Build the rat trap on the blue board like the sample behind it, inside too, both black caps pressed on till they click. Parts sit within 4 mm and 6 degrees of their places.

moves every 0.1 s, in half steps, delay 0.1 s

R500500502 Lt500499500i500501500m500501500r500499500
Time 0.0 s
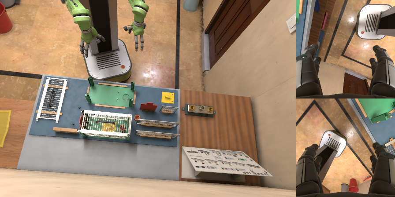C569 R450773428509600501436507424126t518426647i518574647m482574647r482426647e411738491 L515785453496600492467507594126t518574647i518426647m482426647r482574647e503748530

L506500497499504496500t500494500i500506500m500506500r500494500
L517504491499512492500t500488500i500512500m500512500r500488500
R498498500 L532506483497522484500t500489500i500512500m500512500r500488500
L548510474498532478500t500491500i500511500m500511500r500489500
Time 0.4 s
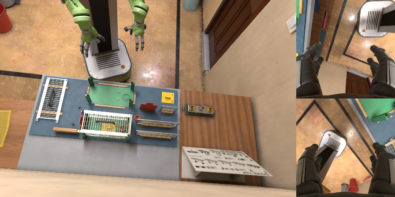C569 R450773428509600501436507424126t518426647i518574647m482574647r482426647e411738491 L518785451500600491475509597110t518563647i518437647m482437647r482563647e504748528

L561512464497542470500t500494500i500511500m500511500r500489500
L572510456498548464500t500495500i500511500m500511500r500489500
L577506453500552462500t500495500i500511500m500511500r500489500
L577502451501552459500t500493500i500511500m500511500r500489500
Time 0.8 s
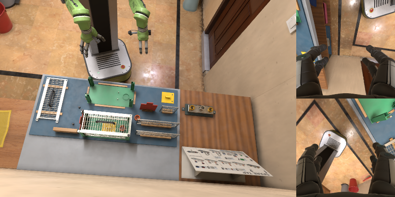C569 R450772428509600501436507424126t518426647i518574647m482574647r482426647e411738491 L533788442519597487510511599090t518556647i518450647m482450647r482550647e505750522

L577498449503552459500t500492500i500511500m500511500r500489500
L577494449505552457500t500491500i500512500m500512500r500488500
L577490449507550456500t500491500i500512500m500512500r500488500
L577486449509548454500t500491500i500512500m500512500r500488500
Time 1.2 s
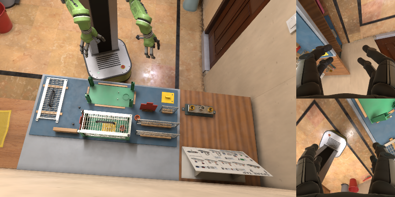C569 R450772428509600501436507424126t518426647i518574647m482574647r482426647e411738491 L549787431541589480546499589066t518545647i518463647m482463647r482537647e506751516

L577484449511546454500t500492500i500512500m500512500r500488500e506502477
L577480449512546451500t500490500i500507500m500507500r500493500e506502477
L575478449514544451500t500488500i500506500m500506500r500494500e508502476
L575476451516540451500t500488500i500504500m500504500r500496500
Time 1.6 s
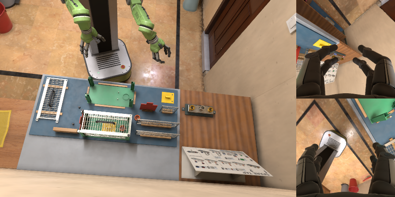C569 R450773428509600501436507424126t518426647i518574647m482574647r482426647e411738491 L566783420560575472567472568044t518533647i518474647m482474647r482526647e508752511

L576474455518538448500t500498499i500504499m500504499r500496499
L576472457520536446500t500491497i500516495m500516495r500483495
L575474462520536446500t500496500i500501500m500501500r500499500
L575478463520534446500t500493499i500508498m500508498r500492498
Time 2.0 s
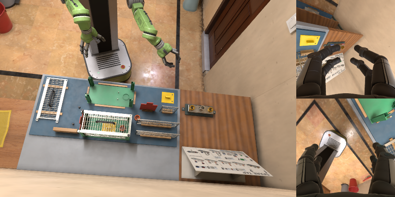C569 R450772428509600501436507424126t518426647i518574647m482574647r482426647e411738492 L582778410575555463566439544024t518524645i518484644m482484644r482516644e510753506

L574484470522532446500t500485495i500517493m500517493r500484493
L573486476521530444500t500500501i500495501m500495501r500505501
L570494483521532444500t500504502
L565500485522534446500r500515505
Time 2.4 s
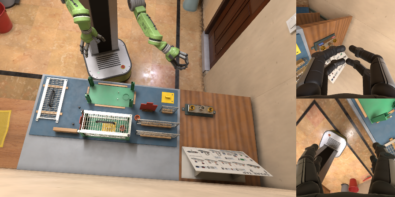C569 R450772428509600501436507424126t518426647i518574647m482574647r482426647e411738492 L597775404582531452545413520020t518520646i518484645m482484645r482516645e513756504

L555508491522538450500
L546512495523540452500
L534514499525542455500r500501500
L520512499525544457500
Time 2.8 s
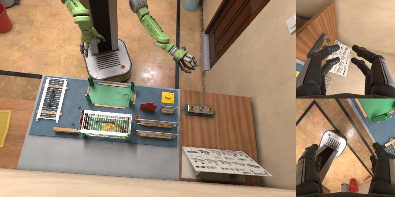C569 R450772428509600501436507424126t518426647i518574647m482574647r482426647e411738492 L607776401574514435515401496029t518523647i518478646m482478646r482523647e517758505

L510506500526546459500
L502502502528546459500
Re500502500 L497496505528544461500e530446497
L493496507530544463500
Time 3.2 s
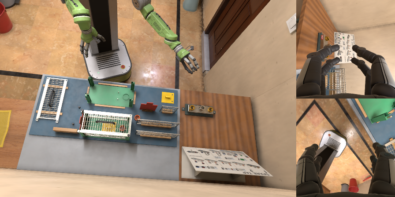C569 R450772428509600501436507424126t518426647i518574647m482574647r482426647e411738492 L608777401554510416482404477029t518523647i518478646m482478646r482523647e522748506

L494496511534542462500
L493500519536542462500
L494502527537540464500
L496504535539538463500
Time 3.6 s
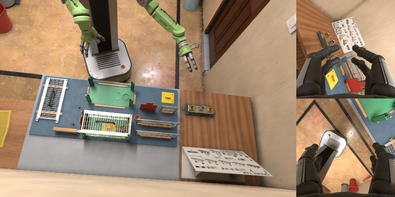C569 R450772428509600501436507424126t518426647i518574647m482574647r482426647e411738491 L606778404532520407450421465029t518523647i518478646m482478646r482523647e527741506

L499508545541538463500
L503512554543536465500
L506514560542532469500
L506514562538528474500e513492508
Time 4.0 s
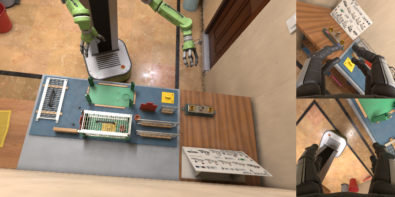C569 R450772428509600501436507424126t518426647i518574647m482574647r482426647e411738491 L606781414517541410424448462029t518523647i518478646m482478646r482523647e531737508

L506510552529522481500e511500506
L506506538522516486500
L502500522513508492500
L500500510506504497500
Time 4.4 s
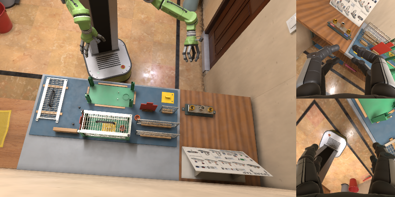C569 R450772428509600501436507424126t518426647i518574647m482574647r482426647e411738491 L607783423511554417414463464029t518523647i518478646m482478646r482523647e532736509

hold
hold
hold
hold
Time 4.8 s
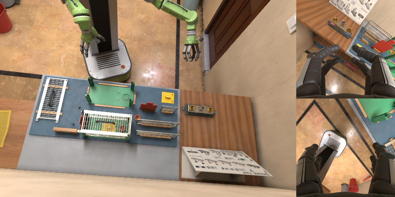C569 R450772428509600501436507424126t518426647i518574647m482574647r482426647e411738491 L608784423511554417414463465029t518523647i518478646m482478646r482523647e532736509

L496498501
L494496501
hold
hold
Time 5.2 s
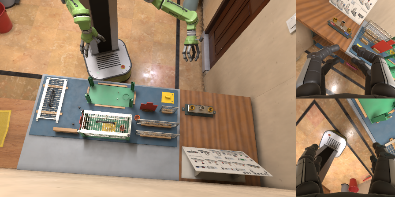C569 R450772428509600501436507424126t518426647i518574647m482574647r482426647e411738491 L607783423511554417414463465029t518523647i518478646m482478646r482523647e532736509

hold
hold
B502504496
B505511490
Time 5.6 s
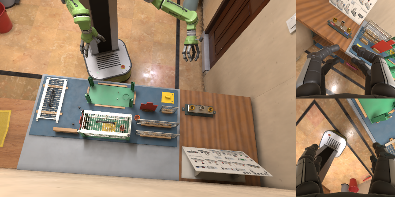C569 R450772428509600501436507424126t518426647i518574647m482574647r482426647e411738491 L607783423511554417414463465029t518523647i518478646m482478646r482523647e532736509

B509520482
R506500501 B513528476
L508504501 B517535469
B520541464
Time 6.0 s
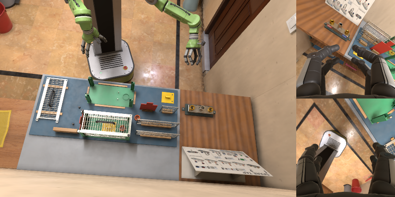C569 R455772427510600500431507428126t518426647i518574647m482574647r482426647e421738493 L611783411506554416412463470029t518523647i518478646m482478646r482523647e543736502

B523547458
B526552453
B529556449
B530559447
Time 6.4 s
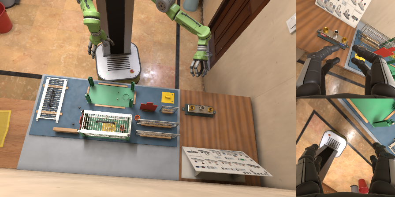C569 R465772424509600499422507438126t518426647i518574647m482574647r482426647e439738493 L618783388494554416409463482029t518523647i518478646m482478646r482523647e562736487

B532561444
B532563443
B532563443
B532563443
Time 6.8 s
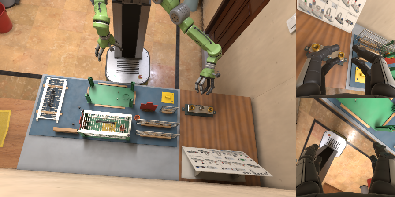C569 R477773418509600498413507451126t518426647i518574647m482574647r482426647e463738490 L622783358481554418407463497029t518523647i518478646m482478646r482523647e582736464

B532561444
B530558447
B528555450
B525551454
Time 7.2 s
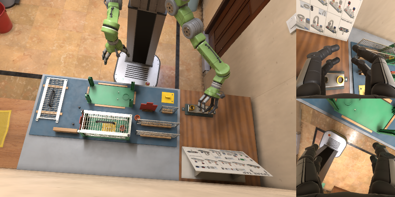C569 R487773410508600496407507465126t518426647i518574647m482574647r482426647e484738484 L621784328469555422408463511029t518523647i518478646m482478646r482523647e598736440

B522546459
B519540464
B516533470
B513526477
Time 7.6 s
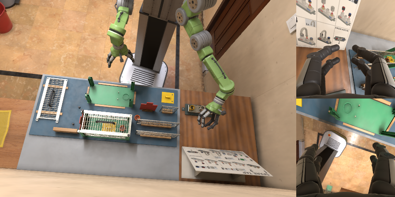C569 R494772404508600496403506475126t518426647i518574647m482574647r482426647e498738479 L618784309460554426410463521029t518523647i518478646m482478646r482523647e607736423

B509518484
B505510491
hold
hold
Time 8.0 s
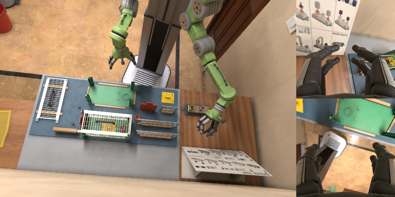C569 R495773402508600495403507478126t518426647i518574647m482574647r482426647e502738476 L617784303458555427410463524029t518523647i518478646m482478646r482523647e609736417

hold
hold
hold
hold
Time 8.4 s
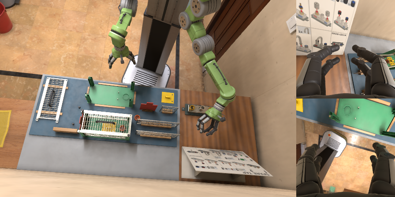C569 R495773403508600495403507478126t518426647i518574647m482574647r482426647e502738476 L616783303458554427410463524029t518523647i518478646m482478646r482523647e609736417

hold
hold
hold
R512504498497494496500t500502500i500498500m500498500r500502500 L494490513499508496500
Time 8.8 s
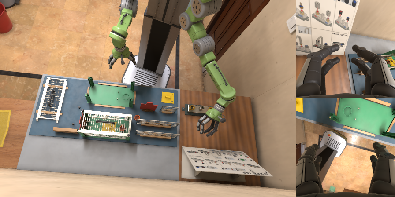C569 R495773402508600495403507478126t518426647i518574647m482574647r482426647e502738476 L617783303458554427410463524029t518523647i518478646m482478646r482523647e609736417

R529512491493486493500t500508500i500492500m500492500r500508500 L489486520497518492500
R548520482490478489500t500512500i500488500m500488500r500512500 L486480529496526488500
R559524476488472488500t500511500i500489500m500489500r500511500 L483476535495532485500
R567526475486468486500t500508499i500489499m500489499r500511499e499518494 L482474537495534485500e501504506
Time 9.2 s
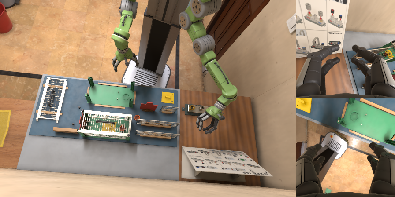C569 R504776398515598491407511464108t518438647i518562647m482562647r482438647e502743475 L614780308451556433413471539029t518523647i518478646m482478646r482523647e609735418

R571528474483468484500t500506500i500489500m500489500r500511500e501504504 L480474540495536485500e501506504
R571528474483468484500t500505500i500489500m500489500r500511500e501496506 L480476540495536485500e500506502
R571526474483466484500t500506500i500488500m500488500r500512500e500494502 L480472540495536485500e502502500
R569528475483466484500t500507500i500489500m500489500r500511500e500494500 L478474540495536485500e500500498
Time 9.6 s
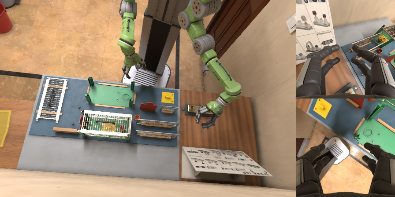C569 R519782392527595486420515442088t518445647i518549647m482549647r482451647e502743476 L610775316443560444422482560029t518523647i518478646m482478646r482523647e609736419

R570528472483468484500t500508500i500489500m500489500r500511500e500496502 L478472538495536485500e500498498
R570530470483468484500t500509500i500488500m500488500r500512500e500496498 L478474538495536485500e499500496
R570530470485466484500t500509500i500488500m500488500r500512500e501498494 L478474538495536485500e499502494
R569528473485466484500t500509500i500488500m500488500r500512500e502498488 L480474538495536485500e499500494
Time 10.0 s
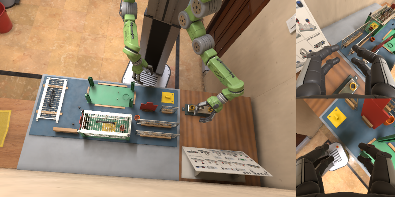C569 R534788386540590484437515424064t518456647i518535647m482535647r482465647e502742472 L605770324438565457438493578029t518523647i518478646m482478646r482523647e608736419

R570528472485466482500t500509500i500495500m500495500r500505500 L479476536495534485500e499494494
R570530472485468482500t500512500i500495500m500495500r500506500e503512479 L483480531498528486500e499494494
R570530472483468484500t500512500i500496500m500496500e503504483 L486484525498522490500e499496494
R569530473483466484500t500503500i500493499m500493499r500507499 L492488513
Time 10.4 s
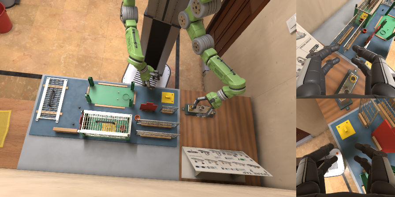C569 R549794380553583485458511410043t518469647i518528647m482528647r482472647e503743466 L602767330437570467454500589029t518523647i518478646m482478646r482523647e608736419

R568532471485466484500t500512496i500478493m500478493r500522493 L497496507500506500500
R568536471485466484500t500502500i500498500m500498500r500502500
R569538473485468484500t500512498i500489497m500489497r500511497
R567546475486472486500t500498502i500511503m500511503r500489503
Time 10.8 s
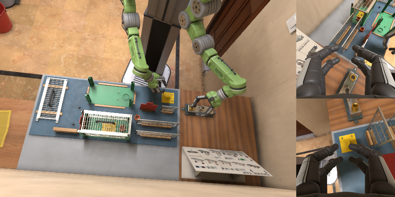C569 R563802374564576492481505402025t518476646i518517645m482517645r482483645e506746454 L602766331436571469456500590029t518523647i518478646m482478646r482523647e608735418

R562554480488476488500
R545554489491484491500r500490502
R526544496
R510526500
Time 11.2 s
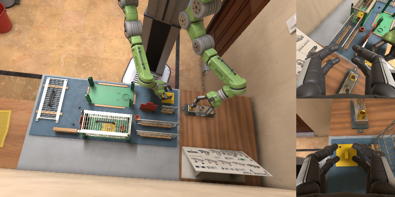C569 R573812370569572496494500400035t518475647i518525646m482525646r482475646e510749446 L602766331436570469456500590029t518523647i518478646m482478646r482523647e608735419

hold
R499500504
Re499546506
hold
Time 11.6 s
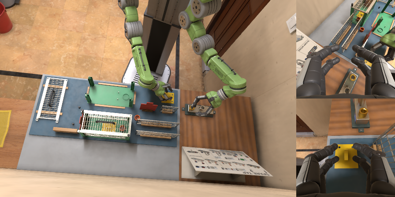C569 R574813371570572495493500400035t518474647i518526646m482526646r482474646e510750446 L602766331436570469456500590029t518523647i518478646m482478646r482523647e608735419

hold
hold
hold
hold
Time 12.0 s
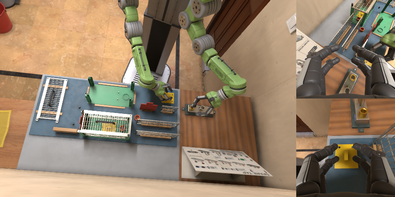C569 R574813370570572495493500400035t518474647i518526646m482526646r482474646e510750446 L602766331436570469456500590029t518523647i518478646m482478646r482523647e608735418

R499498504
R499496504
hold
R498498502
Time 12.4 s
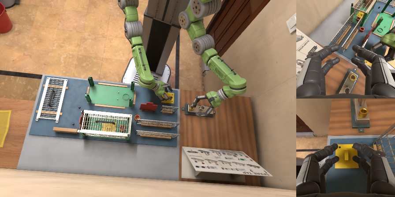C569 R574813371570572495493500400035t518474647i518526646m482526646r482474646e510750446 L602766331436570469456500590029t518523647i518478646m482478646r482523647e608735419

hold
hold
hold
hold
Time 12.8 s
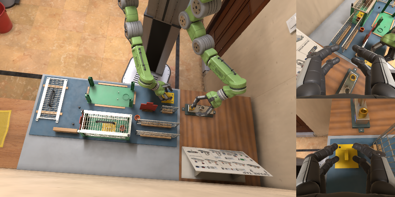C569 R574813371570572495493500400035t518474647i518526646m482526646r482474646e510750446 L602766331436570469456500590029t518523647i518478646m482478646r482523647e608735418

hold
R504508501t500505500i500495500m500495500r500505500
R510520498
R512528498t500506500i500495500m500495500
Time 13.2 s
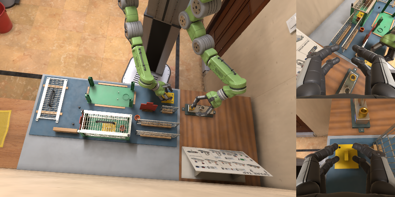C569 R575815371570572495493500400029t518478647i518523647m482523647r482477646e511750445 L602766331436570469456500590029t518523647i518478646m482478646r482523647e608735419

R512528498500500500500t500506500i500495500m500495500r500505500
R511524502t500505500i500495500m500495500r500504500
R509520503t500505500i500495500m500495500r500505500
Rt500505500i500495500m500495500r500505500
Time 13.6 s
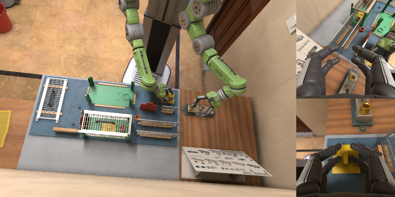C569 R577820370570572496493500400017t518484647i518517647m482517647r482482646e512751443 L602766331436570469456500590029t518523647i518478646m482478646r482523647e608735419

R500502502t500505500i500495500m500495500r500505500
Rt500505500i500495500m500495500r500505500
R498500502t500505500i500495500m500495500r500505500
Rt500505500i500495500m500498500r500505500
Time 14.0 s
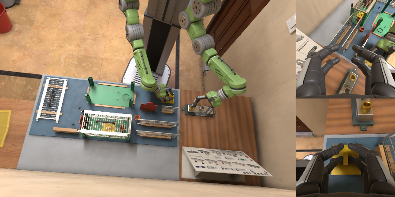C569 R577821370570572495493500400005t518491647i518512647m482513647r482487647e512751443 L602766331436570469456500590029t518523647i518478646m482478646r482523647e608735419

Rt500505500i500495500m500500499r500499500
Rt500504500i500495500r500500499
R498496502t500501499i500499499m500497499r500504499
R494476503t500504498i500494497m500491498r500509497
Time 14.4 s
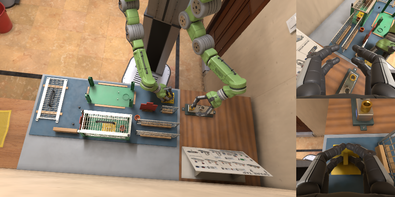C569 R577821370569572495493500400000t518494647i518508647m482513646r482487647e512751443 L602766331436570469456500590029t518523647i518478646m482478646r482523647e608735419

R488452502t500503498i500495497m500493498r500508498
R476430500i500496498
R462418502
R450410502
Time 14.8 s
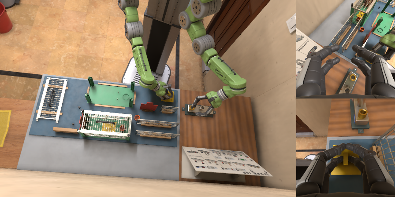C569 R573809370569572495493500400000t518495646i518508646m482512647r482488647e510748446 L602766331436570469456500590029t518523647i518478646m482478646r482523647e608735419

R445406501
R437404500
R429404499
R419414501
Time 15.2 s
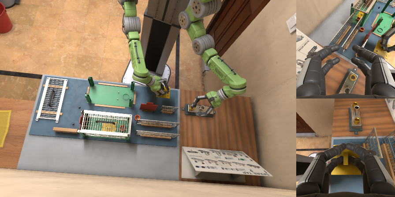C569 R560790370570572495493500400000t518495646i518508646m482512647r482488647e506743450 L602766331436570469457500590029t518523647i518478646m482478646r482523647e608735418

R409426501
R397444501
R389458500e472484490
R383476501e469494487
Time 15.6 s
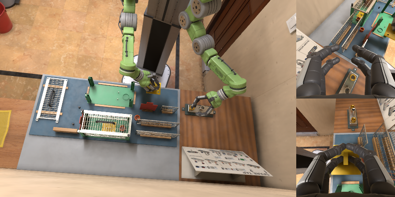C569 R540777370570572495493500400000t518495646i518508646m482512647r482488647e500738450 L602766331436570469456500590029t518523647i518478646m482478646r482523647e608735418

R382490499e467494483
R380506499e467492481
R383518501e464492477
R387536502e462496476
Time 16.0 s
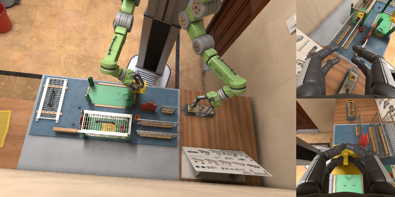C569 R517778369570571495493500400000t518495646i518508646m482512647r482488647e494737447 L602766331436570469456500590029t518523647i518478646m482478646r482523647e608735418

R395548501t500502499
R403566502
R413578500
R425584502
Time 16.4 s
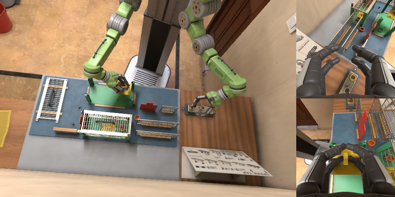C569 R497790369570571496493500400000t518495646i518508646m482512647r482488647e486739442 L602766331436570469456500590029t518523647i518478646m482478646r482523647e608735419

R435584500
R445582501
R456576501
R470564503
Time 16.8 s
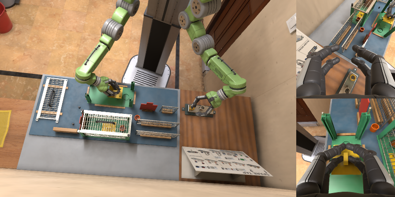C569 R485807369570571496494501400000t518495646i518508646m482512647r482488647e479743437 L602766331436570469456500590029t518523647i518478646m482478646r482523647e608735419

R484550503
R494528501
R498510502
R500500502
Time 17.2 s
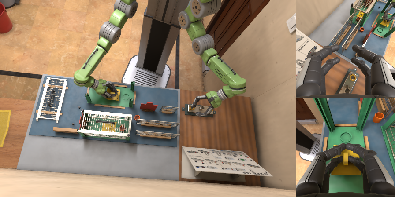C569 R483814369570571496493500400000t518495646i518508646m482512647r482488647e477745435 L602766331436570469456500590029t518523647i518478646m482478646r482523647e608735419

hold
hold
hold
R502498500502498498500
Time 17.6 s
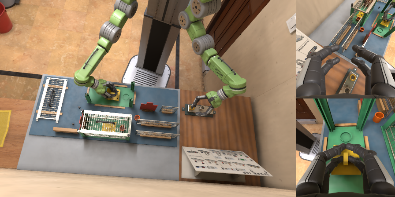C569 R483814369570572495493500400000t518495646i518508646m482512647r482488647e477745435 L602766331436570469456500590029t518523647i518478646m482478646r482523647e608735419

R504496499
R504500499502498498500
R502506502
R500510502
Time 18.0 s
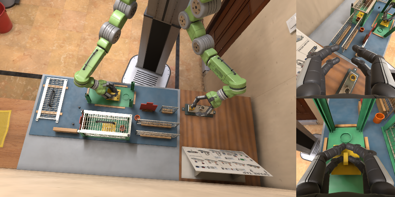C569 R484815369571571497495502400000t518495646i518508646m482512647r482488647e476745434 L602766331436570469456500590029t518523647i518478646m482478646r482523647e608735419

R498510502
R498510502
R501514504
R501516504
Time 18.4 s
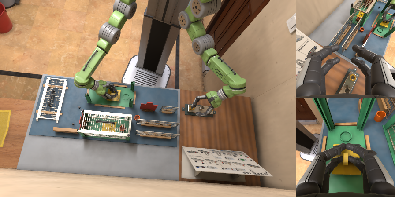C569 R483817369571571497495501400000t518495646i518508646m482512647r482488647e476745433 L602766331436570469456500590029t518523647i518478646m482478646r482523647e608735419

R500516502
R502514502
hold
hold
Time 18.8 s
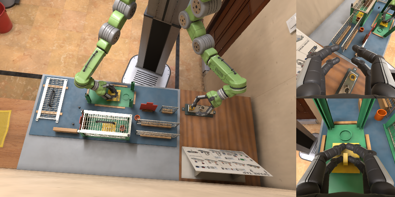C569 R483818369570571497494501400000t518495646i518508646m482511646r482488647e475745432 L602766331436570469456500590029t518523647i518478646m482478646r482523647e608735418

hold
R503502504
R503492504500500500500 L498498500
R505484503499500506500
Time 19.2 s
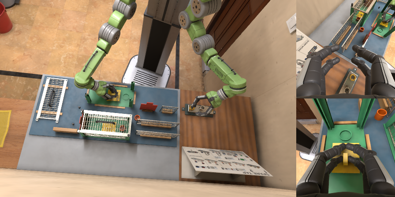C569 R483818369570571497494502400000t518495646i518508646m482512646r482488647e476745432 L602766331436570469456500590029t518523647i518478646m482478646r482523647e608735418

R505482503500498514500
R507484505502498522500
R507490503502498526500
R507494503502498524500
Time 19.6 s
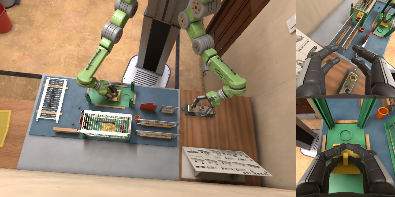C569 R484815369560580499495502400000t518495646i518508646m482512647r482488647e481746436 L602766331436570469456500590029t518523647i518478646m482478646r482523647e608735419

R504496501501498518500
hold
R500498500
R500498502500500500500
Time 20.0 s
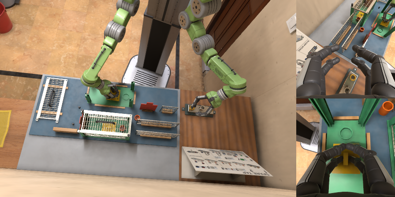C569 R485815369553585500496502400000t518495646i518508646m482512647r482488647e483746438 L602766331436570469456500590029t518523647i518478646m482478646r482523647e608735419

Ri500497499
hold
hold
R497498505501500492500
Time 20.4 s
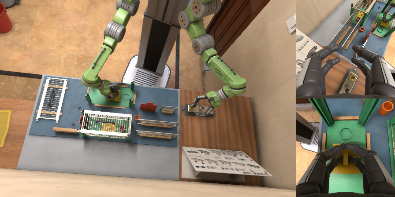C569 R485815369553585499496502400000t518495646i518508646m482512647r482488647e484746438 L602766331436570469456500590029t518523647i518478646m482478646r482523647e608735419

R493498505501500484500
R494500503502500486500
R498504502
R500504502
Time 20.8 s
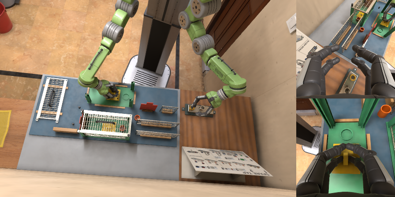C569 R484815369560580501496504400000t518495646i518508646m482512647r482488647e481745435 L602766331436570469456500590029t518523647i518478646m482478646r482523647e608735419

R500502502
R501500504
R501502504
R498502502
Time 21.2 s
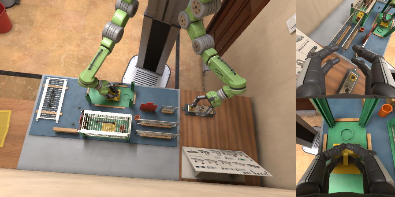C569 R484816369560580500496503400000t518495646i518508646m482512647r482488647e481745436 L602766331436570469456500590029t518523647i518478646m482478646r482523647e608735419

hold
R498500500
R498500500
R500502502
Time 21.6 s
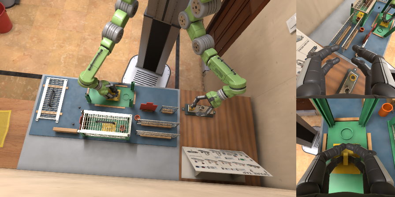C569 R484816369560580501496504400000t518495646i518508646m482512647r482488647e480745435 L602766331436570469456500590029t518523647i518478646m482478646r482523647e608735419

Rt500503499i500496498
R503506504
R500512502
R500516502
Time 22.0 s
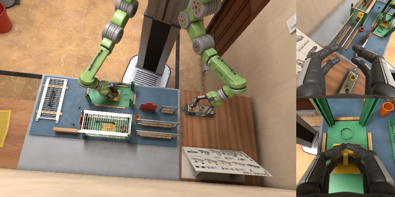C569 R484818369560580500496503400000t518495646i518508646m482512647r482488647e481746435 L602766331436570469456500590029t518523647i518478646m482478646r482523647e608735419

R500516502t500502499
hold
hold
R498498502
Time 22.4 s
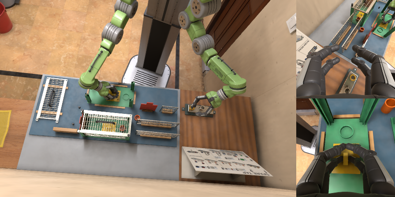C569 R484820369560580500496504400000t518495646i518508646m482512647r482488647e480747435 L602766331436570469456500590029t518523647i518478646m482478646r482523647e608735419

hold
Rt500502499i500497499
Rt500497500i500502500m500498499r500502499
R500496502t500488500i500510501m500506500r500495499
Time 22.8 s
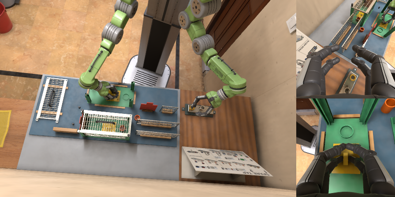C569 R484820369560580500496503400000t518494646i518508646m482512647r482488647e480747435 L602766331436570469456500590029t518523647i518478646m482478646r482523647e608735419

Rt500483500i500515500m500511500r500489499
R500496502m500511500r500489499
R500496502t500492500i500508500r500492500
R498492502m500503500
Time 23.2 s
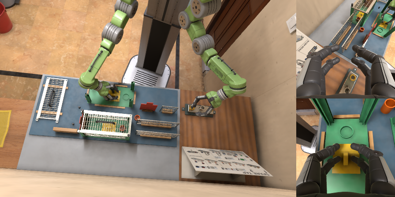C569 R484820369560580500496503400028t518478646i518522646m482523647r482477646e480746435 L602766331436570469456500590029t518523647i518478646m482478646r482523647e608735419

R494476503e498500502
R494454501
R513430492
R536414484500502498500
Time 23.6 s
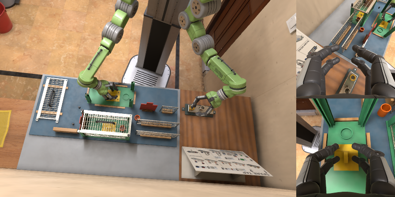C569 R484811368559580500496503400030t518477646i518523646m482524647r482476646e481745436 L602766331436570469456500590029t518523647i518478646m482478646r482523647e608735419

R557410477498502498500
R570416472
R580426469
R586436466500500500500
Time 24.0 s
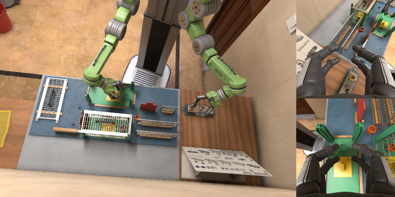C569 R498794362559580499495502400030t518477646i518523646m482524647r482476646e487738436 L602766331436570469456500590029t518523647i518478646m482478646r482523647e608735419

R589444463498502498500
R593448461498502498500
R593454463
R593460463498500500500
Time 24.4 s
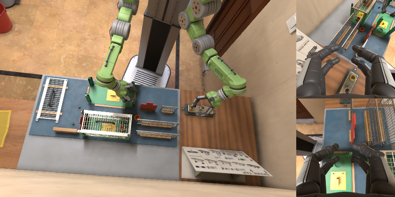C569 R516784354559581498494502400030t518477646i518523646m482524647r482476646e493734432 L602766331436570469456500590029t518523647i518478646m482478646r482523647e608735419

R592472465496502499500e532496473 Le500498498
R586486468e530502475 Le500496498
R562510480
R533526493
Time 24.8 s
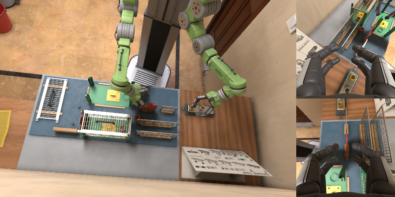C569 R534781347559581496493500400030t518477646i518523646m482524647r482476646e499733427 L602766331436570469456500590029t518523647i518478646m482478646r482523647e608735419

R511526502
hold
hold
hold
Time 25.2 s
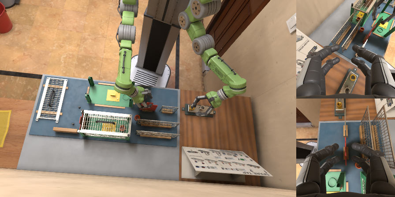C569 R535784347560580496493500400030t518477646i518523646m482524647r482476646e500735427 L602766331436570469456500590029t518523647i518478646m482478646r482523647e608735419

R504514501t500502500i500498500m500497500r500502500
R508530501t500505500i500496500m500495500r500504500
R512540502i500496500m500495500
R511538502t500505500i500496500m500495500r500504500
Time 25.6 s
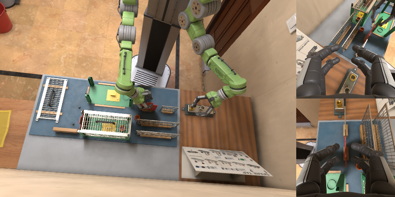C569 R537790347559580496493500400023t518481646i518520646m482520647r482479646e501737426 L602766331436570469456500590029t518523647i518478646m482478646r482523647e608735419

R511534502t500505500i500496500m500495500r500504500
R509528503t500505500i500496500m500495500r500504500
R505516503t500505500i500496500m500495500r500504500
Rt500505500i500496500m500495500r500504500
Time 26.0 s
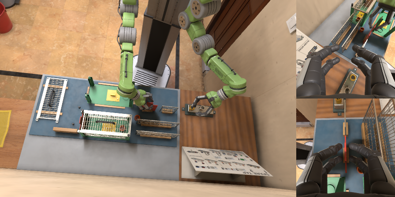C569 R539796346560580496493500400013t518486646i518516646m482514647r482484646e501739426 L602766331436570469456500590029t518523647i518478646m482478646r482523647e608735419

Rt500505500i500496500m500495500r500504500
Rt500505500i500496500m500495500r500504500
Rt500505500i500496500m500495500r500504500
Rt500505500i500496500m500495500r500504500
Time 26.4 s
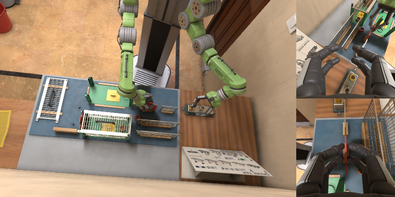C569 R539796346560580496493500400003t518492647i518511646m482509647r482488646e501739426 L602766331436570469456500590029t518523647i518478646m482478646r482523647e608735419

Rt500499500i500495500m500499499r500504500
R498496502i500501500m500500499r500504500
R500478502t500499499i500501500r500504500
R498456502t500506498i500495498m500494498r500503498
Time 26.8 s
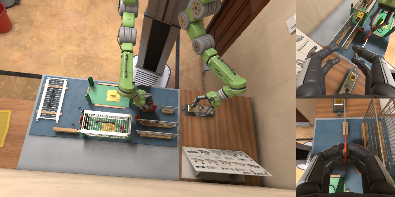C569 R539794346559580496493500400004t518491647i518511647m482510647r482491647e501739426 L602766331436570469456500590029t518523647i518478646m482478646r482523647e608735419

R492438499500504500500t500510496i500488495m500487495r500509495
R477436494500510502500t500513495i500482492m500481492r500515492
R453444483502520502500m500482492
R433458474502530500500
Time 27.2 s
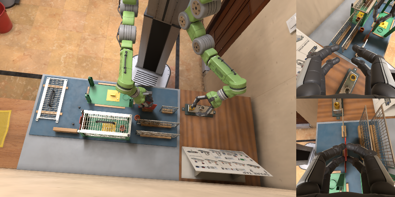C569 R534783344558581492486500401000t518494646i518509646m482507646r482492646e500734427 L602766331436570469456500590029t518523647i518478646m482478646r482523647e608735419

R419470473502536500500m500484492r500515493
R415476477502538502500
R417476487500540502500
R419478501500540502500
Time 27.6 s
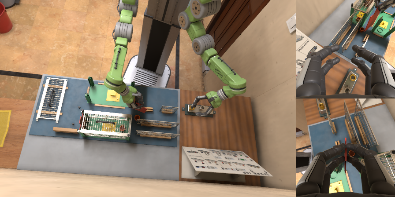C569 R517777339554581478460502408000t518494646i518509646m482507646r482492646e495733429 L602766331436570469456500590029t518523647i518478646m482478646r482523647e608735419

R419478515502540502500
R418474521502538502500
R418474530503538504500
R418476534503538504500
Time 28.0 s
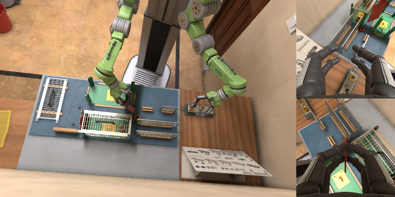C569 R500773342545582465437502423000t518494646i518509646m482507646r482492646e492733438 L602766331436570469456500590029t518523647i518478646m482478646r482523647e608735419

R419476539502540502500
R420474541502540502500
R420474543502538502500
R420474543502538502500
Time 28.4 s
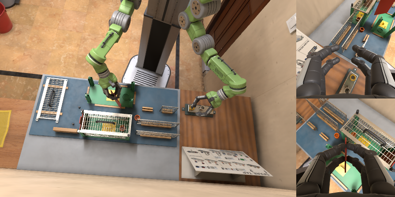C569 R483768350533583455418502443000t518494646i518509646m482507646r482492646e490733448 L602766331436570469457500590029t518523647i518478646m482478646r482523647e608735419

R420474543503538504500
R420474543503538504500
R420474543502540502500
R422474543502540502500
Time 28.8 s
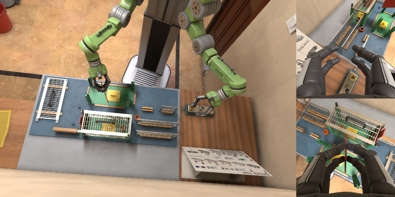C569 R467763358519584449405502468000t518494646i518509646m482507646r482492646e490732455 L602766331436570469456500590029t518523647i518478646m482478646r482523647e608735419

R422474541503538504500
R422478541503538504500
R424484541502538502500
R433490537502534502500
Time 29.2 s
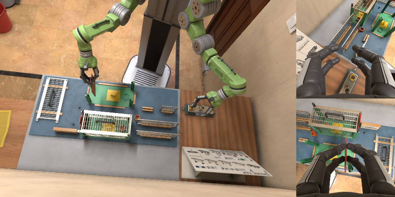C569 R450758366503585448400501495000t518494646i518509646m482507646r482492646e489733458 L602766331436570469456500590029t518523647i518478646m482478646r482523647e608735419

R452506526500524502500t500512494i500483492r500514493
R474518514500514502500
R489516508
hold
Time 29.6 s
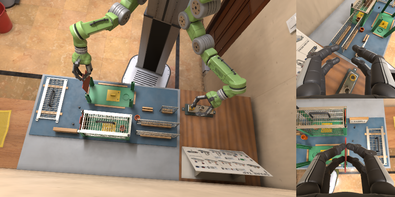C569 R443760370496585448400500507000t519494646i518509646m482507646r482492646e489735460 L602766331436570469456500590029t518523647i518478646m482478646r482523647e608735419

R500506502
hold
R500504502
R500490502e495500497
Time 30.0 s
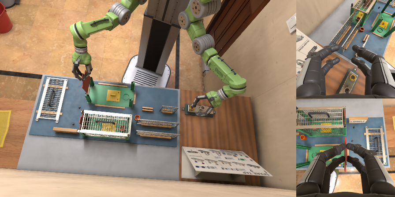C569 R443760370496585448400500507000t519494646i518509646m482507646r482492646e489735460 L602766331436570469456500590029t518523647i518478646m482478646r482523647e608735418

R502476502e492502489 Le500500500
R504472499499496506500
R506480499498494511500
R504502501498494511500
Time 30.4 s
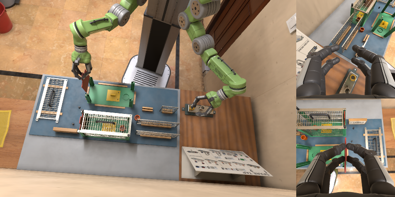C569 R443756370494585448400496505000t519494646i518509646m482507646r482492646e489736459 L602766331436571469456500590029t518523647i518478646m482478646r482523647e608735419

R502516502
R500516502
R500506502
hold
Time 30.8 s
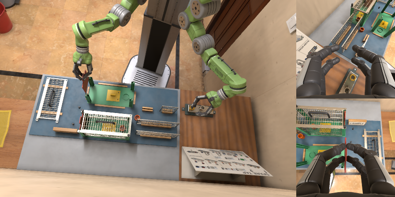C569 R444759370493584447400494504000t519494646i518509646m482507646r482492646e490737460 L602766331436570469456500590029t518523647i518478646m482478646r482523647e608735419

hold
R499502504500500498500
R499506506497500496500r500513494
R499510506
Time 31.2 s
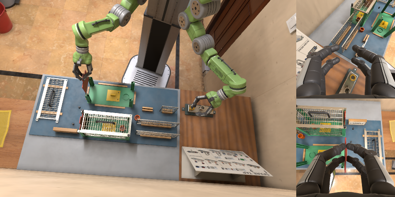C569 R443759370494584447400495504000t519494646i518509646m482507646r482492646e490737460 L602766331436570469456500590029t518523647i518478646m482478646r482523647e608735419

R500510502
R500510498
R500508498
R501508504496500501500
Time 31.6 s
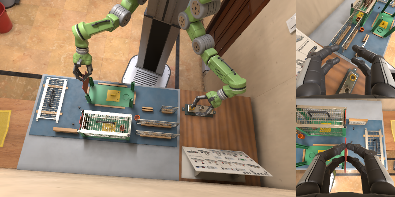C569 R443762369494584446400496504000t519494646i518509646m482507646r482492646e490738460 L602766331436570469456500590029t518523647i518478646m482478646r482523647e608735419

R500512512490500502500
R501522520488500502500
R502536522488500500500
R501562516492500499500
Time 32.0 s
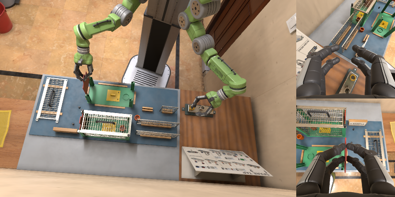C569 R444766372494580440400495504000t519494646i518509646m482507646r482492646e493743466 L602766331436570469456500590029t518523647i518478646m482478646r482523647e608735419

R499584508
R498592502
R500586502
R500568502
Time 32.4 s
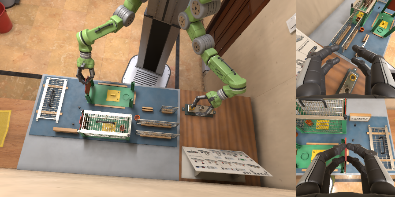C569 R443784373494579439400496504000t519494646i518509646m482507646r482492646e496749469 L602766331436570469456500590029t518523647i518478646m482478646r482523647e608735418

R501546504
R501528504
R501518504
R500510502
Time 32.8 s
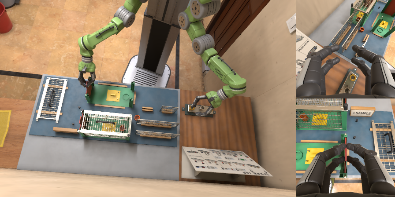C569 R444791373494579439400495504000t519494646i518509646m482507646r482492646e497751470 L602766331436570469456500590029t518523647i518478646m482478646r482523647e608735419

hold
hold
Rt500506497i500491496m500492496r500507497
R500502502t499500500i500499500m500499500r500501500
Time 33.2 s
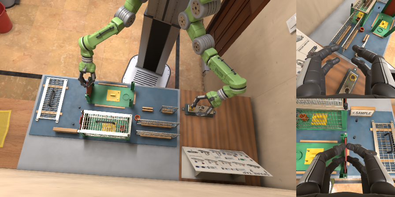C569 R444791373493579439400495504000t519494646i518509646m482507646r482492646e497751470 L602766331436570469456500590029t518523647i518478646m482478646r482523647e608735418

R500500502t500499500i500501500m500501500r500499500
R501496504t500498500i500501500m500501500r500498500
R500476510t500498500i500502500m500502500r500498500
R501450516t500498500i500503500m500503500r500497500
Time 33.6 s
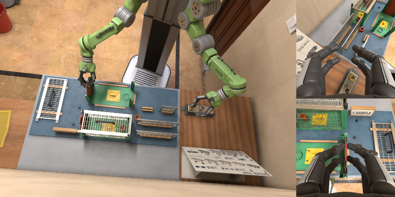C569 R444790373494579439400495504003t518492647i518511647m482509647r482489646e497750470 L602766331436570469456500590029t518523647i518478646m482478646r482523647e608735418

R501420516502500500500t500491500i500508500m500509500r500492500
R504402513508502499500t500486500i500513500m500514500r500486500
R509388505512504498500t500482500i500517500m500517500r500482500e479466471
R521390493513504496500t500482500i500519500m500519500r500481500e471474458
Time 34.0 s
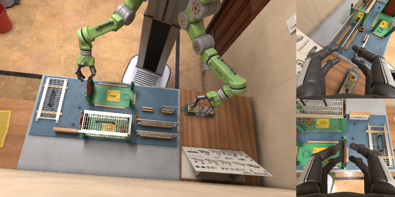C569 R445772376493582443400496506029t518478647i518523647m482521647r482477646e495745468 L602766331436570469456500590029t518523647i518478646m482478646r482523647e608735419

R548410474515504495500t500484500i500516500m500517500r500483500
R576436459518506497500i500510500r500490500
R598460452518506497500
R605478450515506495500r500499500
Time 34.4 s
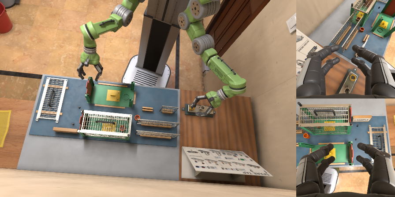C569 R458758368493588453400497509059t518463647i518538647m482537647r482462646e493738460 L602766331436571469456500590029t518523647i518478646m482478646r482523647e608735418

R609490448515504495500
R607496448513504496500
R605496448512504496500
R605498448512504496500
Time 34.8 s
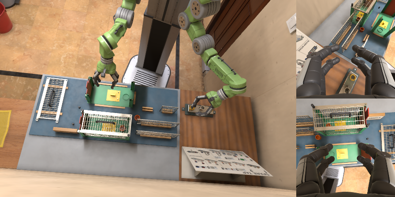C569 R480757357494592462401498513060t518462647i518538647m482538647r482462646e497732450 L602766331436570469456500590029t518523647i518478646m482478646r482523647e608735419

R605498448513504496500
R607498448513504496500
R607502448513504496500
R603512449512504496500
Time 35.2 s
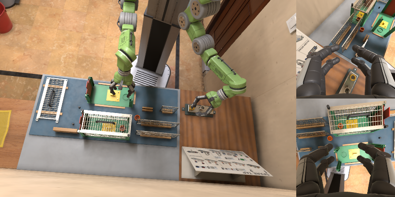C569 R502757346494596472401499516060t518462647i518538647m482538647r482462646e503724436 L602766331436571469456500590029t518523647i518478646m482478646r482523647e608735419

R596532452513504496500
R586552458515504495500
R568578467515504493500
R545598477515506493500
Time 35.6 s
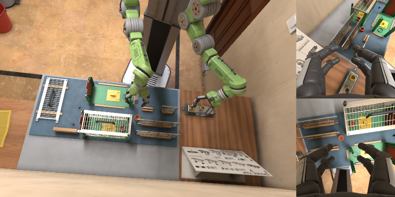C569 R521767337496599484402499519060t518462647i518538647m482538647r482462646e510719423 L602766331436570469456500590029t518523647i518478646m482478646r482523647e608735419

R520612489513506496500
R508616497513504496500
R498618500512504496500
R494616501510504496500
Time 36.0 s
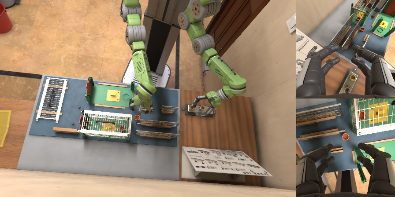C569 R524790335498600495403499522060t518462647i518538647m482538647r482462646e512723415 L602766331436570469456500590029t518523647i518478646m482478646r482523647e608735419

R494612501508504497500
R494604503506502497500
R496586503
R494564503500500498500
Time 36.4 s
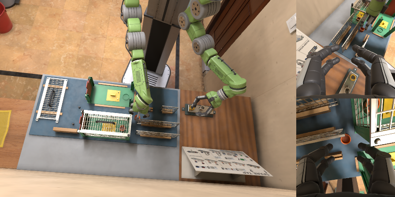C569 R524811335499600501403499524060t518462647i518538647m482538647r482462646e512728409 L602766331436570469456500590029t518523647i518478646m482478646r482523647e608735419

R494534503
hold
hold
hold
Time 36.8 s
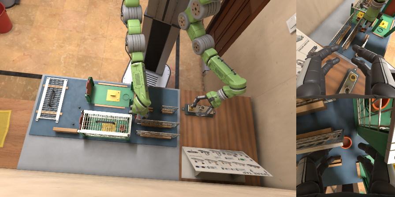C569 R524815335500600500403500524060t518462647i518538647m482538647r482462646e512729408 L602766331436570469456500590029t518523647i518478646m482478646r482523647e608735419

R497510505t500503500i500497500m500497500r500503500
R497522505t500509500i500491500m500492500r500508500e498516498 Le502498498
R497528505t500512500i500488500m500488500r500512500
R497526505t500512500i500488500m500488500r500512500
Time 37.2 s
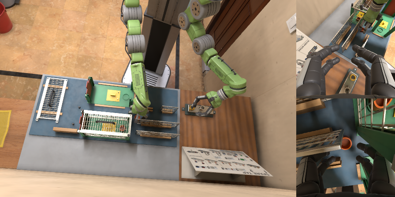C569 R523819336500600501403500524046t518470647i518531647m482532647r482468646e512732408 L602766331436570469456500590029t518523647i518478646m482478646r482523647e608735419

R498520502t500511500i500488500m500488500r500512500
R499520504t500505500i500494500m500495500r500505500
R501510504t500500499i500499500m500495500r500505501
R499506506t500504499i500493498m500497499r500503499
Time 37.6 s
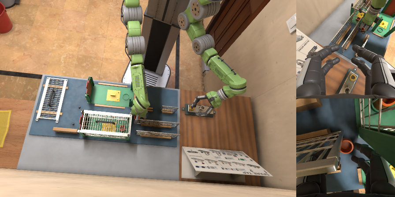C569 R523823336500600500403500524033t518476647i518525648m482522647r482478647e512732407 L602766331436570469456500590029t518523647i518478646m482478646r482523647e608735419

Rt500509497i500487496m500490497r500509497
Rt500513496i500481493m500485494r500514494
Rt500513496i500480493m500486495r500513495
Rt500513496
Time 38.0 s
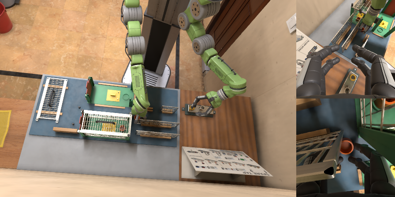C569 R523823336500600500403500524030t518478646i518524647m482509642r482490642e512732407 L602766331436570469456500590029t518523647i518478646m482478646r482523647e608735419

Rm500497499r500503499
R499496504r500501500e498506502 Le502498498
R499478504e498510511
R498456502500502498500e496506515
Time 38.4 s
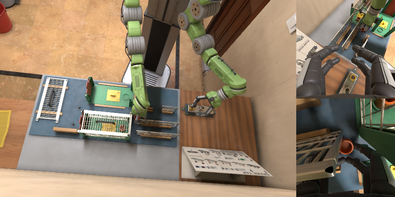C569 R523822336500600500403500524030t518478646i518524647m482506641r482492642e512734408 L602766331436570469456500590029t518523647i518478646m482478646r482523647e608734419

R498430502e497500507 Le500506498
R499418504500504500500
R499406504
R499398504500504500500
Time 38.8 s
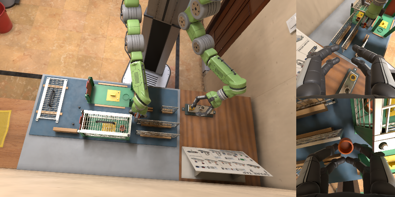C569 R523806336500600499403500526030t518478646i518524647m482506641r482492642e511733412 L602766331436570469457500590029t518523647i518478646m482478646r482523647e608735419

R492396513500506500500
R484398529502508500500
R472416555502508500500
R462436575502506500500
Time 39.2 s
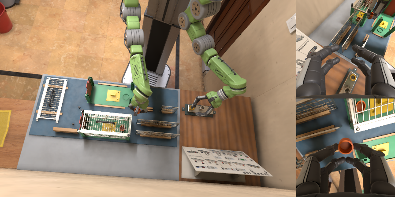C569 R521787341500600499405501531030t518478646i518524647m482506641r482492642e510728419 L602766331436570469457500590029t518523647i518478646m482478646r482523647e608735419

R452466591502506500500
R447486598502506500500
R447508600504506501500
R450526593504506501500
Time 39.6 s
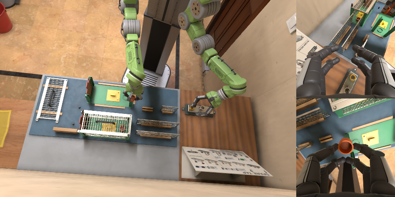C569 R511783360500600499406501535030t518478646i518524647m482506641r482492642e505731437 L602766331436570469457500590029t518523647i518478646m482478646r482523647e608735419

R460556575502506500500
R469580558502506500500e489550555 Le500498498
R483594533502506502500
R492598515502506502500
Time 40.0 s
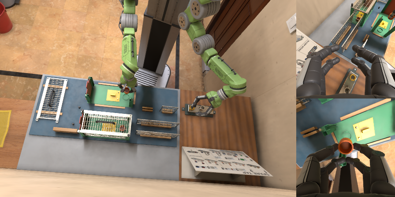C569 R505797372500600500408500539030t518478646i518524647m482506641r482492642e502740449 L602766331436570469456500590029t518523647i518478646m482478646r482523647e608735418

R499592504500504500500
R498582502500504500500
R498564502
R500548502
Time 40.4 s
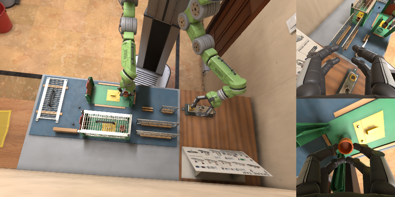C569 R504814372500600501409500541030t518478646i518524647m482506641r482492642e502746449 L602766331436570469456500590029t518523647i518478646m482478646r482523647e608735419

R501526504
R498508502
hold
hold
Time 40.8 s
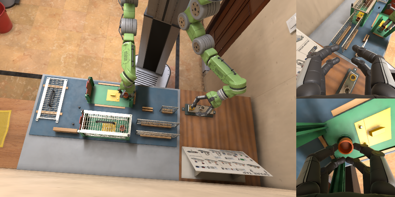C569 R504818372500600500409500541030t518478646i518524647m482506641r482492642e502747449 L602766331436570469456500590029t518523647i518478646m482478646r482523647e608735419

R500506502
R500512502
R500514502
R500512502
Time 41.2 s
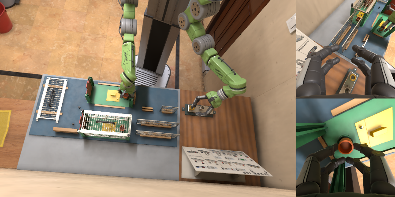C569 R505820372500600500409500541030t518478646i518524647m482506641r482492642e502748448 L602766331436570469456500590029t518523647i518478646m482478646r482523647e608735419

R498514502
R498514502
hold
R498502502498500498500
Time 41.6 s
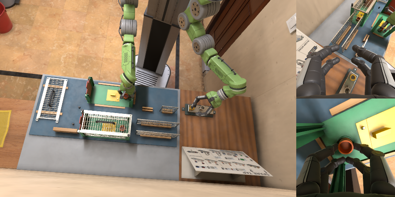C569 R504822372500600500409500541030t518478646i518524647m482506641r482492642e502749448 L602766331436570469456500590029t518523647i518478646m482478646r482523647e608735419

hold
hold
hold
hold
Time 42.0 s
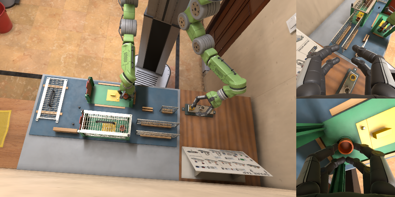C569 R504822372501600499409501541030t518478646i518524647m482506641r482492642e502749449 L602766331436570469456500590029t518523647i518478646m482478646r482523647e608735419

R500502502
hold
hold
Rt500510497i500485496
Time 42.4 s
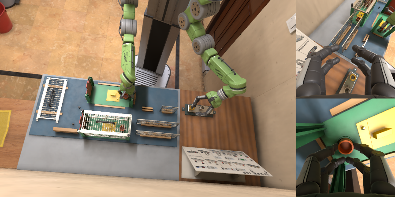C569 R505822372500600499409501541030t518478646i518524647m482506641r482492642e502749449 L602766331436570469456500590029t518523647i518478646m482478646r482523647e608735419

R498500502t500503499i500495499r500501500
R498498502t500499500i500501500m500501500r500499500
Rt500499500i500501500m500502500r500498500
R500496502t500498500i500502500m500502500r500497500
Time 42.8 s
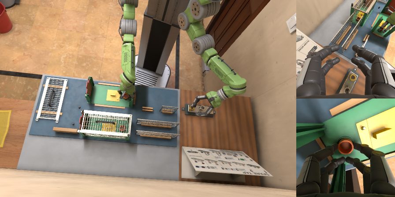C569 R504822372500600499409501541034t518476647i518526647m482507642r482491642e502749449 L602766331436570469456500590029t518523647i518478646m482478646r482523647e608735419

R500492502t500498500i500502500m500503500r500497500
R500474502500498500500t500494500i500505500m500509502r500491502
R502454502498494500500t500494500i500506500m500517504r500484504
R510438498493484497500t500496500i500504500m500517504r500484504
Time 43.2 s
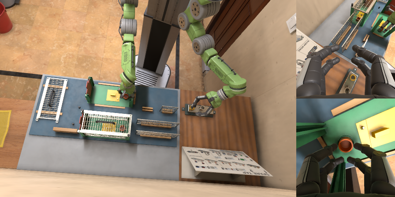C569 R505817371500600499408501539043t518471647i518530647m482516643r482483644e502747449 L602766331436570469456500590029t518523647i518478646m482478646r482523647e608735419

R517436495489474492500i500501500m500514503r500488503
R521440493484466490500r500493501
R521444493484464490500
R521446493484464490500m500502501
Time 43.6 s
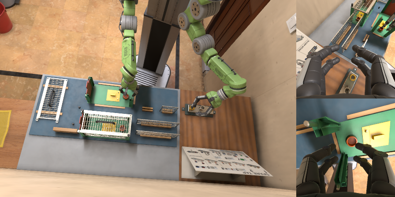C569 R509805370507599490402509518046t518469647i518531647m482529646r482471646e502745453 L602766331436570469456500590029t518523647i518478646m482478646r482523647e608735419

R521448493484464488500r500499500
R523454492484464488500m500501500r500499500
R525456490486464490500
R529462489486464490500
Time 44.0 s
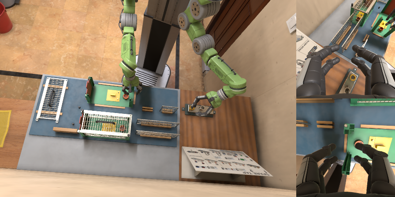C569 R514795367518597482402516491046t518469647i518531647m482530647r482470646e502744455 L602766331436570469456500590029t518523647i518478646m482478646r482523647e608735418

R530466487484464490500
R534472486484464490500
R536474486484464488500
R538478486484464488500
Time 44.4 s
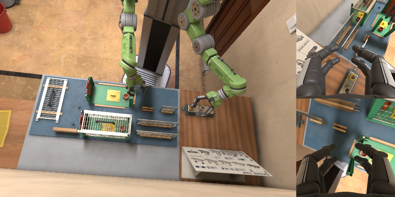C569 R522789364529593478409520465046t518469647i518531647m482530646r482470646e502744454 L602766331436570469456500590029t518523647i518478646m482478646r482523647e608735419

R538482484484466488500
R540486483484466490500
R542488483484464490500
R544492483484464488500
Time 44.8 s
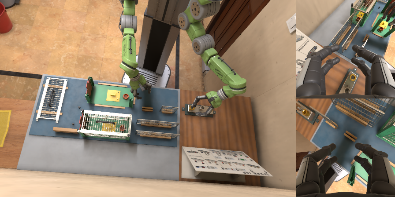C569 R531786360541588477422521441046t518469647i518531647m482530646r482470646e502745450 L602766331436570469456500590029t518523647i518478646m482478646r482523647e608735419

R545492480484464488500
R547496480484464490500
R547498478484466490500
R549500478482466489500
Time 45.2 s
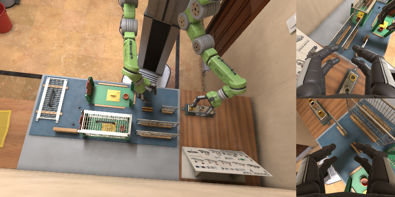C569 R541785355553582479441518421046t518469647i518531647m482530646r482470646e503745444 L602766331436570469456500590029t518523647i518478646m482478646r482523647e608735419

R549502480482464489500
R549504480484464488500
R549504478484464490500
R551504478484466490500
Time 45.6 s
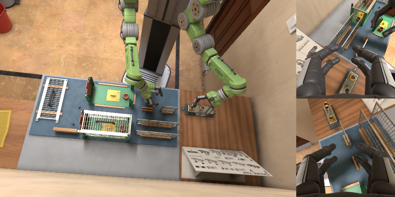C569 R552786350563576486465512407046t518469647i518531647m482530646r482470646e505745436 L602766331436570469456500590029t518523647i518478646m482478646r482523647e608735419

R553506479484466488500
R553514479484466488500
R554522481484468490500
R542530487489478494500
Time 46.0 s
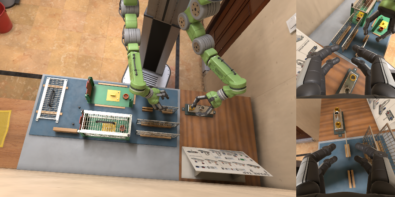C569 R563789345571570494489503401046t518469647i518531647m482530646r482470646e508743426 L602766331436570469456500590029t518523647i518478646m482478646r482523647e608735419

R528534496
R512524502
R503508504498500500500
hold
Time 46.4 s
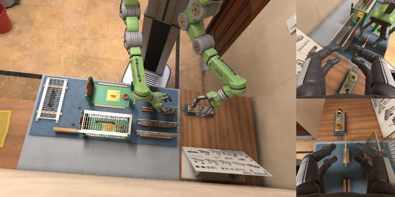C569 R567794345572569496494501400046t518469647i518531647m482530646r482470646e510744424 L602766331436570469456500590029t518523647i518478646m482478646r482523647e608735419

hold
hold
hold
hold
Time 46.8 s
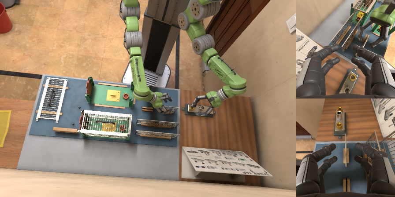C569 R567794344572569496494500400046t518469647i518531647m482530646r482470646e510744424 L602766331436570469456500590029t518523647i518478646m482478646r482523647e608735419

hold
R498496502
hold
R498498502
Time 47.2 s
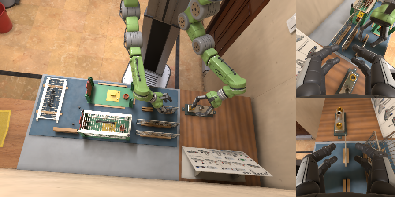C569 R567794344572569495493500400046t518469647i518531647m482530646r482470646e510744424 L602766331436570469456500590029t518523647i518478646m482478646r482523647e608735419

hold
R502506502t500505500i500494500m500495500r500505500
R509520503
R514532502t500505500i500494500m500495500
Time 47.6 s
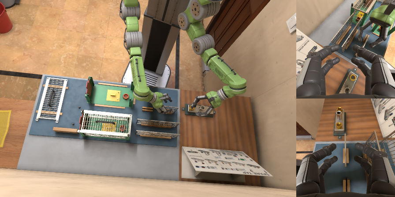C569 R568796344572569496493500400038t518473647i518527647m482527646r482473646e510744423 L602766331436570469456500590029t518523647i518478646m482478646r482523647e608735419

R516538501t500505500i500494500m500495500r500504500
R516536501t500505500i500494500m500495500r500504500
R515532504t500505500i500494500m500495500r500504500
R509520503t500505500i500494500m500495500r500504500
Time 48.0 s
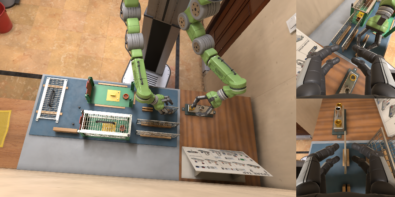C569 R572803344572569496494501400026t518479647i518521647m482522646r482477646e512745422 L602766331436570469456500590029t518523647i518478646m482478646r482523647e608735419

Rt500505500i500494500m500495500r500504500
Rt500505500i500494500m500495500r500504500
R499500504t500505500i500494499m500495500r500504500
Rt500505500i500494499m500495500r500504500
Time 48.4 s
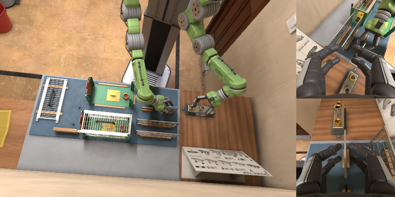C569 R572804344572569495493500400013t518485647i518514647m482516647r482482646e512745421 L602766331436570469456500590029t518523647i518478646m482478646r482523647e608735419

Rt500505500i500494500m500495500r500504500
Rt500505500m500495500r500504500
Rt500505500i500495500m500495500r500504500
Rt500505500i500495500m500495500r500504500
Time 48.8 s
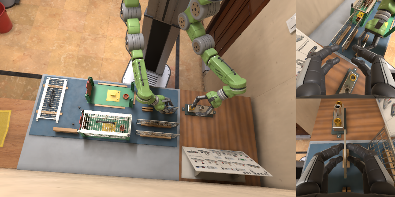C569 R572805344572569495493500400002t518491647i518509647m482510647r482486646e512745421 L602766331436570469456500590029t518523647i518478646m482478646r482523647e608735419

Rt500500499i500499499m500495500r500504500
Rm500495500r500504500
Rt500500499m500500499r500504500
R498486502r500502500
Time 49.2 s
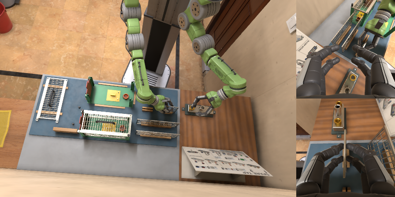C569 R572805344572569495493500400003t518490647i518508647m482507647r482490647e512745421 L602766331436570469456500590029t518523647i518478646m482478646r482523647e608735419

R498466502t500505499i500493498m500493497r500505498
R494448503500504500500t500509497i500487495m500485494r500511495
R489438506500508500500t500511494i500482491m500480491r500515492
R476442514500516500500t500511494i500484492m500483492r500515492
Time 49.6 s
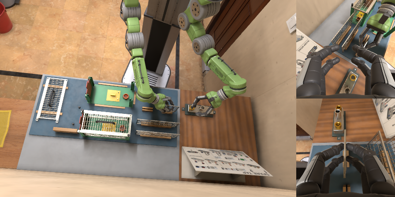C569 R571796344572569494491500400000t518492647i518507646m482506646r482491646e512745424 L602766331436570469456500590029t518523647i518478646m482478646r482523647e608735419

R462448518500528500500
R453460522502536502500
R451464524502538502500
R451470524502538502500
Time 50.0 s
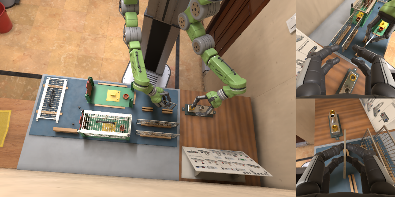C569 R563787348568570478468501405000t518492646i518506646m482506646r482491646e508748438 L602766331436570469457500590029t518523647i518478646m482478646r482523647e608735419

R451472522502538502500
R451474520502538502500
R451476522502536502500
R451476522502536500500
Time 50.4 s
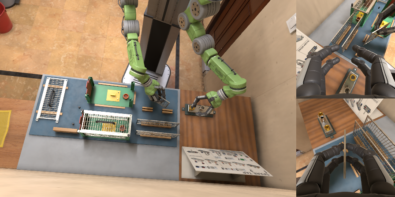C569 R552782351559571462444502417000t518492646i518506646m482506646r482491646e505750451 L602766331436570469457500590029t518523647i518478646m482478646r482523647e608735419

R451476522502538502500
R451476522502538502500
R453476522500538502500
R451476522500538502500
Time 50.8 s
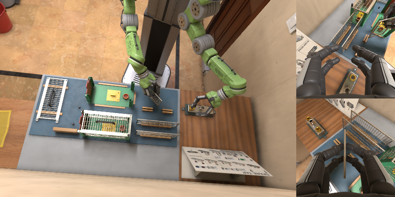C569 R542777355546572449424502435000t518492646i518506646m482506646r482491646e504750462 L602766331436570469457500590029t518523647i518478646m482478646r482523647e608735418

R453476522502538502500
R451476522502538502500
R453478522500538502500
R453478522500538502500
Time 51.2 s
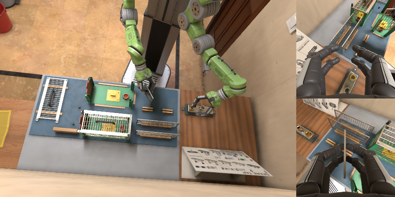C569 R532773359530573439409502458000t518492646i518506646m482506646r482491646e503749471 L602766331436570469456500590029t518523647i518478646m482478646r482523647e608735418

R453478520502538502500
R451478520502538502500
R453480520502538502500
R453484522503538504500
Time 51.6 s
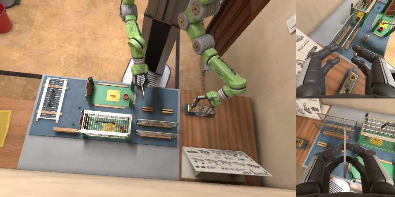C569 R521768363512574434401502484000t518492646i518506646m482506646r482491646e502747476 L602766331436570469456500590029t518523647i518478646m482478646r482523647e608735418

R453486520503538504500
R460498517502532502500
R476512512500520502500
R487520508500510502500
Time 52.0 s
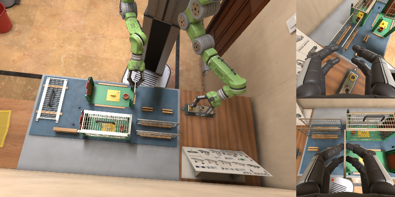C569 R513768366497575434400500505000t518492646i518506646m482506646r482491646e501746478 L602766331436570469456500590029t518523647i518478646m482478646r482523647e608735418

hold
hold
hold
hold
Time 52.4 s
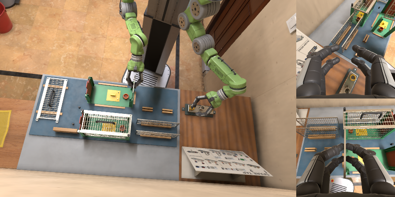C569 R513770366495575434400500507000t518492646i518506646m482506646r482491646e501747479 L602766331436570469456500590029t518523647i518478646m482478646r482523647e608735418

hold
R499506504500498502500m500485493r500516492 L481506497500506500500t500501500i500499500m500499500
R499514504501496504500 L462516492500514500500
R498518502 L439528484500522498500
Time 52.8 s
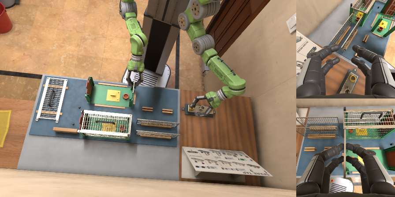C569 R513771366495576435400499506000t518492646i518506646m482506646r482491646e501747479 L598768330435570472461500592031t518524647i518477646m482477646r482523647e608735417

R498514500 L422536478500530498500
R498510498 L408542472500534498500
R498508498 L404544471500536500500
R498508502496500499500 L404546473500534500500
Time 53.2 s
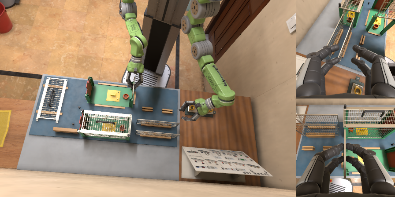C569 R513774365495576435400498505000t518492646i518506646m482506646r482491646e501748479 L581777325431571488483500598031t518524647i518477646m482477646r482523647e605736407

R500512510492500499500 L409548476498532498500
R501522516488500500500 L414550480498530498500
R501538516486500502500 L424552484498524500500
R500564512 L446550491500514500500
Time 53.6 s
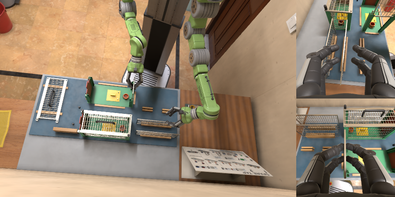C569 R513779367495571430400498505000t518492646i518506646m482506646r482491646e500750485 L563787321430571503504500600031t518524647i518477646m482477646r482523647e600737395

R499582506496500501500 L469544499
R500590502 L486524502
R500586502 L496508503498500500500
R501568504
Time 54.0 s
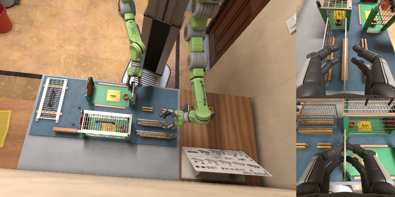C569 R513796368495570429400498506000t518492646i518506646m482506646r482491646e499754488 L559793320430571505507500600031t518524647i518477646m482477646r482523647e598739394

R499548504
R498530502
R498518502
R500508502
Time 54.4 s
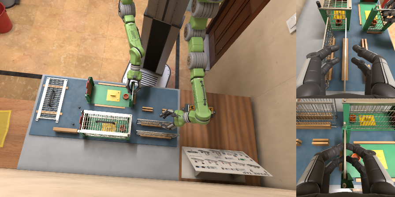C569 R513804368495570428400498505000t518492646i518506646m482506646r482491646e499756488 L559793320430571505507500600031t518524647i518477646m482477646r482523647e598739394

R500502502
hold
R498502502
Rt500508496i500489495m500489495r500512494 L498502502t500497500i500502500m500502500r500497500
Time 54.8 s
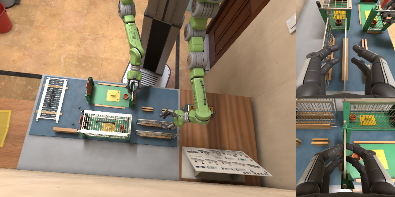C569 R513804368495569428400498505000t518492646i518506646m482506646r482491646e499756488 L559793320430571505507500600031t518524647i518477646m482477646r482523647e598739394

Rt500503499i500496499m500496499r500504499 L492514503t500495500i500504500m500504500r500495500
R498500502t500499500i500501500m500501500r500499500 L486528502t500495500i500504500
R498498502t500499500i500501500m500501500r500499500 L484536503t500495500i500504500m500504500r500495500
R501494504t500498500i500502500m500502500r500498500 L484540503t500495500i500504500m500504500r500495500
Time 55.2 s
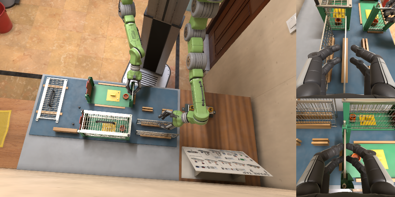C569 R513804368495570428400498505002t518490646i518508646m482507647r482489646e499756488 L557798320430571505507500600022t518518647i518480646m482480646r482518647e597741393

R500476512t500498500i500502500m500502500r500498500 L486536502t500495500i500504500m500504500r500495500
R499452518t500494500i500507500m500507500r500495500 L488528504t500495500i500504500m500504500r500495500
R489432510500496500500t500489500i500512500m500514500r500489500 L492514503t500495500i500504500m500504500r500495500
R474422492500494500500t500490500i500512500m500513500 Lt500495500i500504500m500504500r500495500
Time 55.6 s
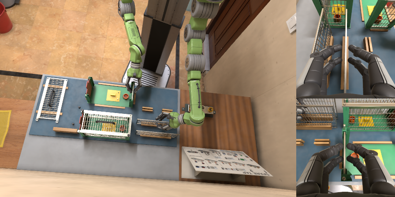C569 R512796370495570428400498504014t518484646i518514646m482513647r482484646e499754490 L554805320430571505507500600011t518512647i518485646m482485646r482513647e597743393

R455428463500490500500i500509500m500510500 Lt500495500i500504500m500504500r500495500
R441440439500486498500 Lt500495500i500504500m500504500r500495500
R431448424500484498500 Lt500495500i500504500m500504500r500495500
R423454425500484500500 Li500505500m500504500r500496500
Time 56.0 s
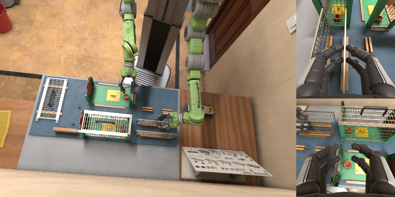C569 R501783359503570428400499495029t518477646i518523646m482523647r482477646e502752480 L554804320430571505507500600002t518506647i518489647m482489647r482507647e596743393

R409460440500484500500 Lt500498499i500503499m500502499r500497499
R398466458500482500500 L499496504t500494497i500509496m500508496r500491495
R388476484500482500500 L499478506t500490494i500515492m500514493r500485492
R385484504500482500500 L499456504t500489494i500516492m500516492r500484491
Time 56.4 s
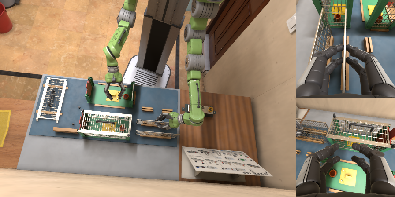C569 R481776349512570430402499483029t518477646i518523646m482523647r482477646e498750465 L554803321430571505507500600000t518505646i518490646m482490646r482506646e596743393

R384492525500482500500 L497438507m500515493r500485492
R389496540500484500500 L492432513
R396500557500484500500 L480428528
R404500570500484500500 L470430541
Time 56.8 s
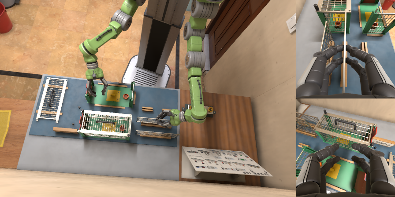C569 R459775356521570432404500471030t518477646i518523646m482523647r482477646e490748461 L553790323430572504507500600000t518505646i518490646m482490646r482505646e596739398

R414500581500484500500 L460430553
R423500589500484500500 L453430560500502498500
R435502600500482500500 L443430562
R444504604502484500500 L435436561
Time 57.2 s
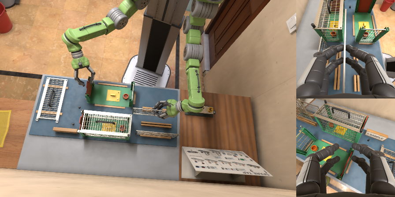C569 R443776374529569434409499459030t518477646i518523646m482523647r482477646e485746463 L543776334431573504507501600000t518505646i518490646m482490646r482505646e593737408

R450506605502484500500 L422446557502500500500
R457504598502486500500 L413456551
R466504580502488500500 L406466544
R477502556502492500500 L401474536
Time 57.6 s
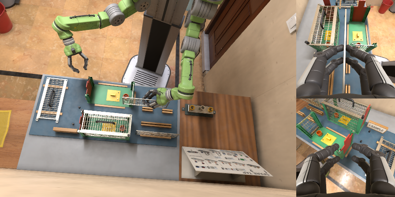C569 R434776394535569437413499451030t518477646i518523646m482523647r482477646e481743466 L526767344432573504506500600000t518505646i518490646m482490646r482505646e588735415

R490502528502494500500 L397484529
L396490523500500500500
R504498501 L396494521
L398496521500500500500
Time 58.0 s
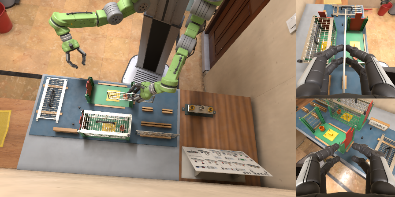C569 R432777398537570438414500448030t518477646i518523646m482523647r482477646e479743467 L504765350432574505507500600000t518505646i518490646m482490646r482505646e580734415

R502498502 L404498520
L408498519498500500500
L415502516
L425508514
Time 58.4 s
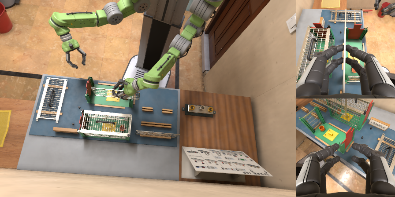C569 R432777398537570439414500448030t518477646i518523646m482523647r482477646e479742467 L484765354433574505507500600000t518505646i518490646m482490646r482505646e572733412

L451520508
L474526504500500500500
L494520501
hold
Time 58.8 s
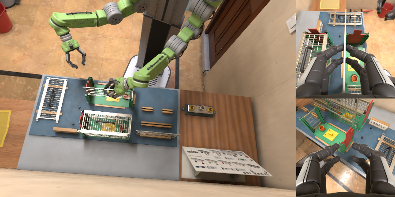C569 R432777398537570439414500448030t518477646i518523646m482523647r482477646e480742467 L477770355433574505507500600000t518505646i518490646m482490646r482505646e568734411

hold
hold
hold
hold
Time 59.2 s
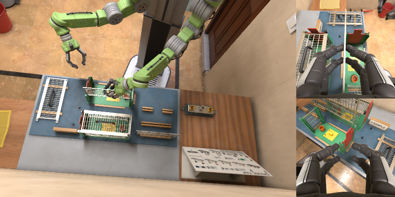C569 R432777398537570439414500448030t518477646i518523646m482523647r482477646e479742467 L477770355433574505507500600000t518505646i518490646m482490646r482505646e568734411

R504498501 L504500501
R506498501 L506500501
hold
hold
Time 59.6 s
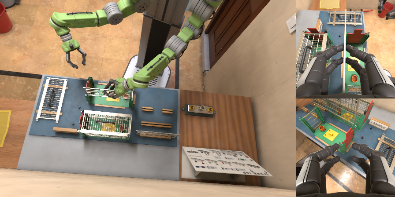C569 R433777398537570439414500448030t518477646i518523646m482523647r482477646e480743467 L477770355433574505507500600000t518505646i518490646m482490646r482505646e568734411

L504498501
hold
L504500501
L505504503
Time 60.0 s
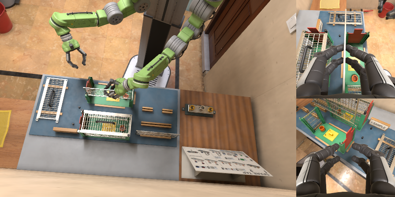C569 R432777398537570439414500448030t518477646i518523646m482523647r482477646e480743467 L477770355433574505507500600000t518505646i518490646m482490646r482505646e568734411

L507510503500498500500
L505512503
L502510502
L498506502
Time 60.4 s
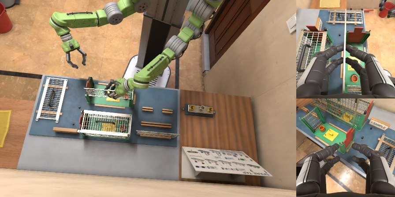C569 R433777398537570439414500448030t518477646i518523646m482523647r482477646e480743467 L478773355433574504506500600000t518505646i518490646m482490646r482505646e569735412

L498506502500500502500
L500508502501500504500i500516492r500486493
L506516501501500504500
L510526500499500504500
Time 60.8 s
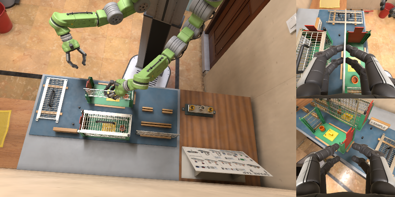C569 R432777398537570439414500448030t518477646i518523646m482523647r482477646e480743467 L477775355432573505507500600000t518505646i518490646m482490646r482505646e569737412

L510546500499500504500
L508572501
L504588501
L504590501
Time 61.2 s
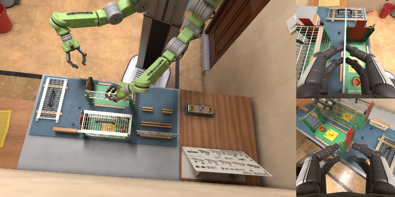C569 R432777398537570439414500448030t518477646i518523646m482523647r482477646e480743467 L478788355431572505507500600000t518505646i518490646m482490646r482505646e570742412

L504580501
L504560501
L502538502
L503524504
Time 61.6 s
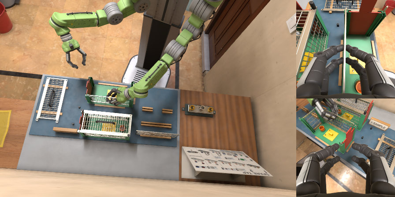C569 R432777398537570439414500448030t518477646i518523646m482523647r482477646e480743467 L478802355431572505507500600000t518505646i518491646m482490646r482505646e570746412

L502514502
L504506501
hold
hold
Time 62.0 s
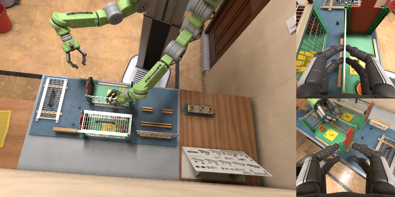C569 R432777398537570439414500448030t518477646i518523646m482523647r482477646e480743467 L478804355430572504507500600000t518505646i518491646m482490646r482505646e570746412

hold
L502498502t500494498i500509497m500508497r500492497
L502496502t500499500i500501500m500501500r500499500
Lt500501500i500499500m500499500r500501500
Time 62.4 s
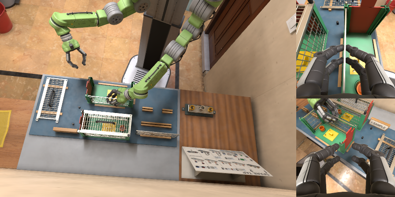C569 R433777398537570439414500448030t518477646i518523646m482523647r482477646e480743467 L478804355431572504507500600000t518506647i518490646m482490646r482506647e570746412

L502492502t500501499i500499499m500499499r500501499
L510474500t500502499i500498499m500498499r500502499
L522454498t500503500i500498500m500498500r500502500
L540438487t500510500i500492500m500492500r500510500
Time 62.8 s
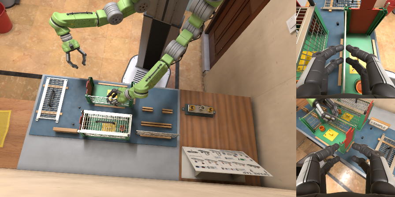C569 R432777398537570439414500448030t518477646i518523646m482523647r482477646e480743467 L480799355431572504506500600005t518508646i518488646m482488646r482508646e571745413

L557432475t500515501i500487501m500486501r500515501
L571432460502500498500m500489500r500513500
L579438451501500496500t500507500i500494500m500494500
L584448446i500499500m500499500
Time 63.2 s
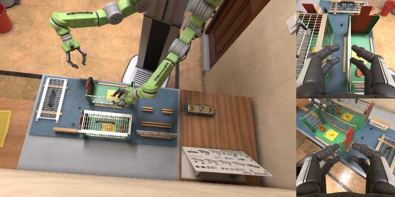C569 R433777398537570438414500448030t518477646i518523646m482523647r482477646e480743467 L493786347431573504506500600031t518523647i518476647m482476646r482522646e576741411

L590460443499502496500
L594470440499502496500
L596480440499500496500
L598488440501500496500
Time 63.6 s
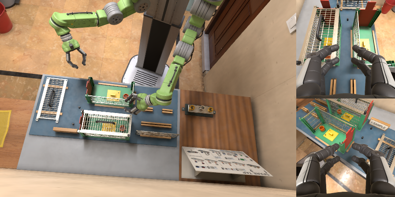C569 R432777398537570439414500448030t518477646i518523646m482523647r482477646e480743467 L511779335433574504507500600031t518523646i518476646m482476646r482523646e581737405

L598494440499500494500
L595498438
L596502440499500496500
L596504440499500496500
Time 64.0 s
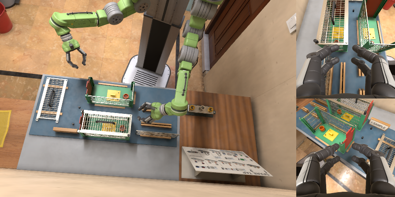C569 R433777398537570438414500448030t518477646i518523646m482523647r482477646e480743467 L531779322435576504507500600031t518523646i518477646m482476646r482523646e586733395

L596506440499500494500
L596512440
L592520443499498496500
L581536448499498496500
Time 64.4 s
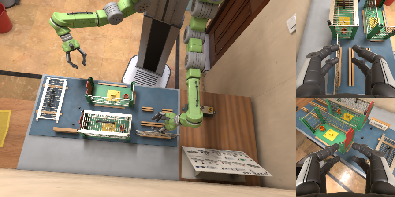C569 R433777398537570438414500448030t518477646i518523646m482523647r482477646e480743467 L550782309437577505507500600031t518523646i518477646m482476646r482523646e593728383

L566546455499500494500
L534550472
L505544491
L492528501
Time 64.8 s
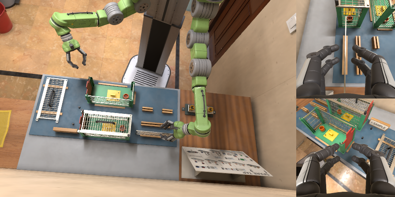C569 R433777397537570439414500448030t518477646i518523646m482523647r482477646e480743467 L558792302438579505507499600031t518523646i518477646m482476646r482523646e596727375

L494510503
Re498498498 L498498502498498500500e499522504
hold
hold
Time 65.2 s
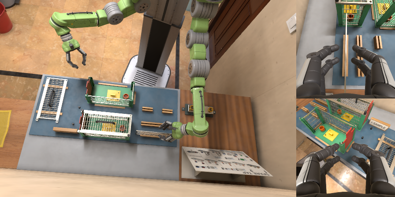C569 R433777398537570439414500448030t518477646i518523646m482523647r482477646e480742467 L558793303439579504507500600031t518523646i518477646m482476646r482523646e596730376

hold
hold
hold
L499498504
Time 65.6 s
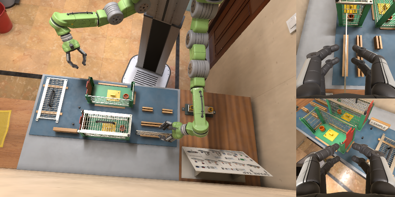C569 R433777398537570439414500448030t518477646i518523646m482523647r482477646e480742467 L558793302439579504507500600031t518523646i518477646m482476646r482523646e596730376

hold
L499498504
hold
hold
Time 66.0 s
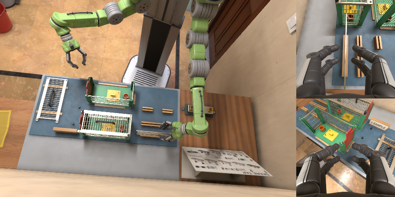C569 R433777398537570439414500448030t518477646i518523646m482523647r482477646e480742467 L557793303439579504507500600031t518523646i518477646m482476646r482523646e596730376

hold
L494514503t500495500i500505500m500504500r500496500
L490530504
L487540504500502500500t500495500i500505500m500504500r500496500
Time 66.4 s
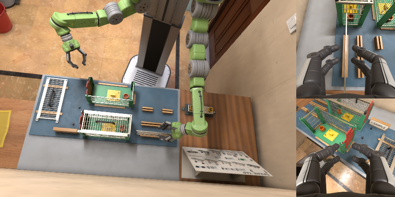C569 R433777398537570439414500448030t518477646i518523646m482523647r482477646e480742467 L556796303439579504507500600024t518520646i518480647m482479646r482521646e595731376

L486538502t500495500i500505500m500504500r500496500
L487536504t500495500i500505500m500504500r500496500
L490528504t500495500i500505500m500504500r500496500
L494514503t500495500i500505500m500504500r500496500
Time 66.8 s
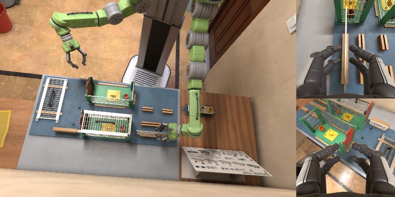C569 R433777398537570439414500448030t518477646i518523646m482523647r482477646e480742467 L553804303438579505508500600013t518514646i518485647m482483646r482516646e594733374

Lt500495500i500505500m500504500r500496500
Lt500495500i500505500m500504500r500496500
Lt500495500i500505500m500504500r500496500
Lt500495500i500505500m500504500r500496500
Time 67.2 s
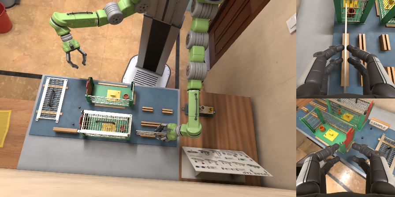C569 R433777398537570439414500448030t518477646i518523646m482523647r482477646e480742467 L553805303439579505507500600002t518508647i518490647m482487646r482512646e594733374

Lt500501500i500501500m500504500r500496500
Li500500499m500504500r500496500
L501496504t500501499m500504500r500495500
L501478504t500499499i500502499m500500499r500499500
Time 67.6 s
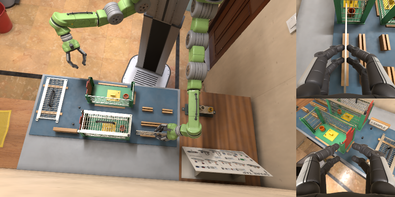C569 R433777398537570439414500448030t518477646i518523646m482523647r482477646e480742467 L553804303439579504507500600003t518509647i518490647m482491647r482508647e594733374

L500456502t500494498i500508497m500506497r500494497
L500436502t500490496i500514494m500512494r500488493
L501424504t500488495i500518492m500516493r500484492
L501414504
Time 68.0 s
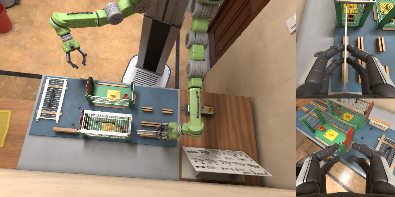C569 R433777398537570439414500448030t518477646i518523646m482523647r482477646e480742467 L553793303439579504507500600000t518507646i518492646m482492646r482507646e594730377

L501406504500500500500
L499398504
L494396511
L474404528
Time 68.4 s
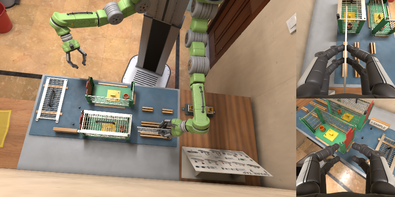C569 R433777398537570439414500448030t518477646i518523646m482523647r482477646e480742467 L553773304439579504507501600000t518507646i518492646m482492646r482507646e593723379

L456420552
L437446571502502498500
L428466581
L425484585
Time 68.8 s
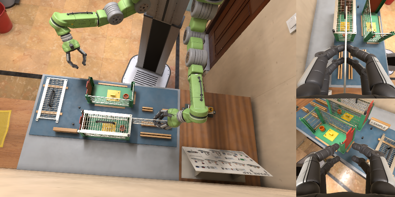C569 R433777398537570439414500448030t518477646i518523646m482523647r482477646e480742467 L541761316440580504507501600000t518507646i518492646m482492646r482507646e589721390

L425494585
L423500585
L423500585
L425500587502500500500
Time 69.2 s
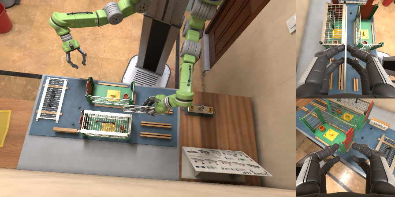C569 R433777398537570439414500448030t518477646i518523646m482523647r482477646e480742467 L526761333440580504507501600000t518507646i518492646m482492646r482507646e584725404

L425500587
L425500585500500500500
L426500583
L427498585
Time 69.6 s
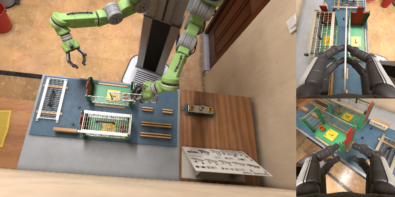C569 R433777398537570439414500448030t518477646i518523646m482523647r482477646e480742467 L510761350441580503506501600000t518507646i518492646m482492646r482507646e581729415

L427498585
L427498585502502500500
L426500583i500517492r500486494
L427500585
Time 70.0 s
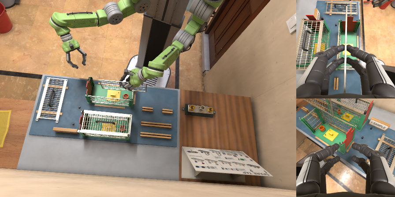C569 R433777398537570439414500448030t518477646i518523646m482523647r482477646e480742467 L495761368441581504507500600000t518507646i518492646m482492646r482507646e578733423

L428502583500500500500
L435514575
L447526561
L472538537
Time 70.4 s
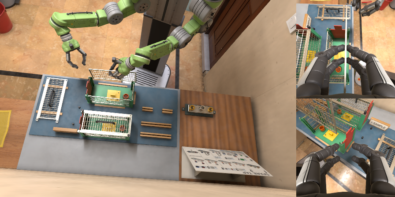C569 R432777398537570439414500448030t518477646i518523646m482523647r482477646e480742467 L481764383442581504507500600000t518507646i518492646m482492646r482507646e575735427

L492540513
L504526501
hold
L504500501
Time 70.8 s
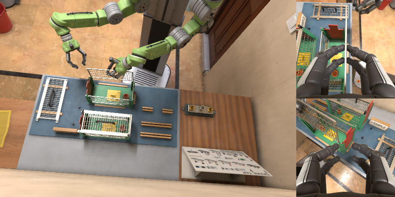C569 R433777398537570439414500448030t518477646i518523646m482523647r482477646e480742467 L479770384442581504507500600000t518507646i518492646m482492646r482507646e575737428

Lt500488494
hold
L504504501
Re500498500 L508510499500500502500e504514499
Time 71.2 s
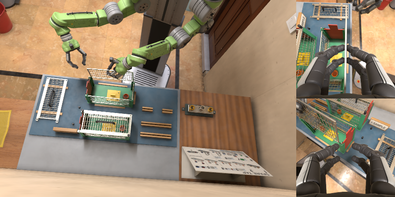C569 R432777398537570439414500448030t518477646i518523646m482523647r482477646e480742467 L479770385441581504507500600000t518507646i518492646m482492646r482507646e575738428

L508514499
L504512501
L498508502
L496508503
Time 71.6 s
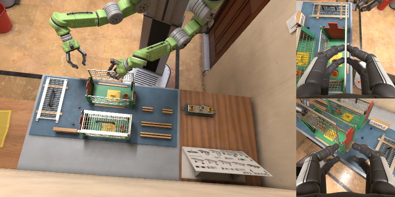C569 R433777398537570439414500448030t518477646i518523646m482523647r482477646e480742467 L480773384441581504507500600000t518507646i518492646m482492646r482507646e576740429

L498508502500500502500
L504510501501500504500
L510522500501500506500
L510536500
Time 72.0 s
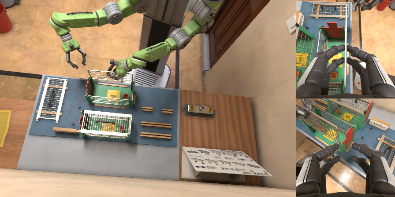C569 R432777398537570439414500448030t518477646i518523646m482523647r482477646e480742467 L480776384439579505507500600000t518507646i518492646m482492646r482507646e577741429

L510564500501500504500
L511592502500500500500
L514604502i500518491m500513494r500487494
L512610502t499490495i500517492m500514493r500485492
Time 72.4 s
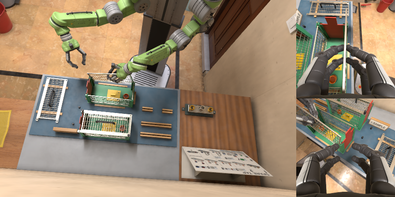C569 R433776398537569438414500448030t518477646i518523646m482523647r482477646e480742467 L479784384437577503507501600000t519507646i518492646m482493645r482508646e578745430

L513624504
L494502491501500504500
hold
hold
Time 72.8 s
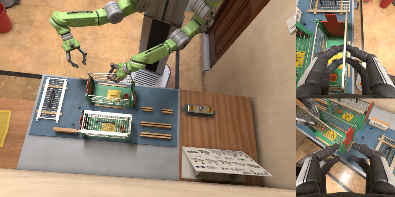C569 R432777398537570438414500448030t518477646i518523646m482523647r482477646e480742467 L479785383440580502506502600000t518507646i518492646m482493645r482508646e576744429

hold
hold
hold
hold
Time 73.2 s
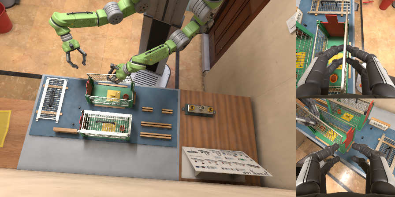C569 R433777398537570438414500448030t518477646i518523646m482523647r482477646e480742467 L479785383439579502506502600000t518507646i518492646m482493645r482508646e577745429

L502498502501502506500
L503492504501502508500
L503488506502502510500
L505486507504502512500
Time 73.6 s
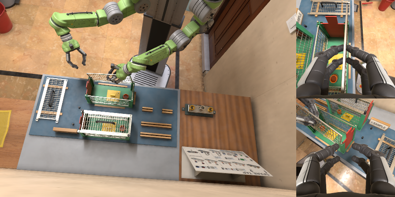C569 R432777398537570439414500448030t518477646i518523646m482523647r482477646e480742467 L479783383437578503507501600000t518507646i518492646m482493645r482508646e578745430

L505484507504502513500
L507484505502502514500
L507484503502502512500
L507484503502502512500
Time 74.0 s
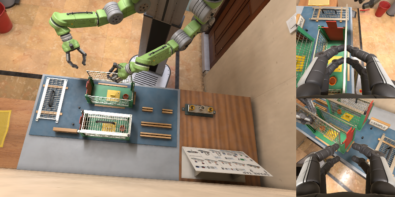C569 R433777398537570439414500448030t518477646i518523646m482523647r482477646e480742467 L479781384431572505508500600000t518507646i518492646m482492645r482507646e580746431

L505486503502502510500
L505488503501500508500
L502492502501500506500
hold
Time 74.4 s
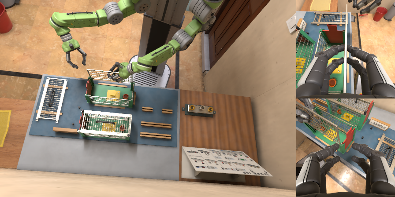C569 R433777398537570439414500448030t518477646i518523646m482523647r482477646e480742467 L480778384427568506508500600000t518507646i518492646m482493645r482507646e582746432

hold
hold
L502502502
L504504501499502504500
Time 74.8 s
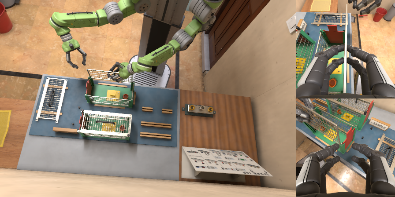C569 R433777398537570439414500448030t518477646i518523646m482523647r482477646e480742467 L480778384427568506508500600000t518507646i518492646m482493645r482507646e582746432

L506508501499502506500
L506510501501500508500
L507512503501500508500
L507512503501500506500
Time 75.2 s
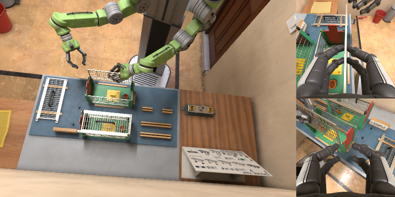C569 R433777398537570439414500448030t518477646i518523646m482523647r482477646e480742467 L480780384424565506508500600000t518507646i518492646m482492645r482507646e584748433

L504508501
hold
hold
hold
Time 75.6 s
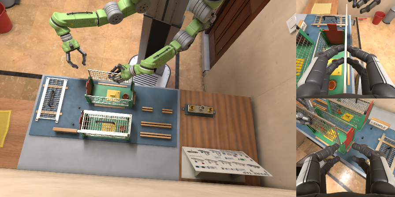C569 R432777398537570439414500448030t518477646i518523646m482523647r482477646e480742467 L481782384424564506508500600000t518507646i518492646m482493645r482507646e584749434

L502516502t501491496i499513494m499512495r499488495
L500534502t501492497i499511495m499510496r499490496
L500554502t501493497i499510495m499508496r499491496
L500560502t500494498i499509497m499508497r499492497
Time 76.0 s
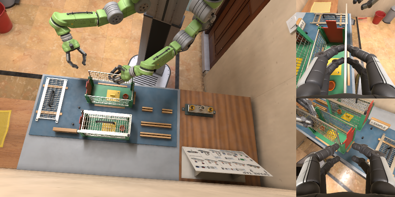C569 R433777398537570439414500448030t518477646i518523646m482523647r482477646e480742467 L481788384424564506508500600000t519507646i518492646m482492646r482508646e584750434

L502564502i499509497m499507497r499492497
L502558502500500498500t500495498i499508497m499506497r499493497
L502544502499500494500i499508497m499506498r499493497
L502530502498500490500i499508497m499506498r499493497
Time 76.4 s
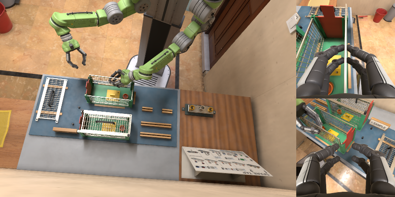C569 R432777398537570439414500448030t518477646i518523646m482523647r482477646e480742467 L481800384425566506508500600000t519507646i518492647m482492646r482508647e584753433

L500520502498500486500i499507497m499506498r499494497
L500516502497500482500i499507497m499506497r499494497
L500512502499500480500t500495498i499507497m499506497r499494497
L500512502499500482500
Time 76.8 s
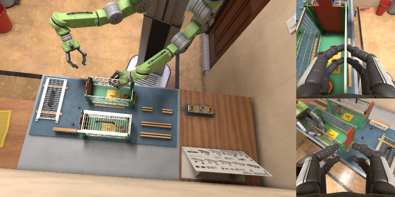C569 R433777398537570439414500448030t518477646i518523646m482523647r482477646e480742467 L480804384433574505508500600000t519507646i518492647m482492646r482508647e581752431

L500514502
L502518502
L502516500500500502500
L502514502499500504500
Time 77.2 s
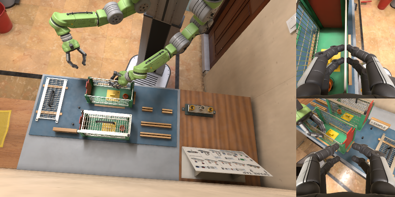C569 R432777398537570439414500448030t518477646i518523646m482523647r482477646e480742467 L480808384436576505508500600000t519507646i518492647m482492646r482508646e579752431

L504508501
L504506501
hold
hold
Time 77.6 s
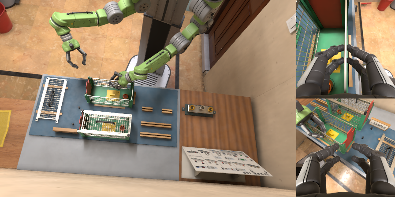C569 R433777398537570438414500448030t518477646i518523646m482523647r482477646e480742467 L480808384434575505508501600000t519507646i518492646m482492646r482508646e580753431

R512496496497492505500t500498500i500502500m500501500r500499500 Lt500497498i499505498m499504498r499495498
R521496491493484509500 L502504502t500499500i500502500m500501500r500498500
R530494485490474512500 Lt500501500i500499500m500499500r500501500
R534492482486470514500m500501500r500499500 L504498501t500501500m500499500r500501500
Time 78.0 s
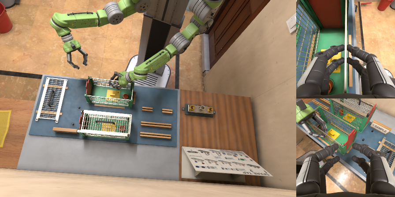C569 R436776396540569440420494440033t518476646i518524646m482524647r482476646e480742466 L480808384434575505508501600001t519509647i518491647m482492646r482509647e580753431

R536492482484468517500 L511478502t500502500i500498500m500498500r500502500
R538492484486468516500 L518452501t500502500i500497500m500497500r500502500
R540492483486466516500 L528424497500498500500t500506500i500494500m500494500r500506500
R538492484484466517500e501508492 L534412495500496500500t500511500i500489500m500488501r500511500
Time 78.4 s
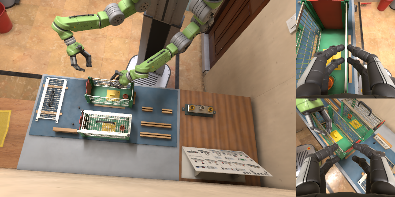C569 R443775392545568443438478425033t518475646i518525647m482525647r482476646e482743465 L483800384435575505508501600008t519512647i518488647m482488646r482512647e582751433

R538492482484468517500e501512492 L537404488500494500500t499511500i500489500m500489501r500511500
R538492482486468516500 L538400484500492500500e513476504
R538492482486468516500e501502494 L539396479502490500500e508490499
R536492482486468514500e500502490 L541396477502490500500
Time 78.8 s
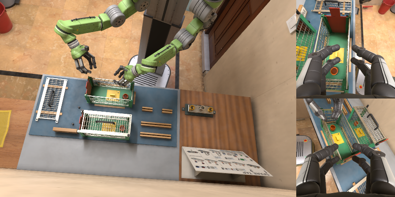C569 R450774388550568447460464416033t518475646i518525647m482525647r482476646e483745463 L491780381434575501502501600029t518522647i518478647m482478647r482522647e585746434

R536492482486468514500 L543392475500488500500m500499500
R536490482484468517500 L546392472500488500500
R538492482484466517500 L554398469500486500500
R540492481486466516500 L563406463500486502500
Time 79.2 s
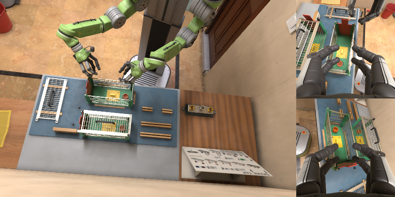C569 R458772384554569452485452414033t518475646i518525647m482525647r482476646e483745461 L500758374434575495493501600030t518523647i518477647m482477647r482523647e586740433

R538492482486468516500 L574422456500486500500
R538492482486468516500 L582436446500486500500
R536492482486468516500 L592454441500486500500
R536492482486470514500 L598472440500486500500
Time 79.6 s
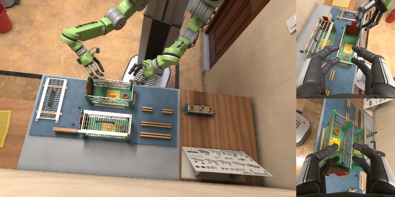C569 R465771380556572458511444418033t518475646i518525647m482525647r482476646e484745459 L516745364434574488483500599030t518523647i518477647m482477647r482523647e587739429

R530492487488474512500 L600492439500486500500
R523494490491480509500 L600508439500486500500
R513496496495490505500 L598524440500486500500
R506498499498496502500 L596536442500486500500
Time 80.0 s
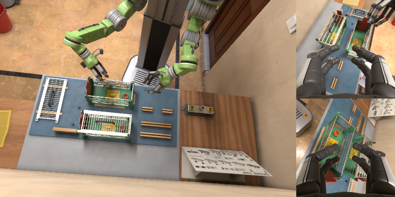C569 R470770378557573462526440425033t518475646i518525647m482525647r482476646e484746457 L536746351435574483474500597030t518523647i518477647m482477647r482523647e591739426

L590550445500486500500
R500498502 L585562448500486500500
L575570453500486500500
L568572459498486500500
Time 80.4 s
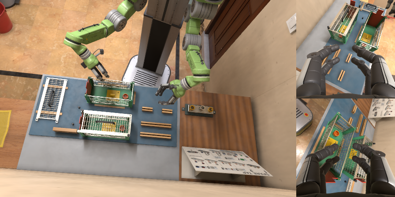C569 R470770378557573462527440425033t518475646i518525647m482525647r482476646e484746457 L553758339437574477465499594030t518523647i518477647m482477647r482523647e595743424

L554560469498488498500
L537544480
L519522491500496498500
L506508497
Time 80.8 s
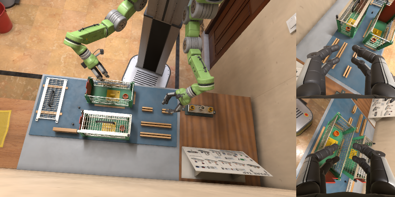C569 R470770378557573462527440425033t518475646i518525647m482525647r482476646e484746457 L561768334438574473460500592030t518523647i518477647m482477647r482523647e596746424

hold
hold
hold
hold
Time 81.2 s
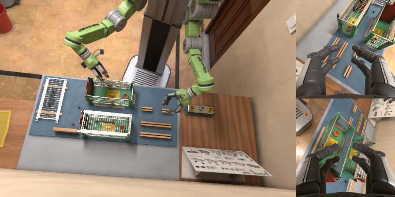C569 R470770378557573462527440425033t518475646i518525647m482525647r482476646e484746457 L561768334439574473460500591030t518523647i518477647m482477647r482523647e596746424

R500498502
hold
hold
B500498500
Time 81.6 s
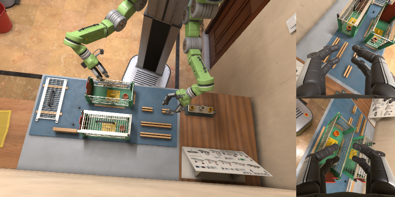C569 R470770378557573462527440425033t518475646i518525647m482525647r482476646e484745457 L561768334439574473460500591030t518523647i518477647m482477647r482523647e596746424

B501494502
R498500502 B501487506
B502480509
B503472511
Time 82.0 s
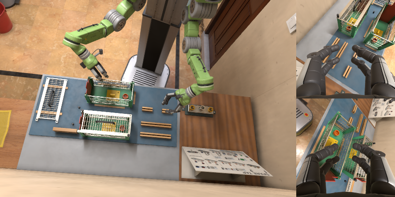C569 R467770377557573463528440425033t518475646i518525647m482525647r482476646e480745457 L560768335439574472458500591030t518523647i518477647m482477647r482523647e593746425

B504466514
B504460517
B504454520
B505449521
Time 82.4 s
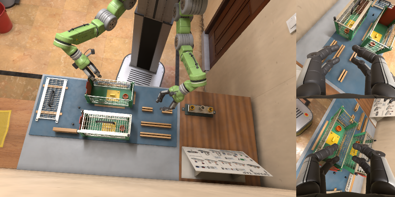C569 R456770377559573465531440426033t518475646i518525647m482525647r482476646e465745457 L550768338440574469454500589030t518523647i518477647m482477647r482523647e579746430

B506444523
B507440525
R496500503 B507437527
B507434528
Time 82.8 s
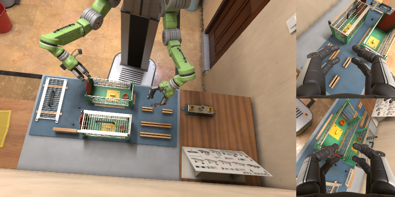C569 R440770375561573470536440429033t518475646i518525647m482525647r482476646e443745455 L536768343443574465448500585030t518523647i518477647m482477647r482523647e559746437

L498498502 B508432528
B508431529
B508431529
B508431529
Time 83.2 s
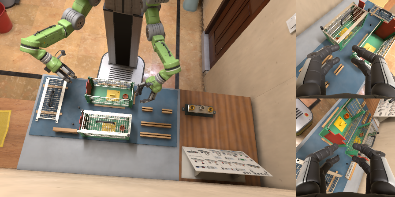C569 R420770372563573475542440432033t518475646i518525647m482525647r482476646e418745452 L519768348446574461441500581030t518523647i518477647m482477647r482523647e535746443

B508431529
B508433529
B507436527
B507439525
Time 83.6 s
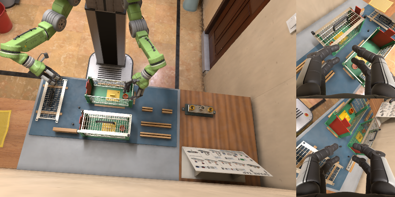C569 R402770367565573480547440436033t518475646i518525647m482525647r482476646e393745446 L503768351449574456435500576030t518523647i518477647m482477647r482523647e511746447

B506442524
B506447523
B505452521
B504457518
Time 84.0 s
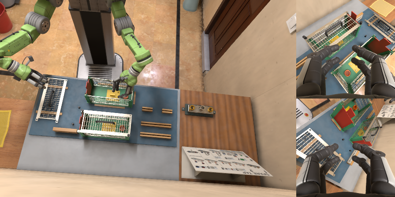C569 R388770362567573484551440439033t518475646i518525647m482525647r482476646e374745441 L489768353452574453430500571030t518523647i518477647m482477647r482523647e491746449

B504463515
B503470512
B502477510
B501484507
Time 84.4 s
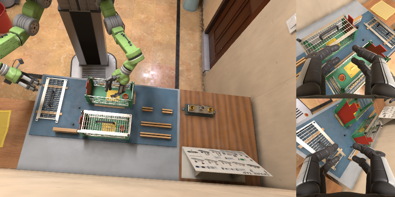C569 R379770358567573487554440441033t518475646i518525647m482525647r482476646e363745437 L481768353454574451427500569030t518523647i518477647m482477647r482523647e479746450

B501491504
hold
hold
hold
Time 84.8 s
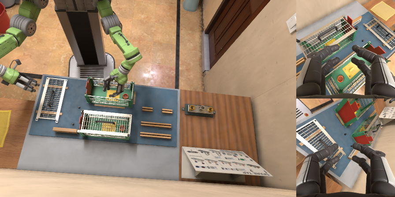C569 R378770358567573487554440441033t518475646i518525647m482525647r482476646e361745436 L480768353454574451427500568030t518523647i518477647m482477647r482523647e477746450

hold
hold
hold
R496514503496494503500 L518500513498498500500
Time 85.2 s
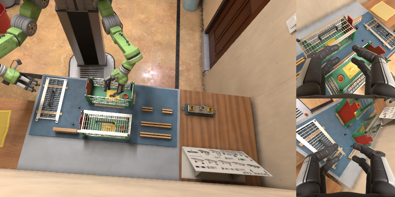C569 R378770358567573487554440441033t518475646i518525647m482525647r482476646e361745436 L480768353454574451427500568030t518523647i518477647m482477647r482523647e477746450

R496530503490486504500 L543500527
R497550505487478506500 L570502543498496502500
R495562505483472509500 L586502553496494503500
R493570505481468509500 L597502559496492503500
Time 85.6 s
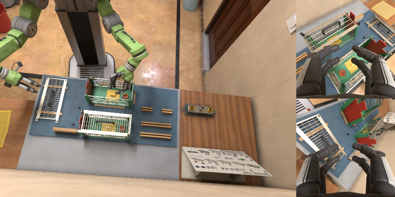C569 R377780358566575491564438455033t518475646i518525647m482525647r482476646e361750435 L493768360455573448425500566030t518523647i518477647m482477647r482523647e479746453

R492572503479468509500 L597502559496492503500
R492574503479468509500 L597504559496492503500
R497576505482468511500 L597504559496492503500
R501578504482470511500 L599502561496494503500
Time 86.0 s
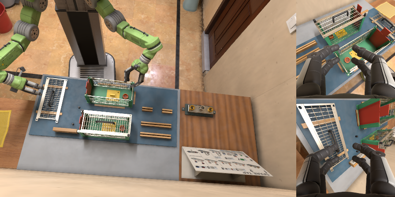C569 R376795359562578495576438480033t518475646i518525647m482525647r482476646e361757434 L513769372456570444421500562030t518523647i518477647m482477647r482523647e483745455

R507578503483474509500 L599502561496494503500
R514566502489484506500 L599502559496492503500
R518548501494494503500e505512503 L597502559498492502500e551494502
R512524502e505514505 L595502560498492500500e532498499
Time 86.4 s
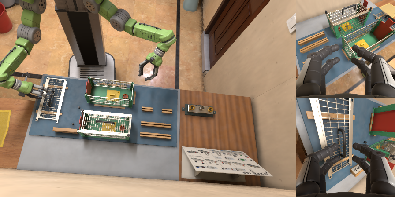C569 R378809359560580497580440495033t518475646i518525647m482525647r482476646e362762435 L533770384457567440418500558030t518523647i518477647m482477647r482523647e493742456

L590502554496494501500
L572502545498496502500
L550498532498496500500
L523500519
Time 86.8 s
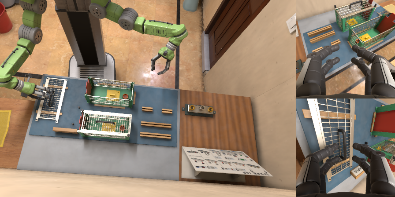C569 R379810359559580496580440495033t518475646i518525646m482525647r482476646e362763435 L549770393458565437416500555030t518523647i518477647m482477647r482523647e502740457

hold
L498498500
hold
R500500502t500502500i500497500m500497500r500502500
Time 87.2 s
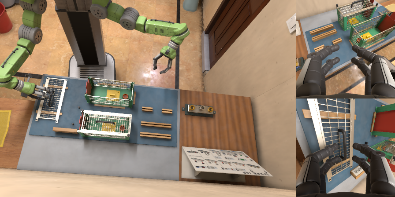C569 R379810359560580496580440495033t518475646i518525647m482525647r482476646e362763435 L550770393459565436416500554030t518523647i518477647m482477647r482523647e503740457

R506508501t500505500i500495500m500495500r500505500 L498498502
R510518500m500495500
R514524500t500505500i500495500m500495500r500505500
R516526501t500505500i500495500m500495500r500505500
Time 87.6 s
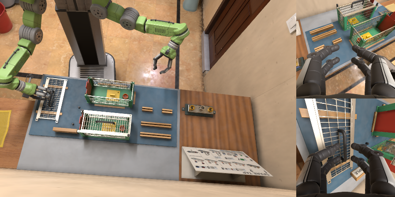C569 R381813359560580496580440495023t518481646i518520646m482520647r482480646e363764436 L550770393459565436416501554030t518523647i518477647m482477647r482523647e503740457

R514524502t500505500i500495500m500495500r500505500
R511520502t500505500i500495500m500495500r500505500
R504510501t500505500i500495500m500495500r500505500
Rt500505500i500495500m500495500r500505500
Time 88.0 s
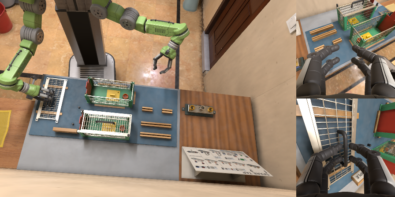C569 R384818359560580496580440495011t518487646i518514647m482514647r482486646e364765436 L550770393459566436416501554030t518523647i518477647m482477647r482523647e503740457

Rt500505500i500495500m500495500r500505500
Rt500499500i500495500m500495500r500505500
Rt500503499i500495498m500495498r500504498
Rt500509496i500487494m500487494r500512494
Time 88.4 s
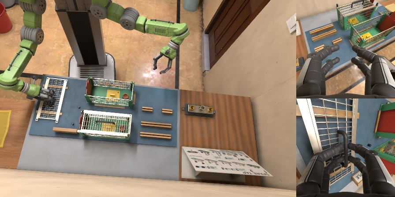C569 R384817359560580496580440495008t518488647i518512647m482511648r482488647e364765436 L550770393459565436416501554030t518523647i518477647m482477647r482523647e503740457

Rt500516493i500480489m500479489r500520489
R500496502t500516492i500478488m500478488r500523488
R502476502500502500500r500522489
R505452503500506500500i500479489
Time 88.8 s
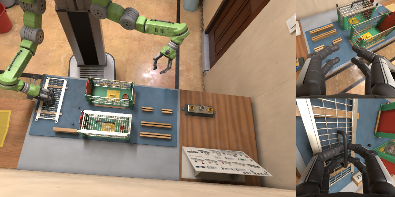C569 R384816359559580496580440494004t518490646i518510646m482510646r482489646e364765436 L550770393459566436416500554030t518523647i518477647m482477647r482523647e503740457

R517428505498516500500
R530412507500526498500
R538400508500532498500
R542396509500534498500
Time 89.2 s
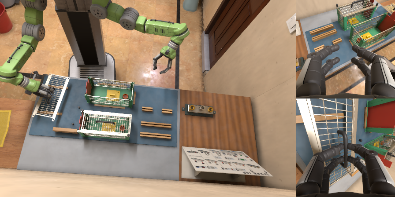C569 R389799359558580486578440481004t518490646i518510646m482510646r482489646e366762443 L550770393459566436416501554030t518523647i518477647m482477647r482523647e503740457

R544396509500536500500
R544396509500536500500
R544396509500536498500
R544396509500536498500
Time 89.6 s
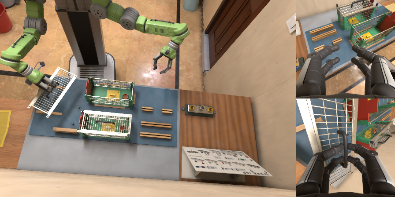C569 R399778360552581471571441462004t518490646i518510646m482510646r482489646e369758449 L550770393459566436416500554030t518523647i518477647m482477647r482523647e503740457

R546398511502538498500
R553408512502538498500
R569430513500538498500
R585454514500538498500
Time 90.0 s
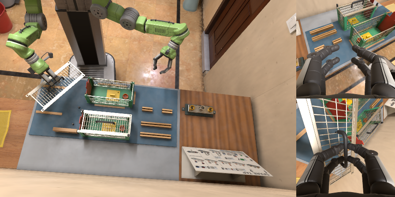C569 R410760362542581459558441444004t518490646i518510646m482510646r482489646e371753450 L550770393459566436416500554030t518523647i518477647m482477647r482523647e503740457

R602476516500538498500
R608490517500536498500
R612498518500536498500
R610500519500536498500
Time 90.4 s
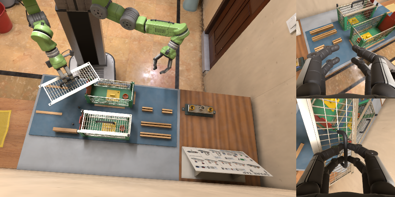C569 R432758364530581449542441431004t518490646i518510646m482510646r482489646e378752448 L550770393459566436416500554030t518523647i518477647m482477647r482523647e503740457

R610502519498538498500
R610506519498538498500
R606522519500538500500
R600540516500538500500
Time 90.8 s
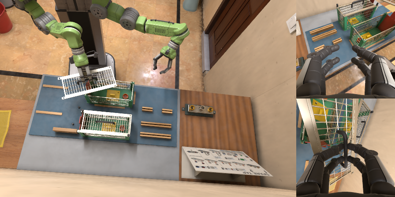C569 R454760367515580442521440423004t518490646i518510646m482510646r482489646e392748444 L550770393459566436416501554030t518523647i518477647m482477647r482523647e503740457

R592558516500538498500
R585566514500536498500
R575568512500532498500
R562566510500526498500
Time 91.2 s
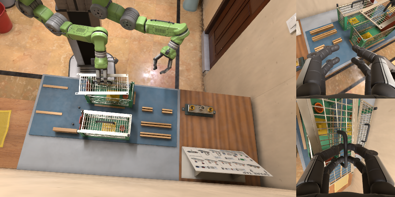C569 R473772370500580440501440420004t518490646i518510646m482510646r482489646e407745441 L550770393459566436416501554030t518523647i518477647m482477647r482523647e503740457

R537560506500516498500
R515548504502508498500
R500528500
R494510501500500500500
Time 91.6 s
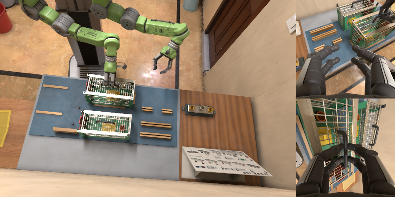C569 R478782370495580441494440420004t518490646i518510646m482510646r482489646e412745440 L550770393459566436416500554030t518523647i518477647m482477647r482523647e502740457

hold
hold
R498498500502498500500
R498500500504498499500
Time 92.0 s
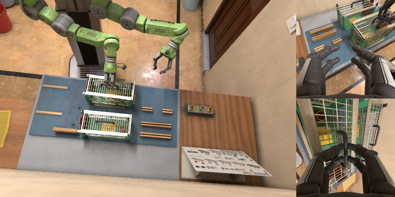C569 R478782370496580441495440420004t518490646i518510646m482510646r482489646e412745440 L550770393459565436416500554030t518523647i518477647m482477647r482523647e503740457

R496504501504498499500
R496506503
R496506503
R499502504
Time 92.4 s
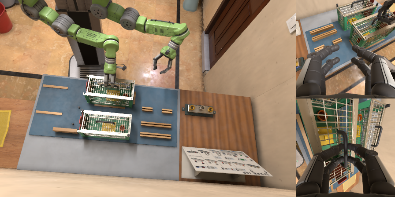C569 R478784370496581442495442419004t518490646i518510646m482510646r482489646e411745440 L550770393459566436416500554030t518523647i518477647m482477647r482523647e503740457

R499500504t500516492m500480490
R499500504
R496500503
R494500503
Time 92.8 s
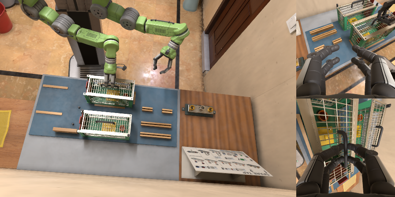C569 R478784371496581442495442419004t518490646i518510646m482510646r482489646e411745440 L550770393459565436416500554030t518523647i518477647m482477647r482523647e503740457

R494498501
R496500499
R498500498
hold
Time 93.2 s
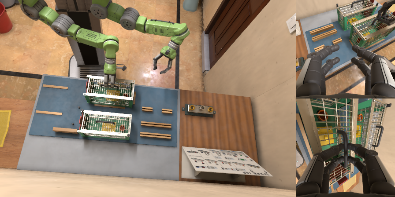C569 R478785370496581442495442419004t518490646i518510646m482510646r482489646e411746440 L550770393459565436416500554030t518523647i518477647m482477647r482523647e503740457

R498500502
R499502504
R497506505
R497508505
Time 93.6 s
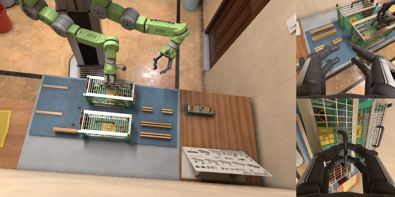C569 R478786370496581442495442419004t518490646i518510646m482510646r482489646e411746440 L550770393459565436416500554030t518523647i518477647m482477647r482523647e503740457

R496512503
R498514502
hold
hold
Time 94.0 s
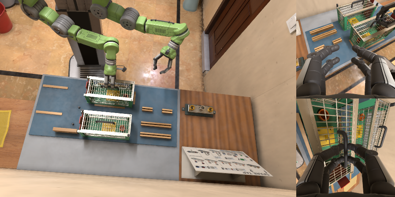C569 R478788370496581442495442419004t518490646i518510646m482510646r482489646e411747440 L550770393459565436416500554030t518523647i518477647m482477647r482523647e503740457

hold
Rt500508496i500489495m500489495r500511495
Rt500499500i500499500m500499500r500501500
Ri500501500m500501500r500499500
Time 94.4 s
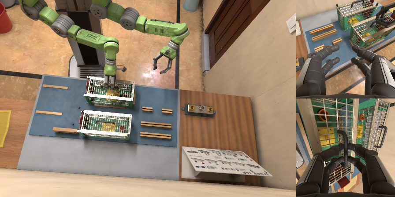C569 R478788370496581442495442419006t518490646i518511646m482511646r482489646e411747440 L550770393459565436416500554030t518523647i518477647m482477647r482523647e503740457

R496496501t500498500i500501500m500501500r500498500
R496496501t500498500i500502500m500502500r500498500
R496492503t500498500i500502500m500502500r500498500
R496476513t500492500i500508500m500509500r500492500
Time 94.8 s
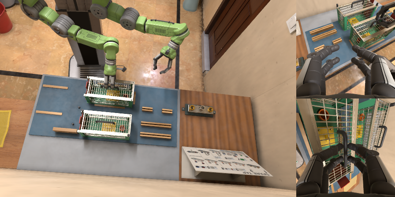C569 R478788370496581442495442419011t518487646i518513647m482513647r482486647e411747440 L550770393459565436416500554030t518523647i518477647m482477647r482523647e503740457

R489458520502500498500t500487500i500513500m500513500r500487500
R460452502508500487500m500512500r500489500
R425456478514498475500
R400470457519498469500
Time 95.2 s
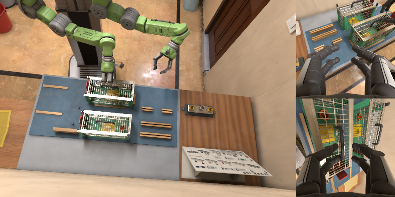C569 R471779370504584446491447416035t518474647i518525647m482525647r482475647e403747441 L550770393459565436416500554030t518523647i518477647m482477647r482523647e503740457

R390480449521498466500
R390492447521498466500
R394496448519498467500
R401510451519498467500
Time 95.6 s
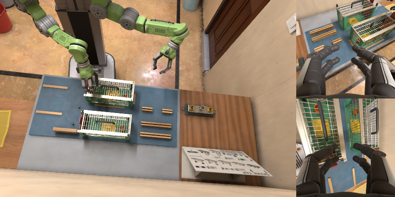C569 R449777360526587459481463409037t518474646i518526647m482526647r482474647e386750441 L550770393459565436416500554030t518523647i518477647m482477647r482523647e503740457

R408526456519498465500
R421552462519498465500
R432576468521496466500
R443594473521496466500
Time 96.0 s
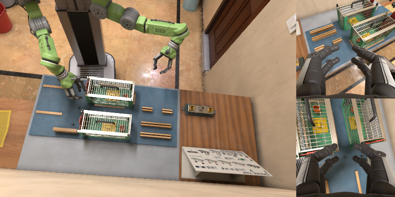C569 R434787352548583472476481405037t518474646i518526647m482526647r482474647e377753440 L550770393459565436416500554030t518523647i518477647m482477647r482523647e503740457

R449600474519498467500
R460604478515498469500
R475598482512500476500
R492580489508500487500
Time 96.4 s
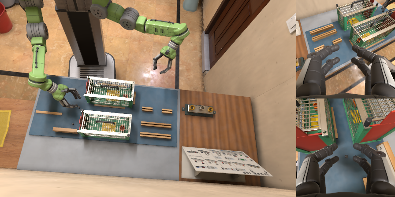C569 R426807348566573482476498403037t518474646i518526647m482526647r482474647e373758435 L550770393459566436416500554030t518523647i518477647m482477647r482523647e503740457

R505556495
R508528501
hold
hold
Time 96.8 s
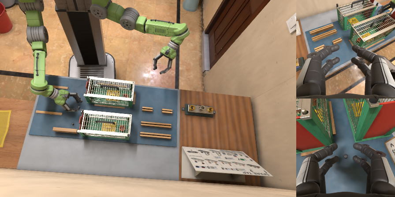C569 R428815347567572483476500403037t518474646i518526647m482526647r482474647e374760433 L550770393459565436416500554030t518523647i518477647m482477647r482523647e503740457

R498498502500500498500
hold
hold
R500508500t500503500i500497500m500497500r500503500
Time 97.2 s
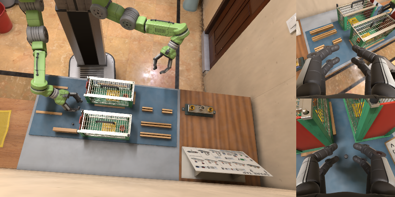C569 R428815347568572483476500403037t518474646i518526647m482526647r482474647e374760433 L550770393459566436416500554030t518523647i518477647m482477647r482523647e503740457

R504518499t500505500i500495500m500495500r500505500
R506524501i500495500m500495500
R508524499t500505500i500495500m500495500r500505500
R506522499t500505500i500495500m500495500r500505500
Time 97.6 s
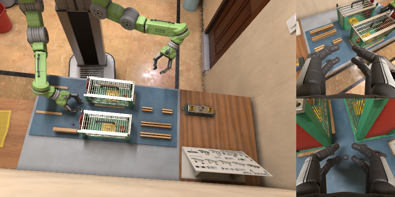C569 R429820346568572484476500403026t518479646i518521647m482521647r482479646e374761432 L550770393459565436416500554030t518523647i518477647m482477647r482523647e503740457

R506518499t500505500i500495500m500495500r500505500
Rt500505500i500495500m500495500r500505500
R500502502t500505500i500495500m500495500r500505500
Rt500505500i500495500m500495500r500505500
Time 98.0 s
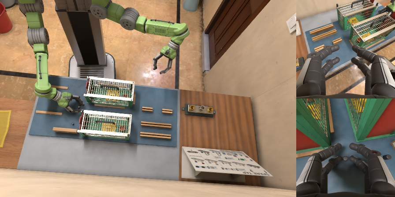C569 R430822346568572483476500403014t518485646i518516647m482516647r482484647e375761431 L550770393459566436416500554030t518523647i518477647m482477647r482523647e503740457

Rt500505500i500495500m500495500r500505500
Rt500505500i500495500m500495500r500505500
Rt500505500i500495500m500499500r500500499
Rt500505500i500495500m500500499r500500499
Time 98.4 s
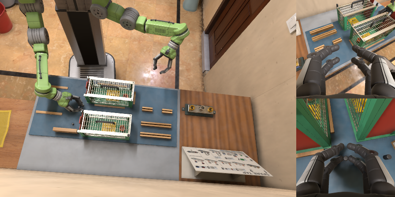C569 R430822346568572483476500403002t518492646i518510647m482513648r482487647e375761431 L550770393459565436416500554030t518523647i518477647m482477647r482523647e503740457

R496496503t500504500i500495500
R493480505t500501499i500498499m500495498r500504499
R487460508t500504497i500493496m500489496r500509497
R487442520t500503497m500490497
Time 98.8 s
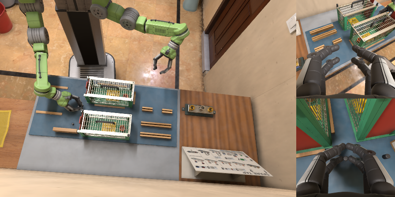C569 R429818347568572483476500403000t518494646i518507646m482512646r482487646e374761432 L550770393459566436416500554030t518523647i518477647m482477647r482523647e503740457

R491430534t500502499i500496498m500493498r500506498
R497420545i500497499
R502416552500500500500m500494498
R512418559
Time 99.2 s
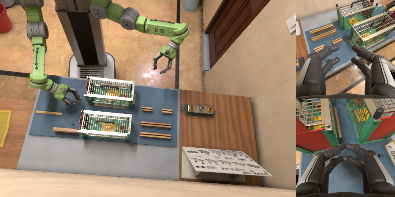C569 R428803355567572483475500403000t518494646i518507646m482512647r482487646e373758442 L550770393459565436416500554030t518523647i518477647m482477647r482523647e503740457

R519420566
R530428570
R539438577
R545450580
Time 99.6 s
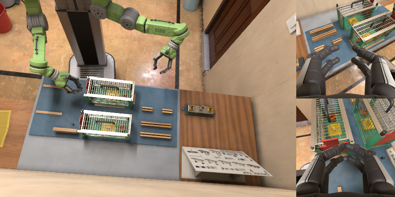C569 R434788369567572482475500403000t518494646i518507646m482512647r482487646e372755453 L550770393459565436416500554030t518523647i518477647m482477647r482523647e503740457

R547458579
R548468573
R543480566
R528502546
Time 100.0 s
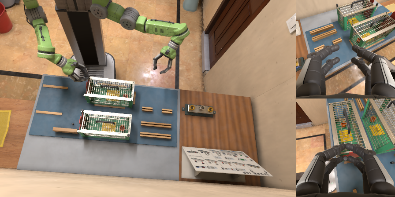C569 R444782383567572483475500403000t518494646i518507646m482512647r482487646e369754462 L550770393459565436416500554030t518523647i518477647m482477647r482523647e503740457

R514518524
R504518510
R501508504
hold
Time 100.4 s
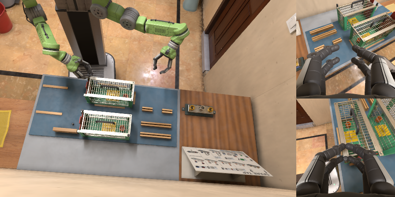C569 R446785387567572483476500403000t518494646i518507646m482512647r482487646e368754464 L550770393459566436416500554030t518523647i518477647m482477647r482523647e503740457

hold
R498504502
R498508500
R498512500
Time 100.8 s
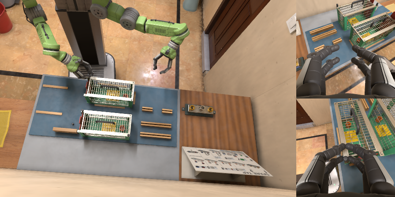C569 R447786387568572483476500403000t518494646i518507646m482512647r482487646e368755464 L550770393459565436416500554030t518523647i518477647m482477647r482523647e503740457

R498512500
R498514502
R498514502
R498510502
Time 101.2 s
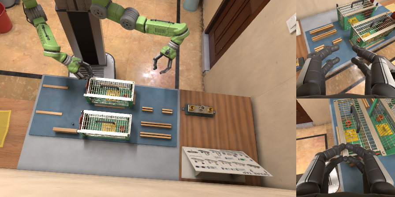C569 R447789386568572483476500403000t518494646i518507646m482512647r482487646e368755464 L550770393459565436416500554030t518523647i518477647m482477647r482523647e503740457

hold
hold
hold
hold
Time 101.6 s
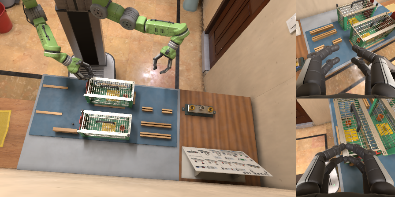C569 R447789386567572483476500403000t518494646i518507646m482512647r482487646e368755464 L550770393459565436416500554030t518523647i518477647m482477647r482523647e503740457

hold
hold
hold
Rt500501500i500498499m500495499r500504499
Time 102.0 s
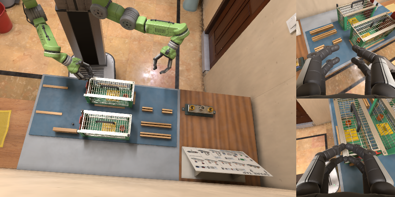C569 R446789386567572483476500403000t518494646i518507646m482512647r482487646e368755464 L550770393459565436416500554030t518523647i518477647m482477647r482523647e503740457

Rt500496500i500503500m500499499r500500499
Rt500490500i500509500m500504499r500496500
Rt500489501i500511501m500506500r500495501
Rt500492501m500506500r500495501
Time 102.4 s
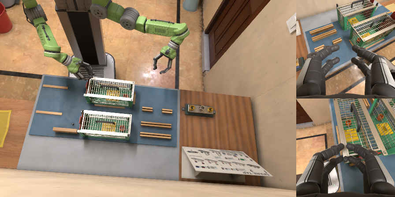C569 R447789386567572483476500403012t518485646i518513646m482515646r482485646e368755464 L550770393459565436416500554030t518523647i518477647m482477647r482523647e503740457

Rm500504500
Rt500499500m500501500r500499500
hold
R496488503
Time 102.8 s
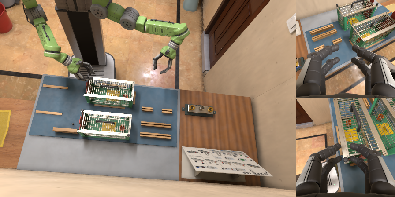C569 R447789386568572483476500403020t518482647i518518647m482518646r482482647e368755464 L550770393459565436416500554030t518523647i518477647m482477647r482523647e503740457

R496470503
R498464511
R498474527
R497492533
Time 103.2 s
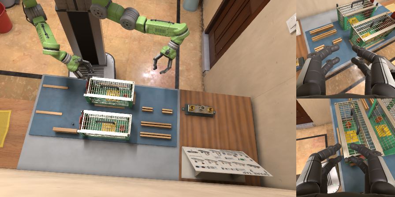C569 R446784389567572483476500403020t518482647i518518647m482518646r482482647e367754465 L550770393459565436416500554030t518523647i518477647m482477647r482523647e503740457

R497502521
R499508508500500500500
R498512502
R498514500
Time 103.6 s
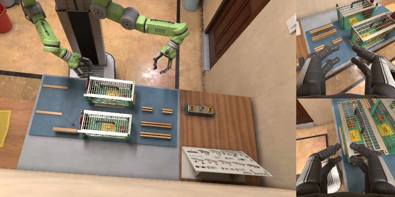C569 R447785391567572483475500403020t518482647i518518647m482518646r482482647e366754467 L550770393459565436416501554030t518523647i518477647m482477647r482523647e503740457

R496518501
R496524503
R494530503
R495536505m500503503
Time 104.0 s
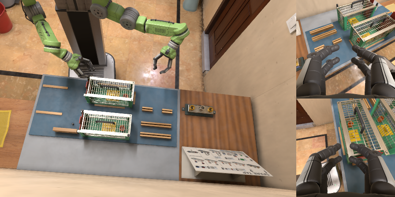C569 R447786391568571482475499403020t518482647i518518647m482515644r482482647e366755467 L550770394459565436416501554030t518523647i518477647m482477647r482523647e503740457

R493544505m500504504
R493546507m500506505
R493546507m500507505
Rm500509506
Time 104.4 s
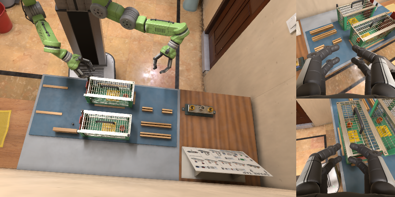C569 R447787390568570480475497403020t518482647i518518647m482513643r482482647e365755468 L550770394459565436416501554030t518523647i518477647m482477647r482523647e503740457

Rm500510507
Rm500511507
R493538507t500495500i500505500m500519507r500495500
R495526505t500492500i500508500m500525507r500492500
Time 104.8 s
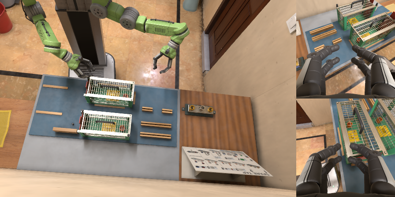C569 R447786390568571480475497403022t518481647i518519647m482513644r482481647e365755468 L550770394459565436416501554030t518523647i518477647m482477647r482523647e503740457

R498512502506500501500m500527506
R498500498500500500500t500496500m500529506
R494490491497502496500m500529505
R489482484497506496500m500521503
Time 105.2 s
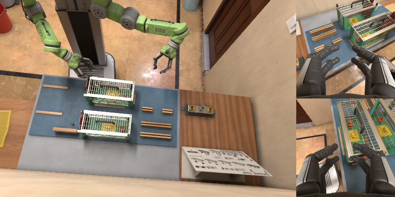C569 R446786390568571480475497403036t518474647i518526647m482538650r482474647e365755468 L550770394459565436416501554030t518523647i518477647m482477647r482523647e503740457

R478480467497514494500m500494498
R463492445495522493500m500485497
R450504427492530489500m500485497
R444512416492534489500
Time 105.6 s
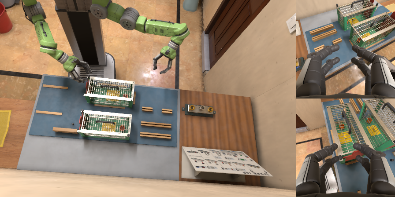C569 R440784379568567469462496408036t518474647i518526647m482530647r482474647e366755468 L550770393459565436416500554030t518523647i518477647m482477647r482523647e503740457

R443518410492536489500
R446524407492538489500
R450530407492538489500
R455536408492538489500
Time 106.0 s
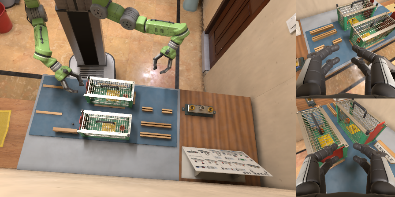C569 R429788360562559449439496421036t518474647i518526647m482527647r482474647e368758465 L550770393459565436416500554030t518523647i518477647m482477647r482523647e503740457

R459542409490538489500
R466550412490538489500
R472554413490538489500
R476558415492536489500
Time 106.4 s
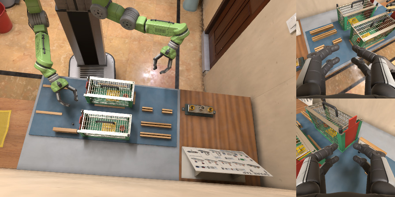C569 R422798341551552431421497439036t518474647i518526647m482527647r482474647e370763458 L550770393459565436416501554030t518523647i518477647m482477647r482523647e503740457

R483560420492534491500
R488564425493528493500
R496558440495520495500
R502550461
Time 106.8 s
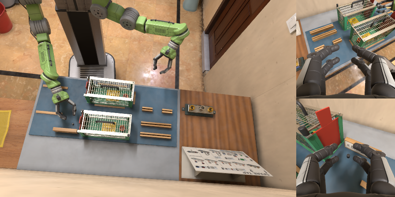C569 R419810325540546421411500455036t518474647i518526647m482527647r482474647e373765447 L550770393459566436416500554030t518523647i518477647m482477647r482523647e503740457

R505534479498504498500
R503516493498502500500
hold
hold
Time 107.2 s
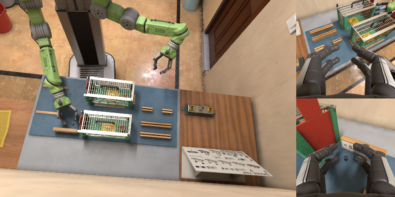C569 R420814322538545420410500457036t518474647i518526647m482527647r482474647e375766444 L550770393459566436416500554030t518523647i518477647m482477647r482523647e503740457

hold
R499508496t500506500i500494500m500495500r500506500
R502518489
R504524487t500506500i500494500m500495500
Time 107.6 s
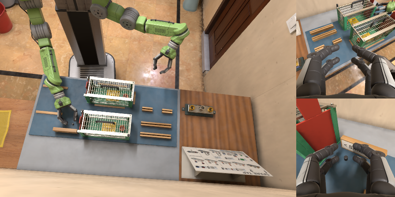C569 R420816321538545420410500457028t518478647i518522647m482524647r482478647e375766442 L550770393459565436416500554030t518523647i518477647m482477647r482523647e503740457

R504524489t500506500i500494500m500495500r500506500
R505522491t500506500i500494500m500495500r500506500
R503518491t500506500i500494500m500495500r500506500
Rt500506500i500494500m500494500r500506500
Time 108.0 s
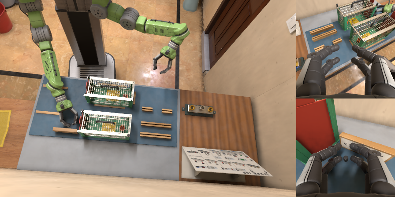C569 R422821318538545420410500457015t518485647i518516647m482518647r482484647e376767439 L550770393459566436416500554030t518523647i518477647m482477647r482523647e503740457

R498502500t500506500i500494500m500494500r500506500
R498500502t500506500i500494500m500494500r500506500
Rt500506500i500494500m500494500r500506500
Rt500505499i500494499m500499499r500501499
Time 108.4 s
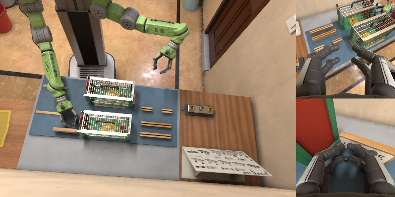C569 R422821318538545420410500457000t518493647i518509647m482514648r482488648e376767438 L550770393459565436416500554030t518523647i518477647m482477647r482523647e503740457

Rt500502499i500496498m500495498r500506498
Rt500504497i500492495m500489495r500511495
R496496503i500493496m500490496r500510496
R494480511t500502499i500497499m500493498r500507498
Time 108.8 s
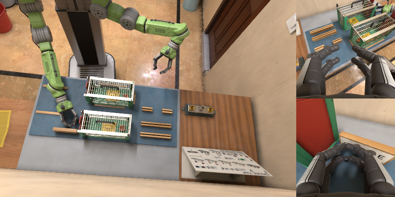C569 R422821318538545420410500457000t518494646i518506646m482513647r482489647e376767438 L550770393459565436416500554030t518523647i518477647m482477647r482523647e503740457

R491460522i500497499r500506497
R491438534500498500500
R495424541r500507497
R499412545500496498500e486492551
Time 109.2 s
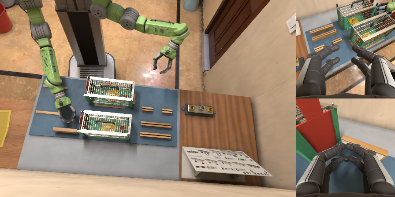C569 R420810324539546420410500456000t518494646i518507646m482514647r482489647e374765446 L550770393459565436416500554030t518523647i518477647m482477647r482523647e503740457

R505408546500496498500
R522408547500494500500
R542414546500494500500
R568430542500494500500
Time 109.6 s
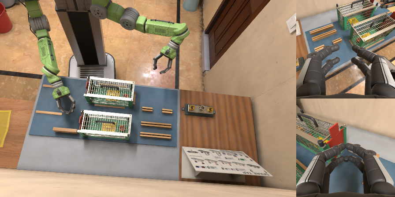C569 R425792333542546421412500453000t518494646i518507646m482514647r482489647e372762455 L550770393459565436416500554030t518523647i518477647m482477647r482523647e503740457

R585448537500494498500
R599466533500494498500
R604476528500494500500
R607484523500494500500
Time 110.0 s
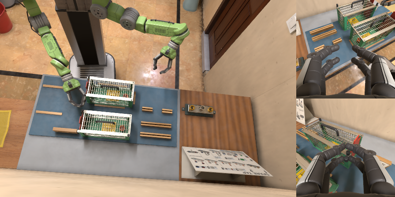C569 R445785340544546423413500450000t518494646i518507646m482514647r482489647e375760453 L550770393459566436416500554030t518523647i518477647m482477647r482523647e503740457

R607488521
R607490521500496498500
R607488521500494500500
R605488521500494500500
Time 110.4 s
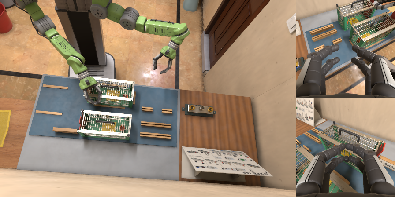C569 R467783344547546424415500448000t518494646i518507646m482514647r482489647e384759446 L550770393459566436416501554030t518523647i518477647m482477647r482523647e503740457

R607488521500494500500
R605490521
R605490521500494498500
R599492520
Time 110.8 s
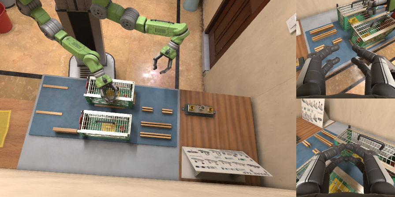C569 R490781347549545425417499445000t518494646i518507646m482514647r482489647e397756440 L550770393459566436416501554030t518523647i518477647m482477647r482523647e503740457

R592494519502494500500
R586496518
R576502516500496500500
R551516512
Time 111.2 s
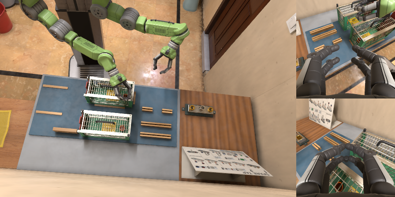C569 R508780350551546427418500443000t518494646i518507646m482514647r482489647e410751436 L550770393459566436416501554030t518523647i518477647m482477647r482523647e503740457

R526526508
R509520505
R500504502500498498500
hold
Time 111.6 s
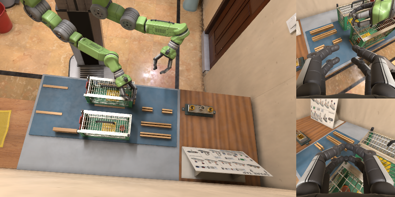C569 R512784351552545427419500442000t518494646i518507646m482514647r482489647e413751436 L550770393459566436416501554030t518523647i518477647m482477647r482523647e502740457

hold
hold
R498498502
R499498504
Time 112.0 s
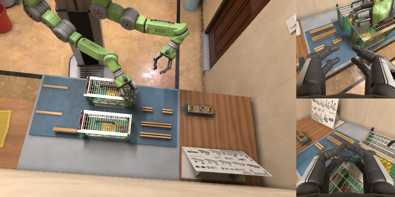C569 R512784351552545428419500442000t518494646i518507646m482514647r482489647e412751436 L550770393459565436416500554030t518523647i518477647m482477647r482523647e503740457

R499496506
R499498506
R499504504
R498508502
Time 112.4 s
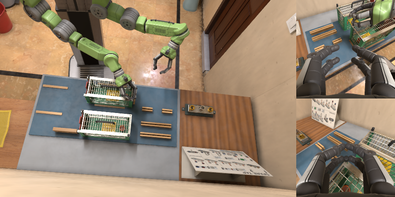C569 R512785352552545428419500442000t518494646i518507646m482514647r482489647e413751436 L550770393459565436416500554030t518523647i518477647m482477647r482523647e503740457

R498510502
R498512502
R498514502
R498512502500498500500
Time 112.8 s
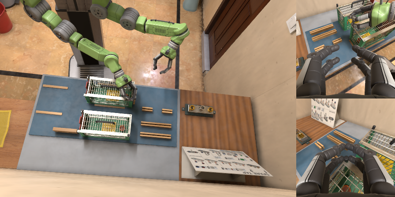C569 R512787352552545428419500442000t518494646i518507646m482514647r482489647e413751436 L550770393459565436416500554030t518523647i518477647m482477647r482523647e503740457

hold
hold
hold
Rt500502499r500506498
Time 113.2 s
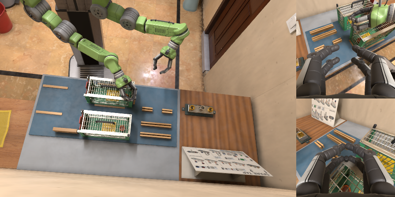C569 R512788352552545428419500441000t518494646i518507646m482514647r482489647e413752436 L550770393459566436416500554030t518523647i518477647m482477647r482523647e503740457

Rt500499500i500500499m500496498r500503499
Rt500493500i500506500m500500499r500497499
Rt500489500i500511500m500504499r500493499
Ri500510501r500493500
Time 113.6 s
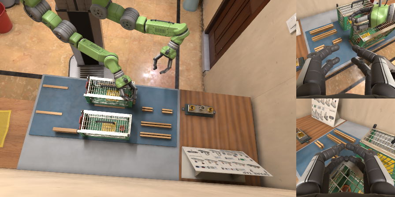C569 R512788352552545428419500441008t518488646i518511646m482515647r482487646e413752436 L550770393459566436416500554030t518523647i518477647m482477647r482523647e503740457

Rm500503500
hold
hold
R496496501
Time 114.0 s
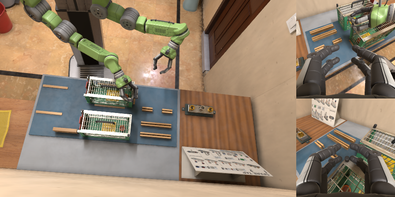C569 R513788352552545428419500441019t518482646i518517647m482518647r482482647e413752436 L550770393459565436416500554030t518523647i518477647m482477647r482523647e503740457

R496482501
R494468501
R479472497
R465486494
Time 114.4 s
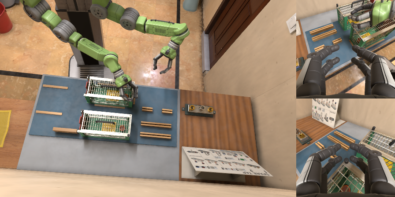C569 R511784352553545428419500441019t518482646i518518647m482518647r482482647e411751436 L550770393459565436416500554030t518523647i518477647m482477647r482523647e503740457

R470498493
R485502496
R498508500
R498514502
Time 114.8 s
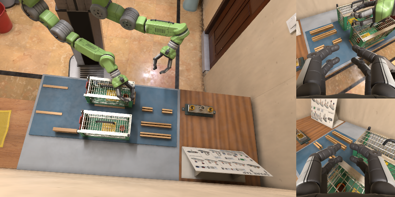C569 R507785350552545428419500441019t518482646i518518647m482518647r482482647e409752436 L550770393459566436416501554030t518523647i518477647m482477647r482523647e503740457

R499516504
R497522505
R494530503
R494538503
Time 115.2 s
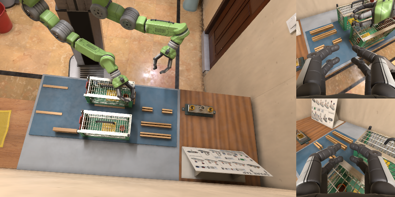C569 R508786351553544428419501441019t518482646i518518647m482518647r482484645e409753436 L550770394459565436416501554030t518523647i518477647m482477647r482523647e503740457

R492544503r500497502
R490552504r500496502
R490560504r500495503
R488566504r500493503
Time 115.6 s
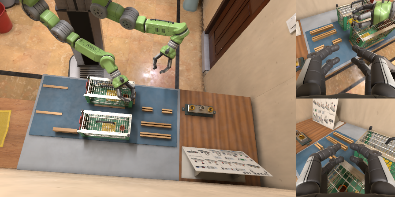C569 R509786351555542427419502441019t518482646i518518647m482518647r482486644e409754436 L550770394459565436416501554030t518523647i518477647m482477647r482523647e503740457

R486568502r500492504
Rr500490505
Rr500489506
Rr500488506
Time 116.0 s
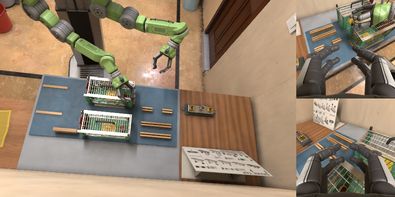C569 R509786351555541427419503441019t518482646i518518647m482518647r482487644e409754436 L549770394459565436416501554030t518523647i518477647m482477647r482523647e503740457

R486564502t500496500i500504500m500503500r500483506
R490548502t500491500i500509500m500509500r500475505
R494528501t500486500i500514500m500514500r500466504
R498510502503500504500t500488500i500512500m500512500r500463503
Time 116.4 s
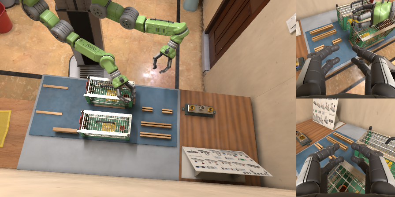C569 R508786351554543427419502441035t518474646i518525647m482525647r482483645e409753436 L549770394459565436416501554030t518523647i518477647m482477647r482523647e503740457

R503494506499500496500r500462502
R502476510r500475500
R496450515r500506499 L497496505500500500500
R483446535498500498500r500516499
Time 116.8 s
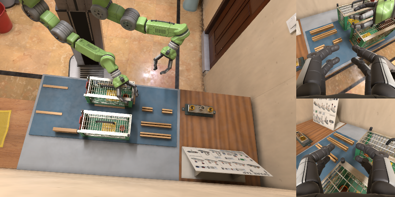C569 R509782352555542427419503441050t518467646i518533647m482533647r482450647e408754438 L551771393459566437416500554030t518523647i518477647m482477647r482523647e503740457

R477440548r500516499
R475440557
R479444556r500504500
R483456545
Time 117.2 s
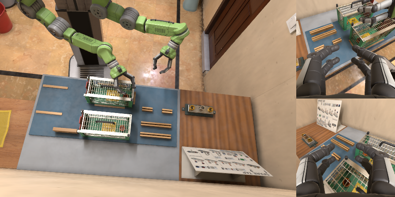C569 R504771362555541427419503441050t518467646i518533647m482533647r482466646e402755444 L550770393459566437416500554030t518523647i518477647m482477647r482523647e503740457

R489468532
R493484517
hold
hold
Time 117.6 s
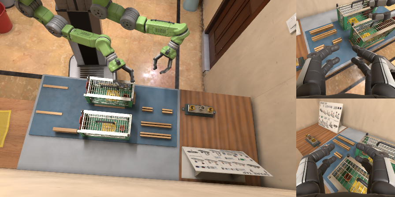C569 R503767367555541427419503441050t518467646i518533647m482533647r482467647e400754446 L550770393459566437416500554030t518523647i518477647m482477647r482523647e503740457

hold
hold
hold
hold
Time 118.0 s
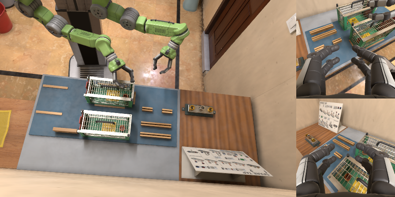C569 R503767367555541427419503441050t518467646i518533647m482533647r482467647e400754446 L550770393459566437416500554030t518523647i518477647m482477647r482523647e503740457

L498498502
hold
hold
hold
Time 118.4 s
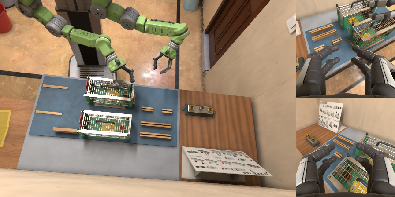C569 R503767367555541427419503441050t518467646i518533647m482533647r482467647e400754446 L550770393459566437416500554030t518523647i518477647m482477647r482523647e503740457

hold
hold
hold
hold
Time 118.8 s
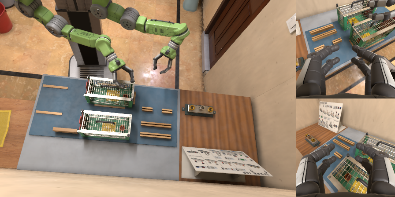C569 R503767367555541427419503441050t518467646i518533647m482533647r482467647e400754446 L550770393459566437416500554030t518523647i518477647m482477647r482523647e503740457

hold
hold
hold
hold
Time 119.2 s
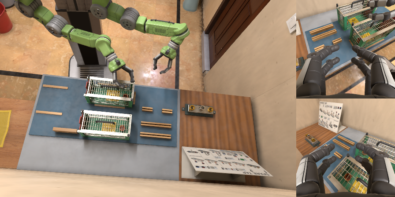C569 R503767367555541427419503441050t518467646i518533647m482533647r482467647e400754446 L550770393459566437416500554030t518523647i518477647m482477647r482523647e503740457

done
